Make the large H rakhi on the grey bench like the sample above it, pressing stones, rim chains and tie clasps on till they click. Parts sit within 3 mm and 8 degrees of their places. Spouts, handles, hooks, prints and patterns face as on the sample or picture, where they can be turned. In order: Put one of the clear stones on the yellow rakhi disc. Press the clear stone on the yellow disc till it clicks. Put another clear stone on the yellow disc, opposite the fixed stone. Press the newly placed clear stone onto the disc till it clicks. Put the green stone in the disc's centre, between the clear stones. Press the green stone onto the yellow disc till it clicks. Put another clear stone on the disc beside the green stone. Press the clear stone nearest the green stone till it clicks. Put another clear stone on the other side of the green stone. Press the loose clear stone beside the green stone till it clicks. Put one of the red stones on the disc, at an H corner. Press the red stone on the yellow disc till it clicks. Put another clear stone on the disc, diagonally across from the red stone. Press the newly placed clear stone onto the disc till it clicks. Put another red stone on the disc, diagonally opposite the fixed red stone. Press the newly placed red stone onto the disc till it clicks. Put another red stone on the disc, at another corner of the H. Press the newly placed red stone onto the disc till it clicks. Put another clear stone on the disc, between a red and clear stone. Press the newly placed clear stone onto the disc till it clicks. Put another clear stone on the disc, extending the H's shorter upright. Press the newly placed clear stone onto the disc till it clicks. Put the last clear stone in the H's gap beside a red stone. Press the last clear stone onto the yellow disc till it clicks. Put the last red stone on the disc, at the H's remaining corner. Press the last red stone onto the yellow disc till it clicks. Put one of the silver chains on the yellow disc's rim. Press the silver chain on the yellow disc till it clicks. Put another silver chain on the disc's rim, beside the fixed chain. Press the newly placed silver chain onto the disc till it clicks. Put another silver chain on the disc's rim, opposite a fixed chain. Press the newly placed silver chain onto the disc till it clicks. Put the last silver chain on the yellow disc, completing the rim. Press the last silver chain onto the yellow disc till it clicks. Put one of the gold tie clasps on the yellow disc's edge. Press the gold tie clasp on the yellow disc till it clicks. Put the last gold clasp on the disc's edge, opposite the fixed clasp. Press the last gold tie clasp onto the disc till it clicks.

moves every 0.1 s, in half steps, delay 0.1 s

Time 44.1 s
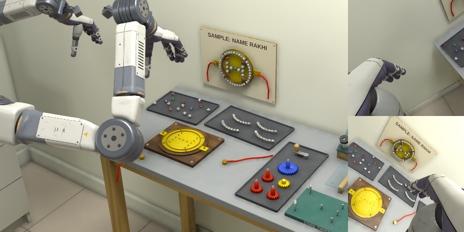C531 R479679606500600500562500579096t515488623i521606624m504606625r487607622l472604602e456690530 L414699691500600500438500422096t515512623i521394624m504394625r487393622l472396602e324675702

hold
B503500506
B512500520
B524500538
B535499554
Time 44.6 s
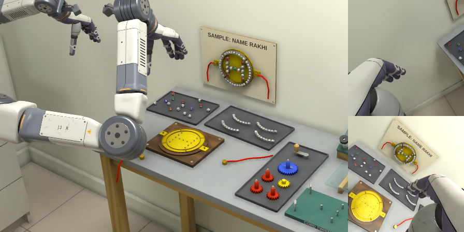C531 R479679612500600501559499581096t515488623i521606624m504606625r487607622l472604602e458690534 L411698695500600501441501420096t515512623i521394624m504394625r487393622l472396602e322675703

B541498563
B541496565
B536495559
B527495546
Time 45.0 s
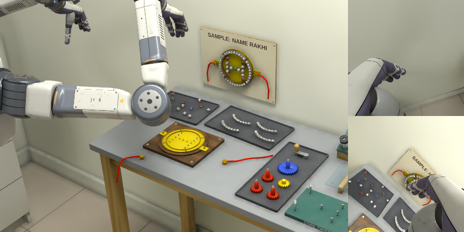C531 R481680654500600499544501590096t515488623i521606624m504606625r487607622l472604602e473690569 L400700724500600500456500410096t515512623i521394624m504394625r487393622l472396602e311675714

B516496527
hold
hold
hold
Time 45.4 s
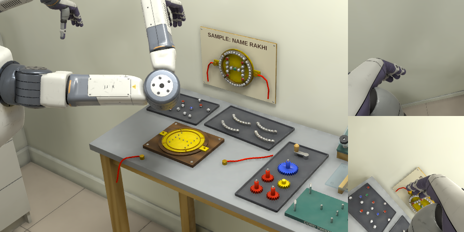C531 R480680669500600500538501592096t515488623i521606624m504606625r487607622l472604602e479690589 L395699733500600500462500408096t515512623i521394624m504394625r487393622l472396602e305675718

hold
hold
hold
hold
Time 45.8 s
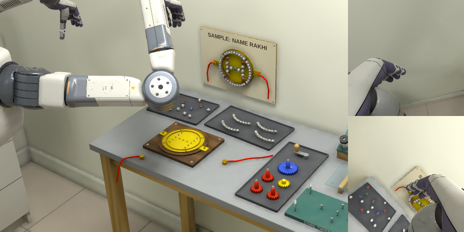C531 R480680668500600500538500592096t515488623i521606624m504606625r487607622l472604602e479690588 L394699732500600500462500408096t515512623i521394624m504394625r487393622l472396602e305675717

hold
hold
hold
hold
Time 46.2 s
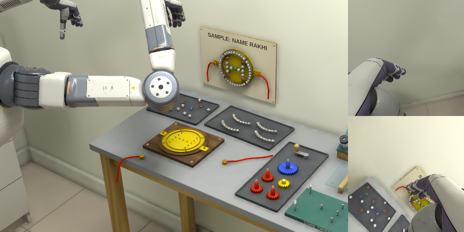C531 R480679667500600500538500592096t515488623i521606624m504606625r487607622l472604602e479690588 L394699732500600500462500408096t515512623i521394624m504394625r487393622l472396602e305675717

Ri499500500m500495500r500499500
Ri497500500m500471496r500482501l500495503
Ri495500500m501447477r501452490l503467506
Rm502449460r502438461l507440489
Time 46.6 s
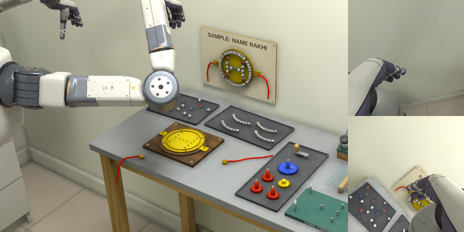C531 R480679668500600500538500592093t515488623i519606624m504585623r488594623l472600605e479690588 L394699732500600500462500408096t515512623i521394624m504394625r487393622l472396602e305675717

Ri497500500m502471456r502458450l507444459
Rm501490473r501485463l502473455
Rr501499482l501495474
Rm500499497l500501493
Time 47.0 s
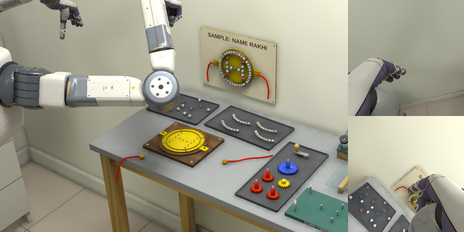C531 R480679668500600500538500592072t515488623i515605624m506544576r490540572l478538566e479690588 L394699732500600500462500408096t515512623i521394624m504394625r487393622l472396602e305675717

R500502500t500504501i500493501r500500495l501501495
R502516502500506500500t500512501i500484500e499498484
R506536504500516500500t500514501i500485497e498492468
R511562507500526500500t500512498i500487489e497496458
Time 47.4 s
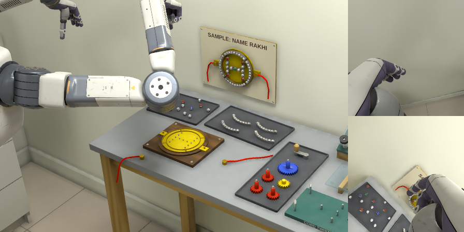C531 R480681668500600500541500591057t515496624i515592625m506543574r490540566l479539560e479690587 L394699732500600500462500408096t515512623i521394624m504394625r487393622l472396602e305675717

R513582509500534500500t500510493i501488484e497504456
R513590513500536500500t500512484i501489487
R515592513500538500500t500510485i501490494
R515594513500538500500t501511490i501490499
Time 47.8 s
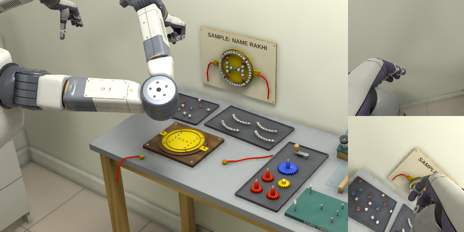C531 R483698670500600500561501579032t516513613i516576608m506543574r490540566l479539559e478690579 L394699732500600500462500408096t515512623i521394624m504394625r487393622l472396602e305675717

R513592511500538498500t501511496i501495500
R513592511502538498500t501510499i500496500
R513592511500538500500t500502500i500498500
R515592511500538500500t500499500
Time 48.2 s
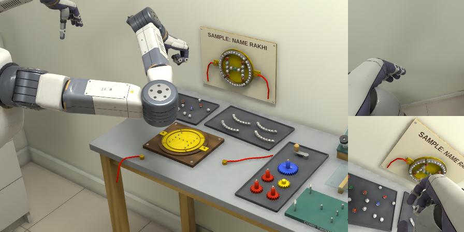C531 R486717672500600500580500560016t517525607i517568608m506543574r490540566l479539559e478694578 L394699732500600500462500408096t515512623i521394624m504394625r487393622l472396602e305675717

R513594513500538500500t500501500
R513592511500538500500
R513590511500538500500t501504498i501494498m500500499r500500499
R511576509500532498500t501502500i500499500m500501500r500500501
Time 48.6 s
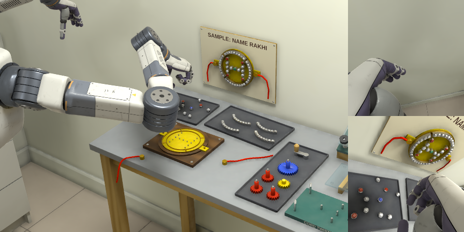C531 R489736675499600500593501536014t517526607i517567608m506543574r490540566l479539559e477701583 L394699732500600500462500408096t515512623i521394624m504394625r487393622l472396602e305675717

R509554507500522498500t500501500r500500501
R504528504500512500500m500500501
Ri500501500
hold
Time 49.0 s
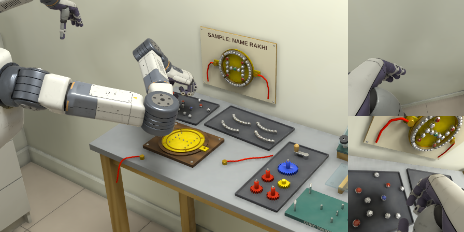C531 R490746676500600500597500523013t517527607i517566608m506544574r490540566l479539559e476707587 L394699732500600500462500408096t515512623i521394624m504394625r487393622l472396602e305675717

hold
R502526504500512500500
R507552508500526500500e488536527
R507568510500532500500e484542533
R507560508500528500500e484538529
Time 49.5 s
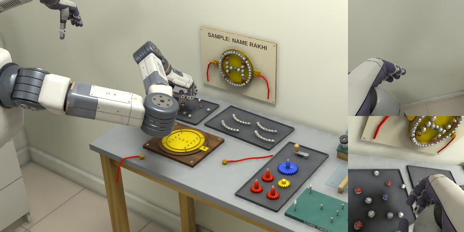C531 R491751676500600500599500514013t517527607i517567608m506543575r490540566l479539559e475710590 L394699732500600500462500408096t515512623i521394624m504394625r487393622l472396602e305675717

R502538504500518498500
hold
R500500500
hold
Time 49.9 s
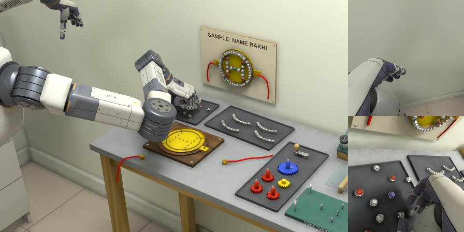C531 R491759678500600500600500501013t517527607i517567608m506543575r490540566l479539559e473715594 L395699732500600500462500408096t515512623i521394624m504394625r487393622l472396602e305675717

R500502500
R500514500
R502526500
R500528500
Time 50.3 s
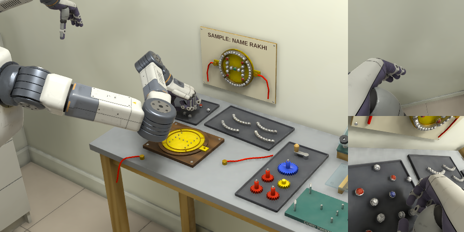C531 R491761677500600500600500501013t517527607i517567608m506543575r490540566l479539559e473715594 L394699732500600500462500408096t515512623i521394624m504394625r487393622l472396602e305675717

R500522500
R500516500
R502510500
R500508500
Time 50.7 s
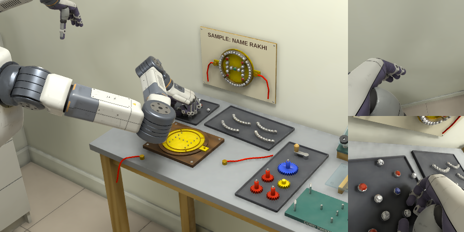C531 R492764678500600500600500501013t517527606i517566607m506543575r490540566l479539559e472717594 L394699732500600500462500408096t515512623i521394624m504394625r487393622l472396602e305675717

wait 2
R500498500t500505500i500496500
R500490502
R500490502i501495500
Rt501502500i501495500
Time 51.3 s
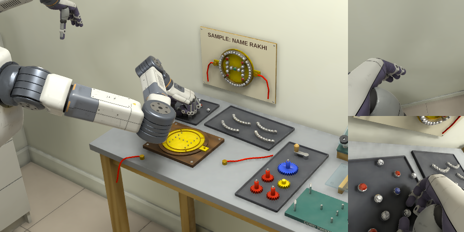C531 R492764678500600500600500501008t517531606i518564607m506543575r490540566l479539559e472716594 L395699732500600500462500408096t515512623i521394624m504394625r487393622l472396602e305675717

hold
Rt500501500i500495500
Rt500502500i500495500
Rt500503500i500495500
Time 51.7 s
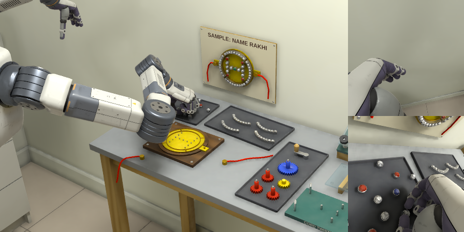C531 R491763678500600500600500501003t518533606i519559608m506543575r490540566l479539559e472716594 L394699732500600500462500408096t515512623i521394624m504394625r487393622l472396602e305675717

Rt500499500i500499500
Rt500501498i500498498m500500499r500500499
R500500500t500504497i501496496m500500497r500500497l500500497
R500496500t501506497i501495497
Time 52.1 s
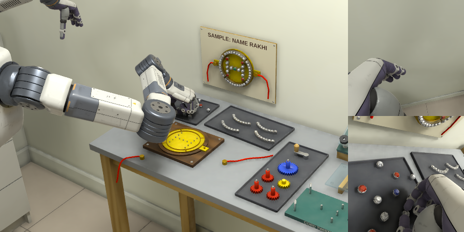C531 R491763678500600500600500501002t517533606i518557608m506543574r490540566l479539559e472716594 L394699732500600500462500408096t515512623i521394624m504394625r487393622l472396602e305675717

R500488500m500500497r500500497
R500480500i501493497m500500497r500500497l501501498
R500472498m500500497l501501498
R501470482m500500497r500500497l501501498
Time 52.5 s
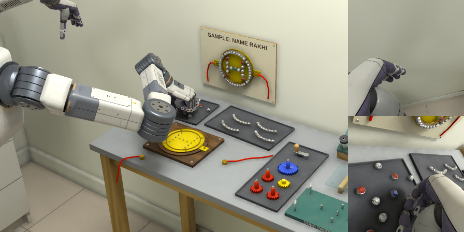C531 R492761678500600500600500501001t518534606i518557608m506543570r490540562l479540556e473716594 L394699732500600500462500408096t515512623i521394624m504394625r487393622l472396602e305675717

R503472460m500500497l500500498
R507478431t500506497m500500497r500501497l500500498
R508484413500500502500
R509490403m500500497r500501498l500501498
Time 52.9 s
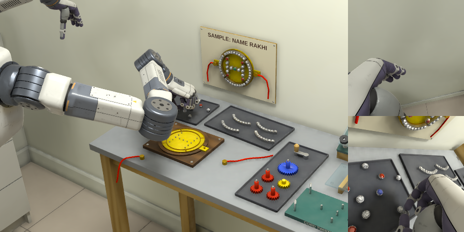C531 R492755670500600500600500501001t518534606i518557608m506543566r490540559l479541553e475710587 L394699732500600500462500408096t515512623i521394624m504394625r487393622l472396602e305675717

R507496401
R507498403
R507500403m500501499r500501499
R507502403
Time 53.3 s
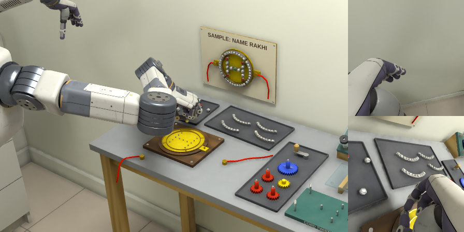C531 R494754650500600500600500501001t518534606i518557608m506543564r490541557l478542552e476693568 L394699732500600500462500408096t515512623i521394624m504394625r487393622l472396602e305675717

R507506405
R507508423m500501500r499501499
R504508446
R502506472
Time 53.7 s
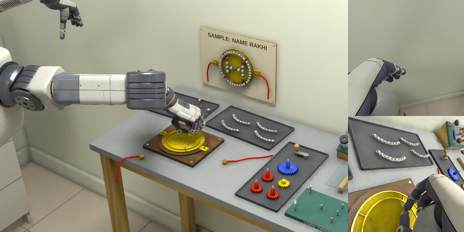C531 R495755632500600500600500501002t518534606i518557608m506545563r490542556l478542551e471670557 L394699732500600500462500408096t515512623i521394624m504394625r487393622l472396602e305675717

hold
hold
hold
R502508500
R502518500
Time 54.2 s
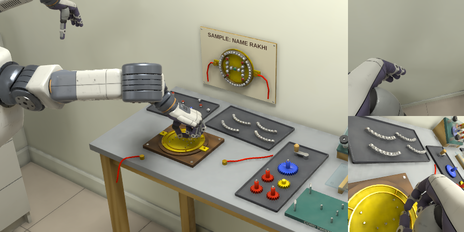C531 R496756628500600500600500501002t518534606i518557608m506545563r490543556l478542551e470666556 L394699732500600500462500408096t515512623i521394624m504394625r487393622l472396602e305675717

R502520500
R502514500
R500508500
hold
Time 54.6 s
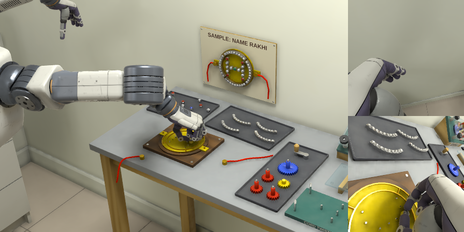C531 R496759628500600500600500501002t518534606i518557608m506545563r490543556l478542551e471668556 L395699732500600500462500408096t515512623i521394624m504394625r487393622l472396602e305675717

R500500500
hold
Rt500504498i501495497
R500502500t500501499i500498499
Rt500499500i500501500
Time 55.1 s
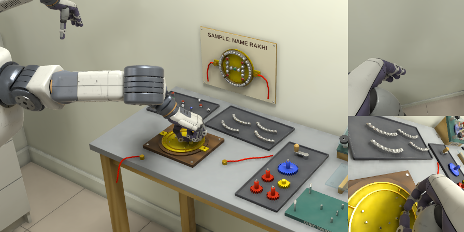C531 R496759628500600500600500501002t518534606i518557608m506545563r490543556l478542551e471668556 L394699732500600500462500408096t515512623i521394624m504394625r487393622l472396602e305675717

Rt500496500i500503500
R500498500t500494501i499505500
R502490500t500497500i499506500m500499502r500499502l500499502
R506482500m500499506r500499504
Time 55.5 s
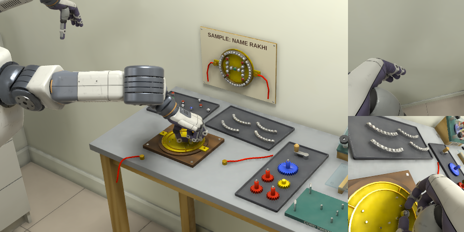C531 R496759628500600500600500501009t518529607i518561608m506545563r490542556l478542551e471668556 L395699732500600500462500408096t515512623i521394624m504394625r487393622l472396602e305675717

R516482499t500501500l501498505
R524488498m500500506r500499506l500499504
R520500499m500500505l500500503
R508512497m500500505r500499505l500500503
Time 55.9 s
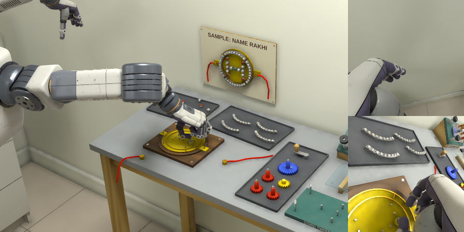C531 R499756628500600500600500501009t518530607i518564608m506544570r490541562l478540556e470666556 L394699732500600500462500408096t515512623i521394624m504394625r487393622l472396602e305675717

R500520498m500500502r500500502l501500502
R498522500m500500501r500500502
R496526500m500500501l501500501
R498532500
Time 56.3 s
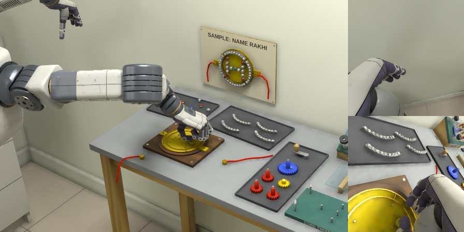C531 R499758628500600500600500501008t517531604i518564608m506544574r490540566l478540559e471667556 L394699732500600500462500408096t515512623i521394624m504394625r487393622l472396602e305675717

R500532498l500499501
hold
Rt501496505
Rt501496507
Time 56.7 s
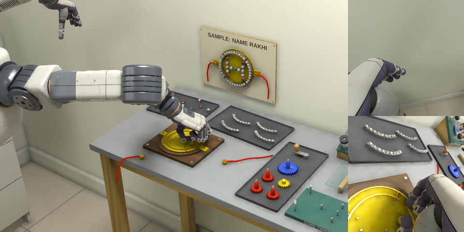C531 R499759628500600501600500501006t517533601i518564608m506544574r490540566l478539560e471668556 L393699732500600500462500408096t515512623i521394624m504394625r487393622l472396602e305675717

R504522498498500500500t502491508i500503499
R504500498t502490509
R502480502t502489509i500502500
R497476520t501490507
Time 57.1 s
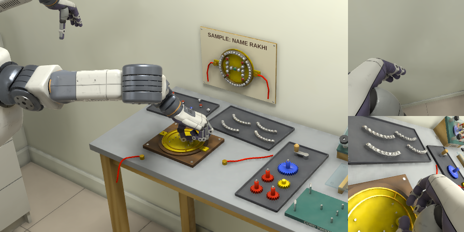C531 R499758628500600500600500501011t518529606i518567607m506544574r490540566l478539560e471668556 L394699732500600500462500408096t515512623i521394624m504394625r487393622l472396602e305675717

R491480543t500494503
R487488573t499503497
R487494593t499505496
R487500603t499505496
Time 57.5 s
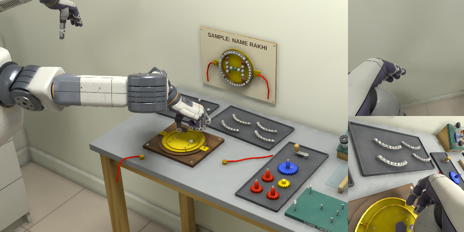C531 R497754638500600500600500501017t518523609i518567608m506544574r490540566l478539560e473675558 L394699732500600500462500408096t515512623i521394624m504394625r487393622l472396602e305675717

R485500605
R485500605
R485500603e497596600
R483502605
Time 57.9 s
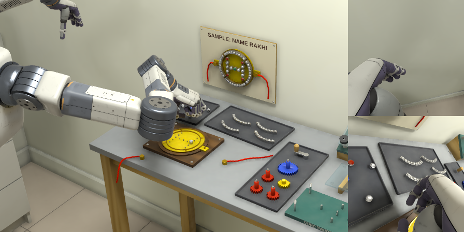C531 R495754660499600500600501501013t517527607i518567608m506544574r490540566l478539560e475702573 L394699732500600500462500408096t515512623i521394624m504394625r487393622l472396602e305675717

R483502603
R483508603e489530605
R485512599e493502599
R490518581e496490579
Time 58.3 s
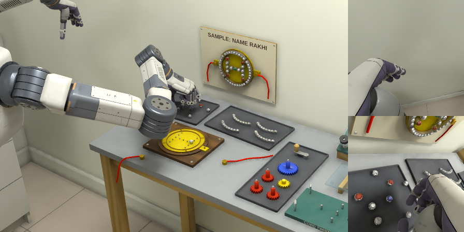C531 R491755681500600499600500501013t517527607i518567608m506544574r490540566l478539560e473714595 L395699732500600500462500408096t515512623i521394624m504394625r487393622l472396602e305675717

R492520559e494492557
R496516530e496496528
hold
hold
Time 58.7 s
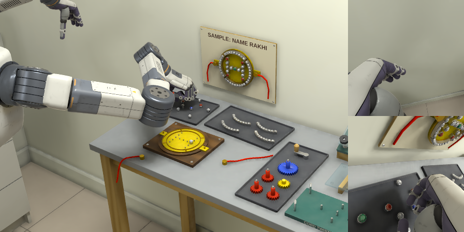C531 R490758691500600500600500501013t517527607i518567608m506544574r490540566l478539560e472712608 L395699732500600500462500408096t515512623i521394624m504394625r487393622l472396602e305675717

hold
R500516500t500503500i500495500
R500528500
R500526500t500503500i500495500
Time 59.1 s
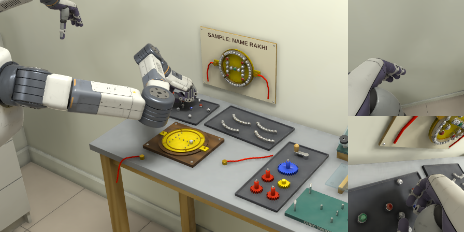C531 R490760691500600500600500501011t517528607i518564608m506544574r490540566l478539560e472713608 L394699732500600500462500408096t515512623i521394624m504394625r487393622l472396602e305675717

R500514500t500503500i500495500
Rt500503500i500495500
R500502500t501503500i501495500
Rt501503500i501495500
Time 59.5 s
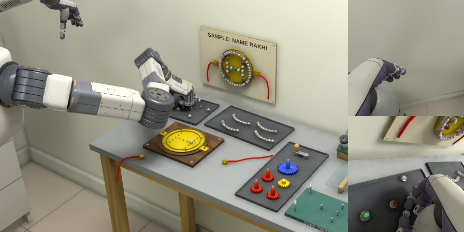C531 R490763691500600500600500501004t517532607i518558608m506544574r490540566l478539560e472714608 L394699732500600500462500408096t515512623i521394624m504394625r487393622l472396602e305675717

Rt500503500i501495500
Rt500499499i500499499
Rt500502498i500497497m500500499r500500499l501500499
R500500500t501505497i501495496m500500497r500500497l501500497
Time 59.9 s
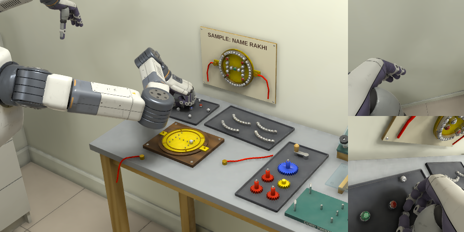C531 R490763691500600500600500501002t518533607i519556608m506544574r490540566l478539560e472714608 L394699732500600500462500408096t515512623i521394624m504394625r487393622l472396602e305675717

R500496500t500506497
R500490500t500507497i501493497m500500497r500500497l501501497
R500480500m500500497r500500497l501501497
R500472496m500500497r500500497
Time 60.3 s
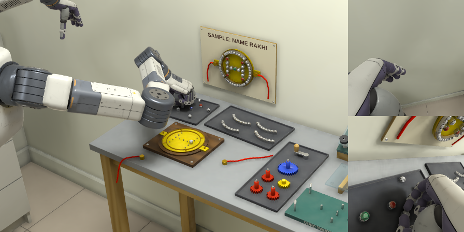C531 R490762691500600500600500501002t518533607i518556608m507544571r490540563l479539556e472713608 L394699732500600500462500408096t515512623i521394624m504394625r487393622l472396602e305675717

R498468478m500500497r500500497l500500498
R495470456
R491476428m500500497r500501497l500500498
R489484407
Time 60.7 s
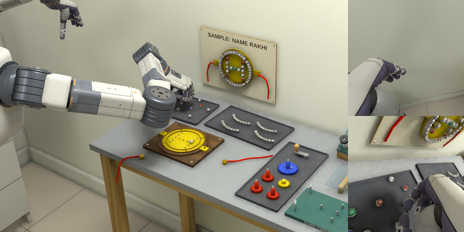C531 R489756686500600500600500501002t518533607i518556609m507544567r490540560l479540554e474711604 L394699732500600500462500408096t515512623i521394624m504394625r487393622l472396602e305675717

R489492395m500500497r500501498l500501498
R487496395
R487498395m500501498r500501499l500501499
R489500399
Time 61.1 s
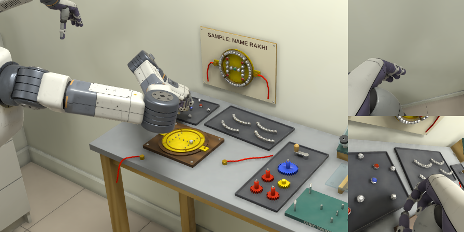C531 R487754664500600500600500501002t518533607i518556609m507544564r490541557l478541551e477703584 L394699732500600500462500408096t515512623i521394624m504394625r487393622l472396602e305675717

R489504397
R487506399r499501499l500501500
R488508417
R492508442
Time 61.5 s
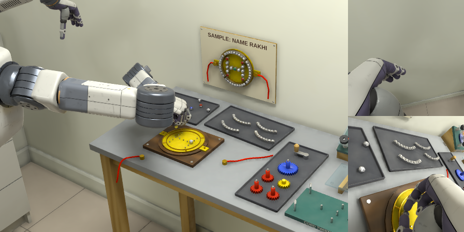C531 R484755644500600500600500501002t518533607i518556609m507545563r490542556l478542551e475688566 L394699732500600500462500408096t515512623i521394624m504394625r487393622l472396602e305675717

R498506470
hold
hold
hold
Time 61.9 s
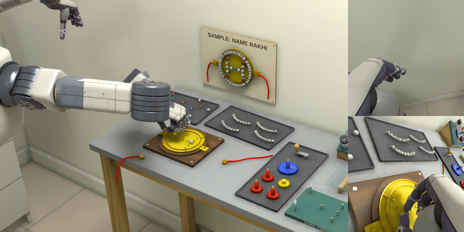C531 R484756638500600500600500501002t518533607i518556609m507545563r489542556l478542551e474681560 L394699732500600500462500408096t515512623i521394624m504394625r487393622l472396602e305675717

R500508500
R502518500
R502520500
R502516500
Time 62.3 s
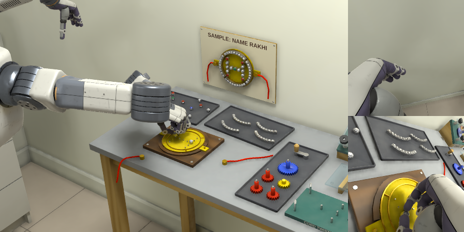C531 R484758638500600500600500501002t518533607i518556609m507545563r489542556l478542551e474682560 L394699732500600500462500408096t515512623i521394624m504394625r487393622l472396602e305675717

hold
hold
hold
R500502502t500503498i501496498
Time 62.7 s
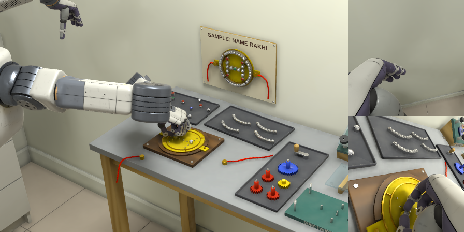C531 R484759638500600500600500501002t518533607i518556609m507545563r489542556l478542551e474683561 L394699732500600500462500408096t515512623i521394624m504394625r487393622l472396602e305675717

Rt500500499i500499500
Rt500498500i500502500
R500498500t500495501i499505500
R502490500t500494500i499509499m500499503r500499502l500499501
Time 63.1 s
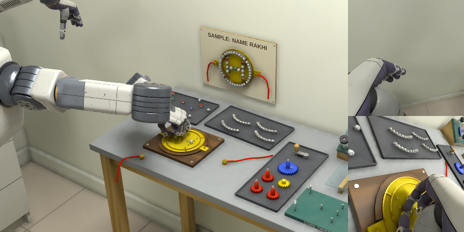C531 R484759638500600500600500501004t518532607i518557609m507545563r489542556l478542551e474683561 L394699732500600500462500408096t515512623i521394624m504394625r487393622l472396602e305675717

R504482500t500498499i499506499m500499506r500499504l501498505
R514482497t500501499m500500506l500499503
R524488496m500500506r500499506l501498503
R520500497m500500505l501498503
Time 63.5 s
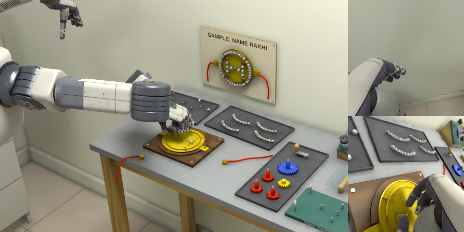C531 R486756638500600500600500501010t518529606i518564608m507544569r490541560l478540555e474681560 L394699732500600500462500408096t515512623i521394624m504394625r487393622l472396602e305675717

R508512499t500501500r500499505
R500520500r500500502
R498524500m500500501r500500502l500500502
R496526498
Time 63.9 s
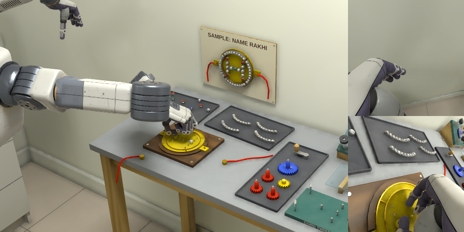C531 R488758638500600500600500501008t517531605i518564608m507544573r490540565l479538558e474681560 L394699732500600500462500408096t515512623i521394624m504394625r487393622l472396602e305675717

R496532498
Rl501501501
Rt501495505
Rt501494507
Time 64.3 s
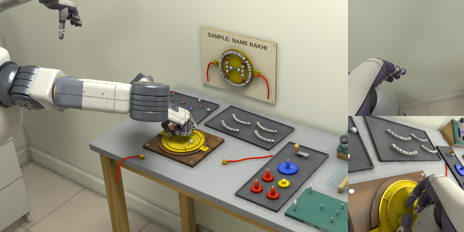C531 R487759638500600501600500501005t516534601i518564608m507544574r490540566l479539560e474682560 L394699732500600500462500408096t515512623i521394624m504394625r487393622l472396602e305675717

Rt502493508
R502520496t502489509i500502500
R502500496t502488510
R500480502t502487510i500502500
R497476520t501487508
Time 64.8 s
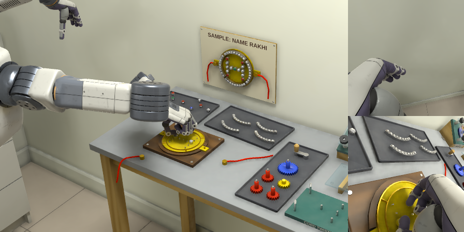C531 R487758638500600500600500501011t518529607i518566608m507544574r490540566l479539560e474681560 L394699732500600500462500408096t515512623i521394624m504394625r487393622l472396602e305675717

R495480546
R493488577t499503497
R493494599t499507495
R492498611t499507495
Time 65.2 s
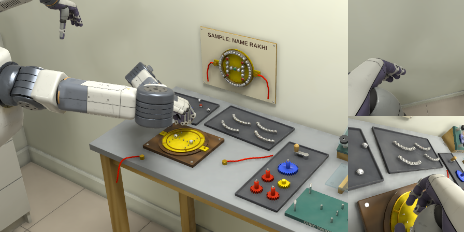C531 R486754649500600500600500501018t518522610i517567608m507544574r490540566l479539560e475688566 L394699732500600500462500408096t515512623i521394624m504394625r487393622l472396602e305675717

R490500615
R488500613
R490500611
R490502611e488528611
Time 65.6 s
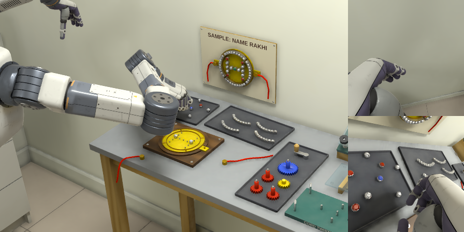C531 R484754672499600500600501501014t517527606i517567608m507544574r490540566l479539560e476706587 L394699732500600500462500408096t515512623i521394624m504394625r487393622l472396602e305675717

R490502613e488500611
R492504611e486486607
R492510607e479484602
R492518587e478492582
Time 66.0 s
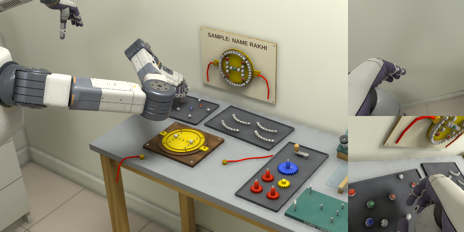C531 R482755695500600499600500501013t517527606i517567608m507544574r490540566l479539560e473708610 L394699732500600500462500408096t515512623i521394624m504394625r487393622l472396602e305675717

R494520561
R498516532
hold
R500502500
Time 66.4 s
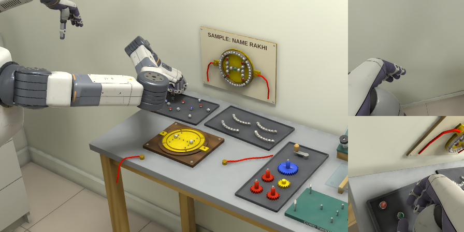C531 R481758706500600499600500501013t517527606i517567608m507544574r490540566l479539560e469708623 L394699732500600500462500408096t515512623i521394624m504394625r487393622l472396602e305675717

hold
hold
hold
R500516500t500502500i500495500
R500528500
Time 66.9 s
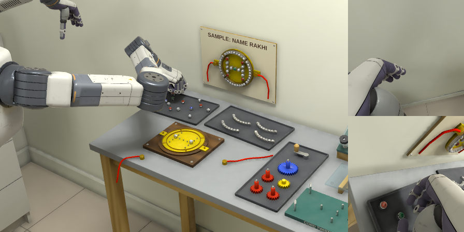C531 R481758706500600500600500501013t517527606i517567608m507544574r490540566l479539560e469708623 L394699732500600500462500408096t515512623i521394624m504394625r487393622l472396602e305675717

R500526498t500502500i500495500
R502514500t500503500i500495500
Rt500503500i500495500
R500502500t500503500i500495500
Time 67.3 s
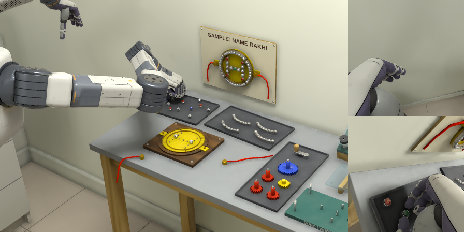C531 R481763706500600500600500501007t517530606i518561608m507544574r490540566l479539560e468710623 L394699732500600500462500408096t515512623i521394624m504394625r487393622l472396602e305675717

Rt501504500i501495500
Ri501495500
Rt500499499i500499499
Rt500502498i500497497m500500499r500500499l500500499
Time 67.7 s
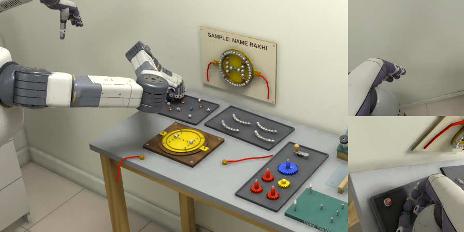C531 R481763706500600500600500501002t518533607i519556609m507544574r490540566l479539560e468710623 L394699732500600500462500408096t515512623i521394624m504394625r487393622l472396602e305675717

R500500500t500505497i501495496m500500497r500500497l500500497
R500496500t500506497i501494497
R500490500m500500497r500500497l501500497
R500480500i501493496m500500497r500500497
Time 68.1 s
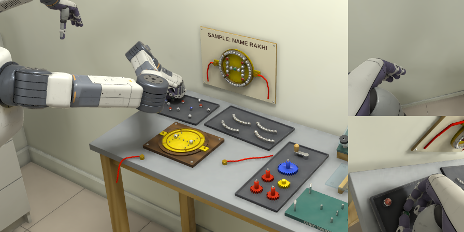C531 R481763706500600500600500501002t518533607i518556608m507544571r490540564l479539557e468710623 L394699732500600500462500408096t515512623i521394624m504394625r487393622l472396602e305675717

R500472498m500500497r500500497l501501498
R503468480
R505470458m500500497r500500497l500500498
R509476429
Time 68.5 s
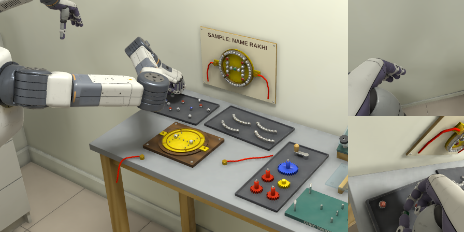C531 R481758704500600500600500501002t518534606i518556609m507544568r490540561l479540555e470708621 L394699732500600500462500408096t515512623i521394624m504394625r487393622l472396602e305675717

R510484409m500500497r500501497l500500498
R513492399
R513496399m500501498r500501498l500501498
R511500397
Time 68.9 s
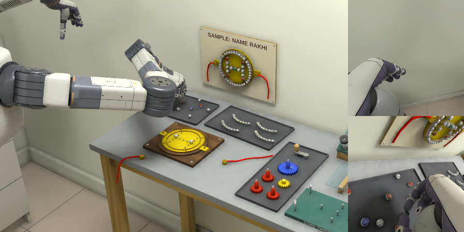C531 R483754688500600500600500501002t518534606i518556609m507544565r490541558l479540552e475704606 L395699732500600500462500408096t515512623i521394624m504394625r487393622l472396602e305675717

R511500397
R511500399m500500499r500502499l500501499
R513500399
R513500399
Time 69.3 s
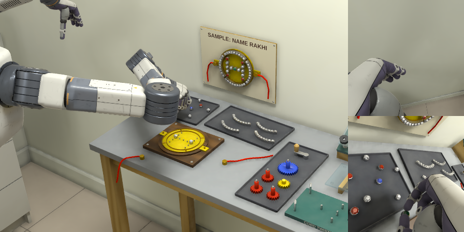C531 R486754667500600500600500501002t518534606i518556609m507545563r490541556l478541551e478698585 L394699732500600500462500408096t515512623i521394624m504394625r487393622l472396602e305675717

R513500399
R511502399
R509506403
R508508417
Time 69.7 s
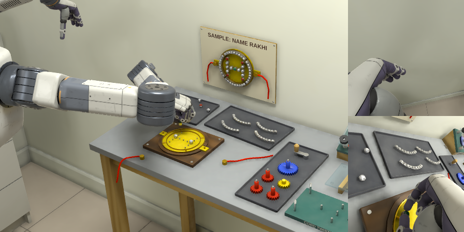C531 R488754646500600500600500501002t518534606i518556609m507545563r490543556l478542550e475687565 L394699732500600500462500408096t515512623i521394624m504394625r487393622l472396602e305675717

R506508441
R504506472
hold
R502500500
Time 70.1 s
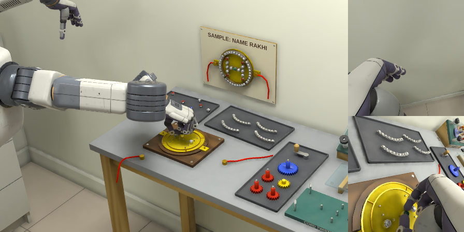C531 R490755633500600500600500501002t518534606i518556609m507545563r490543556l478542550e471678555 L394699732500600500462500408096t515512623i521394624m504394625r487393622l472396602e305675717

hold
R500502500
R500510500
R502518500
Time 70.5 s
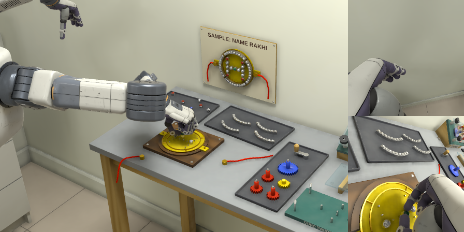C531 R490756633500600500600500501002t518534606i518556609m507545563r490543556l478542550e471678555 L394699732500600500462500408096t515512623i521394624m504394625r487393622l472396602e305675717

R502518502
R502514502
R500508500
hold
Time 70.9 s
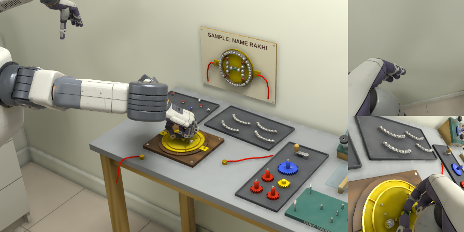C531 R490759633500600500600500501002t518534607i518556609m507545563r490543556l478542550e472679556 L394699732500600500462500408096t515512623i521394624m504394625r487393622l472396602e305675717

hold
hold
R500502500t500502499i501496498
Rt500501500i500499500
Rt500498500i500502500
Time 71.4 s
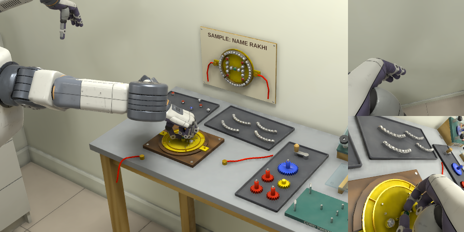C531 R490759633500600500600500501002t518534607i518556609m507545563r490543556l478542550e472679556 L394699732500600500462500408096t515512623i521394624m504394625r487393622l472396602e305675717

R500498500t500495501i499505500
R502490500t500494501i499508500m500499503r500499502l500499501
R506482500t500498499i499506499m500499507r500497503l500499503
R516482497t500501499i500503499m500498507r500498506l501498506
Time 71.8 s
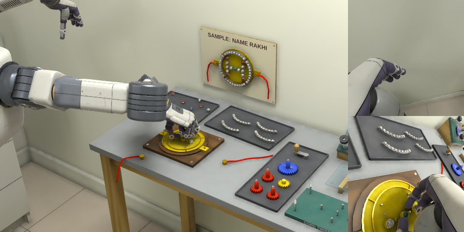C531 R490758633500600500600500501010t518528607i518563609m507544565r490542557l478541551e472679556 L395699732500600500462500408096t515512623i521394624m504394625r487393622l472396602e305675717

R524488496m499500506r500499504
R520500497m499500505l500500502
R508512499r500500502l500500502
R500520500i500499500l501499503
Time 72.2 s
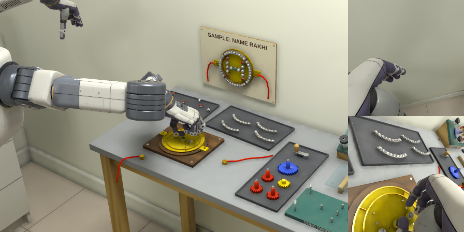C531 R494757633500600500600500501009t518530606i518564608m506543573r490540562l478540556e471677555 L394699732500600500462500408096t515512623i521394624m504394625r487393622l472396602e305675717

R496522500r500500502
R496526498t500500501r500500502l500500502
R498532498r500500502
R500530498
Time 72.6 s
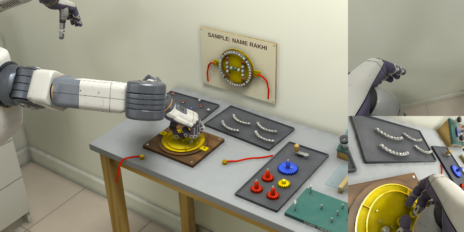C531 R493759633500600501600500501006t517533603i518564608m506543574r490540565l479539559e472678556 L394699732500600500462500408096t515512623i521394624m504394625r487393622l472396602e305675717

Rt501497505
R504526498t501495506
Rt502494507
R504522498t502490509i500503500
R504500498t502489509
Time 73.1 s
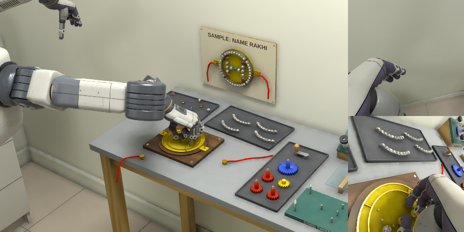C531 R493759633500600501600500501005t516533602i518564608m506543574r490540565l478539560e472679556 L394699731500600500462500408096t515512623i521394624m504394625r487393622l472396602e305675717

R504480500t502488509
R503476520498496500500t502489507
R505480546500492498500
R511488575500486498500t499503497
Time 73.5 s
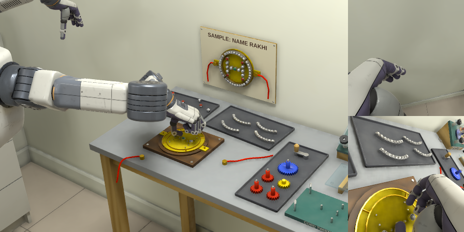C531 R494756635499600500600501503019t519521611i518567608m506543574r490540566l478539560e472678555 L395699732500600500462500408096t515512623i521394624m504394625r487393622l472396602e305675717

R519494597500482500500t498506496
R522498607500480500500t499506496
R520500611500480500500
R520500611500480498500e514550585
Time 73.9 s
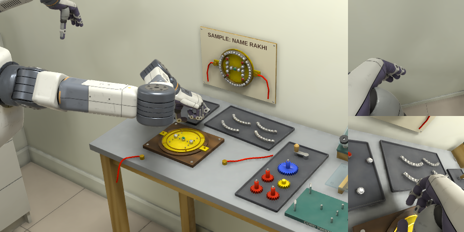C531 R497754655499600500599501515014t517526607i518567608m506543574r490540566l478539560e476688567 L395699732500600500462500408096t515512623i521394624m504394625r487393622l472396602e305675717

R520500609500480500500e510540586
R520500609502480500500
R520502609502480500500
R520506609502482498500
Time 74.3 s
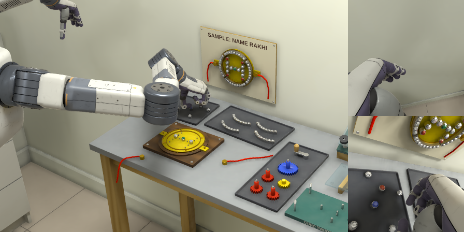C531 R501754677499600500596501529013t518527607i518567608m506543574r490540566l478539560e478697584 L394699732500600500462500408096t515512623i521394624m504394625r487393622l472396602e305675717

R519510605502482498500
R514518585500484498500
R510520561500488498500
R506516530
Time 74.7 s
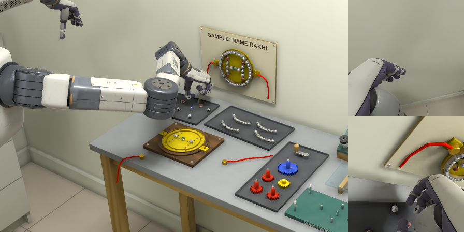C531 R504757697500600499592501540013t518527607i518567608m506543574r490540566l478539560e476703602 L394699732500600500462500408096t515512623i521394624m504394625r487393622l472396602e305675717

R503506510502498500500
hold
hold
R502516498t500503500i500495500
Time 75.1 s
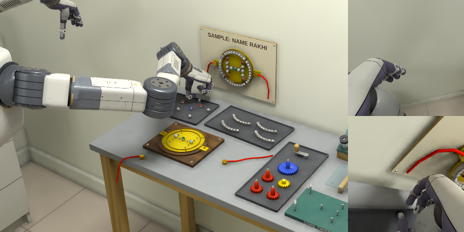C531 R505758699500600500591500542013t518527607i518567608m506543574r490540566l478539560e475704606 L394699732500600500462500408096t515512623i521394624m504394625r487393622l472396602e305675717

R502528498
R500526498i500495500
R500514500t500503500i501495500
Ri501495500
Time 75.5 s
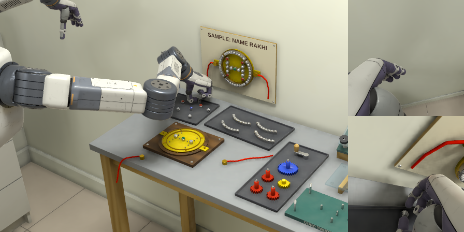C531 R505762699500600500591500542007t518530607i518562608m506543574r490540566l478539560e475705605 L395699732500600500462500408096t515512623i521394624m504394625r487393622l472396602e305675717

Rt500503500i501495500
Rt500503500i500495500
Rt500503500i500495500
Rt500499499i500499499
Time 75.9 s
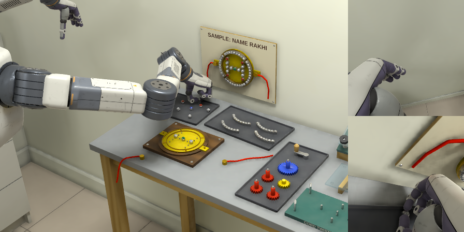C531 R505763699500600500591500542001t517533607i519556609m506543574r490540566l478539560e475706606 L394699732500600500462500408096t515512623i521394624m504394625r487393622l472396602e305675717

Rt500502498i500497498l501500499
Rt501505496i501495496m500500497r500500497l501500497
Rt501506497i501494497
R500498500t500505497i501495497m500500497r500500497l501500497
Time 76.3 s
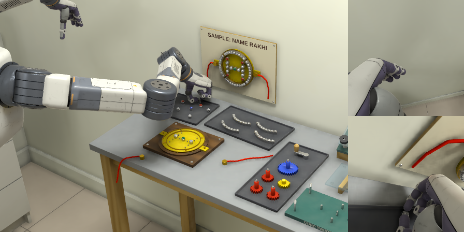C531 R505763699500600500591500542001t518533607i519556608m506543572r490540564l479539558e475706606 L394699732500600500462500408096t515512623i521394624m504394625r487393622l472396602e305675717

R500494500t500502498i501496498m500500497r500500497l501500497
R500484500i501497498m500500497
R500476500m500500497r499501498l500501498
R497470490500498500500m500501498
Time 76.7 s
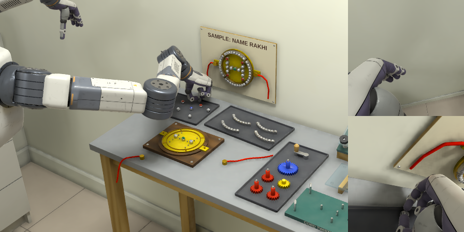C531 R505761699500600500591500542001t518534607i519556608m506543568r491540560l480539555e475705605 L394699732500600500462500408096t515512623i521394624m504394625r487393622l472396602e305675717

R492470470500494500500t499501499
R484472443500490500500
R476480415500484500500
R471488400500482500500r500501500
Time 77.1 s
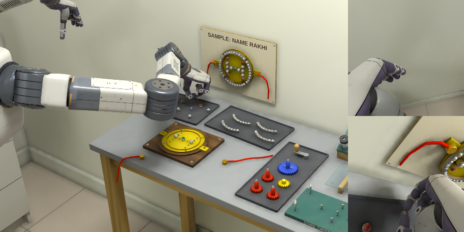C531 R503755691500600500589500546002t518534607i519556608m506544567r490541560l479540554e477702598 L394699732500600500462500408096t515512623i521394624m504394625r487393622l472396602e305675717

R469494396500480502500t500502499i500496498r500501499l500501500
R469498396500480502500t500503498i500495497m500500498r500501498l500501499
R469500396500480502500t500504498l500501498
R469502396498480500500i501494497m500500497r500501498
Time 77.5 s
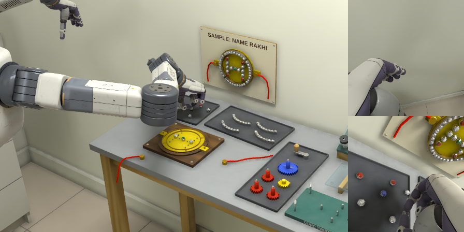C531 R497754670500600500581500558002t518533607i518556608m506544566r490542558l478541553e477693576 L394699732500600500462500408096t515512623i521394624m504394625r487393622l472396602e305675717

R469502396498480500500t500505497i501493496m500501498r500501498
R469502396500480502500l500500499
R471502398500480502500
R473506408500482502500t500503498i501495498
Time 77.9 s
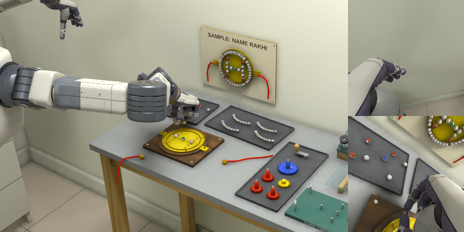C531 R491754649500600500573500569002t518533607i519556608m506545563r490542557l478541551e472678556 L394699732500600500462500408096t515512623i521394624m504394625r487393622l472396602e305675717

R479508429500486502500i501496498
R487508457498492502500t500501498i501497498m500499502r500500501l501500501e478476471
R495506482498496500500r500500502l501500502
Rm500499502
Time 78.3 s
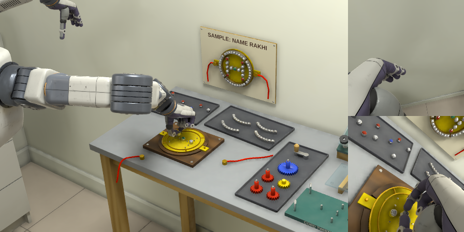C531 R487755636500600500566500575002t518533606i519556608m506544564r490542557l478541552e464667545 L394699732500600500462500408096t515512623i521394624m504394625r487393622l472396602e305675717

Rm500500502r500499502l500499501
hold
hold
R502502502
R504508502
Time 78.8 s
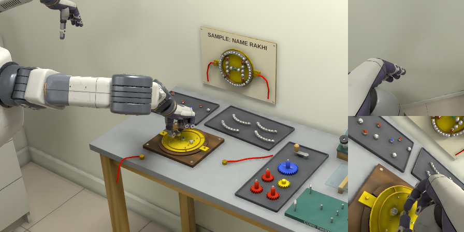C531 R487755636500600500566500575002t518533606i519556608m506544566r490541559l478540553e464668545 L394699732500600500462500408096t515512623i521394624m504394625r487393622l472396602e305675717

R502514502
R500516500
R500514500
R500510500
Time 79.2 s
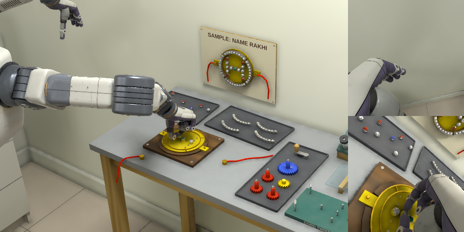C531 R487758636500600499566500575002t518533606i519556608m506544567r490541559l478540553e465669546 L394699732500600500462500408096t515512623i521394624m504394625r487393622l472396602e305675717

R500506500
hold
hold
hold
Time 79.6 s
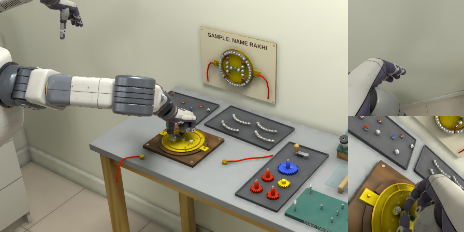C531 R487759636500600499566500575002t518533606i519556608m506544567r490541559l478540553e465669546 L394699732500600500462500408096t515512623i521394624m504394625r487393622l472396602e305675717

Rt500501500i500498499
R500502500t499500500i500499500
R500500500t500498500i500502500
R500498500t500495501i500505500
R502490502t500495500
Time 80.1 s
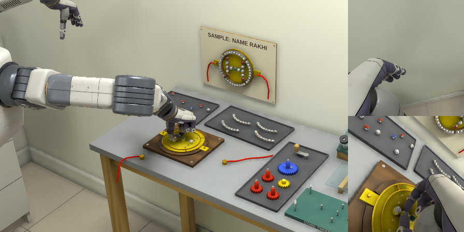C531 R487759636500600500566500575003t517533606i519556608m506544567r490541559l478540553e465669546 L394699732500600500462500408096t515512623i521394624m504394625r487393622l472396602e305675717

R504484504t500499500i499505500m500499503r500500502l500499502
R511484509m500499505r500498503l501498503
R517490513i499502500m500500506r500498503l501498503
R515500511r500499503l501499502
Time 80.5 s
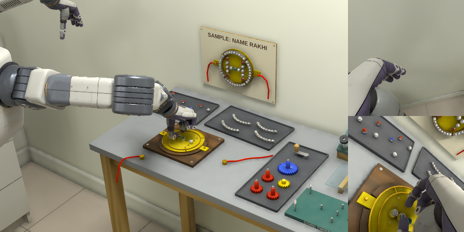C531 R488757637500600500566500575009t517529607i518563608m506543569r490541561l478539555e465669546 L394699732500600500462500408096t515512623i521394624m504394625r487393622l472396602e305675717

R506512506l500500502
R500520500m500500501r500500502
R498524498m500500501r500500502
R498526496l500501501
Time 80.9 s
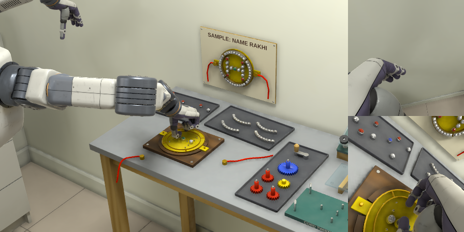C531 R490758639500600500566500575008t517531606i518564608m506544573r490540564l479538558e466670547 L394699732500600500462500408096t515512623i521394624m504394625r487393622l472396602e305675717

R498532498r500501501
R500530498l500501501
R502528500t501497506
Rt502496507
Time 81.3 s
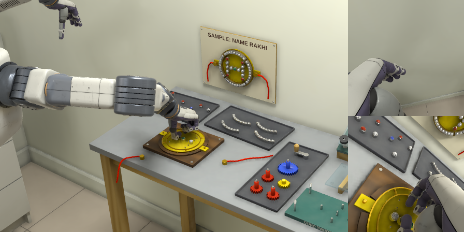C531 R489759638501600500566500575005t516533601i518564608m506544574r490540566l478539559e467671548 L394699731500600500462500408096t515512623i521394624m504394625r487393622l472396602e305675717

Rt502495508
R504522500t502491508i499503500
R504502500t503489509
R506480502t503488509i500502500
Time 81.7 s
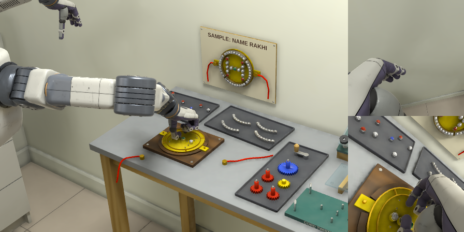C531 R489759638500600500566500575007t516532603i517565608m506544574r490540566l478539559e467670548 L394699731500600500462500408096t515512623i521394624m504394625r487393622l472396602e305675717

R509476515t502489507
R518480533t501493503
R528490558t499503497
R540494577t499506496
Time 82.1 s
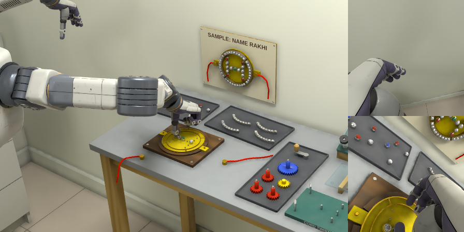C531 R492755643500600499566501575019t519521611i518566608m506544574r490540566l478539559e467671549 L394699732500600500462500408096t515512623i521394624m504394625r487393622l472396602e305675717

R544498587t499506496
R546498585t499503498
R544500583
R544500583
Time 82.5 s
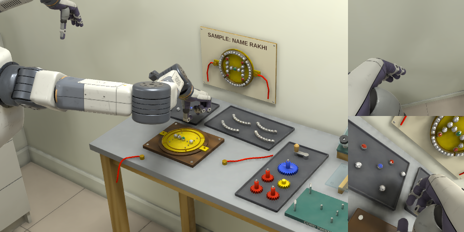C531 R501754660499600499566501575013t518527607i518566608m506544574r490540566l478539559e474682560 L395699732500600500462500408096t515512623i521394624m504394625r487393622l472396602e305675717

R544506585
R544512583e514544581
R535520568e509532572
R525520548e504524552
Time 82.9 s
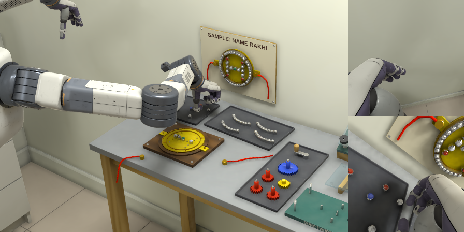C531 R510756677499600499566501575013t517527607i518566608m506544574r490540566l478539559e477694576 L395699732500600500462500408096t515512623i521394624m504394625r487393622l472396602e305675717

R512516523e500518526
R505504508
hold
hold
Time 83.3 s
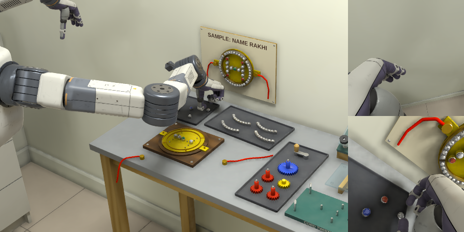C531 R512758681500600499566501575013t517527607i518566608m506544574r490540566l478539559e478697583 L395699732500600500462500408096t515512623i521394624m504394625r487393622l472396602e305675717

R500516500t500504500i500495500
R502528500
R502526500i500495500
R502514498t500502500i501495500
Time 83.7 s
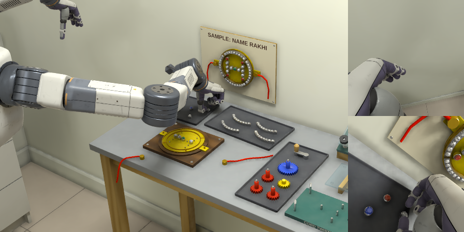C531 R512762681500600500566500575007t517531607i518562608m506544574r490540566l478539559e478698583 L394699732500600500462500408096t515512623i521394624m504394625r487393622l472396602e305675717

R500506500t500502500i501495500
R498502500t500502500i501494500
Rt500503500i500494500
Rt500504499i500494499
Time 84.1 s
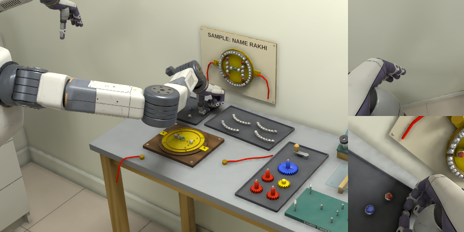C531 R512763681500600500566500575002t517533607i519556609m506544574r490540566l478539559e478699584 L394699732500600500462500408096t515512623i521394624m504394625r487393622l472396602e305675717

Rt500501498i500498498
Rt501503497i501496496m500500498r500500498l501500499
Rt501506496i501494495m500500497r500500497l501500497
R500496500i501494496m500500497
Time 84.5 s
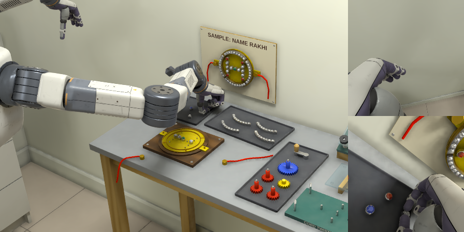C531 R512763681500600500566500575001t517533606i519556608m506544573r490540565l479539559e478699583 L394699732500600500462500408096t515512623i521394624m504394625r487393622l472396602e305675717

R500490500m500500497r500500497l501500497
R500478500t500503498i501495497m500500497r500500497
R500472496t500501499i500497498m500500497l500500498
R493468480m500500497r499501498
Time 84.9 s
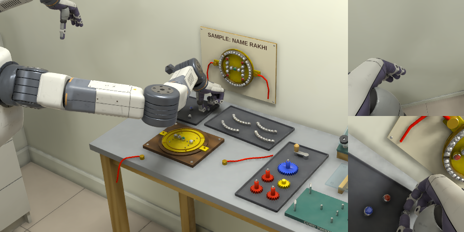C531 R512760681500600500566500575001t517534606i518556608m506544569r491540561l479539555e478698583 L394699732500600500462500408096t515512623i521394624m504394625r487393622l472396602e305675717

R485470459l500501499
R475476432l500501499
R466482412
R461490403
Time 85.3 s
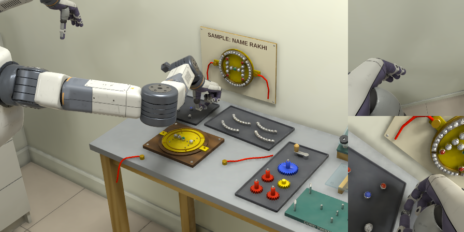C531 R508755671500600500566500575001t517534606i518556608m506544566r490541560l479540554e477693575 L395699732500600500462500408096t515512623i521394624m504394625r487393622l472396602e305675717

R461496401t500502499i501496498
R463502402t500502498r500501499
R463502400t500503498i501495497m500501498r500501498l500501499
R461502401i501494497r500501498l500501498
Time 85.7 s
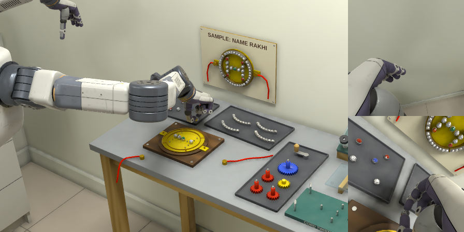C531 R501754651500600500566500575001t517534606i519556608m506544566r490542559l479541553e473679557 L394699732500600500462500408096t515512623i521394624m504394625r487393622l472396602e305675717

R461504404m500501498r500501498e455438437
R468508422t501501499i501496498
R480510447t500501499m500500501r500500501l501500500
R490508473m500499502l501499501
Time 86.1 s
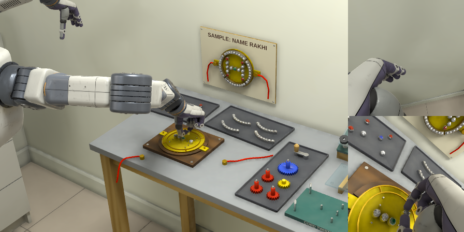C531 R494755634500600500566500575002t518534606i519556608m506545564r490543557l478542552e464667545 L394699732500600500462500408096t515512623i521394624m504394625r487393622l472396602e305675717

Rl500499502
Rr500500501
hold
R502502500
R502510500
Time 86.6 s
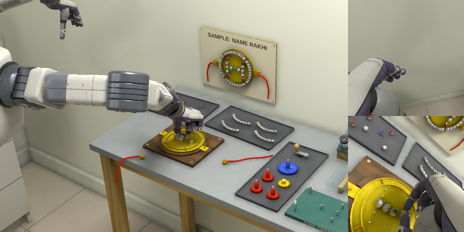C531 R493756631500600500566500575001t517534606i519556608m506544566r490542559l478541553e463665543 L394699732500600500462500408096t515512623i521394624m504394625r487393622l472396602e305675717

R500518502
R500520502
R500514502
R500506500
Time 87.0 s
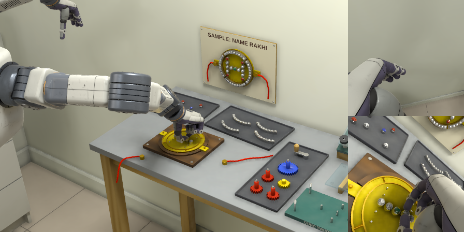C531 R493758631500600499566500575001t517534606i519556608m506544566r490542559l478541554e464666544 L394699732500600500462500408096t515512623i521394624m504394625r487393622l472396602e305675717

hold
hold
R500502500t500501499i500498499
Rt500500499i500499500
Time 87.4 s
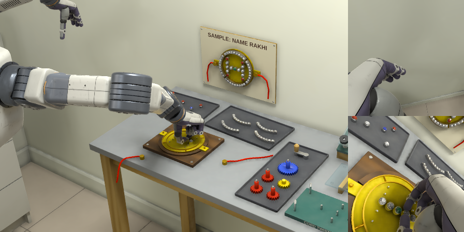C531 R493759631500600500566500575001t517534606i519556608m506544566r490542559l478541554e464667544 L394699732500600500462500408096t515512623i521394624m504394625r487393622l472396602e305675717

Rt500498500i500502500
R500498500t500495501i500505500
R502490500t500495501i500505500
R504482502t500498500i499506500m500500502r500500502l500500502
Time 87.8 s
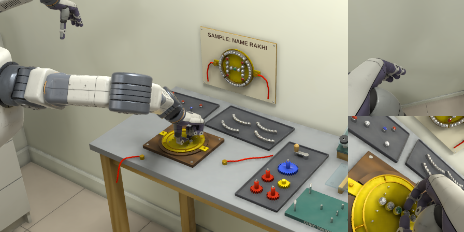C531 R493759631500600500566500575005t517531606i519558608m506544566r490542559l478541554e464667544 L394699732500600500462500408096t515512623i521394624m504394625r487393622l472396602e305675717

R511482509t500501499m500499505r500500503l501498503
R517488517i499502499m500500506r500500503
R515502515m500500505l501499503
R508512505m500500503r500500502
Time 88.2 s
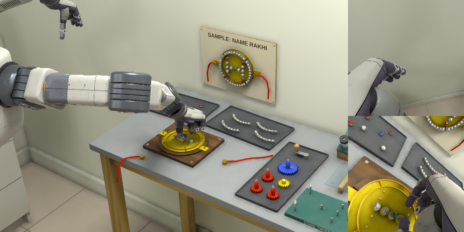C531 R495756633500600500566500575009t517530606i518564608m506543570r490542562l479539556e464666545 L394699732500600500462500408096t515512623i521394624m504394625r487393622l472396602e305675717

R502520498m500500502r500500502
R498522496l500500502
R498526498r500499501
R498532498t501498503r500499501
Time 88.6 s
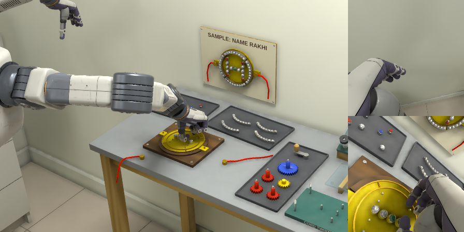C531 R496758634500600500566500575007t517532604i518564607m506543574r490542564l479539559e465667546 L394699732500600500462500408096t515512623i521394624m504394625r487393622l472396602e305675717

R500530500
Rr500499501
Rt502495507
R502526498t502494508
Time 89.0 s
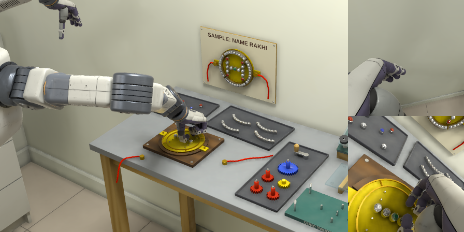C531 R495759634501600500566500575005t516534601i518564607m506543574r490541565l479539560e465668546 L394699731500600500462500408096t515512623i521394624m504394625r487393622l472396602e305675717

Rt503493508
Rt503492509
R502524498t503488510i500503500
R502506498t503486511
R502484500t503485510
R499478514500504500500t503485509
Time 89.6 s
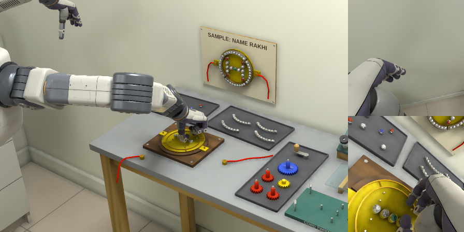C531 R496758634500600500566500575008t517532605i518566608m506544574r490540566l479539560e465667546 L394699732500600500462500408096t515512623i521394624m504394625r487393622l472396602e305675717

R497482536502508500500
R493486569502514500500t499501499
R493492593500520500500t498508494
R493496607500524498500t498508494
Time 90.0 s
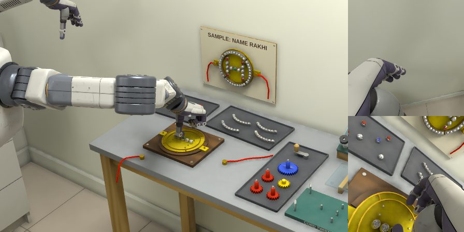C531 R495755640500600500570500571022t520518613i518567608m506544574r490540566l479539560e467671549 L394699731500600500462500408096t515512623i521394624m504394625r487393622l472396602e305675717

R492500609500524498500t499505496
R492500607500522500500
R492500607500522500500t499501499
R492500607500524500500e518564611
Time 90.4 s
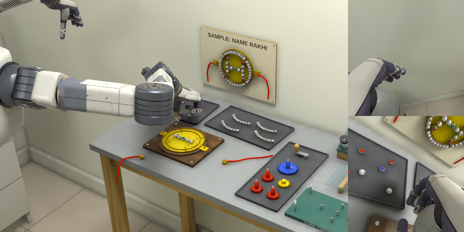C531 R493754662500600500581501559014t518527607i518567608m506544574r490540566l479539560e476687566 L395699732500600500462500408096t515512623i521394624m504394625r487393622l472396602e305675717

R490500607500524498500e508558620
R492504607500522498500e500548618
R489512605500522500500e490548619
R494516587500520498500e485538599
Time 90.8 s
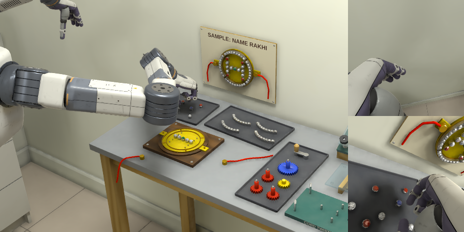C531 R491755684499600499589501545013t517527606i518567608m506544574r490540566l479539560e478700590 L394699732500600500462500408096t515512623i521394624m504394625r487393622l472396602e305675717

R495522565500514498500
R497518536502508498500
hold
hold
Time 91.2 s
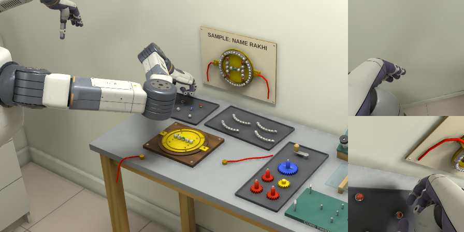C531 R490758698500600500594500535013t517527606i518567608m506544574r490540566l479539560e475706606 L394699732500600500462500408096t515512623i521394624m504394625r487393622l472396602e305675717

hold
R502516500t500503500i500497500
R502530500t500504500i500495500
R500528500t500504500
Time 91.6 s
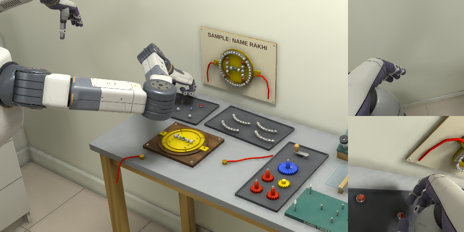C531 R490759698500600500594500535013t517527606i518566608m506544574r490540566l479539560e475706606 L394699732500600500462500408096t515512623i521394624m504394625r487393622l472396602e305675717

R500514500t500503500i500495500
R500504500i500495500
Rt500502500i500495500
Rt501502500i501495500
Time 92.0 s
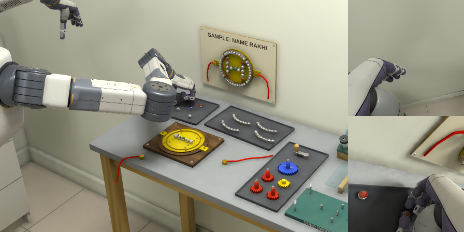C531 R490763698500600500594500535005t517532606i518560608m506544574r490540566l479539560e474708606 L394699732500600500462500408096t515512623i521394624m504394625r487393622l472396602e305675717

Rt501503500i501495500
Rt500503500i501495500
Rt500501499i500498499
Rt500503498i500496497m500500498r500500498l500501498
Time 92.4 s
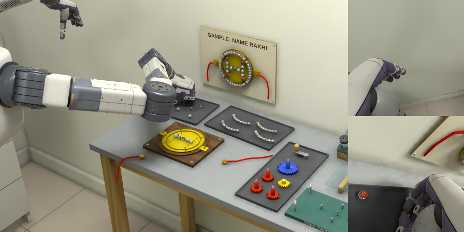C531 R490763698500600500594500535001t518533607i519556609m506544574r490540566l479539560e474708606 L394699732500600500462500408096t515512623i521394624m504394625r487393622l472396602e305675717

R500498500t501506496i501494495m500500497r500500497l501500497
R500490500m500500497r500500497l501500497
R500480500t500507497i501492496m500500497r500500497l501501497
R500472496m500500497r500500497l501500497
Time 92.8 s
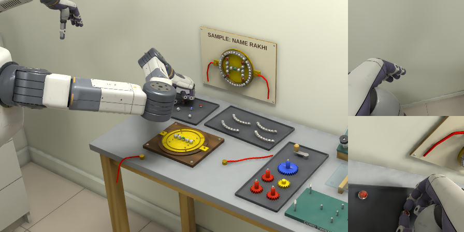C531 R490762698500600500594500535001t518534606i518556608m507544571r490540563l479539557e474707606 L394699732500600500462500408096t515512623i521394624m504394625r487393622l472396602e305675717

R498468478m500500497r500500497l500500498
R501470456500502500500m500500497r500500497l500500498
R501476428500504502500t500505497i501494496m500500497l500500498
R501484406498506502500t501503498i501496497m500500497r500501498l500501498
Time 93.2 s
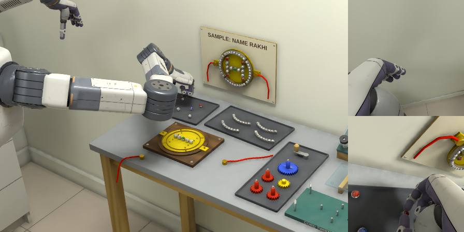C531 R490756694501600500594499535001t517534607i518556609m507544567r490540559l479539554e476705602 L394699732500600500462500408096t515512623i521394624m504394625r487393622l472396602e305675717

R503492394498506500500t501504498m500501499r499502499l500501499
R501496394500506500500i501495497
R501500394500506500500l500501500
R501500394500506500500m500500499
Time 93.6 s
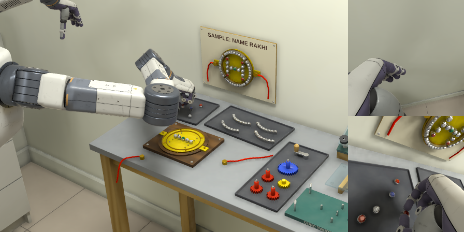C531 R491754674500600500595500531002t518534607i519556608m507545565r490542558l479540552e478698583 L394699732500600500462500408096t515512623i521394624m504394625r487393622l472396602e305675717

R501502394498506502500
R501500394r500501499
R503500394500504500500
R503500394500506500500
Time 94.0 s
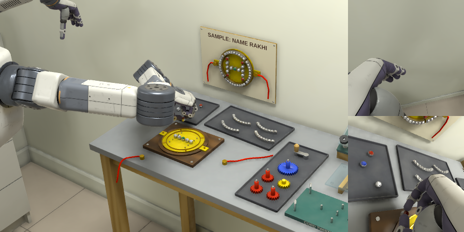C531 R491754652500600500596500527002t518534607i518556608m507545564r490542557l478541552e475686564 L394699732500600500462500408096t515512623i521394624m504394625r487393622l472396602e305675717

R501502394500506500500
R501504400500506502500
R500508416
R500508440498504500500
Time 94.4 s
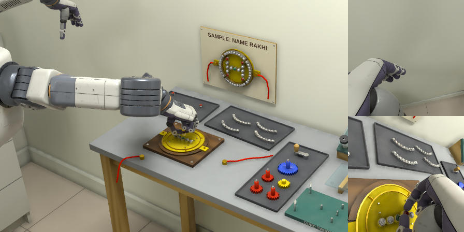C531 R491754631500600500597500523002t518534607i518556608m507544564r490543557l478541552e468670549 L394699732500600500462500408096t515512623i521394624m504394625r487393622l472396602e305675717

R500506470e487488481
R501504490
hold
R500500500500500500500
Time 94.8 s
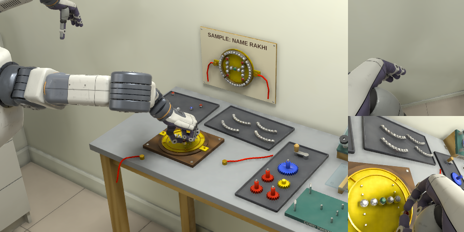C531 R491756623500600500598500522002t518534607i518556608m507544564r490543557l478541552e464666545 L394699732500600500462500408096t515512623i521394624m504394625r487393622l472396602e305675717

R500500500
R502510500
R502518500
R502520500
R500514500
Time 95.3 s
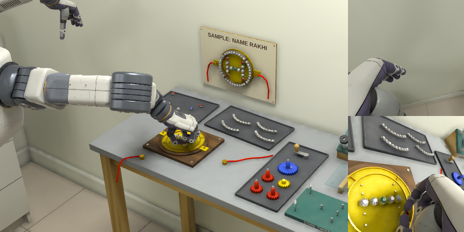C531 R491757623500600500598500522002t518534607i518556608m507544564r490543557l478541552e464667545 L394699732500600500462500408096t515512623i521394624m504394625r487393622l472396602e305675717

R500508500
Rt499505497
hold
hold
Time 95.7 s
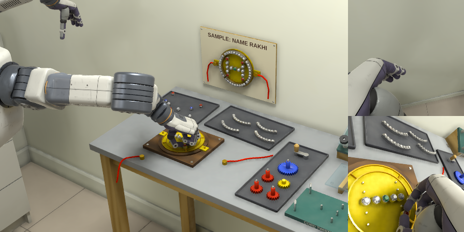C531 R491759623500600500598500522002t518534607i518556608m507544564r490543557l478541552e465667546 L394699732500600500462500408096t515512623i521394624m504394625r487393622l472396602e305675717

R500502500t500502499i500497499
Rt501500500i500499500
Rt501497500i500502500
R500498500t501495500i500504499
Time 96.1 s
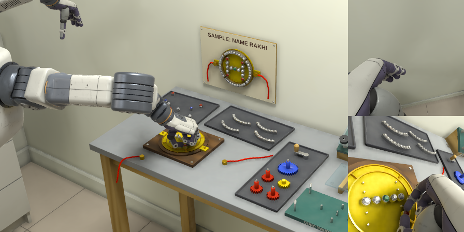C531 R491759623500600500598500522002t517534607i518556609m507544564r490543557l478541552e465667546 L394699732500600500462500408096t515512623i521394624m504394625r487393622l472396602e305675717

R502490500t500494500i499508499m500499502r500500502l500500502
R506482500t500499500i499506500m500499506r500498503l500499504
R514482501r500499503
R522488502m500500506r500497504l501498503
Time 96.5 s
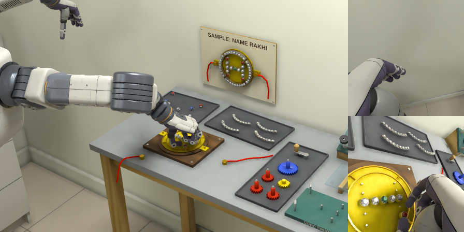C531 R492758622500600500598500521010t518528607i518563608m507543567r490542559l478541554e465667545 L395699732500600500462500408096t515512623i521394624m504394625r487393622l472396602e305675717

R520500503m500500504r500498504l501499503
R510512501m500500503l501499503
R500520500r500500502
R496522500r500500502
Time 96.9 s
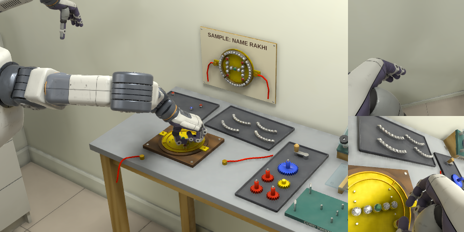C531 R495757623500600500598500521009t518530607i517564608m507543573r490539564l479539558e465667546 L395699732500600500462500408096t515512623i521394624m504394625r487393622l472396602e305675717

R496526498t500500501r500501501
R498532498m499500501r500501501
R500530498
Rt501496506
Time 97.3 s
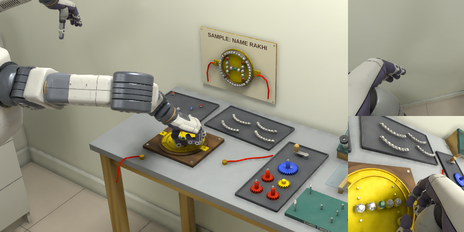C531 R494759623500600500598500522006t517533602i517564608m506543574r490540565l479539559e465668547 L394699732500600500462500408096t515512623i521394624m504394625r487393622l472396602e305675717

R504526498t501495508
Rt501494509
R504522498t502490509i500502499
R504502498t502488509
R504480502t502487509
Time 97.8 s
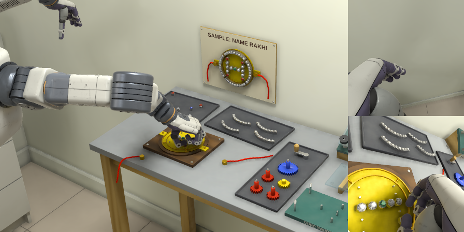C531 R494759623500600500598500522005t517534602i518565608m506543574r490540566l479539559e465668547 L394699732500600500462500408096t515512623i521394624m504394625r487393622l472396602e305675717

R495476518t502487507
R489480543t501492503
R481488572t499503497
R481494594t499507495
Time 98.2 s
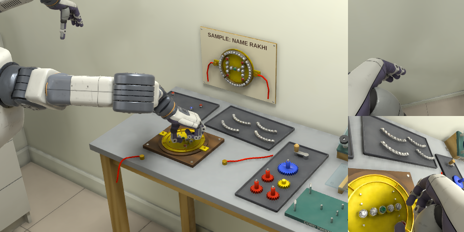C531 R493755627500600500598500522020t519520611i518566607m506543574r490540566l479539559e466668547 L394699732500600500462500408096t515512623i521394624m504394625r487393622l472396602e305675717

R477498604t499507496
R477500604
R477500604
R475500606
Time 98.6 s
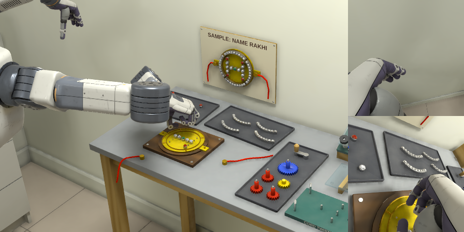C531 R489754646500600500598500522013t518527607i518566607m506543574r490540566l479539559e474683561 L395699732500600500462500408096t515512623i521394624m504394625r487393622l472396602e305675717

R477500602e515566599
R477500604e509554602
R477500604
R475502602
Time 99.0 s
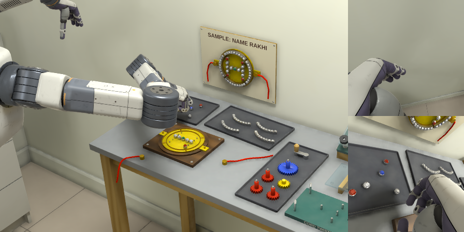C531 R484754668500600500598500522013t518527607i518566607m506543574r490540566l479539559e478697581 L395699732500600500462500408096t515512623i521394624m504394625r487393622l472396602e305675717

R475506604
R477512600
R482518581
R488522557
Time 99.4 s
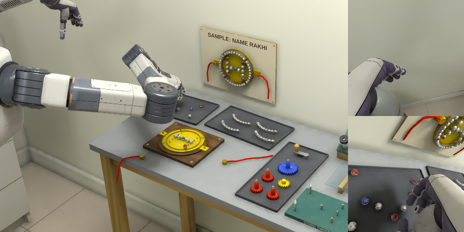C531 R479755689500600499598500522013t518527607i518566607m506543574r490540566l479539559e475706602 L394699732500600500462500408096t515512623i521394624m504394625r487393622l472396602e305675717

R494516530
hold
hold
R500500498
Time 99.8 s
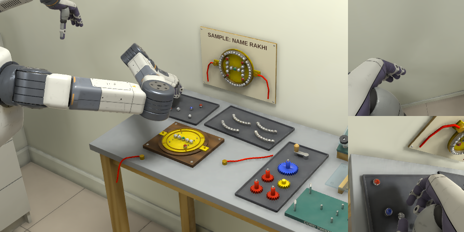C531 R477758697500600499598500522013t518527607i518566607m506543574r490540566l479539559e473709610 L394699732500600500462500408096t515512623i521394624m504394625r487393622l472396602e305675717

R500502500t500502500i500495501
R500514500
R500528500t500502500i501495500
R500526498t500503500i501494500
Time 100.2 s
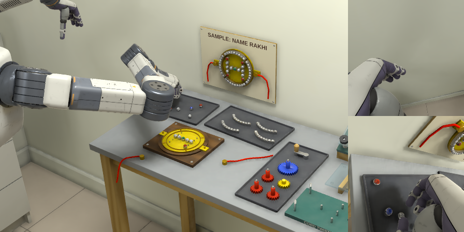C531 R477759697500600500598500522009t518529607i518563608m506543574r490540566l479539559e473709610 L394699732500600500462500408096t515512623i521394624m504394625r487393622l472396602e305675717

R502514500t500503500i501494500
R502504500t500503500i500494500
R500502500t500503500i500494500
Rt500503500i501494499
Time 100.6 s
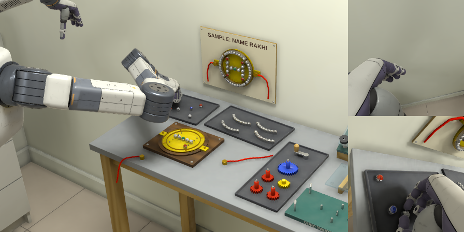C531 R478763696500600500598500522003t518532607i519557609m506543574r490540566l479539559e472710610 L394699732500600500462500408096t515512623i521394624m504394625r487393622l472396602e305675717

Rt500500499i500498498
Rt501503497i501496496m500501498r500500499l500500499
Rt501506496i501494495m501500497r500500497l501500497
Rm500500497
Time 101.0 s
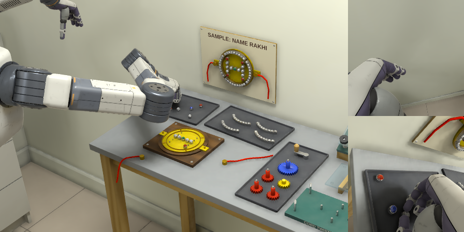C531 R478763696500600500598500522002t518533607i519555608m506543574r490540565l479539559e472710610 L394699732500600500462500408096t515512623i521394624m504394625r487393622l472396602e305675717

R500496500t500505497m500500497r500500497l501501497
R500490500t500503498i501494497m500500497r500500497l501500497
R500478500t500501499i501496498m500500497l500500498
R502472496m500500497r500501498l500501498
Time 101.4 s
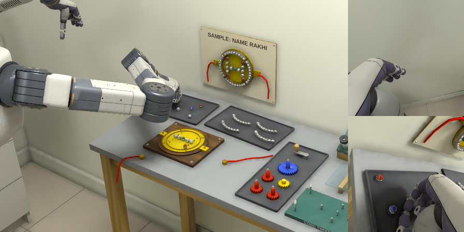C531 R478762696500600500598500522001t518533607i518556609m506544569r490540561l479539555e473710610 L394699732500600500462500408096t515512623i521394624m504394625r487393622l472396602e305675717

R504468478500504500500l500501499
R507470455500508500500
R511476427500514500500
R515484403500518500500
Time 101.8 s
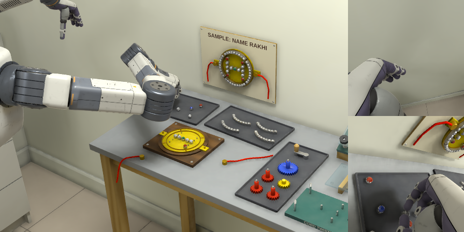C531 R478756692500600500598500519001t518533607i519556609m506544567r490541560l479540554e474707606 L394699732500600500462500408096t515512623i521394624m504394625r487393622l472396602e305675717

R516492391500520500500r500501500
R516498391500520502500t500502498i501495497r500501499
R516500393500520502500t500503498i501494497m500501499l500501499
R516500391498520500500m500501498r499501498
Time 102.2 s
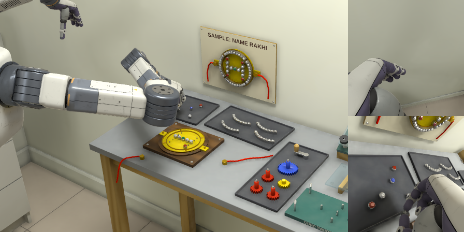C531 R481754671500600500600500506001t518533607i519556609m506544567r490541559l479540554e477702589 L394699732500600500462500408096t515512623i521394624m504394625r487393622l472396602e305675717

R516502391498520500500i501494496m500501497r499501498l500501498
R517504397498518500500r500501498
R514508415500514500500t500504497r500501498
R508510439500510500500m500500499
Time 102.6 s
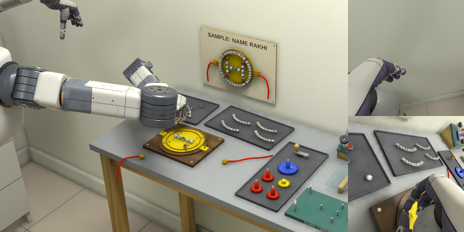C531 R485754649500600500600500492002t518533607i519556609m506545564r490543557l478541552e477692571 L394699732500600500462500408096t515512623i521394624m504394625r487393622l472396602e305675717

R504506470500506502500
hold
R502500500
hold
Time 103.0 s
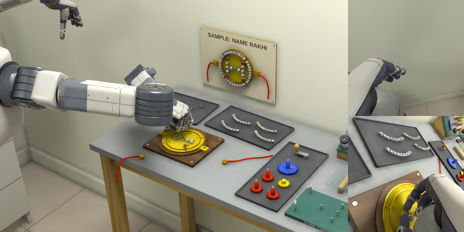C531 R486756641500600500599501487002t518534607i519556609m506545563r490543556l478541551e475687565 L394699732500600500462500408096t515512623i521394624m504394625r487393622l472396602e305675717

R500502500
R500510500
R502518500
R502520500
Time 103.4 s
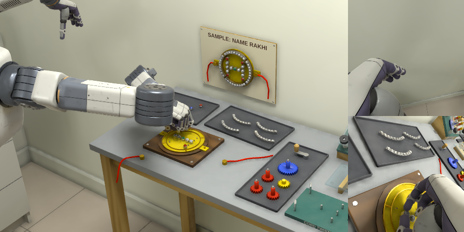C531 R486757641499600500599501487002t518534607i519556609m506545563r490543556l478541551e475687565 L394699732500600500462500408096t515512623i521394624m504394625r487393622l472396602e305675717

R502514500
R500508500
hold
Rt501502498i501494497
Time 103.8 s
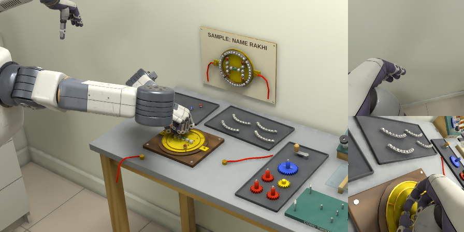C531 R486759641500600500599501487002t517534606i519556609m506545563r490543556l478541551e475688565 L394699732500600500462500408096t515512623i521394624m504394625r487393622l472396602e305675717

Rt500500499i500496498m500500501r500500501
Ri500497498l500500501
Rt500501500i500499500r500499500
R500502500t500499500i500501500m500500499r500500499l500500499
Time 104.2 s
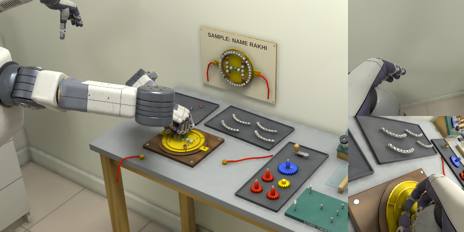C531 R486759641500600500599501487002t518533606i518556608m506545564r490543557l478542552e475688565 L394699732500600500462500408096t515512623i521394624m504394625r487393622l472396602e305675717

R500500500t500497500i500504500l500500499
R500498500t500495501i500506500
R500490500t500497500i499507500m500499505r500498503l501499504
R504482498t500500499r500498506l501499503
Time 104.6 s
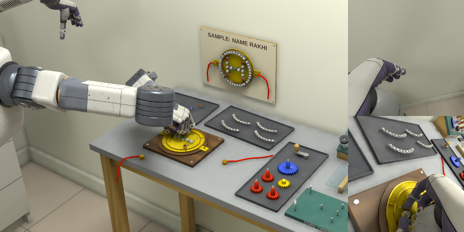C531 R486759641499600500599501487009t518529607i518561609m506545563r490543556l478541551e475688565 L394699732500600500462500408096t515512623i521394624m504394625r487393622l472396602e305675717

R514482495t500501499i499502499m500500507r500500505l501498506
R524488492t500501500m500500506r500500503l500500503
R520500495m500500505r500500502l500500503
R508512499m500500502r500500502l500500502
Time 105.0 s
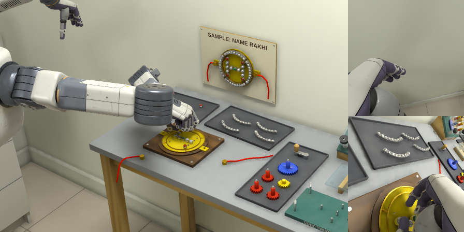C531 R490756640500600500599500487009t518530606i518564608m506544571r490541562l478540557e475686564 L394699732500600500462500408096t515512623i521394624m504394625r487393622l472396602e305675717

R498520500m500500502r500500502
R496522500r500500502
R496526498l500500501
R498532498498500500500r500499501
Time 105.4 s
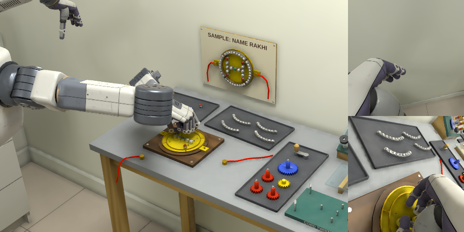C531 R489758640500600501599500487007t517532604i518564608m506544574r490541565l478540559e475686564 L394699732500600500462500408096t515512623i521394624m504394625r487393622l472396602e305675717

R500530498r500499501
R502528498
Rt501495506l501499500
Rt501494508
R504522496t501490509i500502500
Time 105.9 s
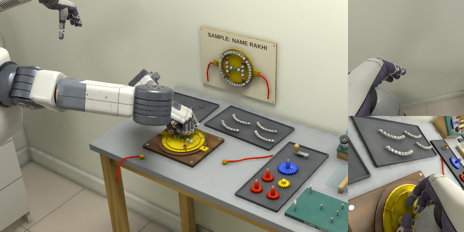C531 R489759641500600501599500487005t517534601i518564608m506544574r490540566l479539559e475687565 L394699731500600500462500408096t515512623i521394624m504394625r487393622l472396602e305675717

R502500496t502489510
R500480500t502488510i500502500
R497476520t501489507
R495480544t500493503
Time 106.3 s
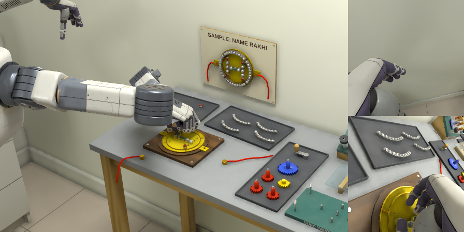C531 R489757641499600500599501487016t518524610i518566608m506544574r490540566l479539559e475686564 L395699732500600500462500408096t515512623i521394624m504394625r487393622l472396602e305675717

R491488575t499503497
R489494595t499506495
R489498605t499506496
R489500605
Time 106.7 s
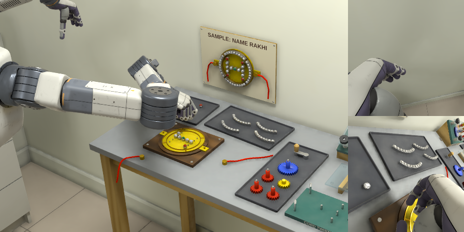C531 R488754656499600500599500487015t518525608i518567608m506544574r490540566l479539559e477695575 L394699732500600500462500408096t515512623i521394624m504394625r487393622l472396602e305675717

R488500607e495542607
R488500607
R489500605
R489502605e483506601
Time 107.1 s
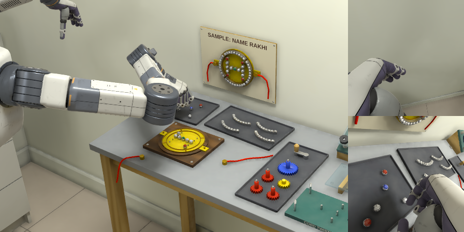C531 R485754678499600500599500487013t517527607i518567608m506544574r490540566l479539559e476704597 L394699732500600500462500408096t515512623i521394624m504394625r487393622l472396602e305675717

R487502605e481484606
R490500607e475484604
R489504605e465496601
R489512601e461490597
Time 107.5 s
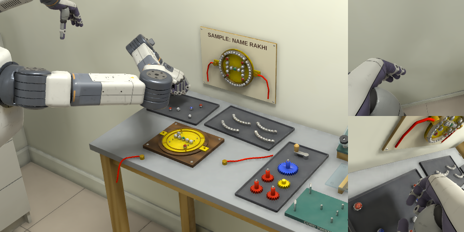C531 R483755700500600499599500487013t517527607i518567608m506544574r490540566l479539559e472704618 L394699732500600500462500408096t515512623i521394624m504394625r487393622l472396602e305675717

R490518581e463490577
R494520559
R496516530
hold
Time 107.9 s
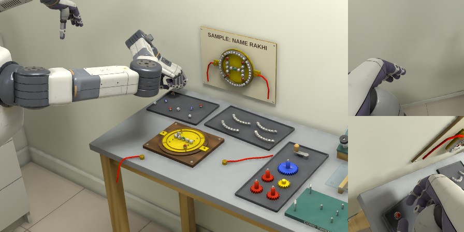C531 R481758715500600499599500487013t517527607i518567608m506544574r490540566l479539559e464703634 L394699732500600500462500408096t515512623i521394624m504394625r487393622l472396602e305675717

hold
hold
R502516498t500503500i500495500
R502528498
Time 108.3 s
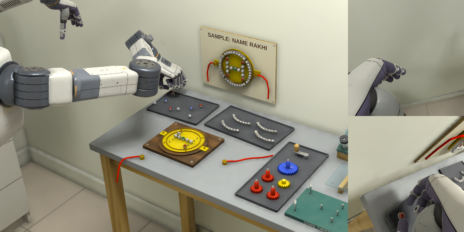C531 R481758715500600500599500487013t517527607i518566608m506544574r490540566l479539559e463703636 L394699732500600500462500408096t515512623i521394624m504394625r487393622l472396602e305675717

R500528498i500495500
R500514500t501503500i501495500
Ri501495500
Rt500503500i501495500
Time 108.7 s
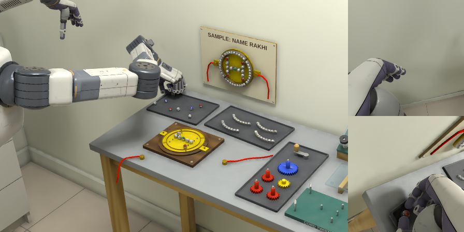C531 R481763715500600500599500487006t518531607i518560608m506544574r490540566l479539559e463705636 L395699732500600500462500408096t515512623i521394624m504394625r487393622l472396602e305675717

R500500500t499503500i500495500
Rt499503500i500495500
Rt500500499i500499499
Rt501502497i501497497m500500499r500500499
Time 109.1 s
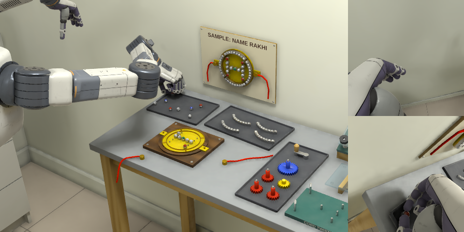C531 R481763715500600500599500487002t517533608i518556609m506544574r490540566l479539559e463705636 L394699732500600500462500408096t515512623i521394624m504394625r487393622l472396602e305675717

Rt501505496i501495496m500500497r500500497l500500498
R500496500t501506497i501494497l501500497
R500490500m500500497r500500497
R500480500t500504498i501494497m500500497r500500497l501501497
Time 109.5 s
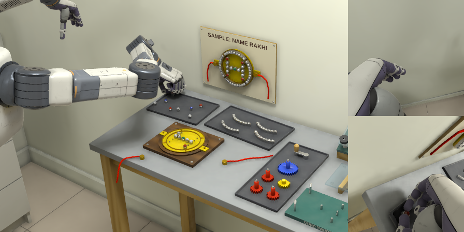C531 R481763715500600500599500487001t518534606i518556608m507544571r490540563l479539557e463705635 L394699732500600500462500408096t515512623i521394624m504394625r487393622l472396602e305675717

R500472496t499502499i501496498m500500497r500500497
R502466478500502500500t499501499i501497498m500500497r500500497l500500498
R505468452m500500497r500501498l500501499
R508476419500502500500
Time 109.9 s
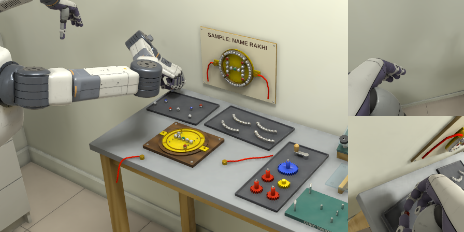C531 R481757712500600500599500487002t518533607i519556608m507544567r491540560l479539554e465703634 L394699732500600500462500408096t515512623i521394624m504394625r487393622l472396602e305675717

R511484395500504500500r499502500l500501500
R512494385t500502498i500496497r499501500l500500499
R512498385t500503498i501495497m500501499r499501499l500500499
R512500383498504502500m500501498r500501498l500501498
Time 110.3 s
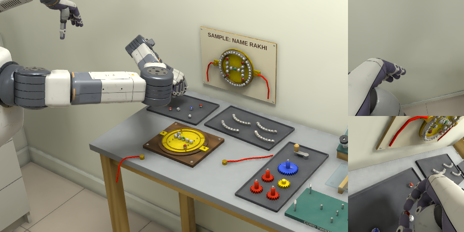C531 R484754691500600501599500485002t518533607i518556608m507544566r490541559l479541553e473701616 L395699732500600500462500408096t515512623i521394624m504394625r487393622l472396602e305675717

R512500385t500504498i501494497r500501498
R512500383498504500500t500505497i501493496m500500498r500501498
R512500385500504500500l500500499
R512502383
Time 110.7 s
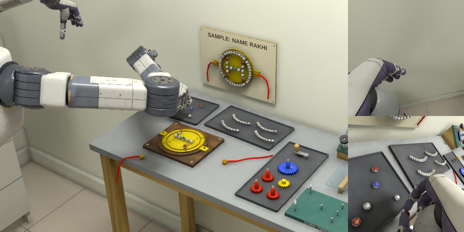C531 R486754668500600500598500483002t518534607i519556608m507545563r490543557l478542552e478697594 L395699732500600500462500408096t515512623i521394624m504394625r487393622l472396602e305675717

R512504387500504502500t500503498i501495497
R509508407t499501499i500497498m500500501l501500501
R505510435498502500500m500500502r500500501
R504508468m500500503r500499502l501499502
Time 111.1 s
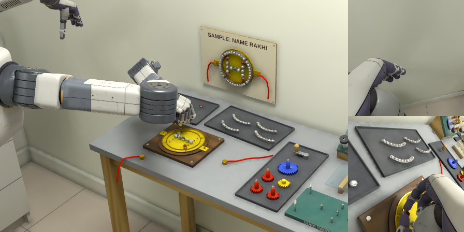C531 R488755647500600501598500480002t518534607i519556608m507545563r490543556l478541552e477690573 L394699731500600500462500408096t515512623i521394624m504394625r487393622l472396602e305675717

Rt500501499i501496498r500499502
hold
hold
R502500500
R504504502
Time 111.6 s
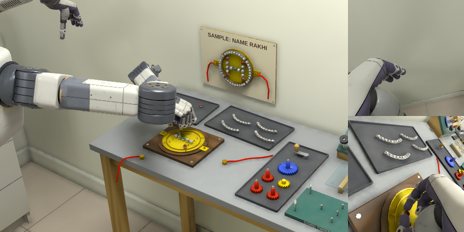C531 R488756644500600500598500480002t518533607i519556608m507545566r490542559l479540553e477688569 L394699732500600500462500408096t515512623i521394624m504394625r487393622l472396602e305675717

R502510502
R500516500
R500516500
R500514500
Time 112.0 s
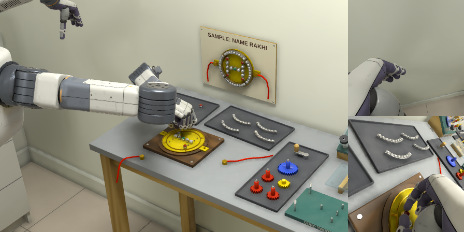C531 R489757645500600500598500480002t518533607i519556608m507545566r490542559l479540553e477689570 L394699732500600500462500408096t515512623i521394624m504394625r487393622l472396602e305675717

R500508500
hold
hold
R500502500i500497498
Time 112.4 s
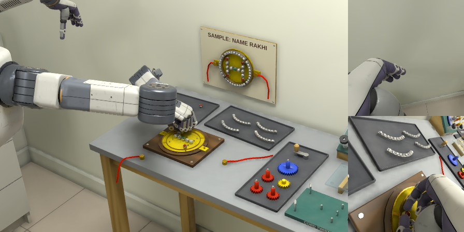C531 R489759644500600500598500480002t518533607i519556608m507545566r490542559l479540553e477689570 L394699732500600500462500408096t515512623i521394624m504394625r487393622l472396602e305675717

Rt500501500i500499500
Rt500499500i500501500
R500496500t500496500i500503500
R502490500t500494501i500506500
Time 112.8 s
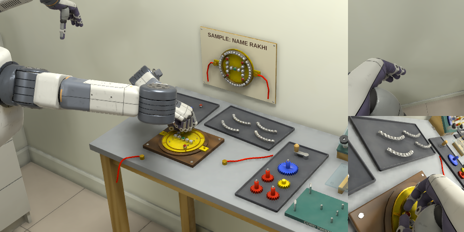C531 R489759644500600500598500480002t518533607i519556608m507545566r490542559l479540553e477689570 L394699732500600500462500408096t515512623i521394624m504394625r487393622l472396602e305675717

R504482498t500498500i499507500m500499503r500500502l500500502
R514482493i499504500m500499505r500498503l500499504
R521488488m500500506r500498504
R518502493m500500505r500498503l500499504
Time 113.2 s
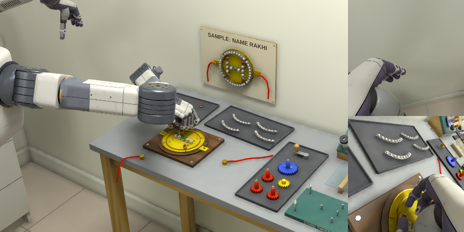C531 R490757644500600500598500480009t518529607i518563608m507544569r490541561l478540555e476688569 L394699732500600500462500408096t515512623i521394624m504394625r487393622l472396602e305675717

R508512497r500500502l500500502
R500520500r500500502l501500502
R498522500
R496528500r500500502
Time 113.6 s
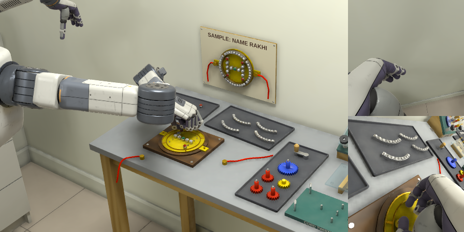C531 R492758643500600500598500480008t518530606i518563608m507544574r490540564l478539559e476688568 L394699732500600500462500408096t515512623i521394624m504394625r487393622l472396602e305675717

R498532500r500501501
R500530498
Rt501496506
Rt501495507
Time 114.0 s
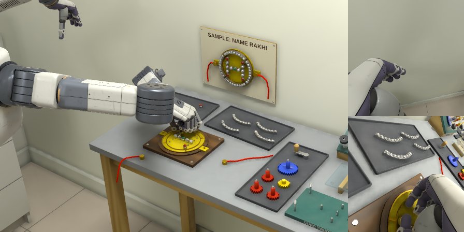C531 R491759644500600501598500480005t517533602i518563608m507544574r490540566l479539560e476688569 L394699732500600500462500408096t515512623i521394624m504394625r487393622l472396602e305675717

Rt501494508
R504522496t501490508i500503500
R504502496t501489509
R502480500t501488508
R503478518
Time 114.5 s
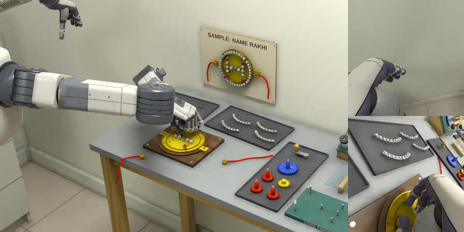C531 R492758643500600500598500480011t518529607i518566608m507544574r490540566l479539560e476688568 L394699732500600500462500408096t515512623i521394624m504394625r487393622l472396602e305675717

R511480539t500493503
R518490563t500503498
R526494580t500506496
R529498592
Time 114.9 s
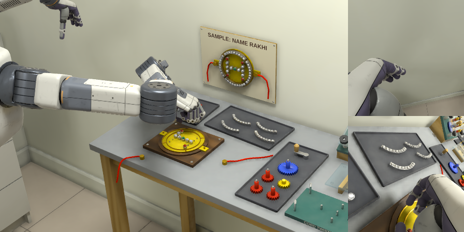C531 R495755652500600500598500480017t518523610i518566608m507544574r490540566l479539560e477690574 L394699732500600500462500408096t515512623i521394624m504394625r487393622l472396602e305675717

R529498592
R527498592e500522588
R526500590e496516588
R527506592
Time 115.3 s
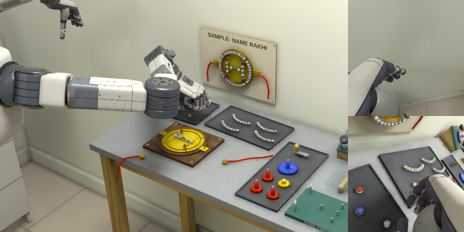C531 R500754671500600499598500480013t518527607i518566608m507544574r490540566l479539560e478697591 L394699732500600500462500408096t515512623i521394624m504394625r487393622l472396602e305675717

R526514588
R523520573
R515520549
R508514526
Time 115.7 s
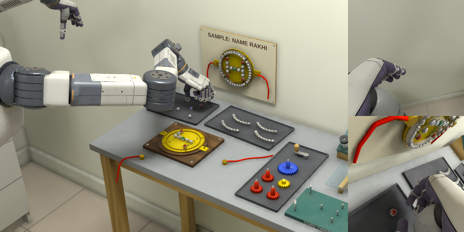C531 R505757688500600499598500480013t518527607i518566608m507544574r490540566l479539560e476700608 L394699732500600500462500408096t515512623i521394624m504394625r487393622l472396602e305675717

hold
hold
hold
R500516500t499503500i500495500
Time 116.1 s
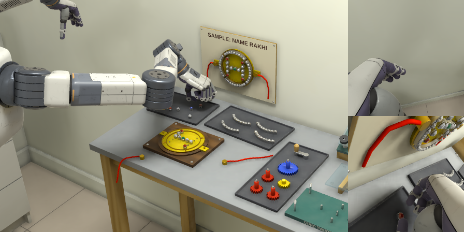C531 R506758689500600500598500480013t518527607i518566608m507544574r490540566l479539560e475701612 L394699732500600500462500408096t515512623i521394624m504394625r487393622l472396602e305675717

R500530498
R500528498t500503500i501495500
R500514500t500503500i501494500
Rt500503500
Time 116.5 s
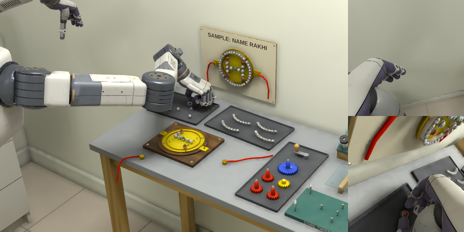C531 R506763689500600500598500480007t517530607i518561608m507544574r490540566l479539560e474702612 L395699732500600500462500408096t515512623i521394624m504394625r487393622l472396602e305675717

R500502500t500503499i500494499
Rt500503499i500494499
Ri500497500
Rt500501499i500498499
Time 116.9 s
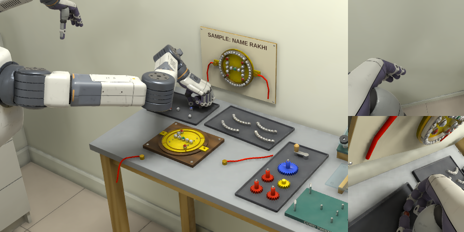C531 R506763689500600500598500480002t517532607i519555609m507544574r490540566l479539560e474703612 L394699732500600500462500408096t515512623i521394624m504394625r487393622l472396602e305675717

Rt501504498i501496497m500500498r500500498l500500498
R500500500t501505497i502494496m500500497r500500497
R500496500i501494496m500500497r500500497l501500497
R500490500m500500497r500500497
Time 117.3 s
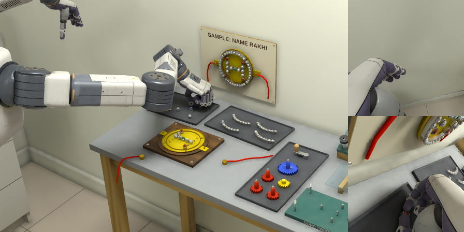C531 R506763689500600500598500480001t518533607i519556609m507544571r490540563l479539558e474703612 L394699732500600500462500408096t515512623i521394624m504394625r487393622l472396602e305675717

R500480500m500500497r500500497l501500498
R498472498m500500497r500500497l500500498
R491468483500504500500t499502498i501495497m500500497r500500497l500500498
R481472461500506500500t499500499i501497498m500500497r500501498l500500498
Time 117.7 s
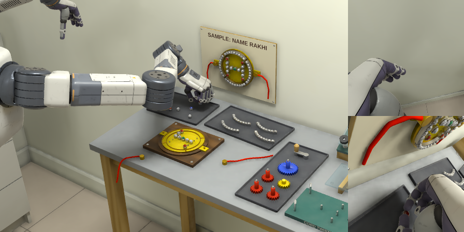C531 R506759689500600500598500480002t518534607i518556609m507544568r490540560l479539555e475701611 L394699732500600500462500408096t515512623i521394624m504394625r487393622l472396602e305675717

R471478434500512500500i501497497l500501499
R462484416500514502500t500501499i501496497r499502500
R457490407500516502500t500502499r499501500
R455496405500516500500t500503498m500501499r499501499l500501499
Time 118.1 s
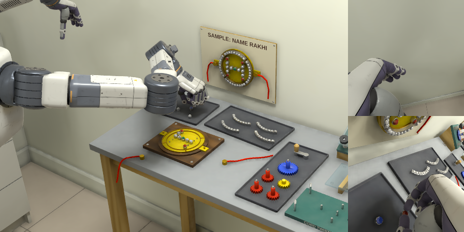C531 R499754675500600500596500472002t518533607i519556608m507544565r490541559l479540554e477699601 L395699732500600500462500408096t515512623i521394624m504394625r487393622l472396602e305675717

R453502405498518500500t500504498i501495498r500501498l500501498
R455502405498518500500t500504497i501495497m500501498
R455500405498516502500t500504497i501494496r500501498
R455500405500516502500
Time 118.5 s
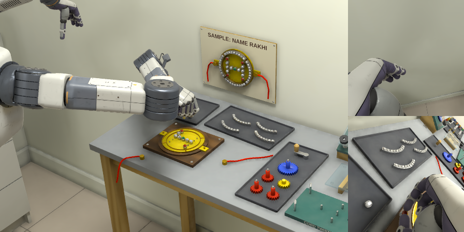C531 R490754656501600500592499461002t518534607i519556608m507545564r490542557l478541552e478696586 L394699732500600500462500408096t515512623i521394624m504394625r487393622l472396602e305675717

R455502407500518502500
R455506409498518502500
R465508426498514500500
R474510448500510500500
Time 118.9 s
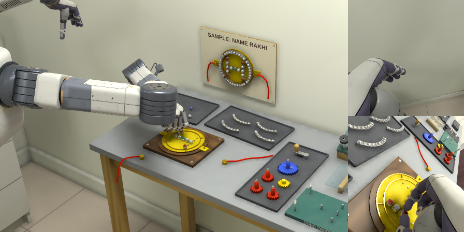C531 R481755637500600500587500450002t518534607i519556608m507545563r490543556l478541551e477690573 L394699732500600500462500408096t515512623i521394624m504394625r487393622l472396602e305675717

R488508473
Rt500502498i501495498
R500500500498500502500t499500499i500497499m500500501r500500501
Rm500499502r500500502l500500501
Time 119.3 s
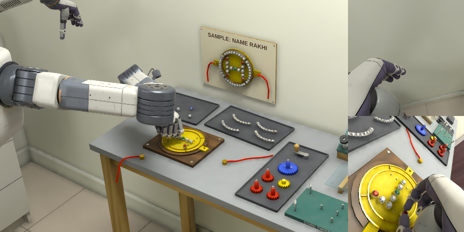C531 R479756632500600500585500448002t518534607i519556608m507545563r490543556l478541551e476688568 L394699732500600500462500408096t515512623i521394624m504394625r487393622l472396602e305675717

R500500500r500499502
Rt500502499i501496498m500499502r500499502l501499502
hold
hold
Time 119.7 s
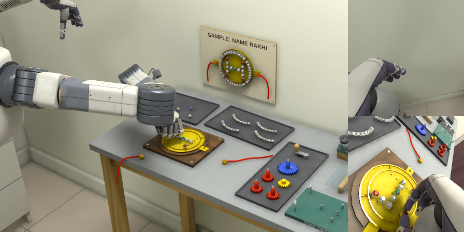C531 R479756632500600500585500448002t517533607i519556608m507544565r490542559l478541553e476688568 L394699732500600500462500408096t515512623i521394624m504394625r487393622l472396602e305675717

hold
hold
R500502494
R499506492
R500512494
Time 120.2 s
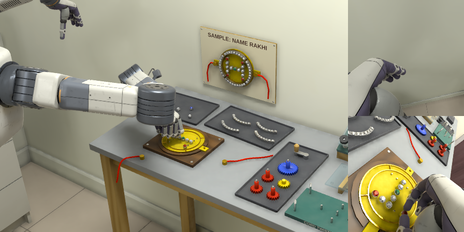C531 R479756632500600500585500448001t518533607i519556608m507544566r490542559l479540554e476688567 L394699732500600500462500408096t515512623i521394624m504394625r487393622l472396602e305675717

R500516498
R500516500
R500512500
R500508500
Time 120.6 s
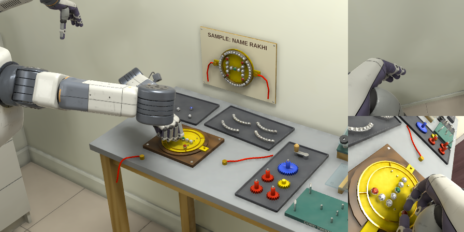C531 R479759631500600500585500448001t518533607i519556608m507544566r490542559l479540554e476688567 L394699732500600500462500408096t515512623i521394624m504394625r487393622l472396602e305675717

R500504500t500502498m500500501
Rt500503498i501495498
Rt500504498m500501499r500501499l500501499
Rt500503499
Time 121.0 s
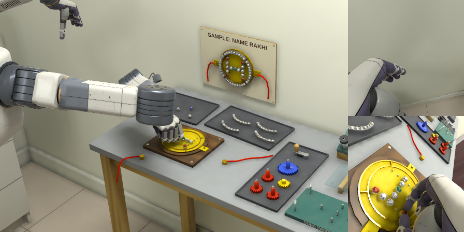C531 R479759631500600500585500448001t518534607i519556608m507544567r490542559l479540554e476688567 L394699732500600500462500408096t515512623i521394624m504394625r487393622l472396602e305675717

R500504500t500501500i500498499m500500499r500500499l500500499
Rt500499500i499501500m500499501r500499501l500499501
Rt500496501i499503500
R500500500t500494501i499505500
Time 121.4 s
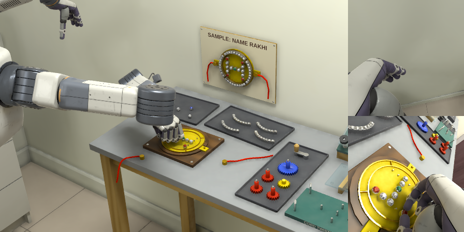C531 R479759631500600500585500448002t517534607i519556608m507544566r490542558l478541553e476688568 L394699732500600500462500408096t515512623i521394624m504394625r487393622l472396602e305675717

R502490498t500495500
R504482498t500500499i500505499m500500503r500500502l500500502
R512482493m500500505r500499504l501499503
R519488491i500502500m500500506r500499505l501498503
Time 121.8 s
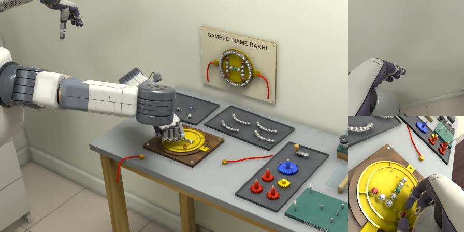C531 R479758631500600500585500448009t517528607i518561608m507543567r490541560l478540554e476688567 L394699732500600500462500408096t515512623i521394624m504394625r487393622l472396602e305675717

R517500491t500501500r500499503l501499503
R508510495m499500503r500500502
R500520500r500500502
R498522502l500500501
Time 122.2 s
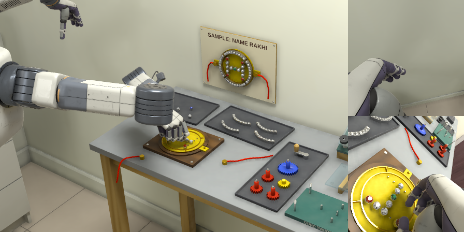C531 R482757629500600500585500448009t517530606i518564608m507543573r490540564l479539558e475686565 L394699732500600500462500408096t515512623i521394624m504394625r487393622l472396602e305675717

R498528500
R500532500
R502530498
R504528498498500500500t501496505
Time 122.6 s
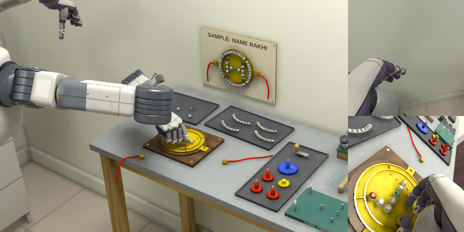C531 R481759630500600501585500448005t517533602i518564608m506543574r490540566l479539559e476687566 L394699732500600500462500408096t515512623i521394624m504394625r487393622l472396602e305675717

R504526496t502495507
Rt502494508
R504520496t501490510i499503500
R504500498t501488510
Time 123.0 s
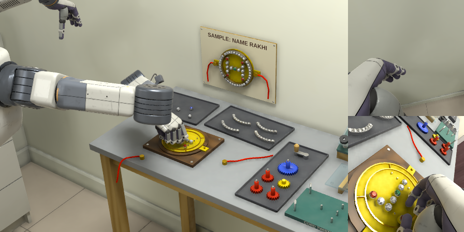C531 R481759630500600501585501448005t517533601i518564608m506543574r490540566l479539559e475687566 L394699732500600500462500408096t515512623i521394624m504394625r487393622l472396602e305675717

R504478502t501488510
R508476522t501488508
R513482543t500494503
R523488575t499503497
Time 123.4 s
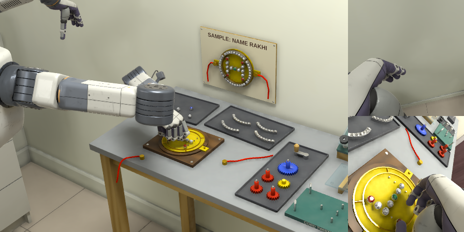C531 R482756631499600500585501448018t518522611i517567608m506543574r490540566l479539559e476687566 L395699732500600500462500408096t515512623i521394624m504394625r487393622l472396602e305675717

R533494596t499506495e514538585
R538498606t499506496e511538595
R538500606e507528594
R536504606e501528594
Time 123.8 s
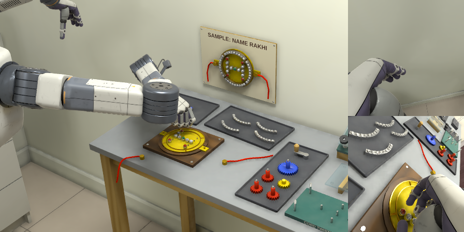C531 R488755648500600500585500448014t517526607i517567608m506543574r490540566l479539559e478694581 L395699732500600500462500408096t515512623i521394624m504394625r487393622l472396602e305675717

R533510600
R526518582
R520524559
R512516531
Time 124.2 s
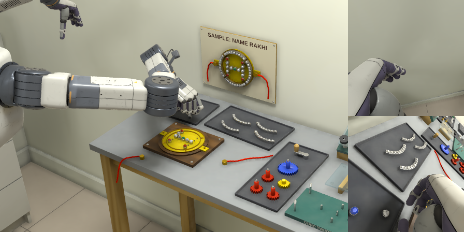C531 R494756668499600500585500448013t517527607i517567608m506543574r490540566l479539559e477699600 L394699732500600500462500408096t515512623i521394624m504394625r487393622l472396602e305675717

R505506510
R500500500
hold
R500504500t501503500i501495500
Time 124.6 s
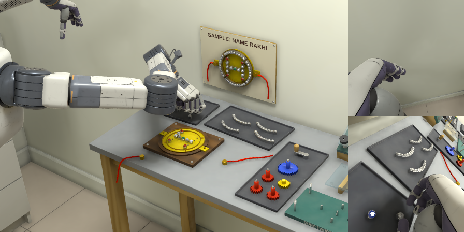C531 R496758672500600500585500448013t517527607i517567608m506543574r490540566l479539559e476701603 L394699732500600500462500408096t515512623i521394624m504394625r487393622l472396602e305675717

R500516500
R498528500i501495500
R498524500t500503500i500495500
R500514500i500495500
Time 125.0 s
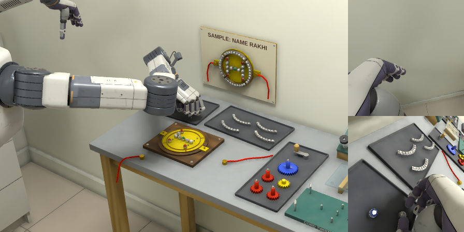C531 R496761672500600500585500448008t518530607i518562608m506543574r490540566l479539559e476702604 L394699732500600500462500408096t515512623i521394624m504394625r487393622l472396602e305675717

Rt500503500i501494500
Rt500503499i501494499
Rt500504499i501494499
R500502500t500500499i500499499
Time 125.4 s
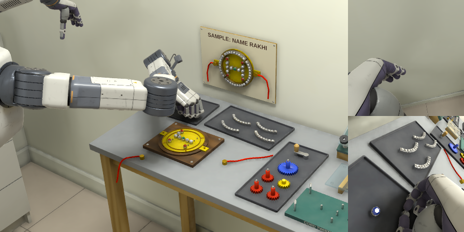C531 R496763672500600500585500448002t518533607i519556609m506543574r490540566l479539559e476702604 L394699732500600500462500408096t515512623i521394624m504394625r487393622l472396602e305675717

Rt500502498i500497498m500500499r500500499l500501499
Rt501505497i501495496m500500497r500500497l501501498
R500500500t501506497i501494496l501500497
R500496500m500500497r500500497l501500497
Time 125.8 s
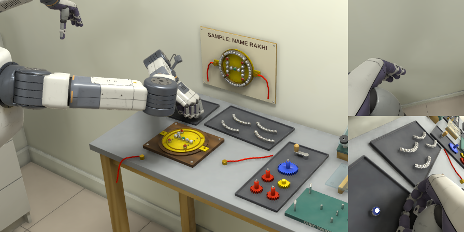C531 R496763672500600500585500448002t518533607i519556608m506543573r490540565l479539558e476702604 L394699732500600500462500408096t515512623i521394624m504394625r487393622l472396602e305675717

R500490500t500505497i501493496m500500497r500500497
R500480500m500500497r500500497l500500498
R500472496
R498468476m500500497r500500497l500501498
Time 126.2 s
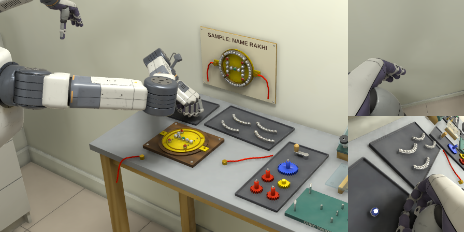C531 R496761672500600500585500448001t518533607i519556608m506543569r490540561l479539555e476702604 L395699732500600500462500408096t515512623i521394624m504394625r487393622l472396602e305675717

R499470452
R498476418m500500497r500501497l500501498
R495484396
R494492384m500501498l500501498
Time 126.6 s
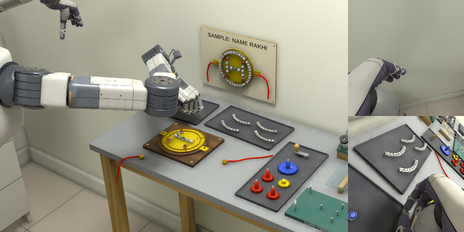C531 R495755663500600500585500448001t518533607i519556608m506543566r491540558l479540553e478698594 L394699732500600500462500408096t515512623i521394624m504394625r487393622l472396602e305675717

R494498382m500501498r499501499
R494502384
R494504388
R496508410m500501499r500502499
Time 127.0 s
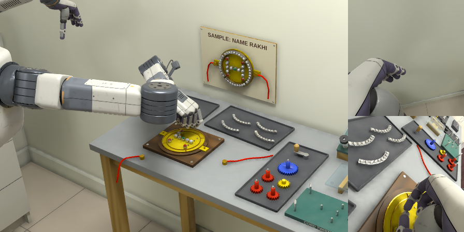C531 R494754640500600500585500448002t518533607i519556608m506544563r490541556l478541551e477690572 L394699732500600500462500408096t515512623i521394624m504394625r487393622l472396602e305675717

R495510434
R498506466
hold
hold
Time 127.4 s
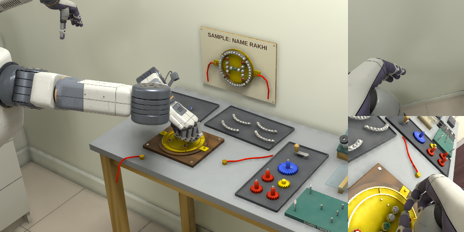C531 R493756625500600500585500448002t518533607i519556608m506545562r490543556l478541551e473683559 L394699732500600500462500408096t515512623i521394624m504394625r487393622l472396602e305675717

hold
hold
hold
R502510498
R502520498
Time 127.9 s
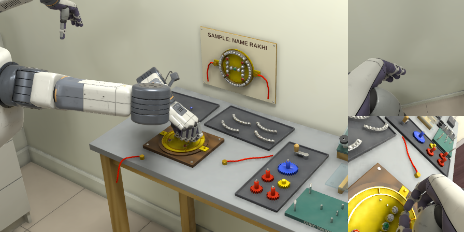C531 R493756625500600500585500448002t518533607i519556608m506545562r490543556l478541551e473683559 L394699732500600500462500408096t515512623i521394624m504394625r487393622l472396602e305675717

R500522498
R500516500
hold
hold
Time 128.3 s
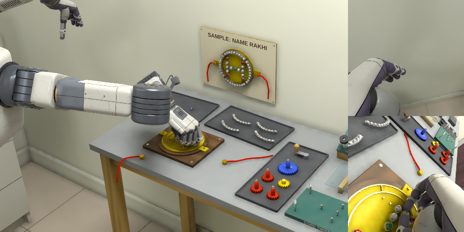C531 R493759625500600500585500448002t518533607i519556608m506545562r490543556l478541551e474683560 L395699732500600500462500408096t515512623i521394624m504394625r487393622l472396602e305675717

R500502500t499504498i501495497
R500504500t500501499i501498499
R500502500t500499500i500501500
R500498500t500496500i499503500
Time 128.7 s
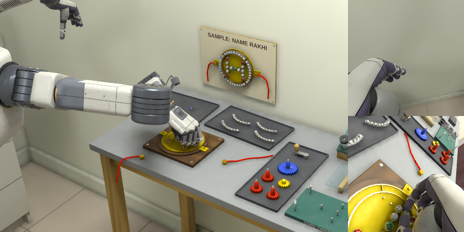C531 R493760625500600500585500448002t517533607i519556608m506545562r490543556l478541551e474683560 L394699732500600500462500408096t515512623i521394624m504394625r487393622l472396602e305675717

R502490500t500494501i499506500
R504482498t500496500i499507500m500499505r500498504l500500503
R511482491t500500499m500499506l500499503
R519488485t500502500i500502500m500500506r500498507l501498506
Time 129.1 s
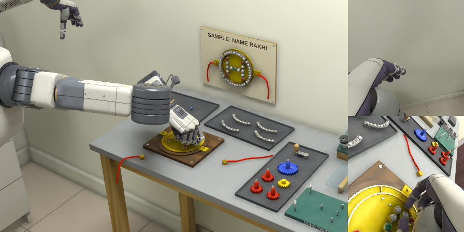C531 R494758625500600500585500448010t518528607i518562608m506545563r490542557l478541551e474683560 L395699732500600500462500408096t515512623i521394624m504394625r487393622l472396602e305675717

R517500487t500502500m500500506r500500504l500499504
R508512493m500499505r500500504l500500503
R498520500m500500502l500500502
R496522502m500500502r500500502
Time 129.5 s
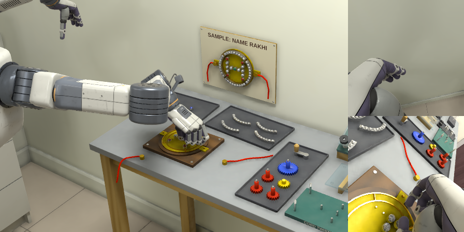C531 R497757622500600500585500448009t518530607i518564608m506544572r490541563l478540557e473681558 L394699732500600500462500408096t515512623i521394624m504394625r487393622l472396602e305675717

R496528502m500500502r500500502l500500501
R500532500l500500501
R500530500t501496504r500499501
R502528498t501495506
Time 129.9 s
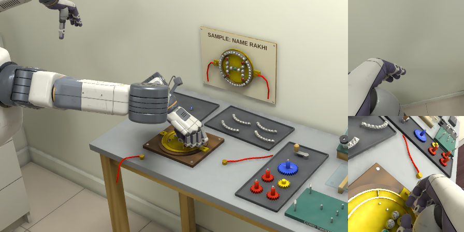C531 R496759623500600501585500448005t517534602i518564608m506544574r490541566l478540559e473682559 L394699732500600500462500408096t515512623i521394624m504394625r487393622l472396602e305675717

Rt501494508
Rt501493509
R504522496t501489510i499503500
R504500496t502487510
R500480500t502486510
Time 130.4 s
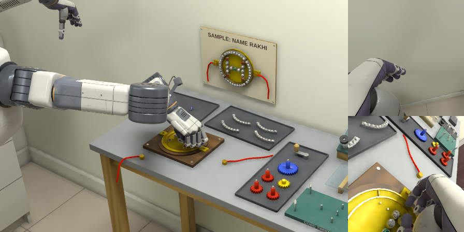C531 R496759623500600501585500448006t517533602i518565608m506544574r490540566l478540559e473682559 L394699732500600500462500408096t515512623i521394624m504394625r487393622l472396602e305675717

R491478521t501487507
R479482546
R467488576500502498500t499504497
R463494597500504500500t499508495
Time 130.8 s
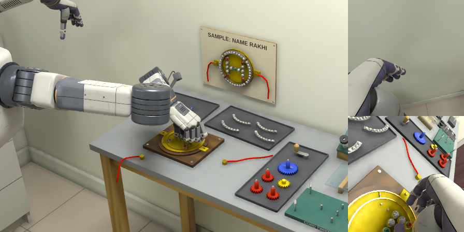C531 R494755627500600500585501448021t518519612i517567608m506544574r490540566l478540559e474683561 L395699732500600500462500408096t515512623i521394624m504394625r487393622l472396602e305675717

R459498607e522552607
R457500607500502500500
R457498607500502500500
R455502605500504500500e498536616
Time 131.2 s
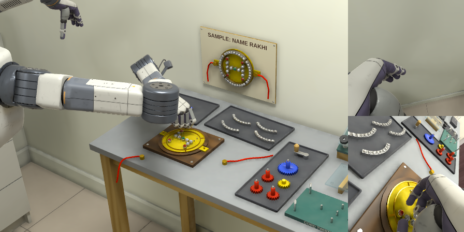C531 R486754647500600500584500446014t518527607i517567608m506544574r490540566l478540559e478694580 L395699732500600500462500408096t515512623i521394624m504394625r487393622l472396602e305675717

R457502605e494512617
R457502605500502500500e488492619
R457500607500502500500e482478620
R455500605500502500500e474470618
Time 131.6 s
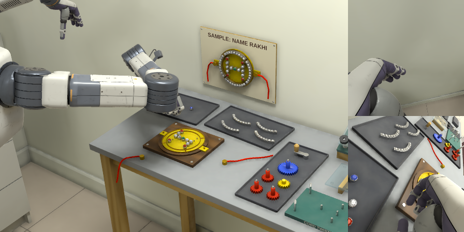C531 R477755669500600500583500444014t518527607i517567608m506544574r490540566l478540559e477697604 L395699732500600500462500408096t515512623i521394624m504394625r487393622l472396602e305675717

R455504605500502500500e466464617
R459510603500504500500e458460611
R468518582e458474589
R476522560e464484565
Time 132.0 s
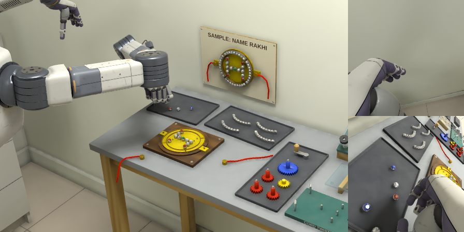C531 R468756690500600499582500443014t518527607i517567608m506544574r490540566l478540559e470690628 L394699732500600500462500408096t515512623i521394624m504394625r487393622l472396602e305675717

R488516531502500500500
R497506510
hold
hold
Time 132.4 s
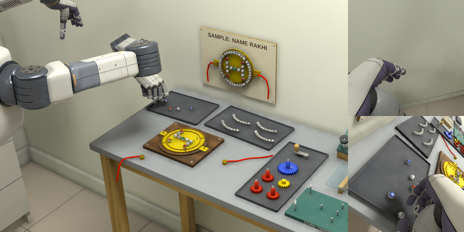C531 R465758699500600500581500442014t518527607i517567608m506544574r490540566l478540559e465689637 L394699732500600500462500408096t515512623i521394624m504394625r487393622l472396602e305675717

R500514500t500502499i501494499
R500528500
R500528498t500502500i501495500
R502514498t500503500i500495500
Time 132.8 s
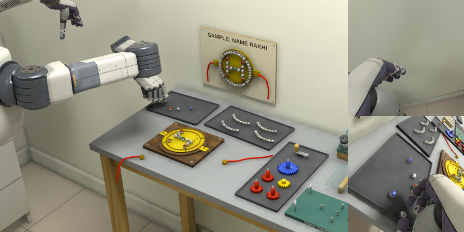C531 R465761699500600500581500442010t518528606i518563608m506544574r490540566l478540559e465690637 L394699732500600500462500408096t515512623i521394624m504394625r487393622l472396602e305675717

Rt500503500i500495500
R500500500t500503500i500495500
Rt500503500i501495500
Rt500504500i501495500
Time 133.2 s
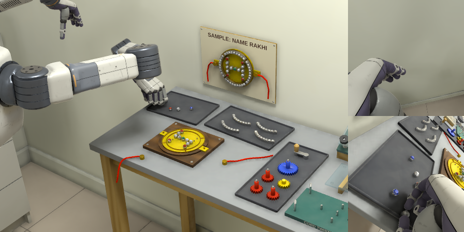C531 R465763698500600500581500442003t517532606i518557608m506544574r490540566l478540559e465691637 L394699732500600500462500408096t515512623i521394624m504394625r487393622l472396602e305675717

Rt500504500i500500499
R500502500t500501499i500497498
Rt501503497i501495496m500500498r500501498l501500499
Rt501505497i502492496m500500497r500500497l501500497
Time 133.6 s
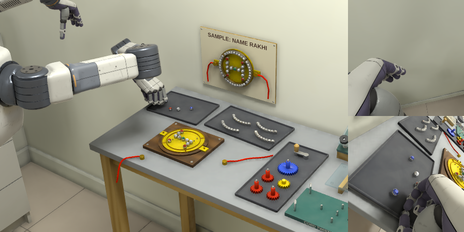C531 R465763698500600500581500442001t517534607i518557608m506544574r490540566l478540559e465691637 L394699732500600500462500408096t515512623i521394624m504394625r487393622l472396602e305675717

R500498500m500500497r500500497
R500494500m500500497r500500497l501500498
R500486500m500500497r500500497l500500498
R500476500m500500497r500500497l500500498
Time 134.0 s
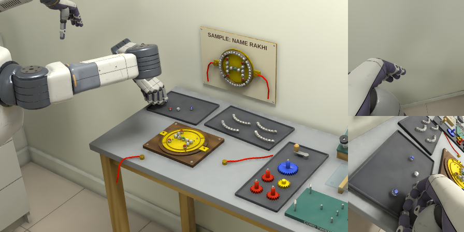C531 R465763698500600500581500442001t518534607i520556608m506544571r490540563l479540556e465691637 L394699732500600500462500408096t515512623i521394624m504394625r487393622l472396602e305675717

R505470492e508470493
R514468473500502500500t500506496m500500497r500500497l500501498e517462479
R526472448500506500500e529470452
R537478423500508500500m500500497r500501498l500501498e539482427
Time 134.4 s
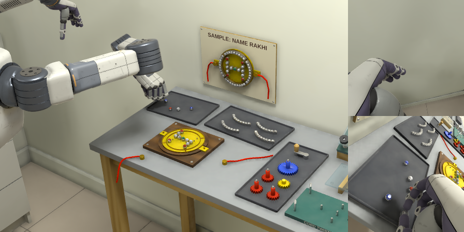C531 R466757696500600500581500442001t518534607i520556608m506544567r490540559l479540554e467686635 L394699732500600500462500408096t515512623i521394624m504394625r487393622l472396602e305676717

R544490409500508500500e542488415
R547496404498508500500i500493496m500501498r499501499l500501498
R548498406498508500500
R546500407500508500500
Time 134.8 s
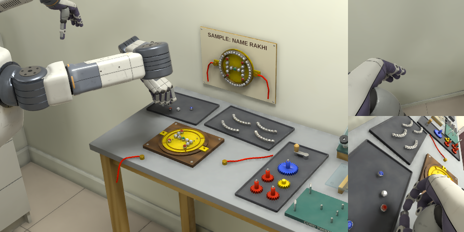C531 R475754679500600500578500437001t518534607i519556609m506544564r490541557l478541552e474683619 L395699732500600500462500408096t515512623i521394624m504394625r487393622l472396602e305675717

R545500403500508500500t501505497m500500499r500501499
R545500405500508500500
R546500407498510500500
R546500407498510500500
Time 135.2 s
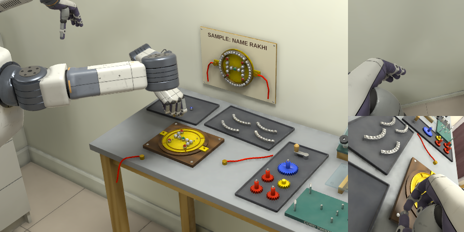C531 R484754660500600501574500433002t519534607i518556609m506545563r490542556l478542551e479682599 L394699732500600500462500408096t515512623i521394624m504394625r487393622l472396602e305675717

R546500407500508500500
R547504404500508500500
R542506415500508500500
R532508436498506500500
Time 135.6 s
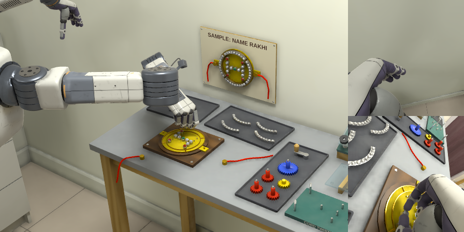C531 R494754641500600500570500428002t519534607i518556609m506545563r490542556l478542551e479683580 L394699732500600500462500408096t515512623i521394624m504394625r487393622l472396602e305675717

R517508461
R509506483
hold
R500500500
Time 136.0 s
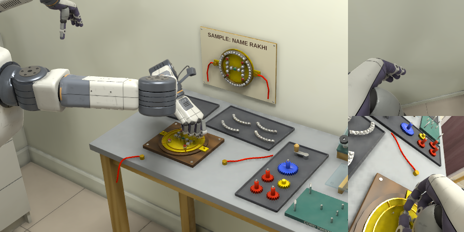C531 R498756631500600500568500427002t519534607i518556609m506545563r490542556l478542551e477684571 L394699732500600500462500408096t515512623i521394624m504394625r487393622l472396602e305675717

hold
hold
R500502498
R498508498
R498514498t499506496r500501499
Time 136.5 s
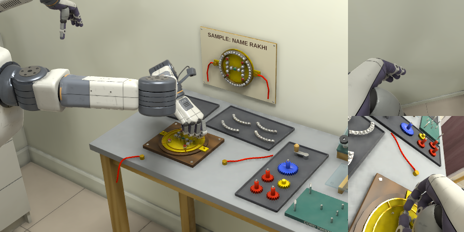C531 R498756631500600500568500427002t519534607i518556609m506545563r490542556l478542551e477684571 L394699732500600500462500408096t515512623i521394624m504394625r487393622l472396602e305675717

R500516500
R502516500
R500510500
hold
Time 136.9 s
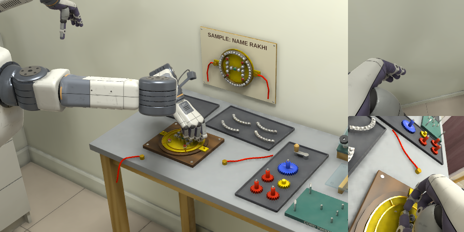C531 R498759631500600500568500427002t518534607i518556609m506545563r490543556l478542550e477684572 L394699732500600500462500408096t515512623i521394624m504394625r487393622l472396602e305675717

hold
hold
R500502500t500503498i501496498
Rt501500500i500499500
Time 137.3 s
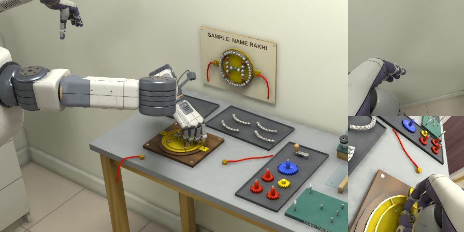C531 R498759631500600500568500427002t518534607i518556609m506545563r490543556l478542550e477684572 L394699732500600500462500408096t515512623i521394624m504394625r487393622l472396602e305675717

Rt500498500i500502500
R500498500t500495500i500505500
R502490500t499494500i499509499m500499503r500499502l500499501
R504484496t499498500i499506499m500499506r500498506l501498505
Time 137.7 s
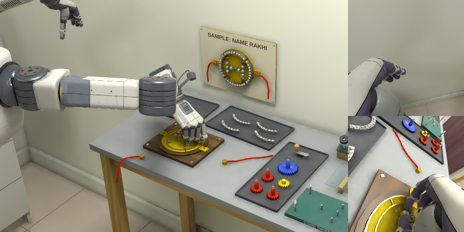C531 R498759631500600500568500427007t518530607i518560609m506545563r490543556l478542551e477684572 L395699732500600500462500408096t515512623i521394624m504394625r487393622l472396602e305675717

R509484487m500500507r500499504l500499504
R515488481t500502500m500500506r500499503l501498504
R513500485i500499500m500500505r500499505l500499504
R506512494m500500502l501499504
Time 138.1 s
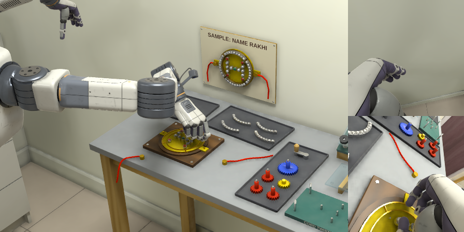C531 R500756628500600500568500427009t518530607i518564608m506544571r490541561l479539556e477684569 L394699732500600500462500408096t515512623i521394624m504394625r487393622l472396602e305675717

R500520500m500500502r500501503l500501503
R498522502m500500502r500500502l500500502
R498526502
R500532500
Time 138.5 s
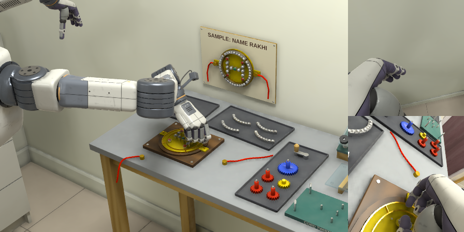C531 R500759628500600500568500427006t517533604i518564608m506543574r490540566l478539560e477684569 L394699732500600500462500408096t515512623i521394624m504394625r487393622l472396602e305675717

R500530498t500497504
Rt501495506
Rt501493508
Rt501492509
R504522496t501488509i499503500
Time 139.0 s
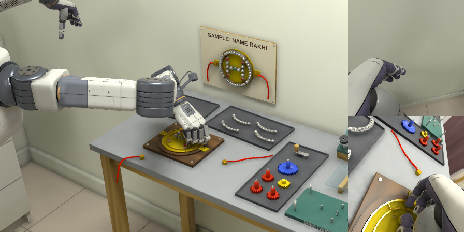C531 R500759629500600501568501427004t517534601i518564608m506543574r490540566l478539560e477684570 L394699732500600500462500408096t515512623i521394624m504394625r487393622l472396602e305675717

R504500496t501487510
R502480500t502485510i500502500
R496476522t501487507
R487482547
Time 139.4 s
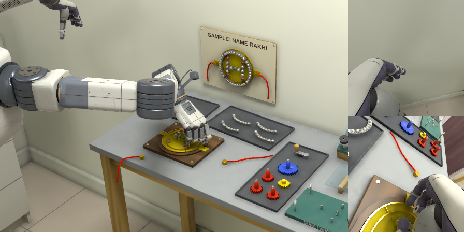C531 R500757628499600500568501427014t518526609i517566608m506543574r490540566l478539560e476684568 L394699732500600500462500408096t515512623i521394624m504394625r487393622l472396602e305675717

R478488580t499504497e518490579
R475494602t499508496e515488601
R474498612t499507496e510490616
R472502612e504496614
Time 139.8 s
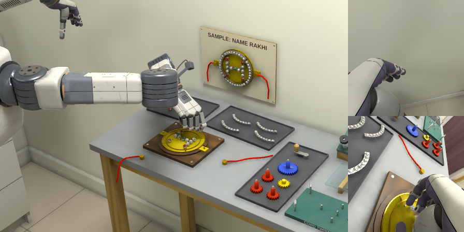C531 R496754643500600500568500427017t518523609i518566608m506543574r490540566l478539560e479683583 L394699732500600500462500408096t515512623i521394624m504394625r487393622l472396602e305674717

R472500614e492498615
R472498614502500500500t500501499e486500613
R472502614
R474510610
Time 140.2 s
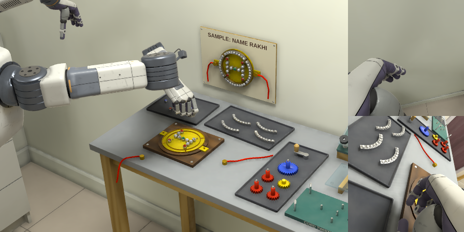C531 R491755666500600499568500427013t517527607i518566608m506543574r490540566l478539560e478682606 L394699732500600500462500408096t515512623i521394624m504394625r487393622l472396602e305675717

R478520588
R484524561
R492516531
hold
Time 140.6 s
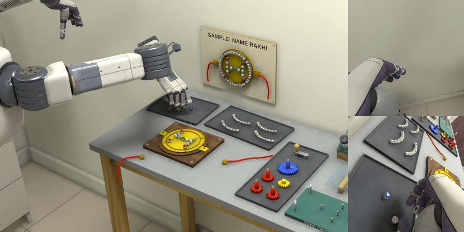C531 R486758684500600500568500426013t517527606i518566608m506543574r490540566l478539560e472685625 L394699732500600500462500408096t515512623i521394624m504394625r487393622l472396602e305675717

R500500502
hold
R500502500t500505500i500495500
R502514500
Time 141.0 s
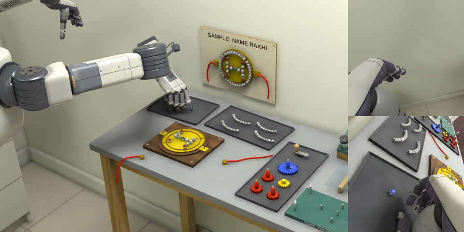C531 R486758686500600500568500426013t517527606i518566608m506543574r490540566l478539560e472685626 L394699732500600500462500408096t515512623i521394624m504394625r487393622l472396602e305675717

R502526498i500495500
R500526498i501495500
R500516500t500501500i501495500
Rt500502500i501495500
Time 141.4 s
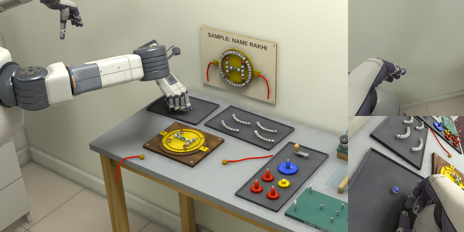C531 R486762685500600500568500427005t517532606i518560608m506543574r490540566l478539560e471687627 L394699732500600500462500408096t515512623i521394624m504394625r487393622l472396602e305675717

Rt500503500i500495500
Rt500504500i500497500
Rt500501499i500498498l501500499
Rt501503497i501495496m500500497r500500497l501501498
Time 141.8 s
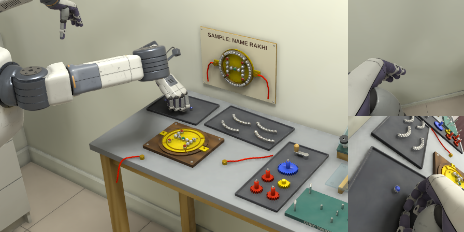C531 R486763686500600500568500427001t517534607i518557609m506543574r490540566l478539560e471687627 L394699732500600500462500408096t515512623i521394624m504394625r487393622l472396602e305675717

Rt501501498i501497497l501500497
Rm500500497r500500497
R500496500m500500497r500500497l500500498
R500488500t499501499m500500497l500501498
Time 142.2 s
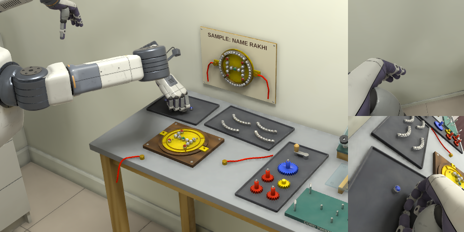C531 R486763686500600500568500427001t518534606i519557608m506544571r490540563l479539557e471687627 L394699732500600500462500408096t515512623i521394624m504394625r487393622l472396602e305675717

R500478500
R500472496m500500498r500501498l500501498
R499470480
R497474458
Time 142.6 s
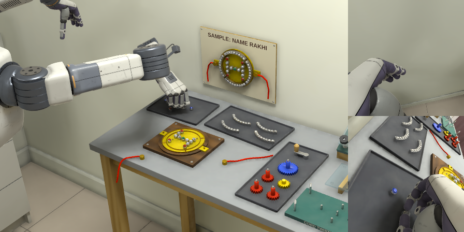C531 R486759685500600500568500427001t518534606i519557608m506544568r490540561l479540555e472686626 L394699732500600500462500408096t515512623i521394624m504394625r487393622l472396602e305675717

R495478432
R492482410
R491490400
R491496398t500502499i501496498r499501499
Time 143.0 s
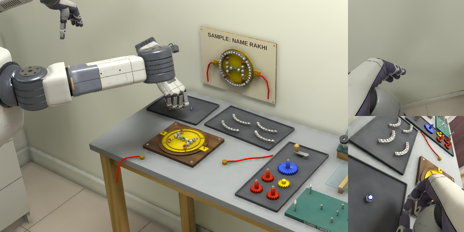C531 R485755673500600500568500427001t518534606i519557608m506544567r490541560l479540554e476683613 L394699732500600500462500408096t515512623i521394624m504394625r487393622l472396602e305675717

R491500398m500501498l500501499
R491502400t500503498i501495497r500501498l500501498
R491504400t500504498i500494497m500500497r500501498
R491506404m500500498r500501498
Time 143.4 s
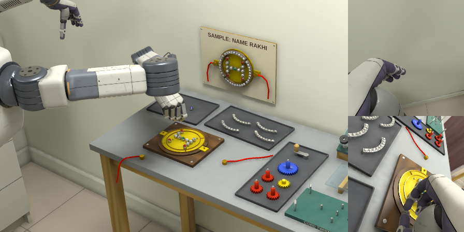C531 R483754652500600501568501427002t518534606i519557608m506544566r490542558l478541553e479683593 L394699732500600500462500408096t515512623i521394624m504394625r487393622l472396602e305675717

R492508420m500501498l500500499
R494508444i501493496r500501499
R496506470
hold
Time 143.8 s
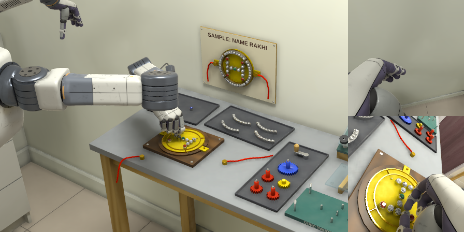C531 R481755636500600501568501427002t518534606i518557608m506545563r490543557l478541551e478684578 L394699732500600500462500408096t515512623i521394624m504394625r487393622l472396602e305675717

hold
hold
hold
hold
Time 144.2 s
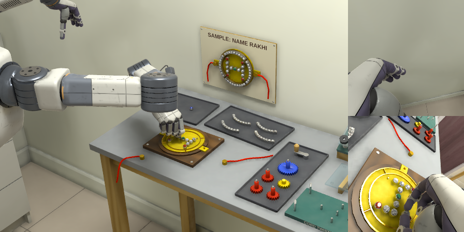C531 R481756635500600500568500427002t518534606i518557608m506545563r490543556l478541551e478684576 L394699732500600500462500408096t515512623i521394624m504394625r487393622l472396602e305675717

R502500502
hold
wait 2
R500508498
R500518498
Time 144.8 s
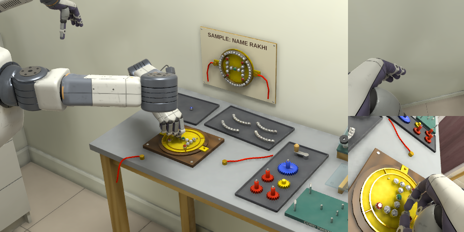C531 R481756635500600500568500427002t518534606i518557608m506545563r490543556l478541551e478684577 L394699732500600500462500408096t515512623i521394624m504394625r487393622l472396602e305675717

R500520498
R500514500
R500508500
hold
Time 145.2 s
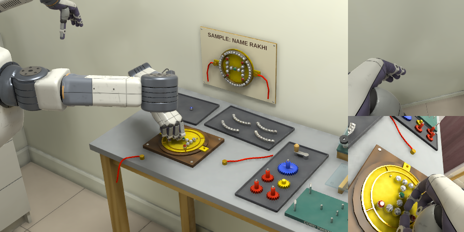C531 R481759635500600500568500427002t518534606i518557608m506545563r490543556l478541551e478685577 L395699732500600500462500408096t515512623i521394624m504394625r487393622l472396602e305675717

hold
R500500500
Ri501495497
Rt500501499i501498499
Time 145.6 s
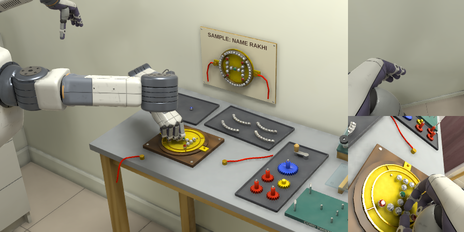C531 R481759635500600500568500426002t518534606i518557608m506545563r490543556l478541551e478685577 L394699732500600500462500408096t515512623i521394624m504394625r487393622l472396602e305675717

R500502500t500499500i500501500
R500500500t500496500i499503500
R500496500t500494502i499505500
R502488498t500497500i499506500m500499502r500499501l500499501
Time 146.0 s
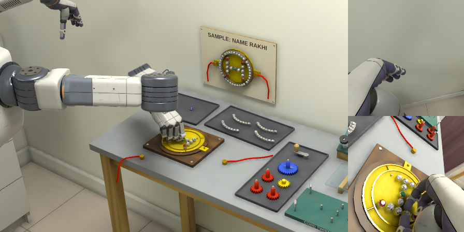C531 R481760635500600500568500426004t518533606i518558608m506545563r490543556l478541551e478685577 L394699732500600500462500408096t515512623i521394624m504394625r487393622l472396602e305675717

R504482496m500499505r500500503l500499504
R509482487t500501499m500498507r500498506l500499503
R513488479m500499507r500499503l501499506
R511502483m500500505r500497504l501499504
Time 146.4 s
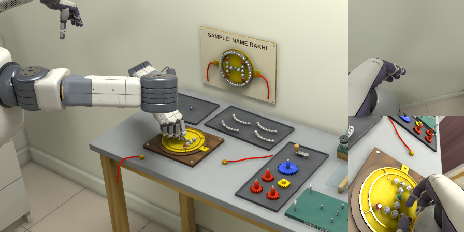C531 R482757634500600500568500427009t518529606i518564608m506544568r490542560l478540554e478684575 L394699732500600500462500408096t515512623i521394624m504394625r487393622l472396602e305675717

R504512494m500500504r500498503l501499504
R500520500r500499503
R498522502r500500502
R498526502t500500501e505498514
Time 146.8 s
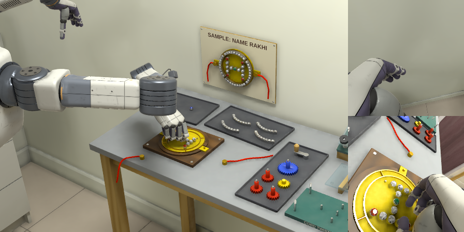C531 R483758632500600500568500427008t518530605i518564608m507543574r490539564l479539559e478685573 L394699732500600500462500408096t515512623i521394624m504394625r487393622l472396602e305675717

R500530500r500501501
R502528498
Rt500496505
Rt501495507
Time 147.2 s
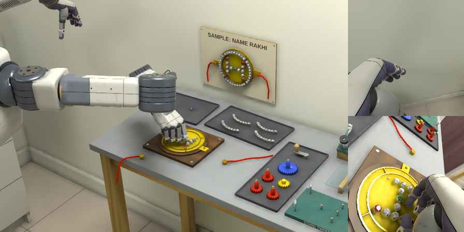C531 R483759633500600501568501427005t517534601i518564608m507543574r490540566l479539560e478684575 L394699732500600500462500408096t515512623i521394624m504394625r487393622l472396602e305675717

Rt501494508
R504520494t501490510i500503500
R504498494t501488510i500503499
R502478500t501487510
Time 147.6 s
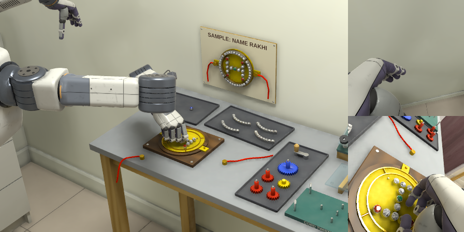C531 R483759632500600501568501427007t517532603i518565608m506543574r490540566l479539560e478684574 L394699732500600500462500408096t515512623i521394624m504394625r487393622l472396602e305675717

R499476520t500488508
R495480546t500494503
R493488577t500504497
R493494599t500507495
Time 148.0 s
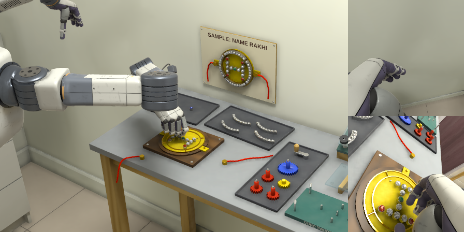C531 R483755638500600500568501427020t518520612i518567607m506543574r490540566l479539560e478684577 L394699732500600500462500408096t515512623i521394624m504394625r487393622l472396602e305675717

R494498609e504492614
R492500609e494494613
R492500609t500501499e488492609
R492500609e482500608
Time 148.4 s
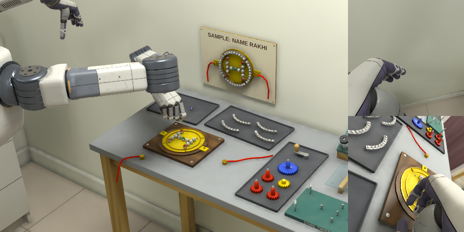C531 R481755660500600500568500426013t518527607i518567607m506543574r490540566l479539560e479682599 L395699732500600500462500408096t515512623i521394624m504394625r487393622l472396602e305675717

R494504609
R491512603
R492520585
R496520560
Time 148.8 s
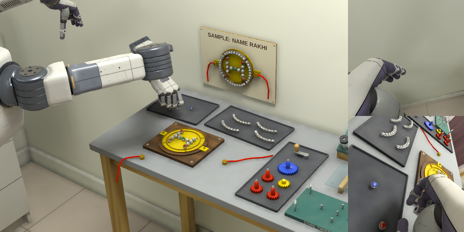C531 R479756681499600500568500426013t518527607i518567607m506543574r490540566l479539560e474683621 L395699732500600500462500408096t515512623i521394624m504394625r487393622l472396602e305675717

R498514530
R501506510
hold
hold
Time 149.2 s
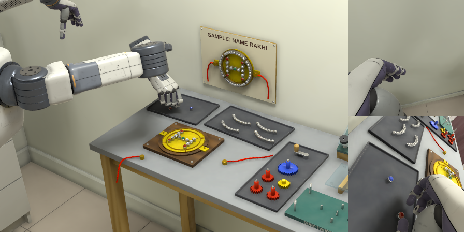C531 R479758687500600500568500426013t518527607i518567607m506543574r490540566l479539560e470685628 L394699732500600500462500408096t515512623i521394624m504394625r487393622l472396602e305675717

R500514500t499505500i500495501
R502528500
R502526500t500504500i501495500
R500514500i501494500
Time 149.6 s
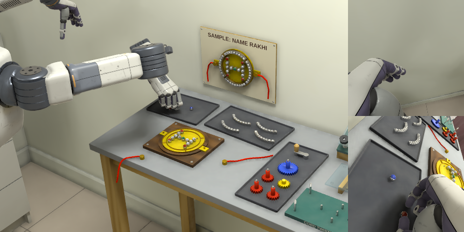C531 R479762687500600500568500426007t517531607i518563608m506543574r490540566l479539560e470686629 L394699732500600500462500408096t515512623i521394624m504394625r487393622l472396602e305675717

R500504500t501501500i501494500
Rt500502500i500495500
Rt500503500i501494500
Rt500504500i501495500
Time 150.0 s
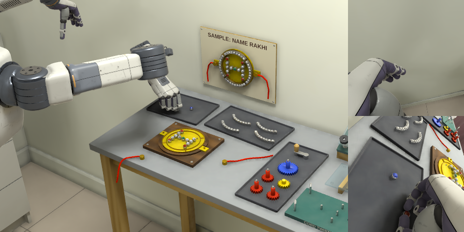C531 R479763687500600500568500427002t518533607i519556608m507543574r490540566l479539560e470687629 L394699732500600500462500408096t515512623i521394624m504394625r487393622l472396602e305675717

Rt500501498i500498498
Rt500503497i500497497m500500498r500500499l500501498
Rt501504496i501496496m500500497r500500497l501500497
R500496500t501502499i501497498m500500497l501500497
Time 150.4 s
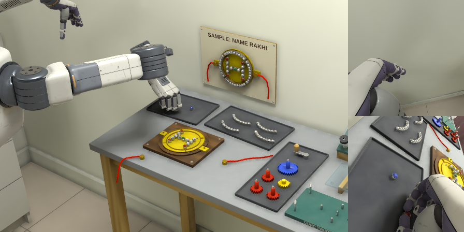C531 R479763687500600500568500427001t518533607i518556609m507543573r490540565l479539558e470687629 L394699732500600500462500408096t515512623i521394624m504394625r487393622l472396602e305675717

R498490500t500501499m500500497r500500497l500500498
R500480500m500500497r500500497l500501498
R502472496m500500497
R509468479
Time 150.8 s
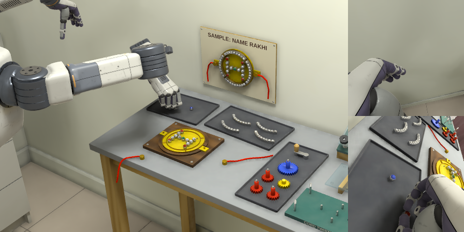C531 R479760687500600500568500427001t518534606i519556608m507543569r490540561l479540555e470686629 L394699732500600500462500408096t515512623i521394624m504394625r487393622l472396602e305675717

R517470457m500501498r499501499l500501499
R529476428
R538482407
R543492397
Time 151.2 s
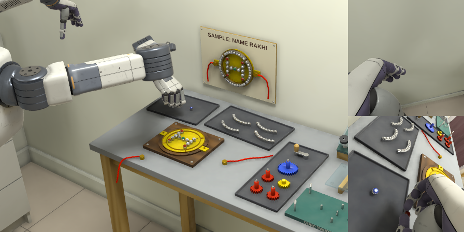C531 R483755676500600500568500427002t518534606i519556608m507544567r490541560l478541554e474683619 L394699732500600500462500408096t515512623i521394624m504394625r487393622l472396602e305675717

R543496395t499502499r500501499
R541502395i501495497m500500499l500500499
R543500395t500503498m500500498r500501498l500500498
R543502395t501504498i501494497m500500497r500501498
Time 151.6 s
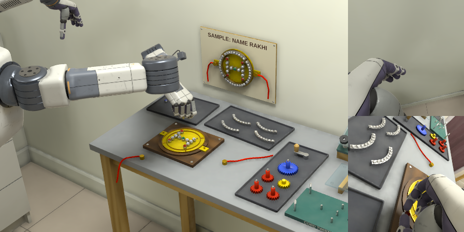C531 R492754655500600500568500427002t518534607i519556608m507544566r490542559l478541554e479682598 L394699732500600500462500408096t515512623i521394624m504394625r487393622l472396602e305675717

R541504401t500502499i500496498r500501498
R532508420t500502499i500498500m500500499
R522510442t499503501i499500502m500499510r500498509l501498507
R510506471
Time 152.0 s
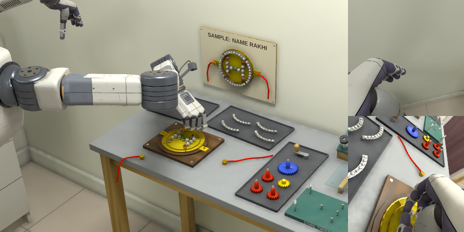C531 R500755637500600501568501427000t518537605i520551606m507544564r490542557l478541552e478683578 L394699732500600500462500408096t515512623i521394624m504394625r487393622l472396602e305675717

Rt500504501
Rt500504500l500500502
R500500500500496500500t500493500i499510500
R498498500500486500500t500488501i498514500
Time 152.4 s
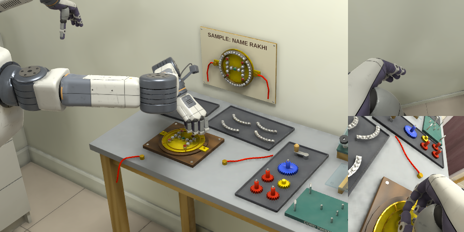C531 R500755634500600500568500427000t517540607i519553608m507543574r490540566l479539559e478684574 L394699732500600500462500408096t515512623i521394624m504394625r487393622l472396602e305675717

R494496502500474500500
R492494505500460500500t500495500
R490496507500450500500
R490498505500444500500
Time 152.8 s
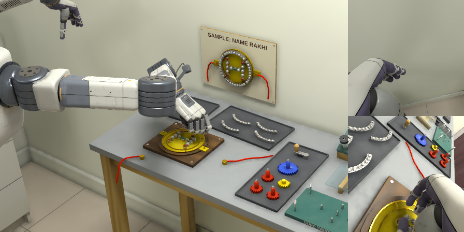C531 R499755635500600500582500443011t517529607i517566608m507543574r490541566l478539560e477684571 L394699732500600500462500408096t515512623i521394624m504394625r487393622l472396602e305675717

R490500505500448498500
R492500505500458498500
R494502504500472500500
R498502502500486500500
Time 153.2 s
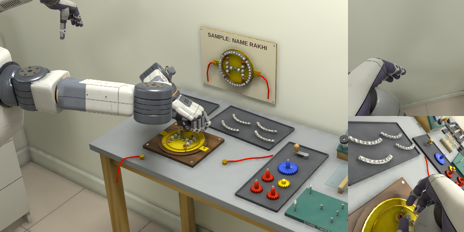C531 R498754636500600500596500473011t517529607i517566608m507543574r490541566l478539560e475684563 L394699732500600500462500408096t515512623i521394624m504394625r487393622l472396602e305675717

hold
hold
R500516498t500502500i500497500
R500530496t500505500i501494500
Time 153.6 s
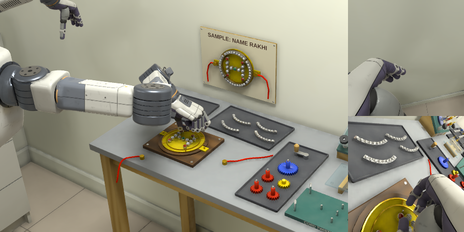C531 R498755636500600500597500477011t517529607i517566608m507543574r490541566l478539560e474684562 L394699732500600500462500408096t515512623i521394624m504394625r487393622l472396602e305675717

R500530498
R500516500i501494500
Ri500494500
Rt500501500i500494500
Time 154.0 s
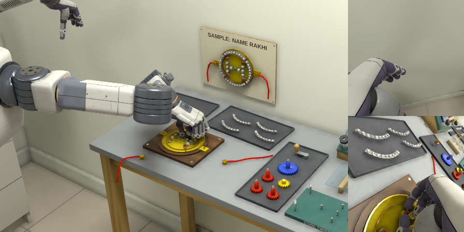C531 R498760636500600500597500477002t517534607i518559608m507543574r490541566l478539560e475685563 L395699732500600500462500408096t515512623i521394624m504394625r487393622l472396602e305675717

R500500500t501502499i501494499
Rt501500499i501498498r500500499
Rt501503498i501496497m500500498r500500498l501500498
Rt500506496i501495496m500500497r500500497
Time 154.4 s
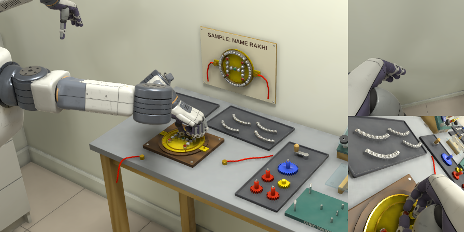C531 R498760636500600500597500477002t518533607i519556608m507543574r490541566l478539560e475685563 L394699732500600500462500408096t515512623i521394624m504394625r487393622l472396602e305675717

Rm500500497r500500497l501501497
R500496500m500500497r500500497
R500490500t500505497m500500497r500500497l501500497
R500480500m500500497r500500497l500500498
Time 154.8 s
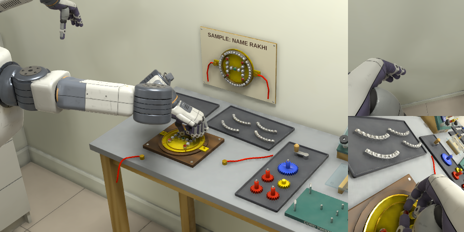C531 R498759636500600500597500477001t518534606i519557608m507544570r490541562l479540556e475685563 L394699732500600500462500408096t515512623i521394624m504394625r487393622l472396602e305675717

R502474498
R512482495m500500497r500501497l500500498
R523494490
R519502491m500500497r500501497l500501498
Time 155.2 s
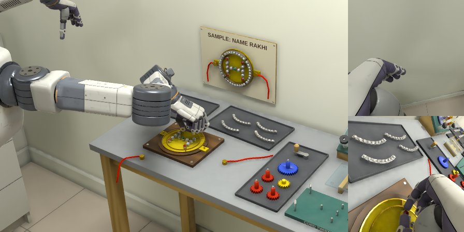C531 R499755635500600500597500477001t518534606i519556608m507544566r490541559l479540554e474684561 L394699732500600500462500408096t515512623i521394624m504394625r487393622l472396602e305675717

hold
hold
Rm500501499r500501499l500501499
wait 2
R500510500
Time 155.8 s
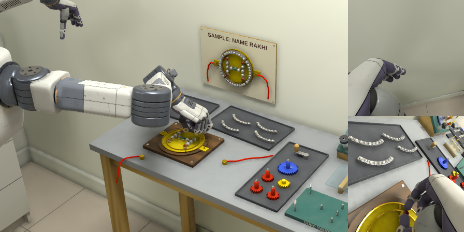C531 R501755634500600500597500477002t518534606i519556608m507544563r490542556l478541551e474684560 L394699732500600500462500408096t515512623i521394624m504394625r487393622l472396602e305675717

R500520502
R500520502
R502514500
R500508500
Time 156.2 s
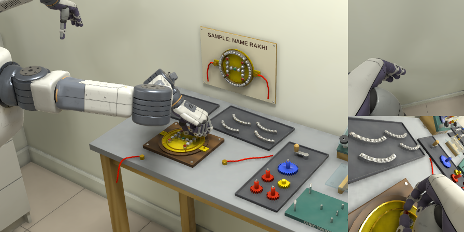C531 R501759634500600500597500477002t518534606i519556608m507545563r490542556l478541551e474684561 L394699732500600500462500408096t515512623i521394624m504394625r487393622l472396602e305675717

R500504500
hold
hold
R500502500t500502499i501497498
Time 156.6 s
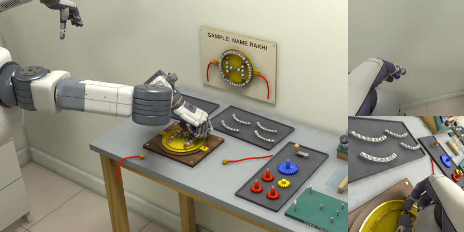C531 R501759634500600500597500477002t518534606i519557608m507545563r490542556l478541551e474684561 L394699732500600500462500408096t515512623i521394624m504394625r487393622l472396602e305675717

Rt501500500i500499500
Rt500498500i500502500
R500498500t500495501i499505500
R502490500t499494501i499505500
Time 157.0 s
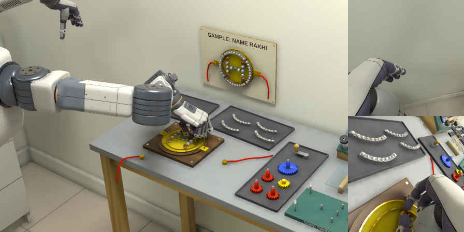C531 R501759634500600500597500477003t518533606i519558608m507545563r490542556l478541551e474685561 L394699732500600500462500408096t515512623i521394624m504394625r487393622l472396602e305675717

R506482498t499498500i499505500m500499504r500498502l500499502
R514484495m500499507r500499504l500499503
R522488492t500502499m500499507l501497504
R520500495m499500506r500499506l501499505
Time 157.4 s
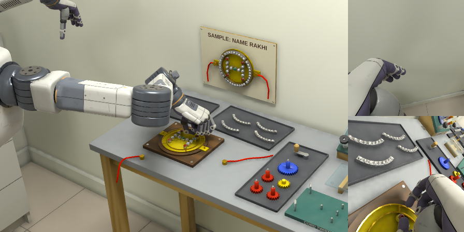C531 R503757634500600500597500477009t517529607i518563608m507543569r490541559l478540554e474684560 L394699732500600500462500408096t515512623i521394624m504394625r487393622l472396602e305675717

R510512497r500499505
R500520500m500500502r500500504l500501503
R496522500m500500502r500500502l500500502
R496526500
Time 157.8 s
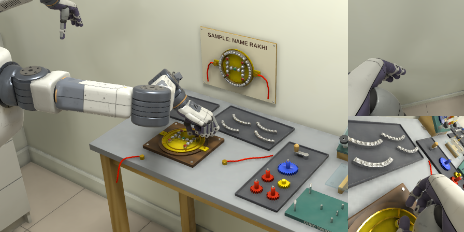C531 R504758633500600500597500477007t517531605i518564608m506543573r490540565l478540558e474684560 L394699732500600500462500408096t515512623i521394624m504394625r487393622l472396602e305675717

R498532498t501498503
R500530498
R502528498498500502500t502495506
Rt502494508
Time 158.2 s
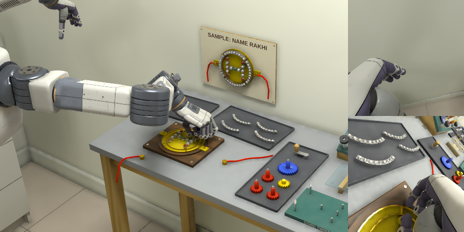C531 R503759634501600501597500477004t516534601i518564608m506543574r490540565l478539559e474684560 L394699731500600500462500408096t515512623i521394624m504394625r487393622l472396602e305675717

R504526496t502493509
R504522496t503489509i500503499
R504500496t503487509
R506480500498498500500t503486509
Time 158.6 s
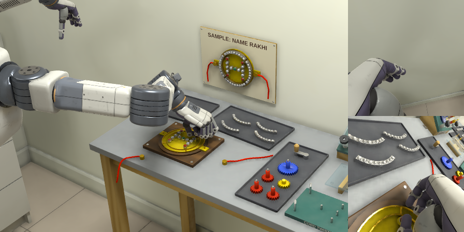C531 R504759633500600501597500477006t517533603i518565608m506543574r490540565l478539559e474684560 L394699731500600500462500408096t515512623i521394624m504394625r487393622l472396602e305675717

R517476513498488498500t502488507
R530480528498474496500t501493503r500500501
R551488546500458496500t499504497
R568494559500444494500t498507495
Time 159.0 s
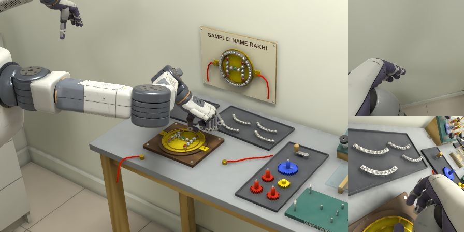C531 R508755637501600500599499489021t519519611i518567607m506543574r490540566l478539559e473684559 L394699732500600500462500408096t515512623i521394624m504394625r487393622l472396602e305675717

R579498565500438494500t498507496
R581500564502436494500
R581504566504436496500
R575512563504438496500
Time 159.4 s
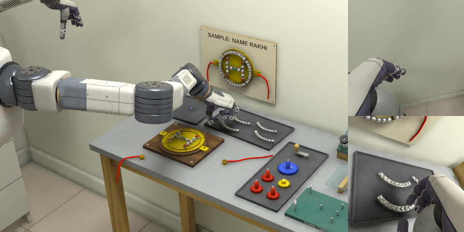C531 R524755650504600501595496531013t517527607i518567607m506543574r490540566l478539559e475684564 L395699732500600500462500408096t515512623i521394624m504394625r487393622l472396602e305675717

R562518554502448496500e513496547 Le500500498
R547520537502464496500
R525510520504482496500
R508508505
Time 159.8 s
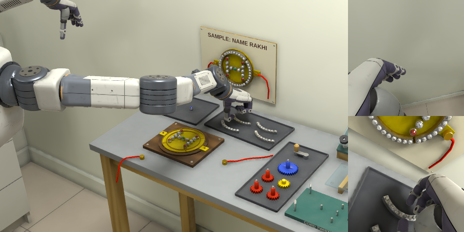C531 R536758660505600503580494560013t517527607i518567607m506543574r490540566l478539559e478684573 L395699732500600500462500408096t515512623i521394624m504394625r487393622l472396602e305675717

R500502500502498500500
hold
hold
R502514500500502500500t500502500i500496501
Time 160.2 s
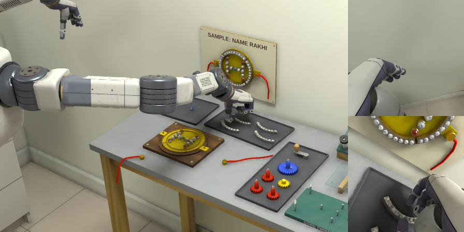C531 R536758660505600504579493561013t517527607i518567607m506543574r490540566l478539559e478684574 L394699732500600500462500408096t515512623i521394624m504394625r487393622l472396602e305675717

R502528498
R500526500500502500500t500502500i500495500
R500516500t500503500i500494500
Ri501494500
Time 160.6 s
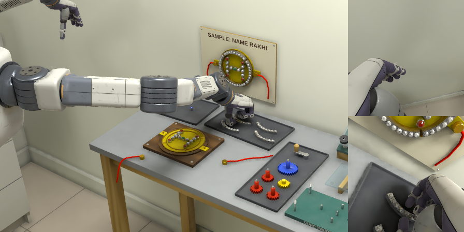C531 R536763660505600504580493560008t517530607i518562608m506543574r490540566l478539559e478685575 L395699732500600500462500408096t515512623i521394624m504394625r487393622l472396602e305675717

Rt501503500i501495500
Rt501503500i501494500
Rt500503500i500494500
Rt500503499i501494499
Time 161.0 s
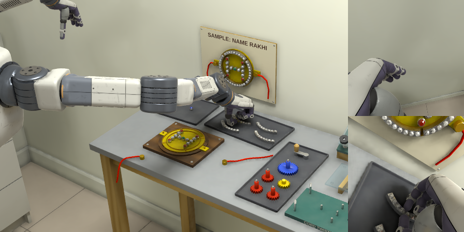C531 R536763660506600504580493560001t518533607i519556609m506543574r490540566l478539559e478685575 L394699732500600500462500408096t515512623i521394624m504394625r487393622l472396602e305675717

Rt500500498i500498498
R500500500t500503498i501497497m500500498r500500498l500500499
R500496500t501506497i501495496m500500497r500500497l501500497
R500488500m500500497
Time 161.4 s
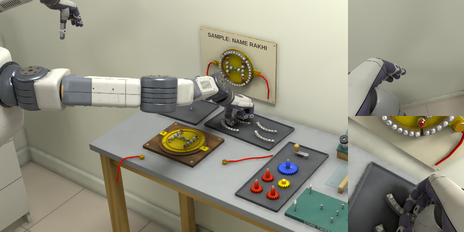C531 R536763660506600504580493560000t518533606i519554608m506543573r490540565l478539559e478685575 L394699732500600500462500408096t515512623i521394624m504394625r487393622l472396602e305675717

R500474500t500507497i501493497m500500497r500500497l501501497
R498466498500502500500m500500497r500500497
R482466495500512500500i501493496m500500497l500500498
R459472489498526500500m500500497r500500497l500500498
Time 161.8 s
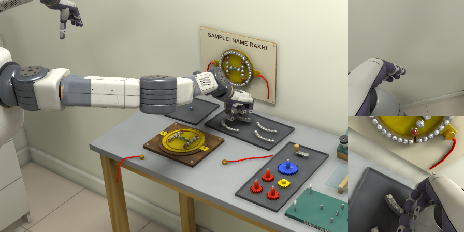C531 R536758660506600504580493559000t517534607i519554609m506543569r491540561l479540555e478684574 L394699732500600500462500408096t515512623i521394624m504394625r487393622l472396602e305675717

R435476483500542500500
R416482476500554500500t501507496m500500497r499500497l500501498
R406490473500562500500
R406496473500564500500
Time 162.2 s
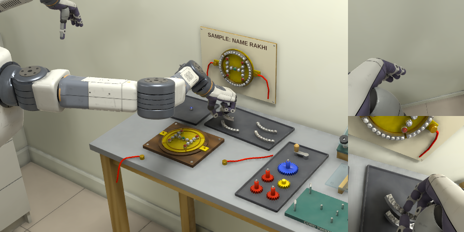C531 R522753656507600503595493532000t518534607i519554609m506543566r490540558l479541553e476684568 L394699732500600500462500408096t515512623i521394624m504394625r487393622l472396602e305675717

R406502473500564500500m500501498r500501499l500501499
R404502473498562502500
R402502473498562502500
R402502473498564502500m500501499r500501499l500500499e512496553
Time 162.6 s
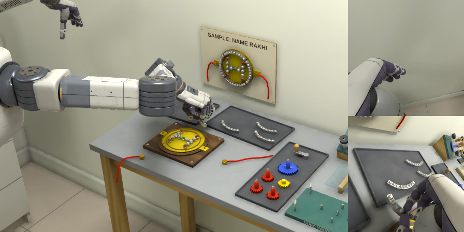C531 R503753650507600500599493488000t518534607i519554609m506544563r490541557l478542552e477684571 L395699732500600500462500408096t515512623i521394624m504394625r487393622l472396602e305675717

R402506473498564502500e510498559
R406510473498562502500e508500558
R422514477498550502500r500502499e505504548
R445514484498536502500
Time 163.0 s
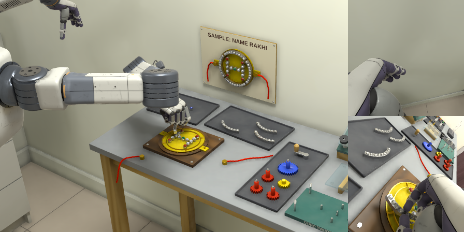C531 R484754644507600497585493447001t518534607i519554609m506545563r490542556l478542551e479684582 L394699732500600500462500408096t515512623i521394624m504394625r487393622l472396602e305675717

R469510492498520502500
hold
hold
hold
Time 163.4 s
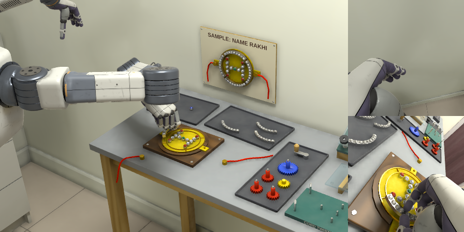C531 R478755643506600496578493437001t518534607i519554609m506545563r490543556l478542551e479685586 L394699732500600500462500408096t515512623i521394624m504394625r487393622l472396602e305675717

hold
R500508498496500498500
R500514498494500494500
R498516500493500492500
R498514500493500492500
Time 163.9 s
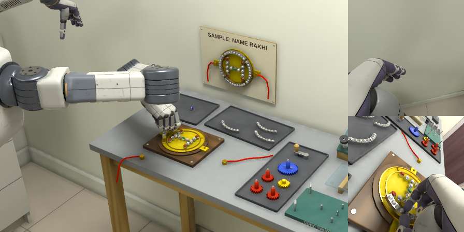C531 R478757642508600494578490438001t518534607i519554609m506545563r490543556l478542551e479685588 L394699732500600500462500408096t515512623i521394624m504394625r487393622l472396602e305675717

R500512500496500494500
R500510500
hold
R500502500
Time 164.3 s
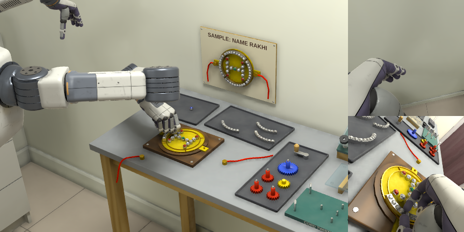C531 R478759642512599491577485438001t518534607i519554609m506545563r490543556l478542551e479686591 L394699732500600500462500408096t515512623i521394624m504394625r487393622l472396602e305675717

hold
hold
R500502500t500503498i501496498
Rt500500499i500499500
Rt500498500i500502500
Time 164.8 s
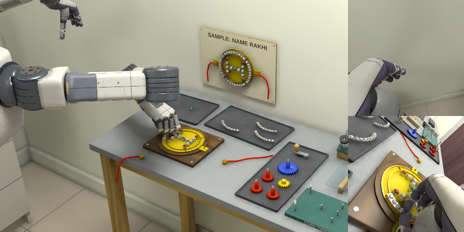C531 R478759642512599491577485438001t518534607i519554609m506545563r490543556l478542551e479686591 L394699732500600500462500408096t515512623i521394624m504394625r487393622l472396602e305675717

R500498500t500495501i499505500
R498490500t500492501i499510499m500499503r500499502l500499501
R496482502502500502500t500497500i499509499m500499507r500497503l501498505
R487482509511500513500t500501499i500504499m500498507r500498506l500499504
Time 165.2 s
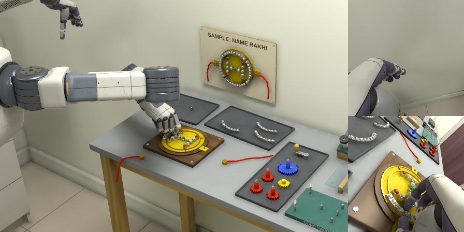C531 R478759642511599491577485438009t518529607i518560608m506545563r490543556l478541551e479686591 L394699732500600500462500408096t515512623i521394624m504394625r487393622l472396602e305675717

R479488512518500523500m500499507r500499504l501498504
R483500509515500519500i500499500m500500505l501499504
R492512503r500500502l501500504
R500520500r500500502
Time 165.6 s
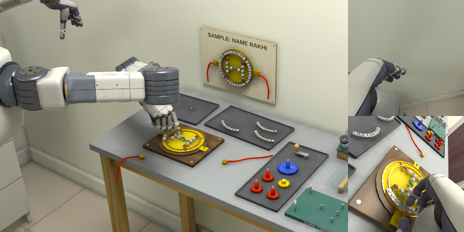C531 R474756644501600500578499437009t518530606i518564608m506543573r490541561l479539557e479685586 L394699732500600500462500408096t515512623i521394624m504394625r487393622l472396602e305675717

R502522500r500500502
R502526500r500500502l500500501
R502530500r500500502
R500528500i499502505r500500502
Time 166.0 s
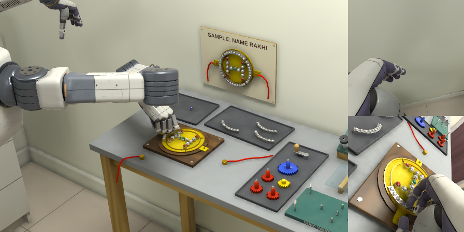C531 R475759644501600500578500437008t518530606i518562604m506543574r490540564l479539559e479686587 L394699731500600500462500408096t515512623i521394624m504394625r487393622l472396602e305675717

Ri499503507m500500501
Ri498504508
Ri498504509
R500526502i498505510
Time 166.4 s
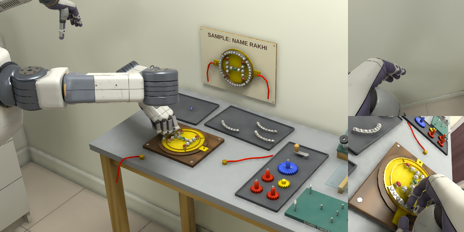C531 R475759644502600501578499437008t518530606i519562602m506543574r490540566l479539560e479686587 L394699731500600500462500408096t515512623i521394624m504394625r487393622l472396602e305675717

R500530502i498506511
R500536502i498506511
R500538502
hold
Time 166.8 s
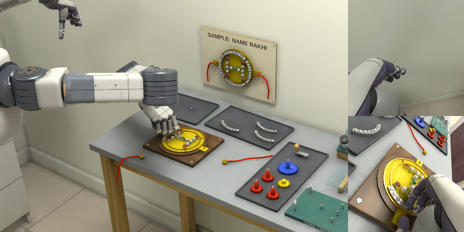C531 R475759644502600501578499437007t518530606i519561604m506543574r490540566l479539560e479686587 L394699731500600500462500408096t515512623i521394624m504394625r487393622l472396602e305675717

Ri498508511
hold
R498532502t500497500i497512511
R498506502i497513511
R502482502498498506500i497513510
R522478502498486504500i497513508
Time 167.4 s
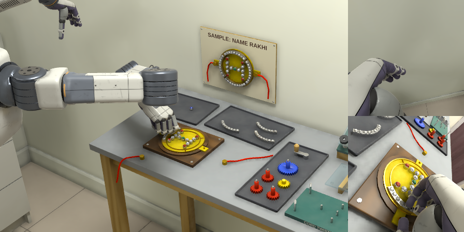C531 R475758644502600501578499437010t518528606i518563607m506543574r490540566l479539560e479686586 L394699731500600500462500408096t515512623i521394624m504394625r487393622l472396602e305675717

R544482503498470502500i498510503
R569488505500450500500i501496496
R587492510500436500500i502492494
R599498511500428500500
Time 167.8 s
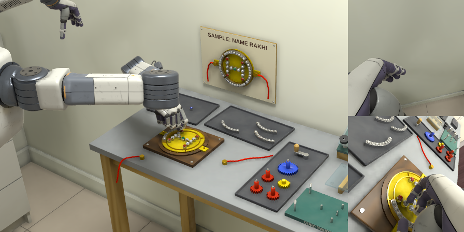C531 R482755645500600500589500454017t518527606i516574613m506543574r490540566l479539560e479685580 L394699732500600500462500408096t515512623i521394624m504394625r487393622l472396602e305675717

R605500513500426500500
R603500513502426500500i500499499
R601500513502424500500
R599506513502424498500
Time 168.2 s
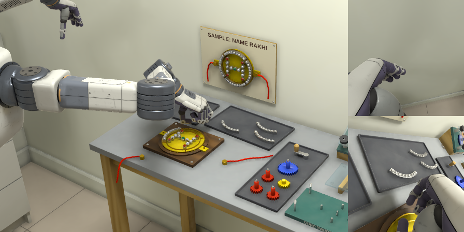C531 R503755648499600499600501503013t518527606i517567608m506543574r490540566l479539560e476684567 L395699732500600500462500408096t515512623i521394624m504394625r487393622l472396602e305675717

R597512513502428498500
R581518510502442498500
R559520508502458500500
R530514504502476500500
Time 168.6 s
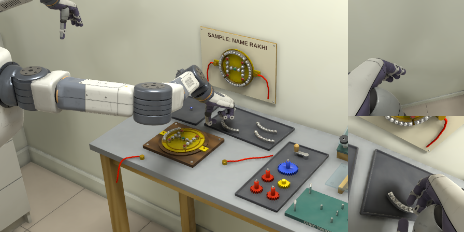C531 R522757650500600499587501549013t518527606i517567608m506543574r490540566l479539560e475684563 L395699732500600500462500408096t515512623i521394624m504394625r487393622l472396602e305675717

R512506501
hold
R500500500
R498502500t500505500i501495500
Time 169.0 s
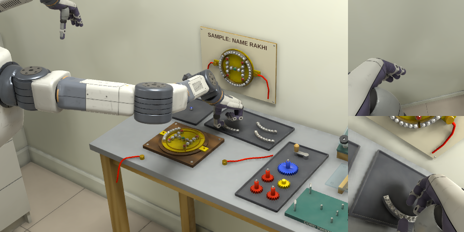C531 R526758651500600500581500558013t518527606i517567608m506543574r490540566l479539560e475684563 L394699732500600500462500408096t515512623i521394624m504394625r487393622l472396602e305675717

R500516502
R500528502i501495500
R500526500i500495500
R500514500t500501500i500495500
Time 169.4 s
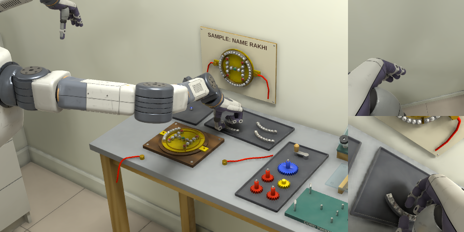C531 R526762651500600500582500558006t518532606i518561608m506543574r490540566l479539560e475685564 L394699732500600500462500408096t515512623i521394624m504394625r487393622l472396602e305675717

Rt500502500i501495500
Rt500503500i501495500
Rt500504500i501495500
Rt500502500i500497500
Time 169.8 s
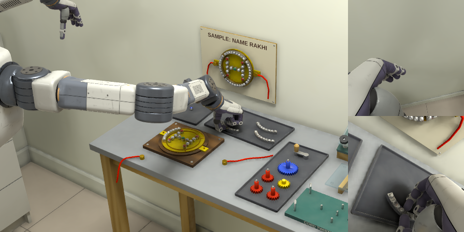C531 R526763651500600500582500558001t518534607i519555608m506543574r490540566l479539560e475685565 L394699732500600500462500408096t515512623i521394624m504394625r487393622l472396602e305675717

Rt500501498i500498498m500500499
R500502500t500503498i500497497m500500497r500500498l500500498
Rr500500497
Rt501505499i501495498m500500497l501500497
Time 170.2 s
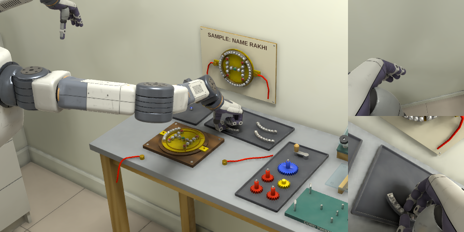C531 R526763651500600500582500558000t518534606i519555608m506544573r490540565l479539559e475685565 L394699732500600500462500408096t515512623i521394624m504394625r487393622l472396602e305675717

R500498500t500505498i501494497m500500497r500500497
R500492500t500506498m500500497r500500497l501501498
R500482500t501507497i502493496m500500497l500500498
R500470500m500500497r500500497l500500498
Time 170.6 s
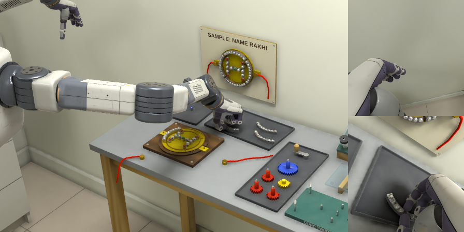C531 R526762651500600500582500558000t517534607i519555608m507544569r490540561l479540556e475685565 L395699732500600500462500408096t515512623i521394624m504394625r487393622l472396602e305675717

R490464495
R473466484500496500500m500500497r500501497l500501498
R452472467500492500500
R429480453500486500500e467506426 Le500500502
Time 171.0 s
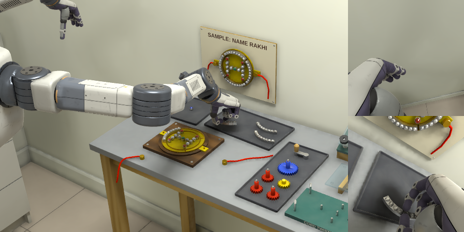C531 R522755649500600500581500559000t518535607i520555608m507544565r491541558l479540553e474684561 L395699732500600500462500408096t515512623i521394624m504394625r487393622l472396602e305675717

R416488446500484500500i500493496m500501498r499501498l500501498
R410496444500484500500
R410502440498484500500
R412500442500482502500
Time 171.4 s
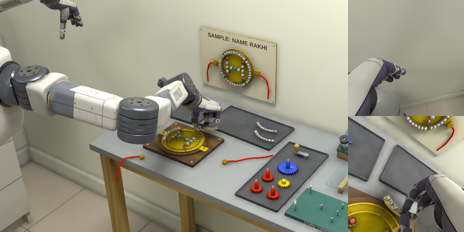C531 R505753637501600500574500567000t518534607i520555608m507545563r490542556l478541551e466685545 L394699732500600500462500408096t515512623i521394624m504394625r487393622l472396602e305675717

R412500444500482502500
R412506444500484502500e439498434
R420510449500486500500e442496442
R437512460500488502500e453496457
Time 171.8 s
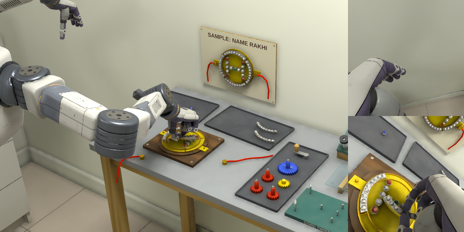C531 R487754626500600500565500576000t518534607i520555608m507545563r490542556l478541551e454685530 L394699732500600500462500408096t515512623i521394624m504394625r487393622l472396602e305675717

R462510477
hold
hold
R500500500
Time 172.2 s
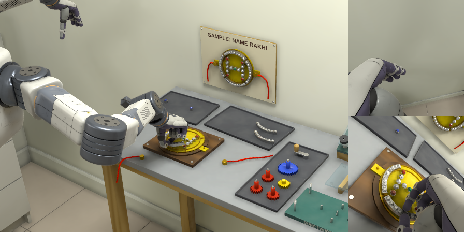C531 R480755622500600500562500578000t518534607i520555608m507545563r490542556l478541551e448684524 L394699732500600500462500408096t515512623i521394624m504394625r487393622l472396602e305675717

hold
R500504500500504500500
R502510504500514500500
R500516504500516500500
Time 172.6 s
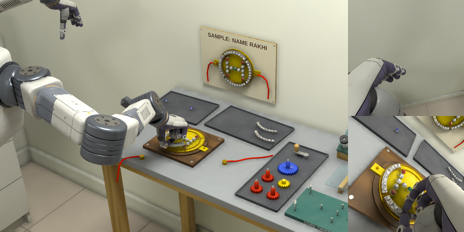C531 R480756622500600500564500577000t518534607i520555608m507545563r490542556l478541551e448684524 L394699732500600500462500408096t515512623i521394624m504394625r487393622l472396602e305675717

R500516502
R500514500
R500510500
R500506500
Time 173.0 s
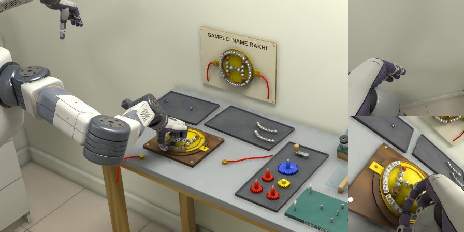C531 R480759622500600500568500573000t518534607i520554608m507545563r490542556l478541551e449686526 L394699732500600500462500408096t515512623i521394624m504394625r487393622l472396602e305675717

R500504500
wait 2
Rt501504498i500497498r500501500
R500506500t500500501i500499500r500500499
R500504500t500498500i500502500r500499500
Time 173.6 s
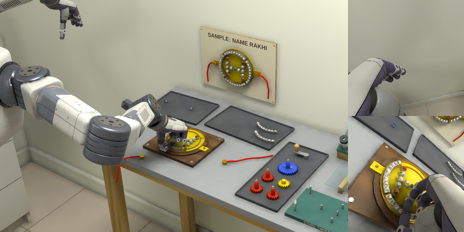C531 R480759622500600500568500573000t518534607i520554608m507545563r490542556l478541551e449686526 L394699732500600500462500408096t515512623i521394624m504394625r487393622l472396602e305675717

R500500500t500495501i500505500r500499500
R502494500t500492501i499510500m500499503r500499502l500499501
R504484502t500497500m500500506r500501504l501497503
R511482509t500501499i499504500m500500506r500499505l501498505
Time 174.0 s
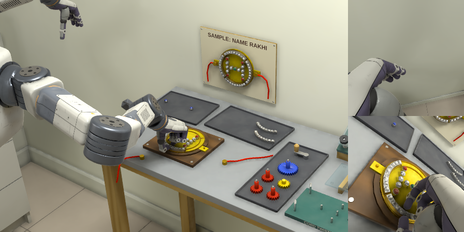C531 R480759622500600500568500573008t518529607i520560608m507544564r490541556l478541551e449686526 L395699732500600500462500408096t515512623i521394624m504394625r487393622l472396602e305675717

R517486515i499501500m500500506l500499503e513506513
R515494513m500499505r500499505l500500502
R508498505i499500500r500500504l500500502
Rm500500502
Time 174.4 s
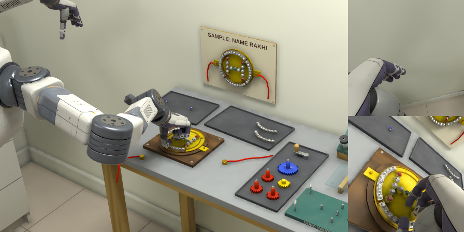C531 R483756624500600500568500573009t518530606i518564608m507544572r490540562l478539556e451686527 L394699732500600500462500408096t515512623i521394624m504394625r487393622l472396602e305675717

Rr500500502l501500502
R500502500
R500508500l500500502
R500514500
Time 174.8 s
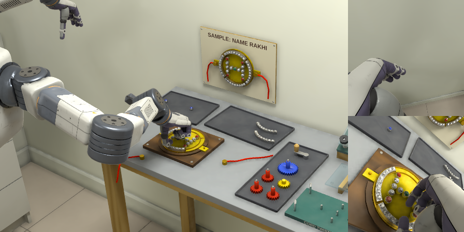C531 R483756624500600500568500573009t518530606i518564608m507544574r490540566l479539558e451686527 L394699732500600500462500408096t515512623i521394624m504394625r487393622l472396602e305675717

R498518498
R498518498
R500522498
R500528498
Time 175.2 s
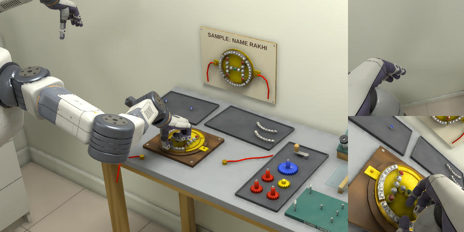C531 R483758624500600500568500573008t517531605i518564608m507544574r490540566l478539559e452686528 L394699732500600500462500408096t515512623i521394624m504394625r487393622l472396602e305675717

R502532496
R502536498
R504534498498502500500t502496506
R506532500
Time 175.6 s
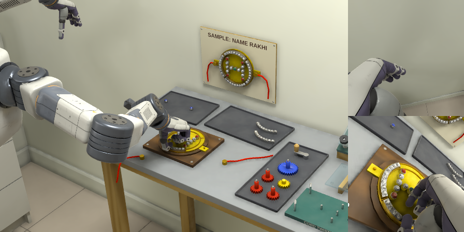C531 R482760624500600501568499573005t516534600i518564608m507544574r490540566l478539559e452686528 L393699731500600500462500408096t515512623i521394624m504394625r487393622l472396602e305675717

Rt503494510
Rt504493511
R508526499t504488512i500502500
R508502499t505486512
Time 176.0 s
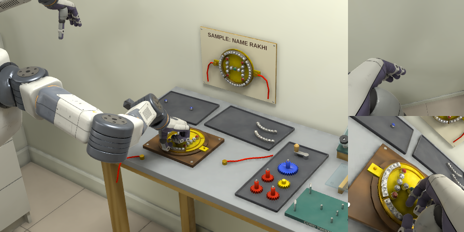C531 R482759624500600500568500573005t516534601i518564608m507544574r490540566l478539559e452686528 L393699731500600500462500408096t515512623i521394624m504394625r487393622l472396602e305675717

R510480499t505485512i500502500e489504489
R522476500500502500500t504486509e496502496
R542480503502504498500t502489505e509498509
R575488507502504498500t499501498e524496524
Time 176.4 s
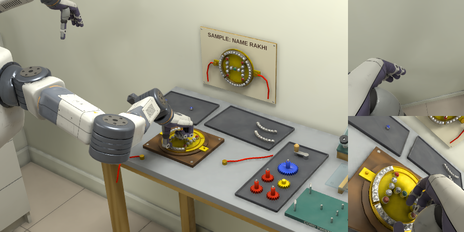C531 R486756624500600499569501572020t521520613i518566608m507544574r490540566l478539559e451686528 L395699732500600500462500408096t515512623i521394624m504394625r487393622l472396602e305675717

R601494513500506500500t497507494e534498534
R615498514500508500500t497508494e539496539
R613500514500508500500t498505496e541498547
R611498512500508498500e539498547
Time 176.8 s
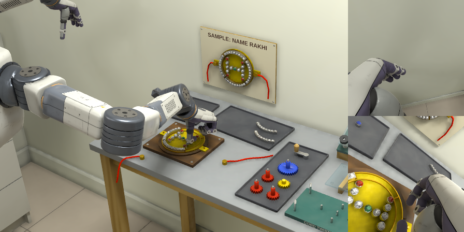C531 R506755627500600500572500569015t518525608i518567608m507544574r490540566l478539559e458685534 L395699732500600500462500408096t515512623i521394624m504394625r487393622l472396602e305675717

R611498512500508498500t500501499e540500553
R613500512500508498500
R611502514500508500500
R611506514500508500500
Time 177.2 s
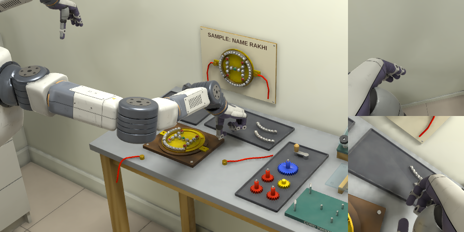C531 R529754629500600500576500565013t517527606i518567608m507544574r490540566l478539559e466685545 L394699732500600500462500408096t515512623i521394624m504394625r487393622l472396602e305675717

R609510512500508498500
R589518510500506498500
R563524506500506498500
R532516502
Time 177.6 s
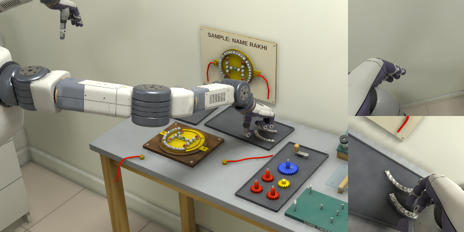C531 R548757632499600500579501561013t517527606i518567608m507544574r490540566l478539559e474684560 L395699732500600500462500408096t515512623i521394624m504394625r487393622l472396602e305675717

hold
hold
hold
R500516500t500505500i500495500
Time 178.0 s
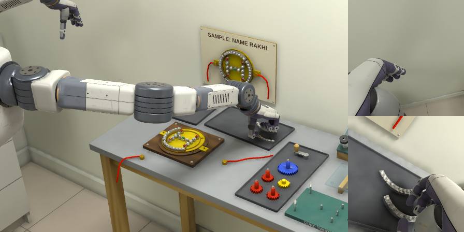C531 R551758632500600500580500560013t517527606i518567608m507544574r490540566l478539559e475684564 L394699732500600500462500408096t515512623i521394624m504394625r487393622l472396602e305675717

R502530502500502500500
R500530502i501495500
R500516502t500502500i501495500
Ri501495500
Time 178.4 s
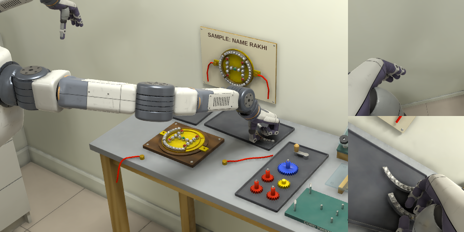C531 R551763632500600500580500560006t518532606i518561608m507544574r490540566l478539559e476685566 L395699732500600500462500408096t515512623i521394624m504394625r487393622l472396602e305675717

Rt500502500i500495500
Rt500503500i500495500
Rt500504500i500495499
Rt500499500i500499499
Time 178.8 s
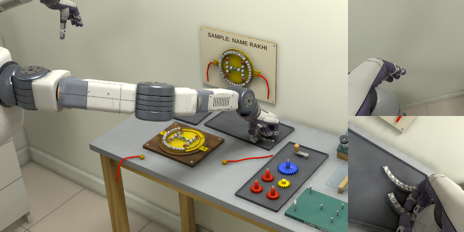C531 R551763632500600500580500560000t517534606i519555609m507544574r490540566l478539559e476685566 L394699732500600500462500408096t515512623i521394624m504394625r487393622l472396602e305675717

Rt501501499i501497498r500500499l501500499
Rt501504497i501495496m500500497r500500497l501501497
R500496500i501496498
R500488500t500505498i501495498m500500497r500500497l501500497
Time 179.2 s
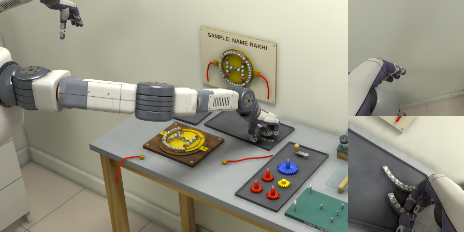C531 R551763632500600500580500560000t518534606i519555608m507544572r490540564l479539557e476685566 L394699732500600500462500408096t515512623i521394624m504394625r487393622l472396602e305675717

R500476500t500505498m500500497r500500497l500500498
R498468500500502500500t500506497i501493496m500500497r500500497l500500498
R490470503500514500500t500507497m500500497r500500497l500500498
R482478505500528500500
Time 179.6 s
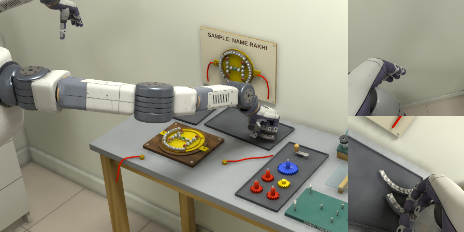C531 R551758632500600500581500559000t518534606i519555608m507544568r490540560l479540555e475684564 L394699732500600500462500408096t515512623i521394624m504394625r487393622l472396602e305675717

R470484508500546500500m500500497r500501498l500501498
R463482511500560500500
R461484511500568500500m500500497r500501498l500501498
R459488511500570500500
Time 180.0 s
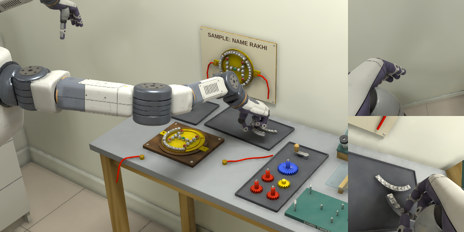C531 R545754634500600500596500528000t517534606i519555608m507544565r490541558l478540552e474684561 L394699732500600500462500408096t515512623i521394624m504394625r487393622l472396602e305675717

R459494511500568500500
R459498511500568500500m500501499r499501499l500501499
R457500511500570500500
R457502513500570500500
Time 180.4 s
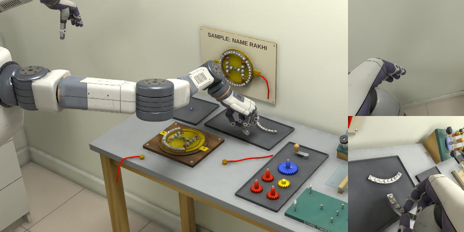C531 R536753636500600500598500480000t517534606i519555608m507544563r490541556l478541551e476684566 L394699732500600500462500408096t515512623i521394624m504394625r487393622l472396602e305675717

R457502511500570502500r500502499e514494561 Le500500498
R457504511500570502500
R457500511500570502500
R455502511498568502500
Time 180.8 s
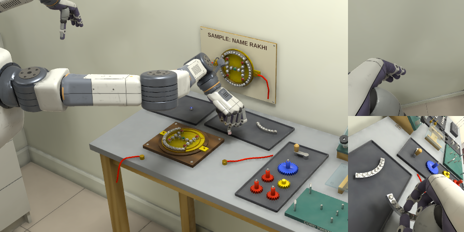C531 R528753638501600501577500436001t517534606i519555608m507545563r490543556l478542551e478683577 L394699732500600500462500408096t515512623i521394624m504394625r487393622l472396602e305675717

R457502511498568502500
R457502511500568502500
R457502511500568502500
R457500511500568502500
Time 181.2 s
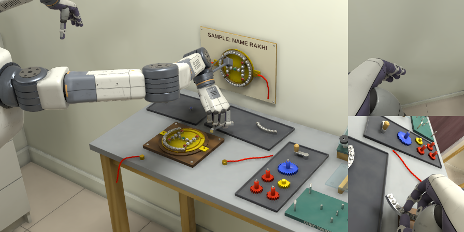C531 R519753640500600500539500408001t517534606i519555608m507545563r490543556l478542551e479684588 L394699732500600500462500408096t515512623i521394624m504394625r487393622l472396602e305675717

R457500511500570502500
R457500511500570500500
R457502511500568500500
R459504511500568500500
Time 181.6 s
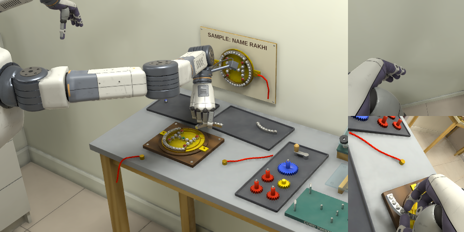C531 R510753642500600500491500400001t517534606i519555608m507545563r490543556l478542551e479685596 L394699732500600500462500408096t515512623i521394624m504394625r487393622l472396602e305675717

R459508511500568502500
R459510511500566502500
R467510508500554500500
R476506506500538500500e500496496
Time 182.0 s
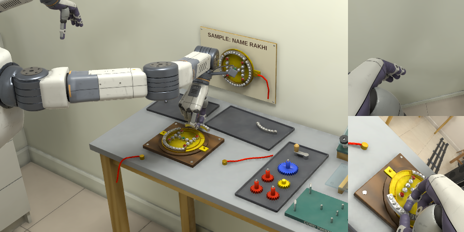C531 R501755645500600500447500415001t517534606i519555608m507545563r490543556l478542551e479688598 L394699732500600500462500408096t515512623i521394624m504394625r487393622l472396602e305675717

R488504501500520500500e500494496
R496500500
hold
hold
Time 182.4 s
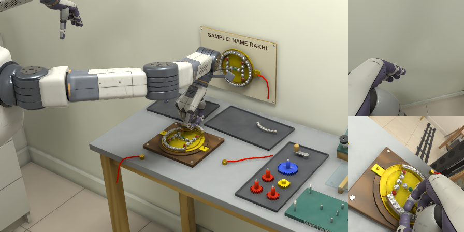C531 R499755645500600500437500423001t517534606i519555608m507545563r490543556l478542551e479687598 L394699732500600500462500408096t515512623i521394624m504394625r487393622l472396602e305675717

R500508498500504500500
R498514496500506500500
R500516496
R500514500
R500512500
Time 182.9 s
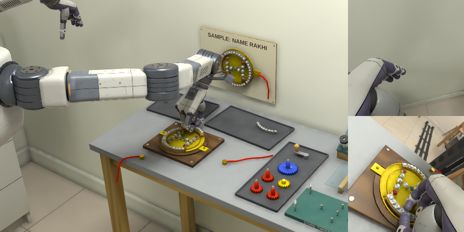C531 R499757645500600500435500424001t517534606i519555608m507545563r490543556l478542551e479688598 L394699732500600500462500408096t515512623i521394624m504394625r487393622l472396602e305675717

R500508500
R500504500
hold
hold
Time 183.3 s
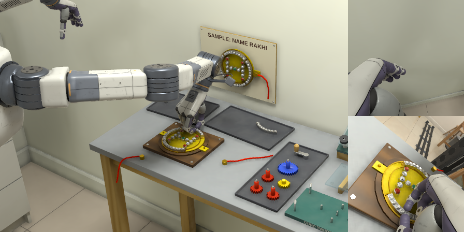C531 R499759645500600500435500424001t517534606i519555608m507545563r490543556l478542551e479689598 L394699732500600500462500408096t515512623i521394624m504394625r487393622l472396602e305675717

R500502500t501505497i501494497
Rt500502499i500498499
Rt500499500i500501500
R500498500t500496500i500503500
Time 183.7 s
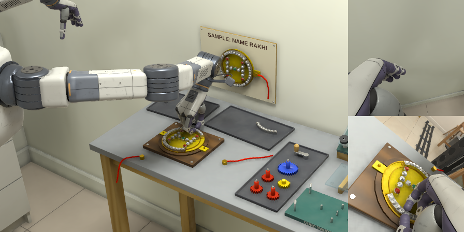C531 R499759645500600500435500424001t518534606i519555609m507545563r490543556l478542551e479689598 L394699732500600500462500408096t515512623i521394624m504394625r487393622l472396602e305675717

R500492498t500494500i499505500
R498484496t500495500i499508499m500499505r500498504l500499504
R489482491t500499500m500498507l500499503
R481488485t500501500m500498507r500498507l501498505
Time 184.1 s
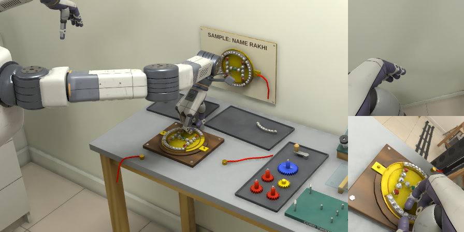C531 R499758644500600500435500424009t517529606i518560608m507544564r490543557l478541551e479688597 L395699732500600500462500408096t515512623i521394624m504394625r487393622l472396602e305675717

R485500487t500502500i500501500m499500506r500500504l500499502
R494512494r500500504l500500502
R500518500m500501503l500500502
R500520502r500500502
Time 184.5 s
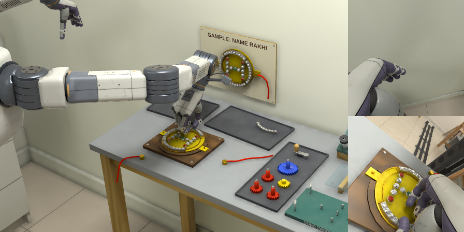C531 R496757642500600500435500424009t517530606i518564608m506543573r490541563l478540556e479688594 L394699732500600500462500408096t515512623i521394624m504394625r487393622l472396602e305675717

R502522502r500500502
R502526502l501500502
R502532500t500498503r500499501
R502536500t499497505
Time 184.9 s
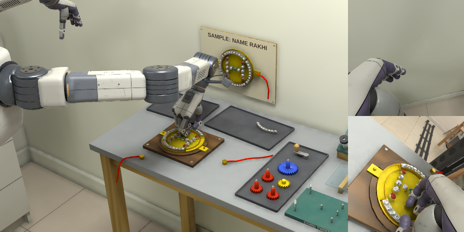C531 R496759643501600500435501424006t518533603i518564608m506543574r490541566l478540558e479688595 L394699732500600500462500408096t515512623i521394624m504394625r487393622l472396602e305675717

R500534498498500502500t499496507
Rt499494509
Rt498493510l500499501
Rt498492511
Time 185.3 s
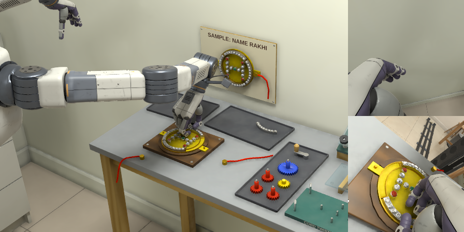C531 R496759643502600502434502425005t518534600i518564608m506544574r490540566l479540559e479689595 L394699731500600500462500408096t515512623i521394624m504394625r487393622l472396602e305675717

R500528496t497488511i499502500
R500504496t497487511
R502480498496498504500t497486511i500502500
R512478503496486504500t498486508
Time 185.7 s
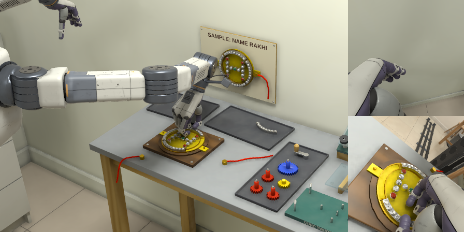C531 R496758642501600501434502425009t518531605i517566608m506544574r490540566l479539560e479688594 L394699731500600500462500408096t515512623i521394624m504394625r487393622l472396602e305675717

R522486504496470502500
R530490502498452502500t501504497
R540490501498438500500t502508494
R548494501498432500500t502508495
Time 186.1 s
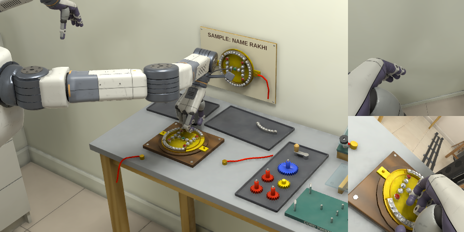C531 R500755643499600500450499413021t516519612i518566608m506544574r490540566l479539560e479687596 L394699732500600500462500408096t515512623i521394624m504394625r487393622l472396602e305675717

R550498502496428500500t501504497
R550500502496428500500
R548500503496430498500
R546500501498430498500e503486486
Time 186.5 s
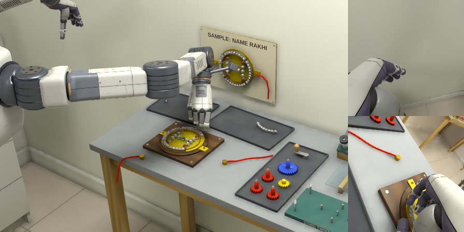C531 R510754643499600498497498400013t518527607i518567608m506544574r490540566l479539560e479686598 L395699732500600500462500408096t515512623i521394624m504394625r487393622l472396602e305675717

R548500501498430498500
R548500503498428498500
R548500503498428498500
R546500503498430498500
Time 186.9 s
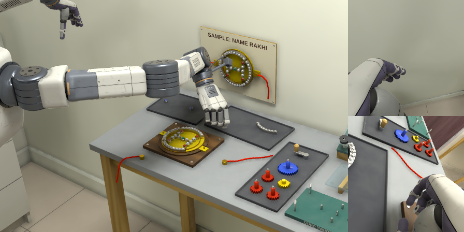C531 R520754644502600496545496411013t518527606i518567608m506544574r490540566l479539560e479684594 L394699732500600500462500408096t515512623i521394624m504394625r487393622l472396602e305675717

R546500501498430498500
R546500503500430498500
R548500501500430498500
R548500501500430498500
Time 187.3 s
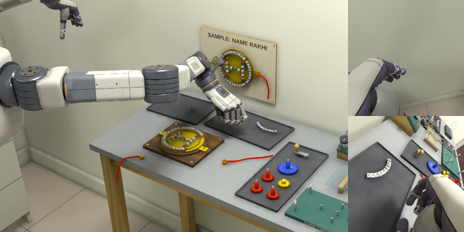C531 R530754644504600496582494444013t518527606i518567608m506544574r490540566l479539560e479684585 L394699732500600500462500408096t515512623i521394624m504394625r487393622l472396602e305675717

R548500501500428496500
R546500503502430496500
R546502503502430498500
R548504501502428498500
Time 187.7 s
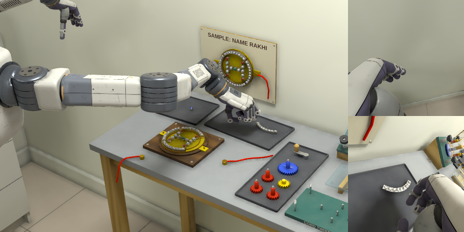C531 R539754645508600499599492490013t518527606i518567608m506544574r490540566l479539560e478684575 L394699732500600500462500408096t515512623i521394624m504394625r487393622l472396602e305675717

R548508501502430498500
R544512501502434498500
R540514501502440500500
R536514499502448500500
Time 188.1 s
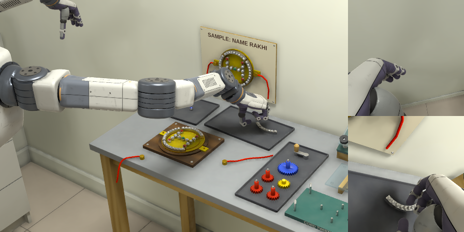C531 R549756645508600502592491538013t518527606i518567608m506544574r490540566l479539560e477685570 L394699732500600500462500408096t515512623i521394624m504394625r487393622l472396602e305675717

R530514500504458498500
R520510501502472498500
R512504499
hold
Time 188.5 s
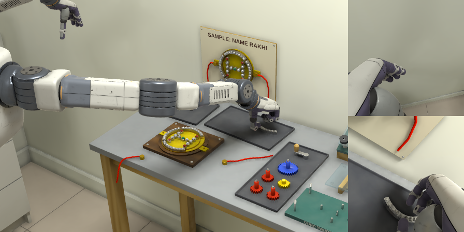C531 R555758645508600506577490563013t518527606i518567608m506544574r490540566l479539560e477686572 L395699732500600500462500408096t515512623i521394624m504394625r487393622l472396602e305675717

hold
hold
R500516500t500503500i500495500
R498528502
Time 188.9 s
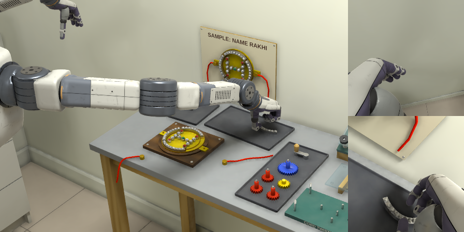C531 R555758645508599506576490564013t518527606i518566608m506544574r490540566l479539560e477686573 L394699732500600500462500408096t515512623i521394624m504394625r487393622l472396602e305675717

R498528502t500503500i501495500e503498512
R500516500t500503500i501495500
Ri501495500
Rt500503500i500495500
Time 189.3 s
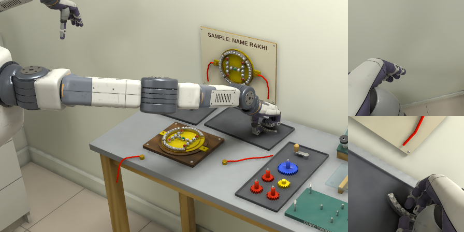C531 R555763646508600506576490564005t517532607i519559608m506544574r490540566l479539560e478686575 L395699732500600500462500408096t515512623i521394624m504394625r487393622l472396602e305675717

Rt500503500i500495500
Rt500503500i500495500
Rt500499499i500499499
Rt501501498i501498498m500500499r500500499l500501499
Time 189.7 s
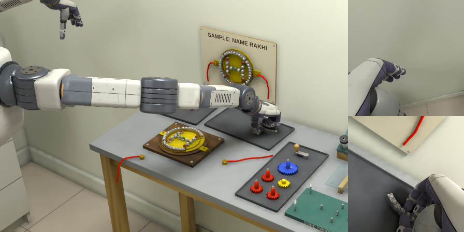C531 R555763646508599506576490564000t517534607i519555609m507544574r490540566l479539560e478686575 L394699732500600500462500408096t515512623i521394624m504394625r487393622l472396602e305675717

R500500500t501504497i501496497m500500497r500500497l501500497
R500494500t501506497i501495497l501500497
R500486500m500500497r500500497l501501497
R500476500t500506497i501494497m500500497r500500497l501500497
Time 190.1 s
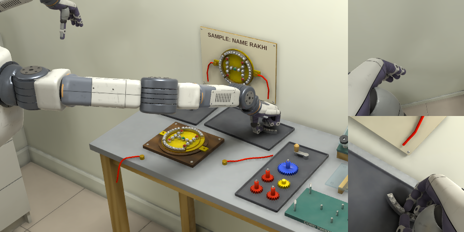C531 R555762646508600506576490564000t518534606i519555608m507544571r490540563l479539557e478686575 L394699732500600500462500408096t515512623i521394624m504394625r487393622l472396602e305675717

R498470500502502500500m500500497r500500497l500500498
R494474498500514500500m500500497r500500497l500500498
R488482495500528500500
R481488493500544500500m500500497r500501497l500501498
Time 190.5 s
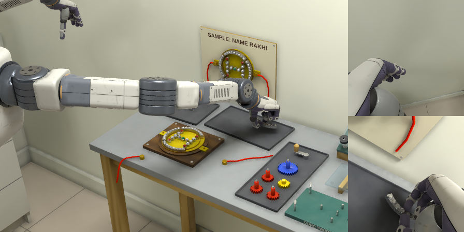C531 R554757645508599506580490559000t518534606i519555608m507544568r490540560l479539554e477685572 L394699732500600500462500408096t515512623i521394624m504394625r487393622l472396602e305675717

R479486491500554500500
R475484492500562500500m500500497l500501498
R473486490500568498500m500501498r499501499
R473490490500572498500
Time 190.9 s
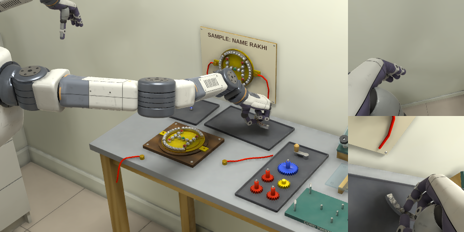C531 R550754643510600503596490525000t518534606i519555608m507544564r490541557l478541552e477684570 L394699732500600500462500408096t515512623i521394624m504394625r487393622l472396602e305675717

R471494490500572500500
R471498488500572500500m500501499r500501499l500501499
R471498488500572500500e510494551 Le500502500
R469500490500572502500e510494559
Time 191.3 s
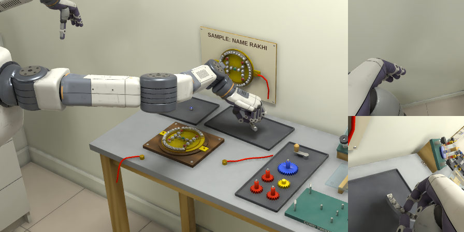C531 R544753640511599498596489475001t518534606i519555608m507545563r490542556l478541551e478684575 L394699732500600500462500408096t515512623i521394624m504394625r487393622l472396602e305675717

R469500490500572502500e508496562
R469502488498572502500e504502562
R471502488498572502500e504500562
R469502488500572502500
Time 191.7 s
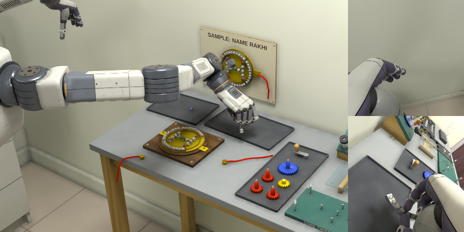C531 R538753638508599493572489432001t518534606i519555608m507546563r490542556l478542551e479683586 L394699732500600500462500408096t515512623i521394624m504394625r487393622l472396602e305675717

R469502490500572502500
R469502488500572502500
R469502490500572502500
R471502488500572502500
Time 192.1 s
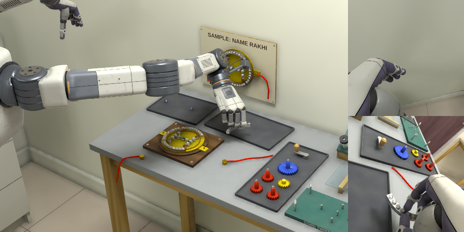C531 R532753635504599491530490405001t518534606i519555608m507546563r490542556l478542551e479684597 L394699732500600500462500408096t515512623i521394624m504394625r487393622l472396602e305675717

R471500488500570502500
R471500488498570500500
R469500488498572500500e496510530
R471502488500572500500e496496522
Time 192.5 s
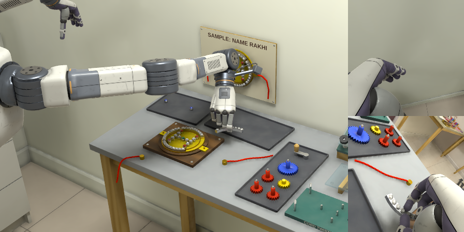C531 R525753633498599490480489403001t518534606i519555608m507546563r490542556l478542551e478687604 L394699732500600500462500408096t515512623i521394624m504394625r487393622l472396602e305675717

R471500488502570500500e499486514
R471498488500570500500e498484504
R471500488500570502500e500490494
R471500488500570502500e502498474
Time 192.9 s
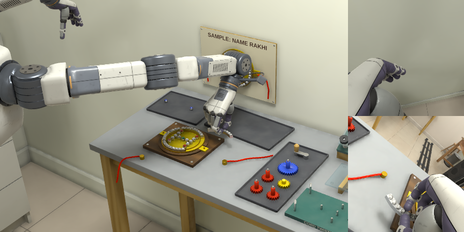C531 R519753631494599492436490424001t518534606i519555608m507546563r490542556l478542551e478685607 L394699732500600500462500408096t515512623i521394624m504394625r487393622l472396602e305674717

R471498488502572502500
R469500486500572500500
R471502486500570500500
R471502488502570500500
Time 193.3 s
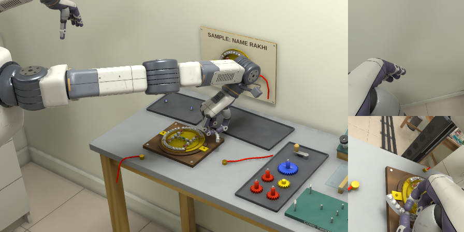C531 R513753629491599496407490464001t518534606i519555608m507546563r490542556l478542551e479685599 L395699732500600500462500408096t515512623i521394624m504394625r487393622l472396602e305675717

R471502488502572500500
R469502488502572500500
R469504488502572500500
R471506488502572500500
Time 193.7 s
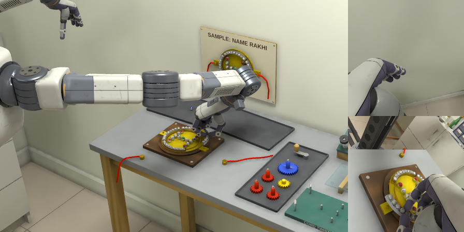C531 R507754626490599501401490513001t518534606i519555608m507546563r490542556l478542551e479684581 L395699732500600500462500408096t515512623i521394624m504394625r487393622l472396602e305675717

R471506488502572500500
R475506490502562500500
R481506491502548500500
R488504495500528500500
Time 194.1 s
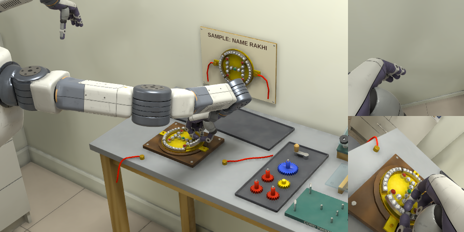C531 R502755624492599506418490556001t518534606i519555608m507546563r490542556l478542551e474684560 L394699732500600500462500408096t515512623i521394624m504394625r487393622l472396602e305675717

R494502498500512500500
hold
hold
R500502500
R500508502502504502500
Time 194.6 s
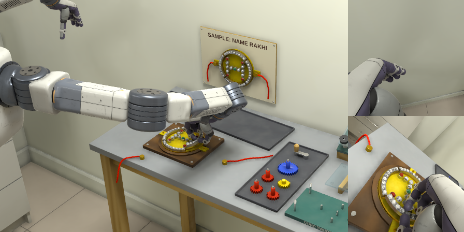C531 R501755624492599507423490563001t518534606i519555608m507546563r490542556l478542551e472684555 L394699732500600500462500408096t515512623i521394624m504394625r487393622l472396602e305675717

R500514502504508504500
R500516500504506504500
R500514500504502504500
R500512500
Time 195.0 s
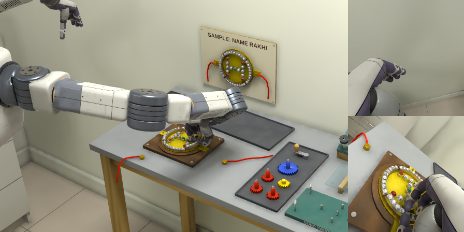C531 R500757624490599509426487566001t518534606i519555608m507546563r490542556l478542551e472684555 L394699732500600500462500408096t515512623i521394624m504394625r487393622l472396602e305675717

R500510500
hold
hold
Rt501505498i501495498r500501500
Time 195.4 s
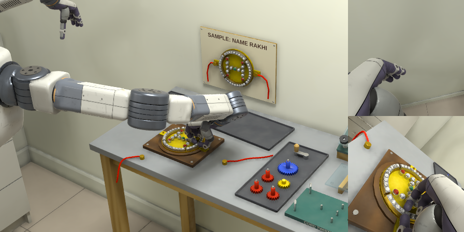C531 R501759624489599510426485566001t517534606i519555608m507546563r490542556l478542551e472684556 L394699732500600500462500408096t515512623i521394624m504394625r487393622l472396602e305675717

R500504500t500502499i500498499
R500502500t500499500i500501500r500499500
R500500500t500496500i500504500r500499500
R502492500t500494501i499506500
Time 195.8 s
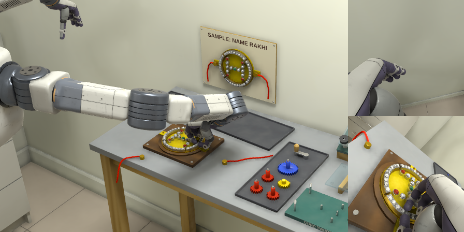C531 R501759624489599510426485566002t517534606i519555608m507546563r490542556l478542551e472684556 L394699732500600500462500408096t515512623i521394624m504394625r487393622l472396602e305675717

R504482498498500498500t500495500i499509500m500499505r500499504l500498504
R513480491489500489500t500499500i499506500m500498507l500499503
R521486486480500479500t500502500i499502500m500498507r500499507l501498506e495502490
R517500491483500481500t500502500m500500506l501500503e498504496
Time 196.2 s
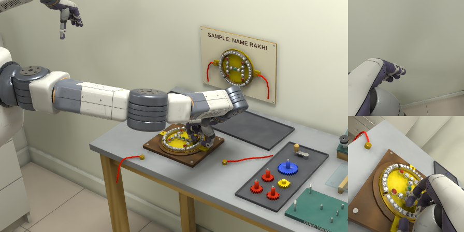C531 R503756623494600505425492566010t517529607i518564608m507544568r490541560l478540554e471684555 L394699732500600500462500408096t515512623i521394624m504394625r487393622l472396602e305675717

R508512497m500500504r500500504l500500503e500504502
R502518500m500500503r500500502l500500502
R500518500r500500502
R498522500i500501501
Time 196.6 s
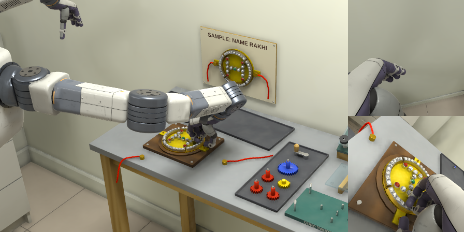C531 R504758622500600500425500566008t517530607i518563606m507543573r490540565l478540558e471685555 L394699732500600500462500408096t515512623i521394624m504394625r487393622l472396602e305675717

R500526500l500500501
R500532498i499503504
R502534496
R504534494498500500500i498506508
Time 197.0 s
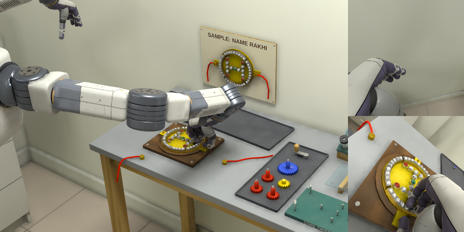C531 R503759623500600501425499567006t517530607i519559602m507543574r490540566l478540559e472685556 L394699732500600500462500408096t515512623i521394624m504394625r487393622l472396602e305675717

Ri497509510
Ri497511512
Ri497512513
R505524492t500494500i496520512
R503502492i496523512
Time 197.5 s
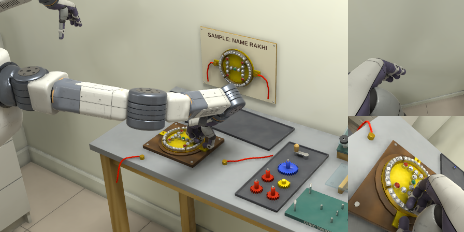C531 R503759624500600501425499567005t517530607i519558602m507543574r490540566l478540559e472685556 L394699732500600500462500408096t515512623i521394624m504394625r487393622l472396602e305675717

R504480494i496524511
R504478496498486498500i496522508
R506486496500472498500i500501499
R509492489500452500500i502489495
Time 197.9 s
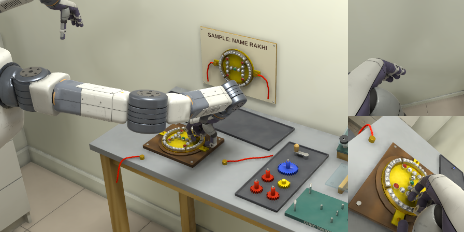C531 R504756622500600500424500564023t517525607i515582614m507543574r490540566l478540559e471685555 L395699732500600500462500408096t515512623i521394624m504394625r487393622l472396602e305675717

R513496483500440500500i502488495
R517496483498432500500
R517496483498430500500
R515496483498430500500e515496549
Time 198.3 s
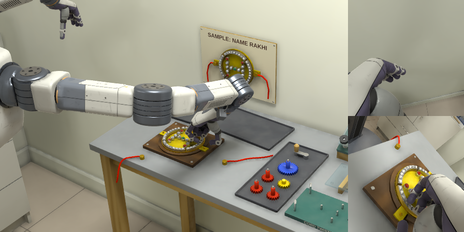C531 R507755619500600500405500530018t517524607i517570608m507543574r490540566l478540559e475685563 L395699732500600500462500408096t515512623i521394624m504394625r487393622l472396602e305675717

R515498483500432500500e511494543
R515498483500432500500e509492539 Le498498498
R515500481498430500500
R517498483498430500500
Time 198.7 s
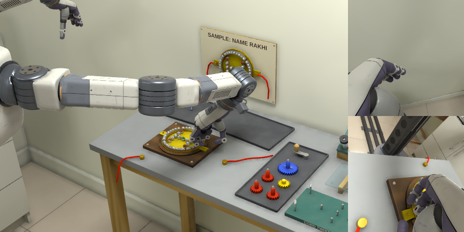C531 R510755616500600501402500482017t517524607i517570608m507543574r490540566l478540559e477684572 L394699732500600500462500408096t515512623i521394624m504394625r487393622l472396602e305675717

R517500483498432500500
R517502483500432500500
R515504483500432500500
R515506483500432500500
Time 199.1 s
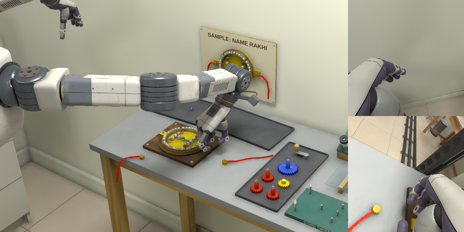C531 R513754612500600500422500438017t517524607i517570608m507543574r490540566l478540559e478683575 L394699732500600500462500408096t515512623i521394624m504394625r487393622l472396602e305675717

R517508483500432500500
R517508483500430500500
R517510481498432500500
R515512483500432498500
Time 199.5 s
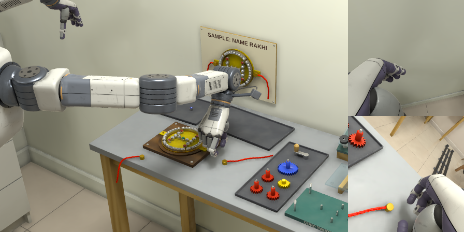C531 R516756608499600500460500408017t517524607i517570608m507543574r490540566l478540559e477684572 L394699732500600500462500408096t515512623i521394624m504394625r487393622l472396602e305675717

R515514483500434498500
R513512487500446500500
R509508491500460500500
R504504496500480500500
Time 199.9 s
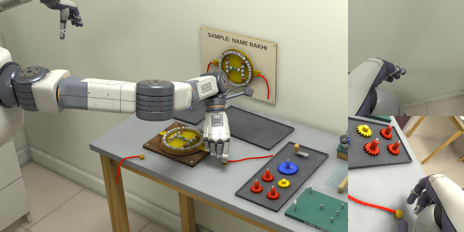C531 R520758605500600500504500400017t517524607i517570608m507543574r490540566l478540559e476684566 L394699732500600500462500408096t515512623i521394624m504394625r487393622l472396602e305675717

R502502498
R500502500500500500500
hold
R500504500t500502500i501495500
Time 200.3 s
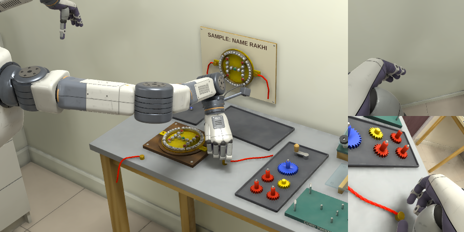C531 R520759604500600500513500401017t517524607i517570608m507543574r490540566l478540559e475684564 L394699732500600500462500408096t515512623i521394624m504394625r487393622l472396602e305675717

R500518498500496500500
R500532498500490500500t500502500i501495500
R500530500t500503500i500495500
R500518500i500495500
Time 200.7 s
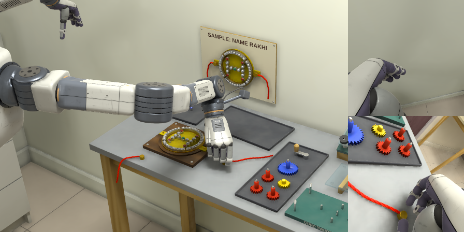C531 R520762604500600500516500401013t517527607i518565608m507543574r490540566l478540559e475685564 L394699732500600500462500408096t515512623i521394624m504394625r487393622l472396602e305675717

Rt500503500i500495500
Rt500503500i500495500
Rt501504500i501495500
Ri501495500
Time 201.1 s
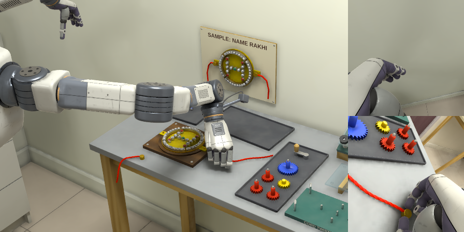C531 R520765604500600500518500402006t517531607i518559608m507543574r490540566l478540559e475685565 L394699732500600500462500408096t515512623i521394624m504394625r487393622l472396602e305675717

Rt500500499i500498499
Rt500503498i501496497m500500499r500500499l501500499
Rt500506496i501494495m500500497r500500497l501500497
R500494500t500507496i501493495
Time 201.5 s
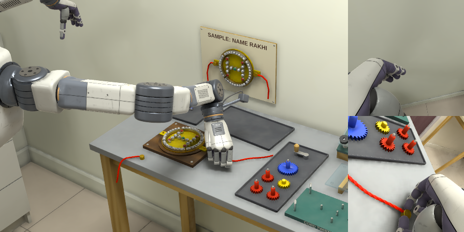C531 R520764604500600500518500402004t518531607i518557608m507543574r490540566l478540559e475685565 L394699732500600500462500408096t515512623i521394624m504394625r487393622l472396602e305675717

R500484500500502500500t500505497i501493496m500500497r500500497l501500498
R500474500500512500500t500502498i501495497m500500497r500500497l501500498
R500464500500524500500t500501499m500500497l500500498
R500448502500542500500t499501499m500500497r500500497l500500498
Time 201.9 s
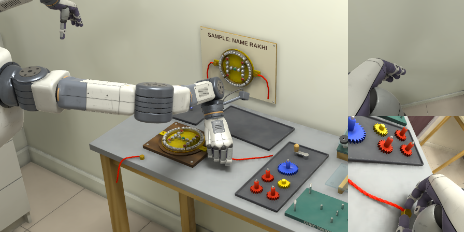C531 R520762604500600500514500401003t518533606i518558608m507543570r490540562l479540556e475685564 L394699732500600500462500408096t515512623i521394624m504394625r487393622l472396602e305675717

R498436504500552500500m500500497l500501498
R498448504500542500500r500501498
R498468502498526500500t499502498m500501498l500501499
R498480502498518500500m500501498r500501498l500501499
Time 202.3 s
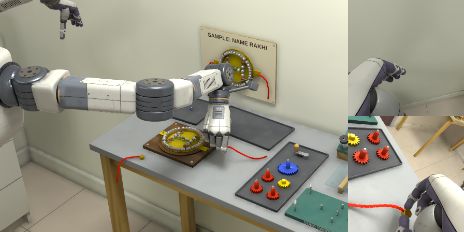C531 R520751605500600500485501401003t518532607i518558608m507543566r490540559l479541553e476684567 L394699732500600500462500408096t515512623i521394624m504394625r487393622l472396602e305675717

R498480504500516500500t500501499i501496498r499501499
R498480504500516500500r499501499
R498482504500516500500m500500501e503488510 Le500500498
R498482504500516500500r500501500e503480512 Le500500498
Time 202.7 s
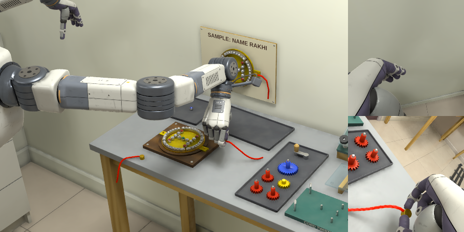C531 R520746605500600500473500404004t518532606i519558608m507544564r490542558l479541552e476683568 L394699732500600500462500408096t515512623i521394624m504394625r487393622l472396602e305675717

R495484512500524500500e503476518 Le500500498
R482494527500542500500
R469510540500548500500
R463534541500542502500
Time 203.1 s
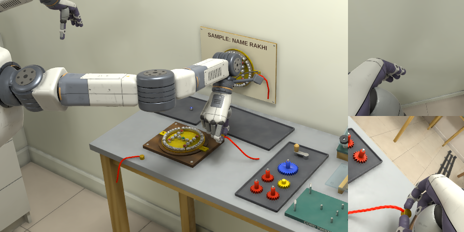C531 R518744608500600500455500411004t518532606i519558608m507544565r490542558l478542552e477679572 L394699732500600500462500408096t515512623i521394624m504394625r487393622l472396602e305675717

R460550537500528502500
R460554535500514500500t500502498i501494497m500500499
R462546533t499503498r500500499
R468532528502500500500t499504498i501493496m500500498r500501499l500500499
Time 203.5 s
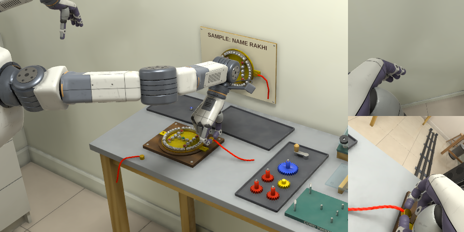C531 R510752616500600499437499423004t518532606i519558608m507544565r490542558l478542552e478680577 L395699732500600500462500408096t515512623i521394624m504394625r487393622l472396602e305675717

R477520520t499505497i501492495
Rt500502498i501494497r500501499
Rt500501499i501495498
Rm500500501r500499500l500500501
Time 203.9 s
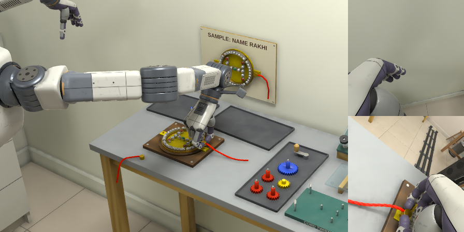C531 R505757620500600500437500423004t518533607i518558608m507544563r490543557l478542551e479680580 L394699732500600500462500408096t515512623i521394624m504394625r487393622l472396602e305675717

Rr500499501
R500500500500496500500m500500502
R500502498500488500500
R500506498500484500500
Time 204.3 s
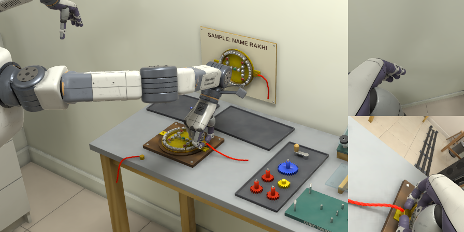C531 R505757620500600500437500422004t518532607i518558609m507544564r490542557l478542552e479680579 L394699732500600500462500408096t515512623i521394624m504394625r487393622l472396602e305675717

R500510498
R500512500
R500514500
R500510500
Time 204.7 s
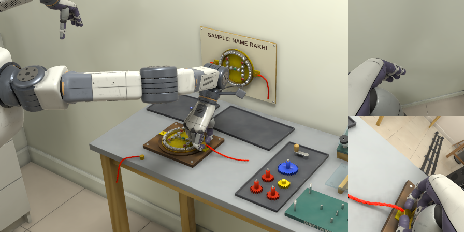C531 R505759620500600500443500418004t518532607i518558609m507544565r490542557l478542552e479680580 L394699732500600500462500408096t515512623i521394624m504394625r487393622l472396602e305675717

hold
R500502500
hold
hold
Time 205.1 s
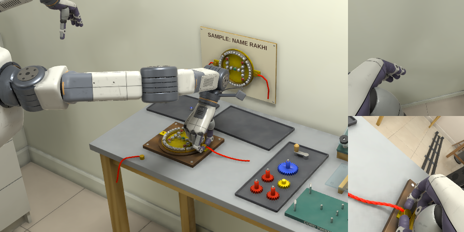C531 R505760620500600500443500418004t518532607i518558608m507544565r490542557l478542552e479680580 L394699732500600500462500408096t515512623i521394624m504394625r487393622l472396602e305675717

Rt499501499i500498498
Rt499500500i500499500
Rt500498500i500502500
R500498500t501495500i500504500
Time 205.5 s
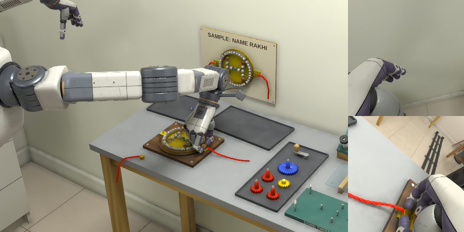C531 R505760620500600500443500418004t518532607i518558608m507544565r490542557l478542552e479681580 L394699732500600500462500408096t515512623i521394624m504394625r487393622l472396602e305675717

R498490498t500492500i499510499m500500502r500499502l500499501
R496482496t500496500i499507500m500499505r500498503
R487480487t499500500i499504500m500500506r500497504l501498503
R480488477m499500505r500498503l501498504
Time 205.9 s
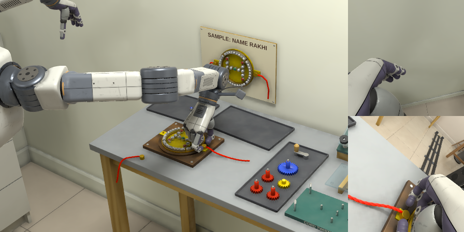C531 R505758620500600500443500418015t518525607i518566608m507544567r490541559l478541553e479680579 L395699732500600500462500408096t515512623i521394624m504394625r487393622l472396602e305675717

R485500481m499500504r500500502
R493512492r500500502l501499503
R500518500r500500502
R502520502m500500501r500500502
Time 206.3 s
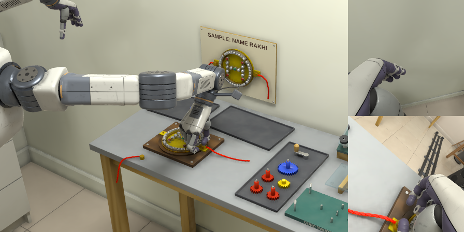C531 R502758616500600500443500418013t517527607i517567608m506544573r490539563l479538557e478681574 L394699731500600500462500408096t515512623i521394624m504394625r487393622l472396602e305675717

R502522502l500501501
R502526500r500501501
R502532500t500498503r500501501l500501501
R502534498t500497504
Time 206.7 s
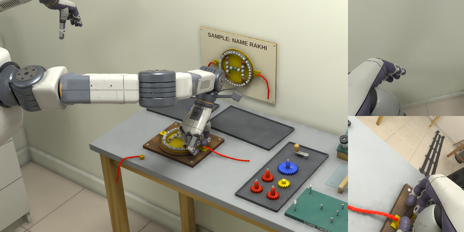C531 R502759617501600501443501418011t517529603i517567608m506543574r490540565l479539559e478681575 L394699732500600500462500408096t515512623i521394624m504394625r487393622l472396602e305675717

R500534496r500500501
Rt500495507
Rt499494509
Rt499493510
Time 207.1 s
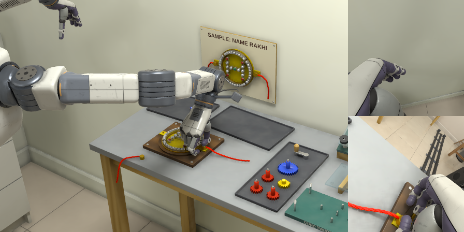C531 R502760618502600502443503418010t518531600i517567608m506543574r490540566l479539559e478681576 L394699732500600500462500408096t515512623i521394624m504394625r487393622l472396602e305675717

R502526494t499489510i500502499
R502500496t499487511i500502500
R498476496496498504500t499486511i500502500
R486474501496492502500t499487508
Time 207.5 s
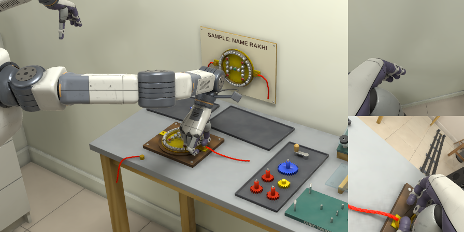C531 R502759617501600502443502418013t517528605i517569608m506544574r490540566l479539559e478682575 L394699732500600500462500408096t515512623i521394624m504394625r487393622l472396602e305675717

R464480503496484500500
R436486503498474500500t500504497
R420492502500468500500t501508495
R412498500500464502500t501507495
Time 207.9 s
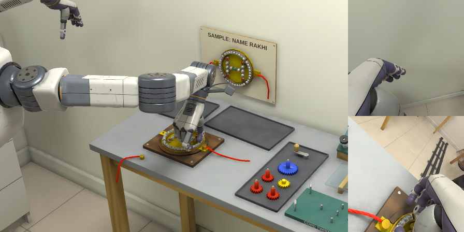C531 R496755617501600500452500412025t516517612i517569608m506544574r490540566l479539559e477682571 L394699732500600500462500408096t515512623i521394624m504394625r487393622l472396602e305675717

R412500502500464502500t500504497
R410500502498462500500
R410502502498462500500
R410508500500462502500
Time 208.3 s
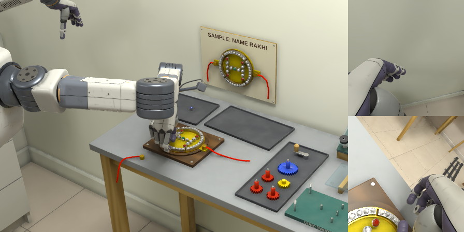C531 R478754617501600500476500403017t517524606i517569608m506544574r490540566l479539559e476683567 L395699732500600500462500408096t515512623i521394624m504394625r487393622l472396602e305675717

R414516502500466502500
R430522501500472502500
R448522502500480502500e508494528
R474514500500490502500e503494516
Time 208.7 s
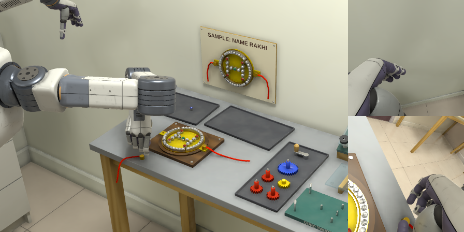C531 R460757618500600500500500400017t517524606i517569608m506544574r490540566l479539559e477683571 L394699732500600500462500408096t515512623i521394624m504394625r487393622l472396602e305675717

R490506501e503496508
Re500500500
R500502500500500500500
hold
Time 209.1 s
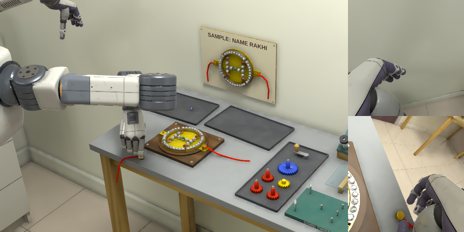C531 R457759618500600500505500400017t517524606i517569608m506544574r490540566l479539559e478682573 L394699732500600500462500408096t515512623i521394624m504394625r487393622l472396602e305674717

R500504500t500503500i500495500
R500518500500498500500
R500532498500496500500t501503500i501495500
R500530498t501503500i501495500
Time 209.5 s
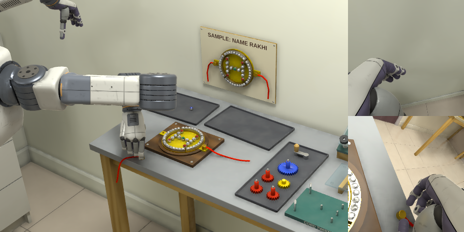C531 R457761618500600500506500400013t517527606i517566608m506544574r490540566l479539559e478682574 L394699732500600500462500408096t515512623i521394624m504394625r487393622l472396602e305674717

R500516500i501495500
Rt500503500i500495500
R500502500t500503500i500495500
Rt500503500i500495500
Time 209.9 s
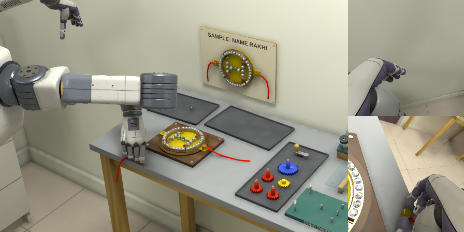C531 R457764617500600500506500400006t518530606i518560608m506544574r490540566l479539559e478683575 L394699732500600500462500408096t515512623i521394624m504394625r487393622l472396602e305674717

Rt500503500i501495500
Rt500500499i500498498
Rt501503498i501496497m500500498r500500498l500500498
R500500500t501507496i501493495m500500497r500500497
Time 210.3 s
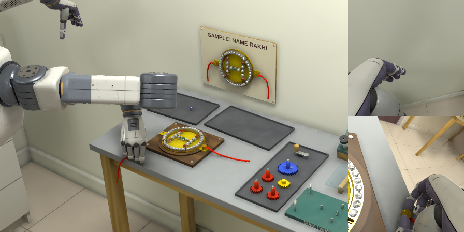C531 R457764617500600500506500400004t517531606i518557608m506544574r490540566l479539559e478683575 L394699732500600500462500408096t515512623i521394624m504394625r487393622l472396602e305674717

R500492500m500500497l501500497
R500484500t500507497i502491496m500500497r500500497
R500470502500508500500m500500497r500500497l501501498
R500456506500516500500m500500497r500500497l500500498
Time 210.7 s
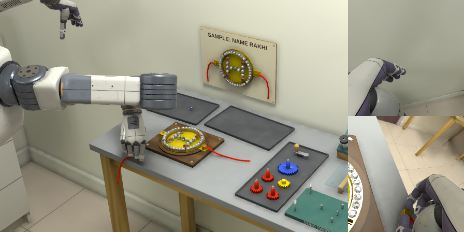C531 R457762617500600500506500400003t518533606i519558608m506544570r490540562l479539556e478683574 L394699732500600500462500408096t515512623i521394624m504394625r487393622l472396602e305674717

R502436522500526500500i501491495m500500497r500500497l500500498
R503422538500534500500
R506426560500538500500m500500497r500501497l500501498
R509440576500538500500
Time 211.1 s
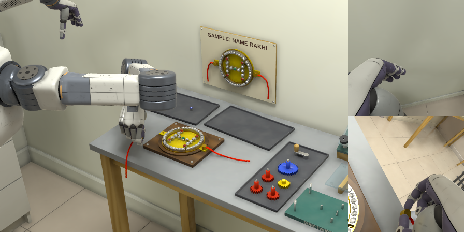C531 R457749623500600500486500401003t518533607i518557609m506544567r491540559l479540554e478681574 L394699732500600500462500408096t515512623i521394624m504394625r487393622l472396602e305674717

R512462587500538500500m500500497l500501498
R519482595500538500500m500501498r499501499
R526512590500530500500e502486584
R536536578500522500500
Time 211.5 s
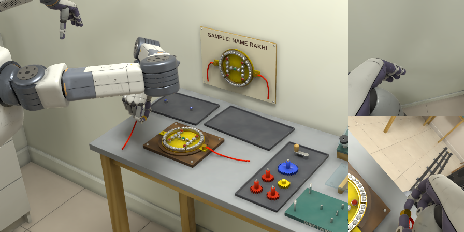C531 R460742641500600500461500408003t518533607i518557609m506544563r490541557l479541552e479677587 L394699732500600500462500408096t515512623i521394624m504394625r487393622l472396602e305674717

R547558547r500501499l500501499
R553566514
R549558488502500500500
R537536479
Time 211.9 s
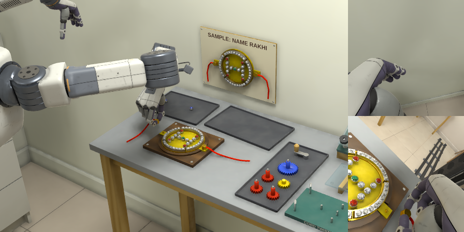C531 R470753649500600499454499411003t518533607i518557609m506545563r490542556l478542551e479678598 L395699732500600500462500408096t515512623i521394624m504394625r487393622l472396602e305675717

R519518485
hold
R500500498
hold
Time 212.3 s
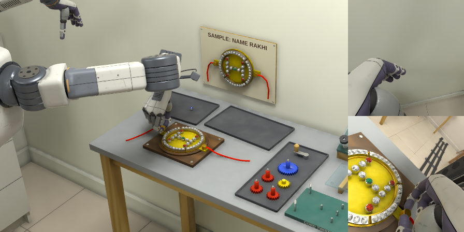C531 R473757646500600500454500411003t518533607i518557609m506545563r490542556l478542551e479680596 L394699732500600500462500408096t515512623i521394624m504394625r487393622l472396602e305675717

R500500500500498500500
R500502500500492500500
R500502500500484500500
R500502498500478500500
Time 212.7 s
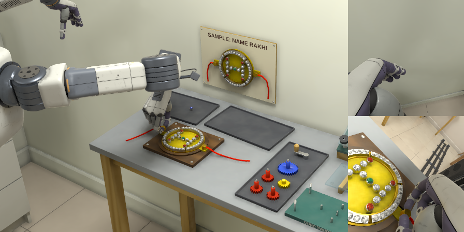C531 R473757646500600500457500410003t518533607i518557609m506545563r490542556l478542551e479680596 L394699732500600500462500408096t515512623i521394624m504394625r487393622l472396602e305675717

R500502498500478500500
R500506498
R498512500
R500514500
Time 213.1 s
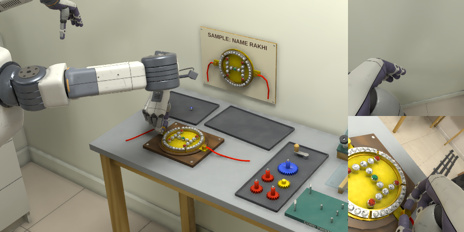C531 R473758646500600500468500405003t518533607i518557609m506545563r490542556l478542551e479680597 L394699732500600500462500408096t515512623i521394624m504394625r487393622l472396602e305675717

R500512500
hold
R500502500
hold
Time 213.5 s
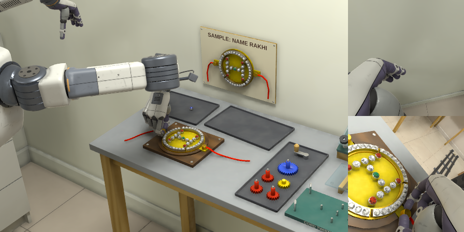C531 R473760646500600500468500405003t518533607i518557609m506545563r490542556l478542551e479681598 L394699732500600500462500408096t515512623i521394624m504394625r487393622l472396602e305675717

hold
R500504500t499504498i501495497
Rt500500501i500499500
R500502500t500498500i500502500
R500500500t500495501i499504500
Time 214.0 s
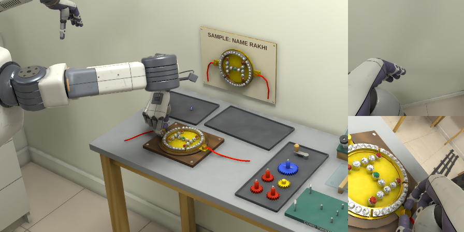C531 R473760646500600500468500405003t518533607i518558608m506545563r490542556l478542551e479681598 L394699732500600500462500408096t515512623i521394624m504394625r487393622l472396602e305675717

R500490498t500492499i499510499m500499503r500499502l500499501
R498482494t499494499m500500506r500498506l501497503
R493480482t499499499i499505499m500500506r500500505l500499504
R488486473m500500506r500500503l500499503
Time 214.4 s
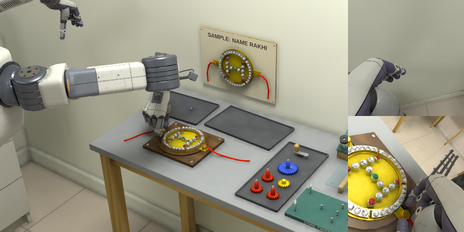C531 R473758645500600500468500405015t518525606i517566608m506544566r490541558l478540552e479681597 L395699732500600500462500408096t515512623i521394624m504394625r487393622l472396602e305675717

R490500479t500502500i500499500m500499505r500500502l500499505e501496482
R495512492r500500502e500498498
R498520502m500500502r500500502l501500504e499498512
R500520502r500500502e501504508
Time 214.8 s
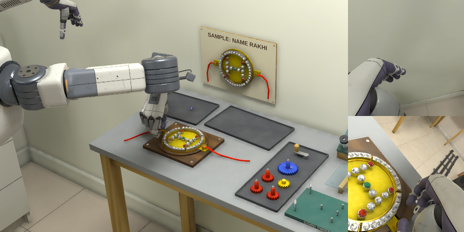C531 R471757642500600500468500405013t517527606i517567608m506543573r490541563l478539558e479680593 L394699732500600500462500408096t515512623i521394624m504394625r487393622l472396602e305674717

R502520502r500500502
R502526500m500500501r500500502
R500530500498498500500t499498503
R500534500t499497505r500499501
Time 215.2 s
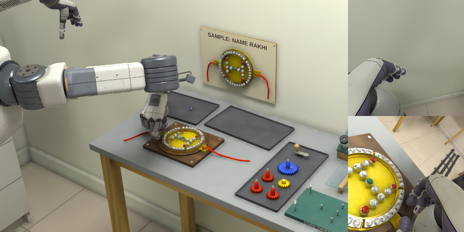C531 R471759643500600501468501405011t518530602i517567608m506543574r490541565l479539560e479680594 L394699731500600500462500408096t515512623i521394624m504394625r487393622l472396602e305674717

R500534498t499496507
Rt499494509
Rt499492510
Rt498491511
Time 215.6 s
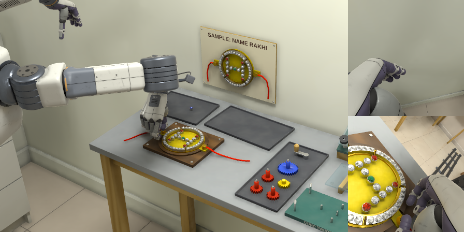C531 R471760643501600502468502405009t518531600i517567608m506543574r490540566l479539560e479680594 L394699731500600500462500408096t515512623i521394624m504394625r487393622l472396602e305674717

R500526494t497483511i499506500
R500498496t495472514i498517508
R500468498t494468515i498516509
R502450504t492471510i499510506
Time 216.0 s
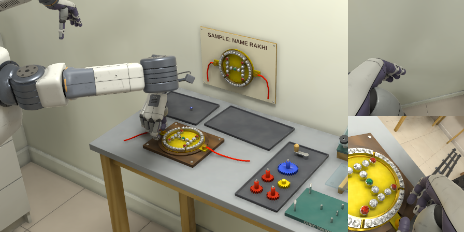C531 R471758642501600502468502405018t517525606i516574611m506543574r490540566l479539560e479680593 L394699731500600500462500408096t515512623i521394624m504394625r487393622l472396602e305674717

R502440504t497487503
R498420500t502505500
R498400498t504510499
R500398498t503508499e495460488
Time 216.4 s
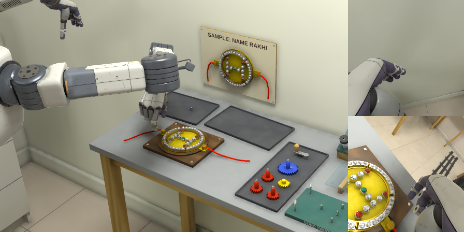C531 R471746643500600500469500405048t512501617i515584616m506543574r490540566l479539560e479678591 L394699732500600500462500408096t515512623i521394624m504394625r487393622l472396602e305674717

R502404502e492436497
R500416502e488426501
R500430500e488434501
R500460498e490456501
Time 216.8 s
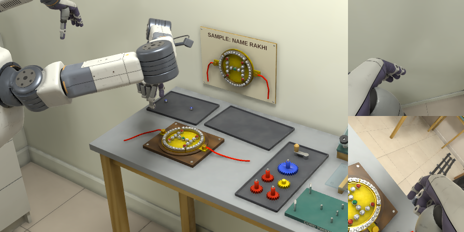C531 R471726643500600500469500405040t515509616i515584616m506543574r490540566l479539560e478667589 L395699732500600500462500408096t515512623i521394624m504394625r487393622l472396602e305674717

R502484500
R502498500
hold
hold
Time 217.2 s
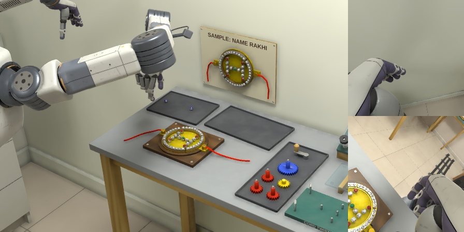C531 R471721642500600500469500405040t515509616i515584616m506543574r490540566l479539560e476661589 L394699732500600500462500408096t515512623i521394624m504394625r487393622l472396602e305675717

hold
hold
R498502502
hold
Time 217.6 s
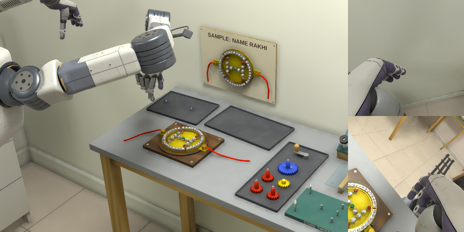C531 R471721642500600500469500405040t515509616i515584616m506543574r490540566l479539560e477661589 L394699732500600500462500408096t515512623i521394624m504394625r487393622l472396602e305675717

hold
hold
hold
hold
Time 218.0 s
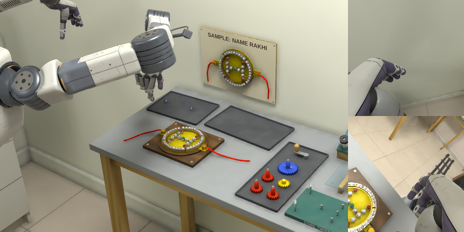C531 R471721643500600500469500405040t515509616i515584616m506543574r490540566l479539560e477661589 L394699732500600500462500408096t515512623i521394624m504394625r487393622l472396602e305675717

hold
hold
hold
hold
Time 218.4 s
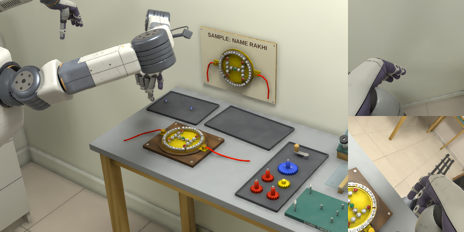C531 R471721643500600500469500405040t515509616i515584616m506543574r490540566l479539560e477661589 L394699732500600500462500408096t515512623i521394624m504394625r487393622l472396602e305675717

done
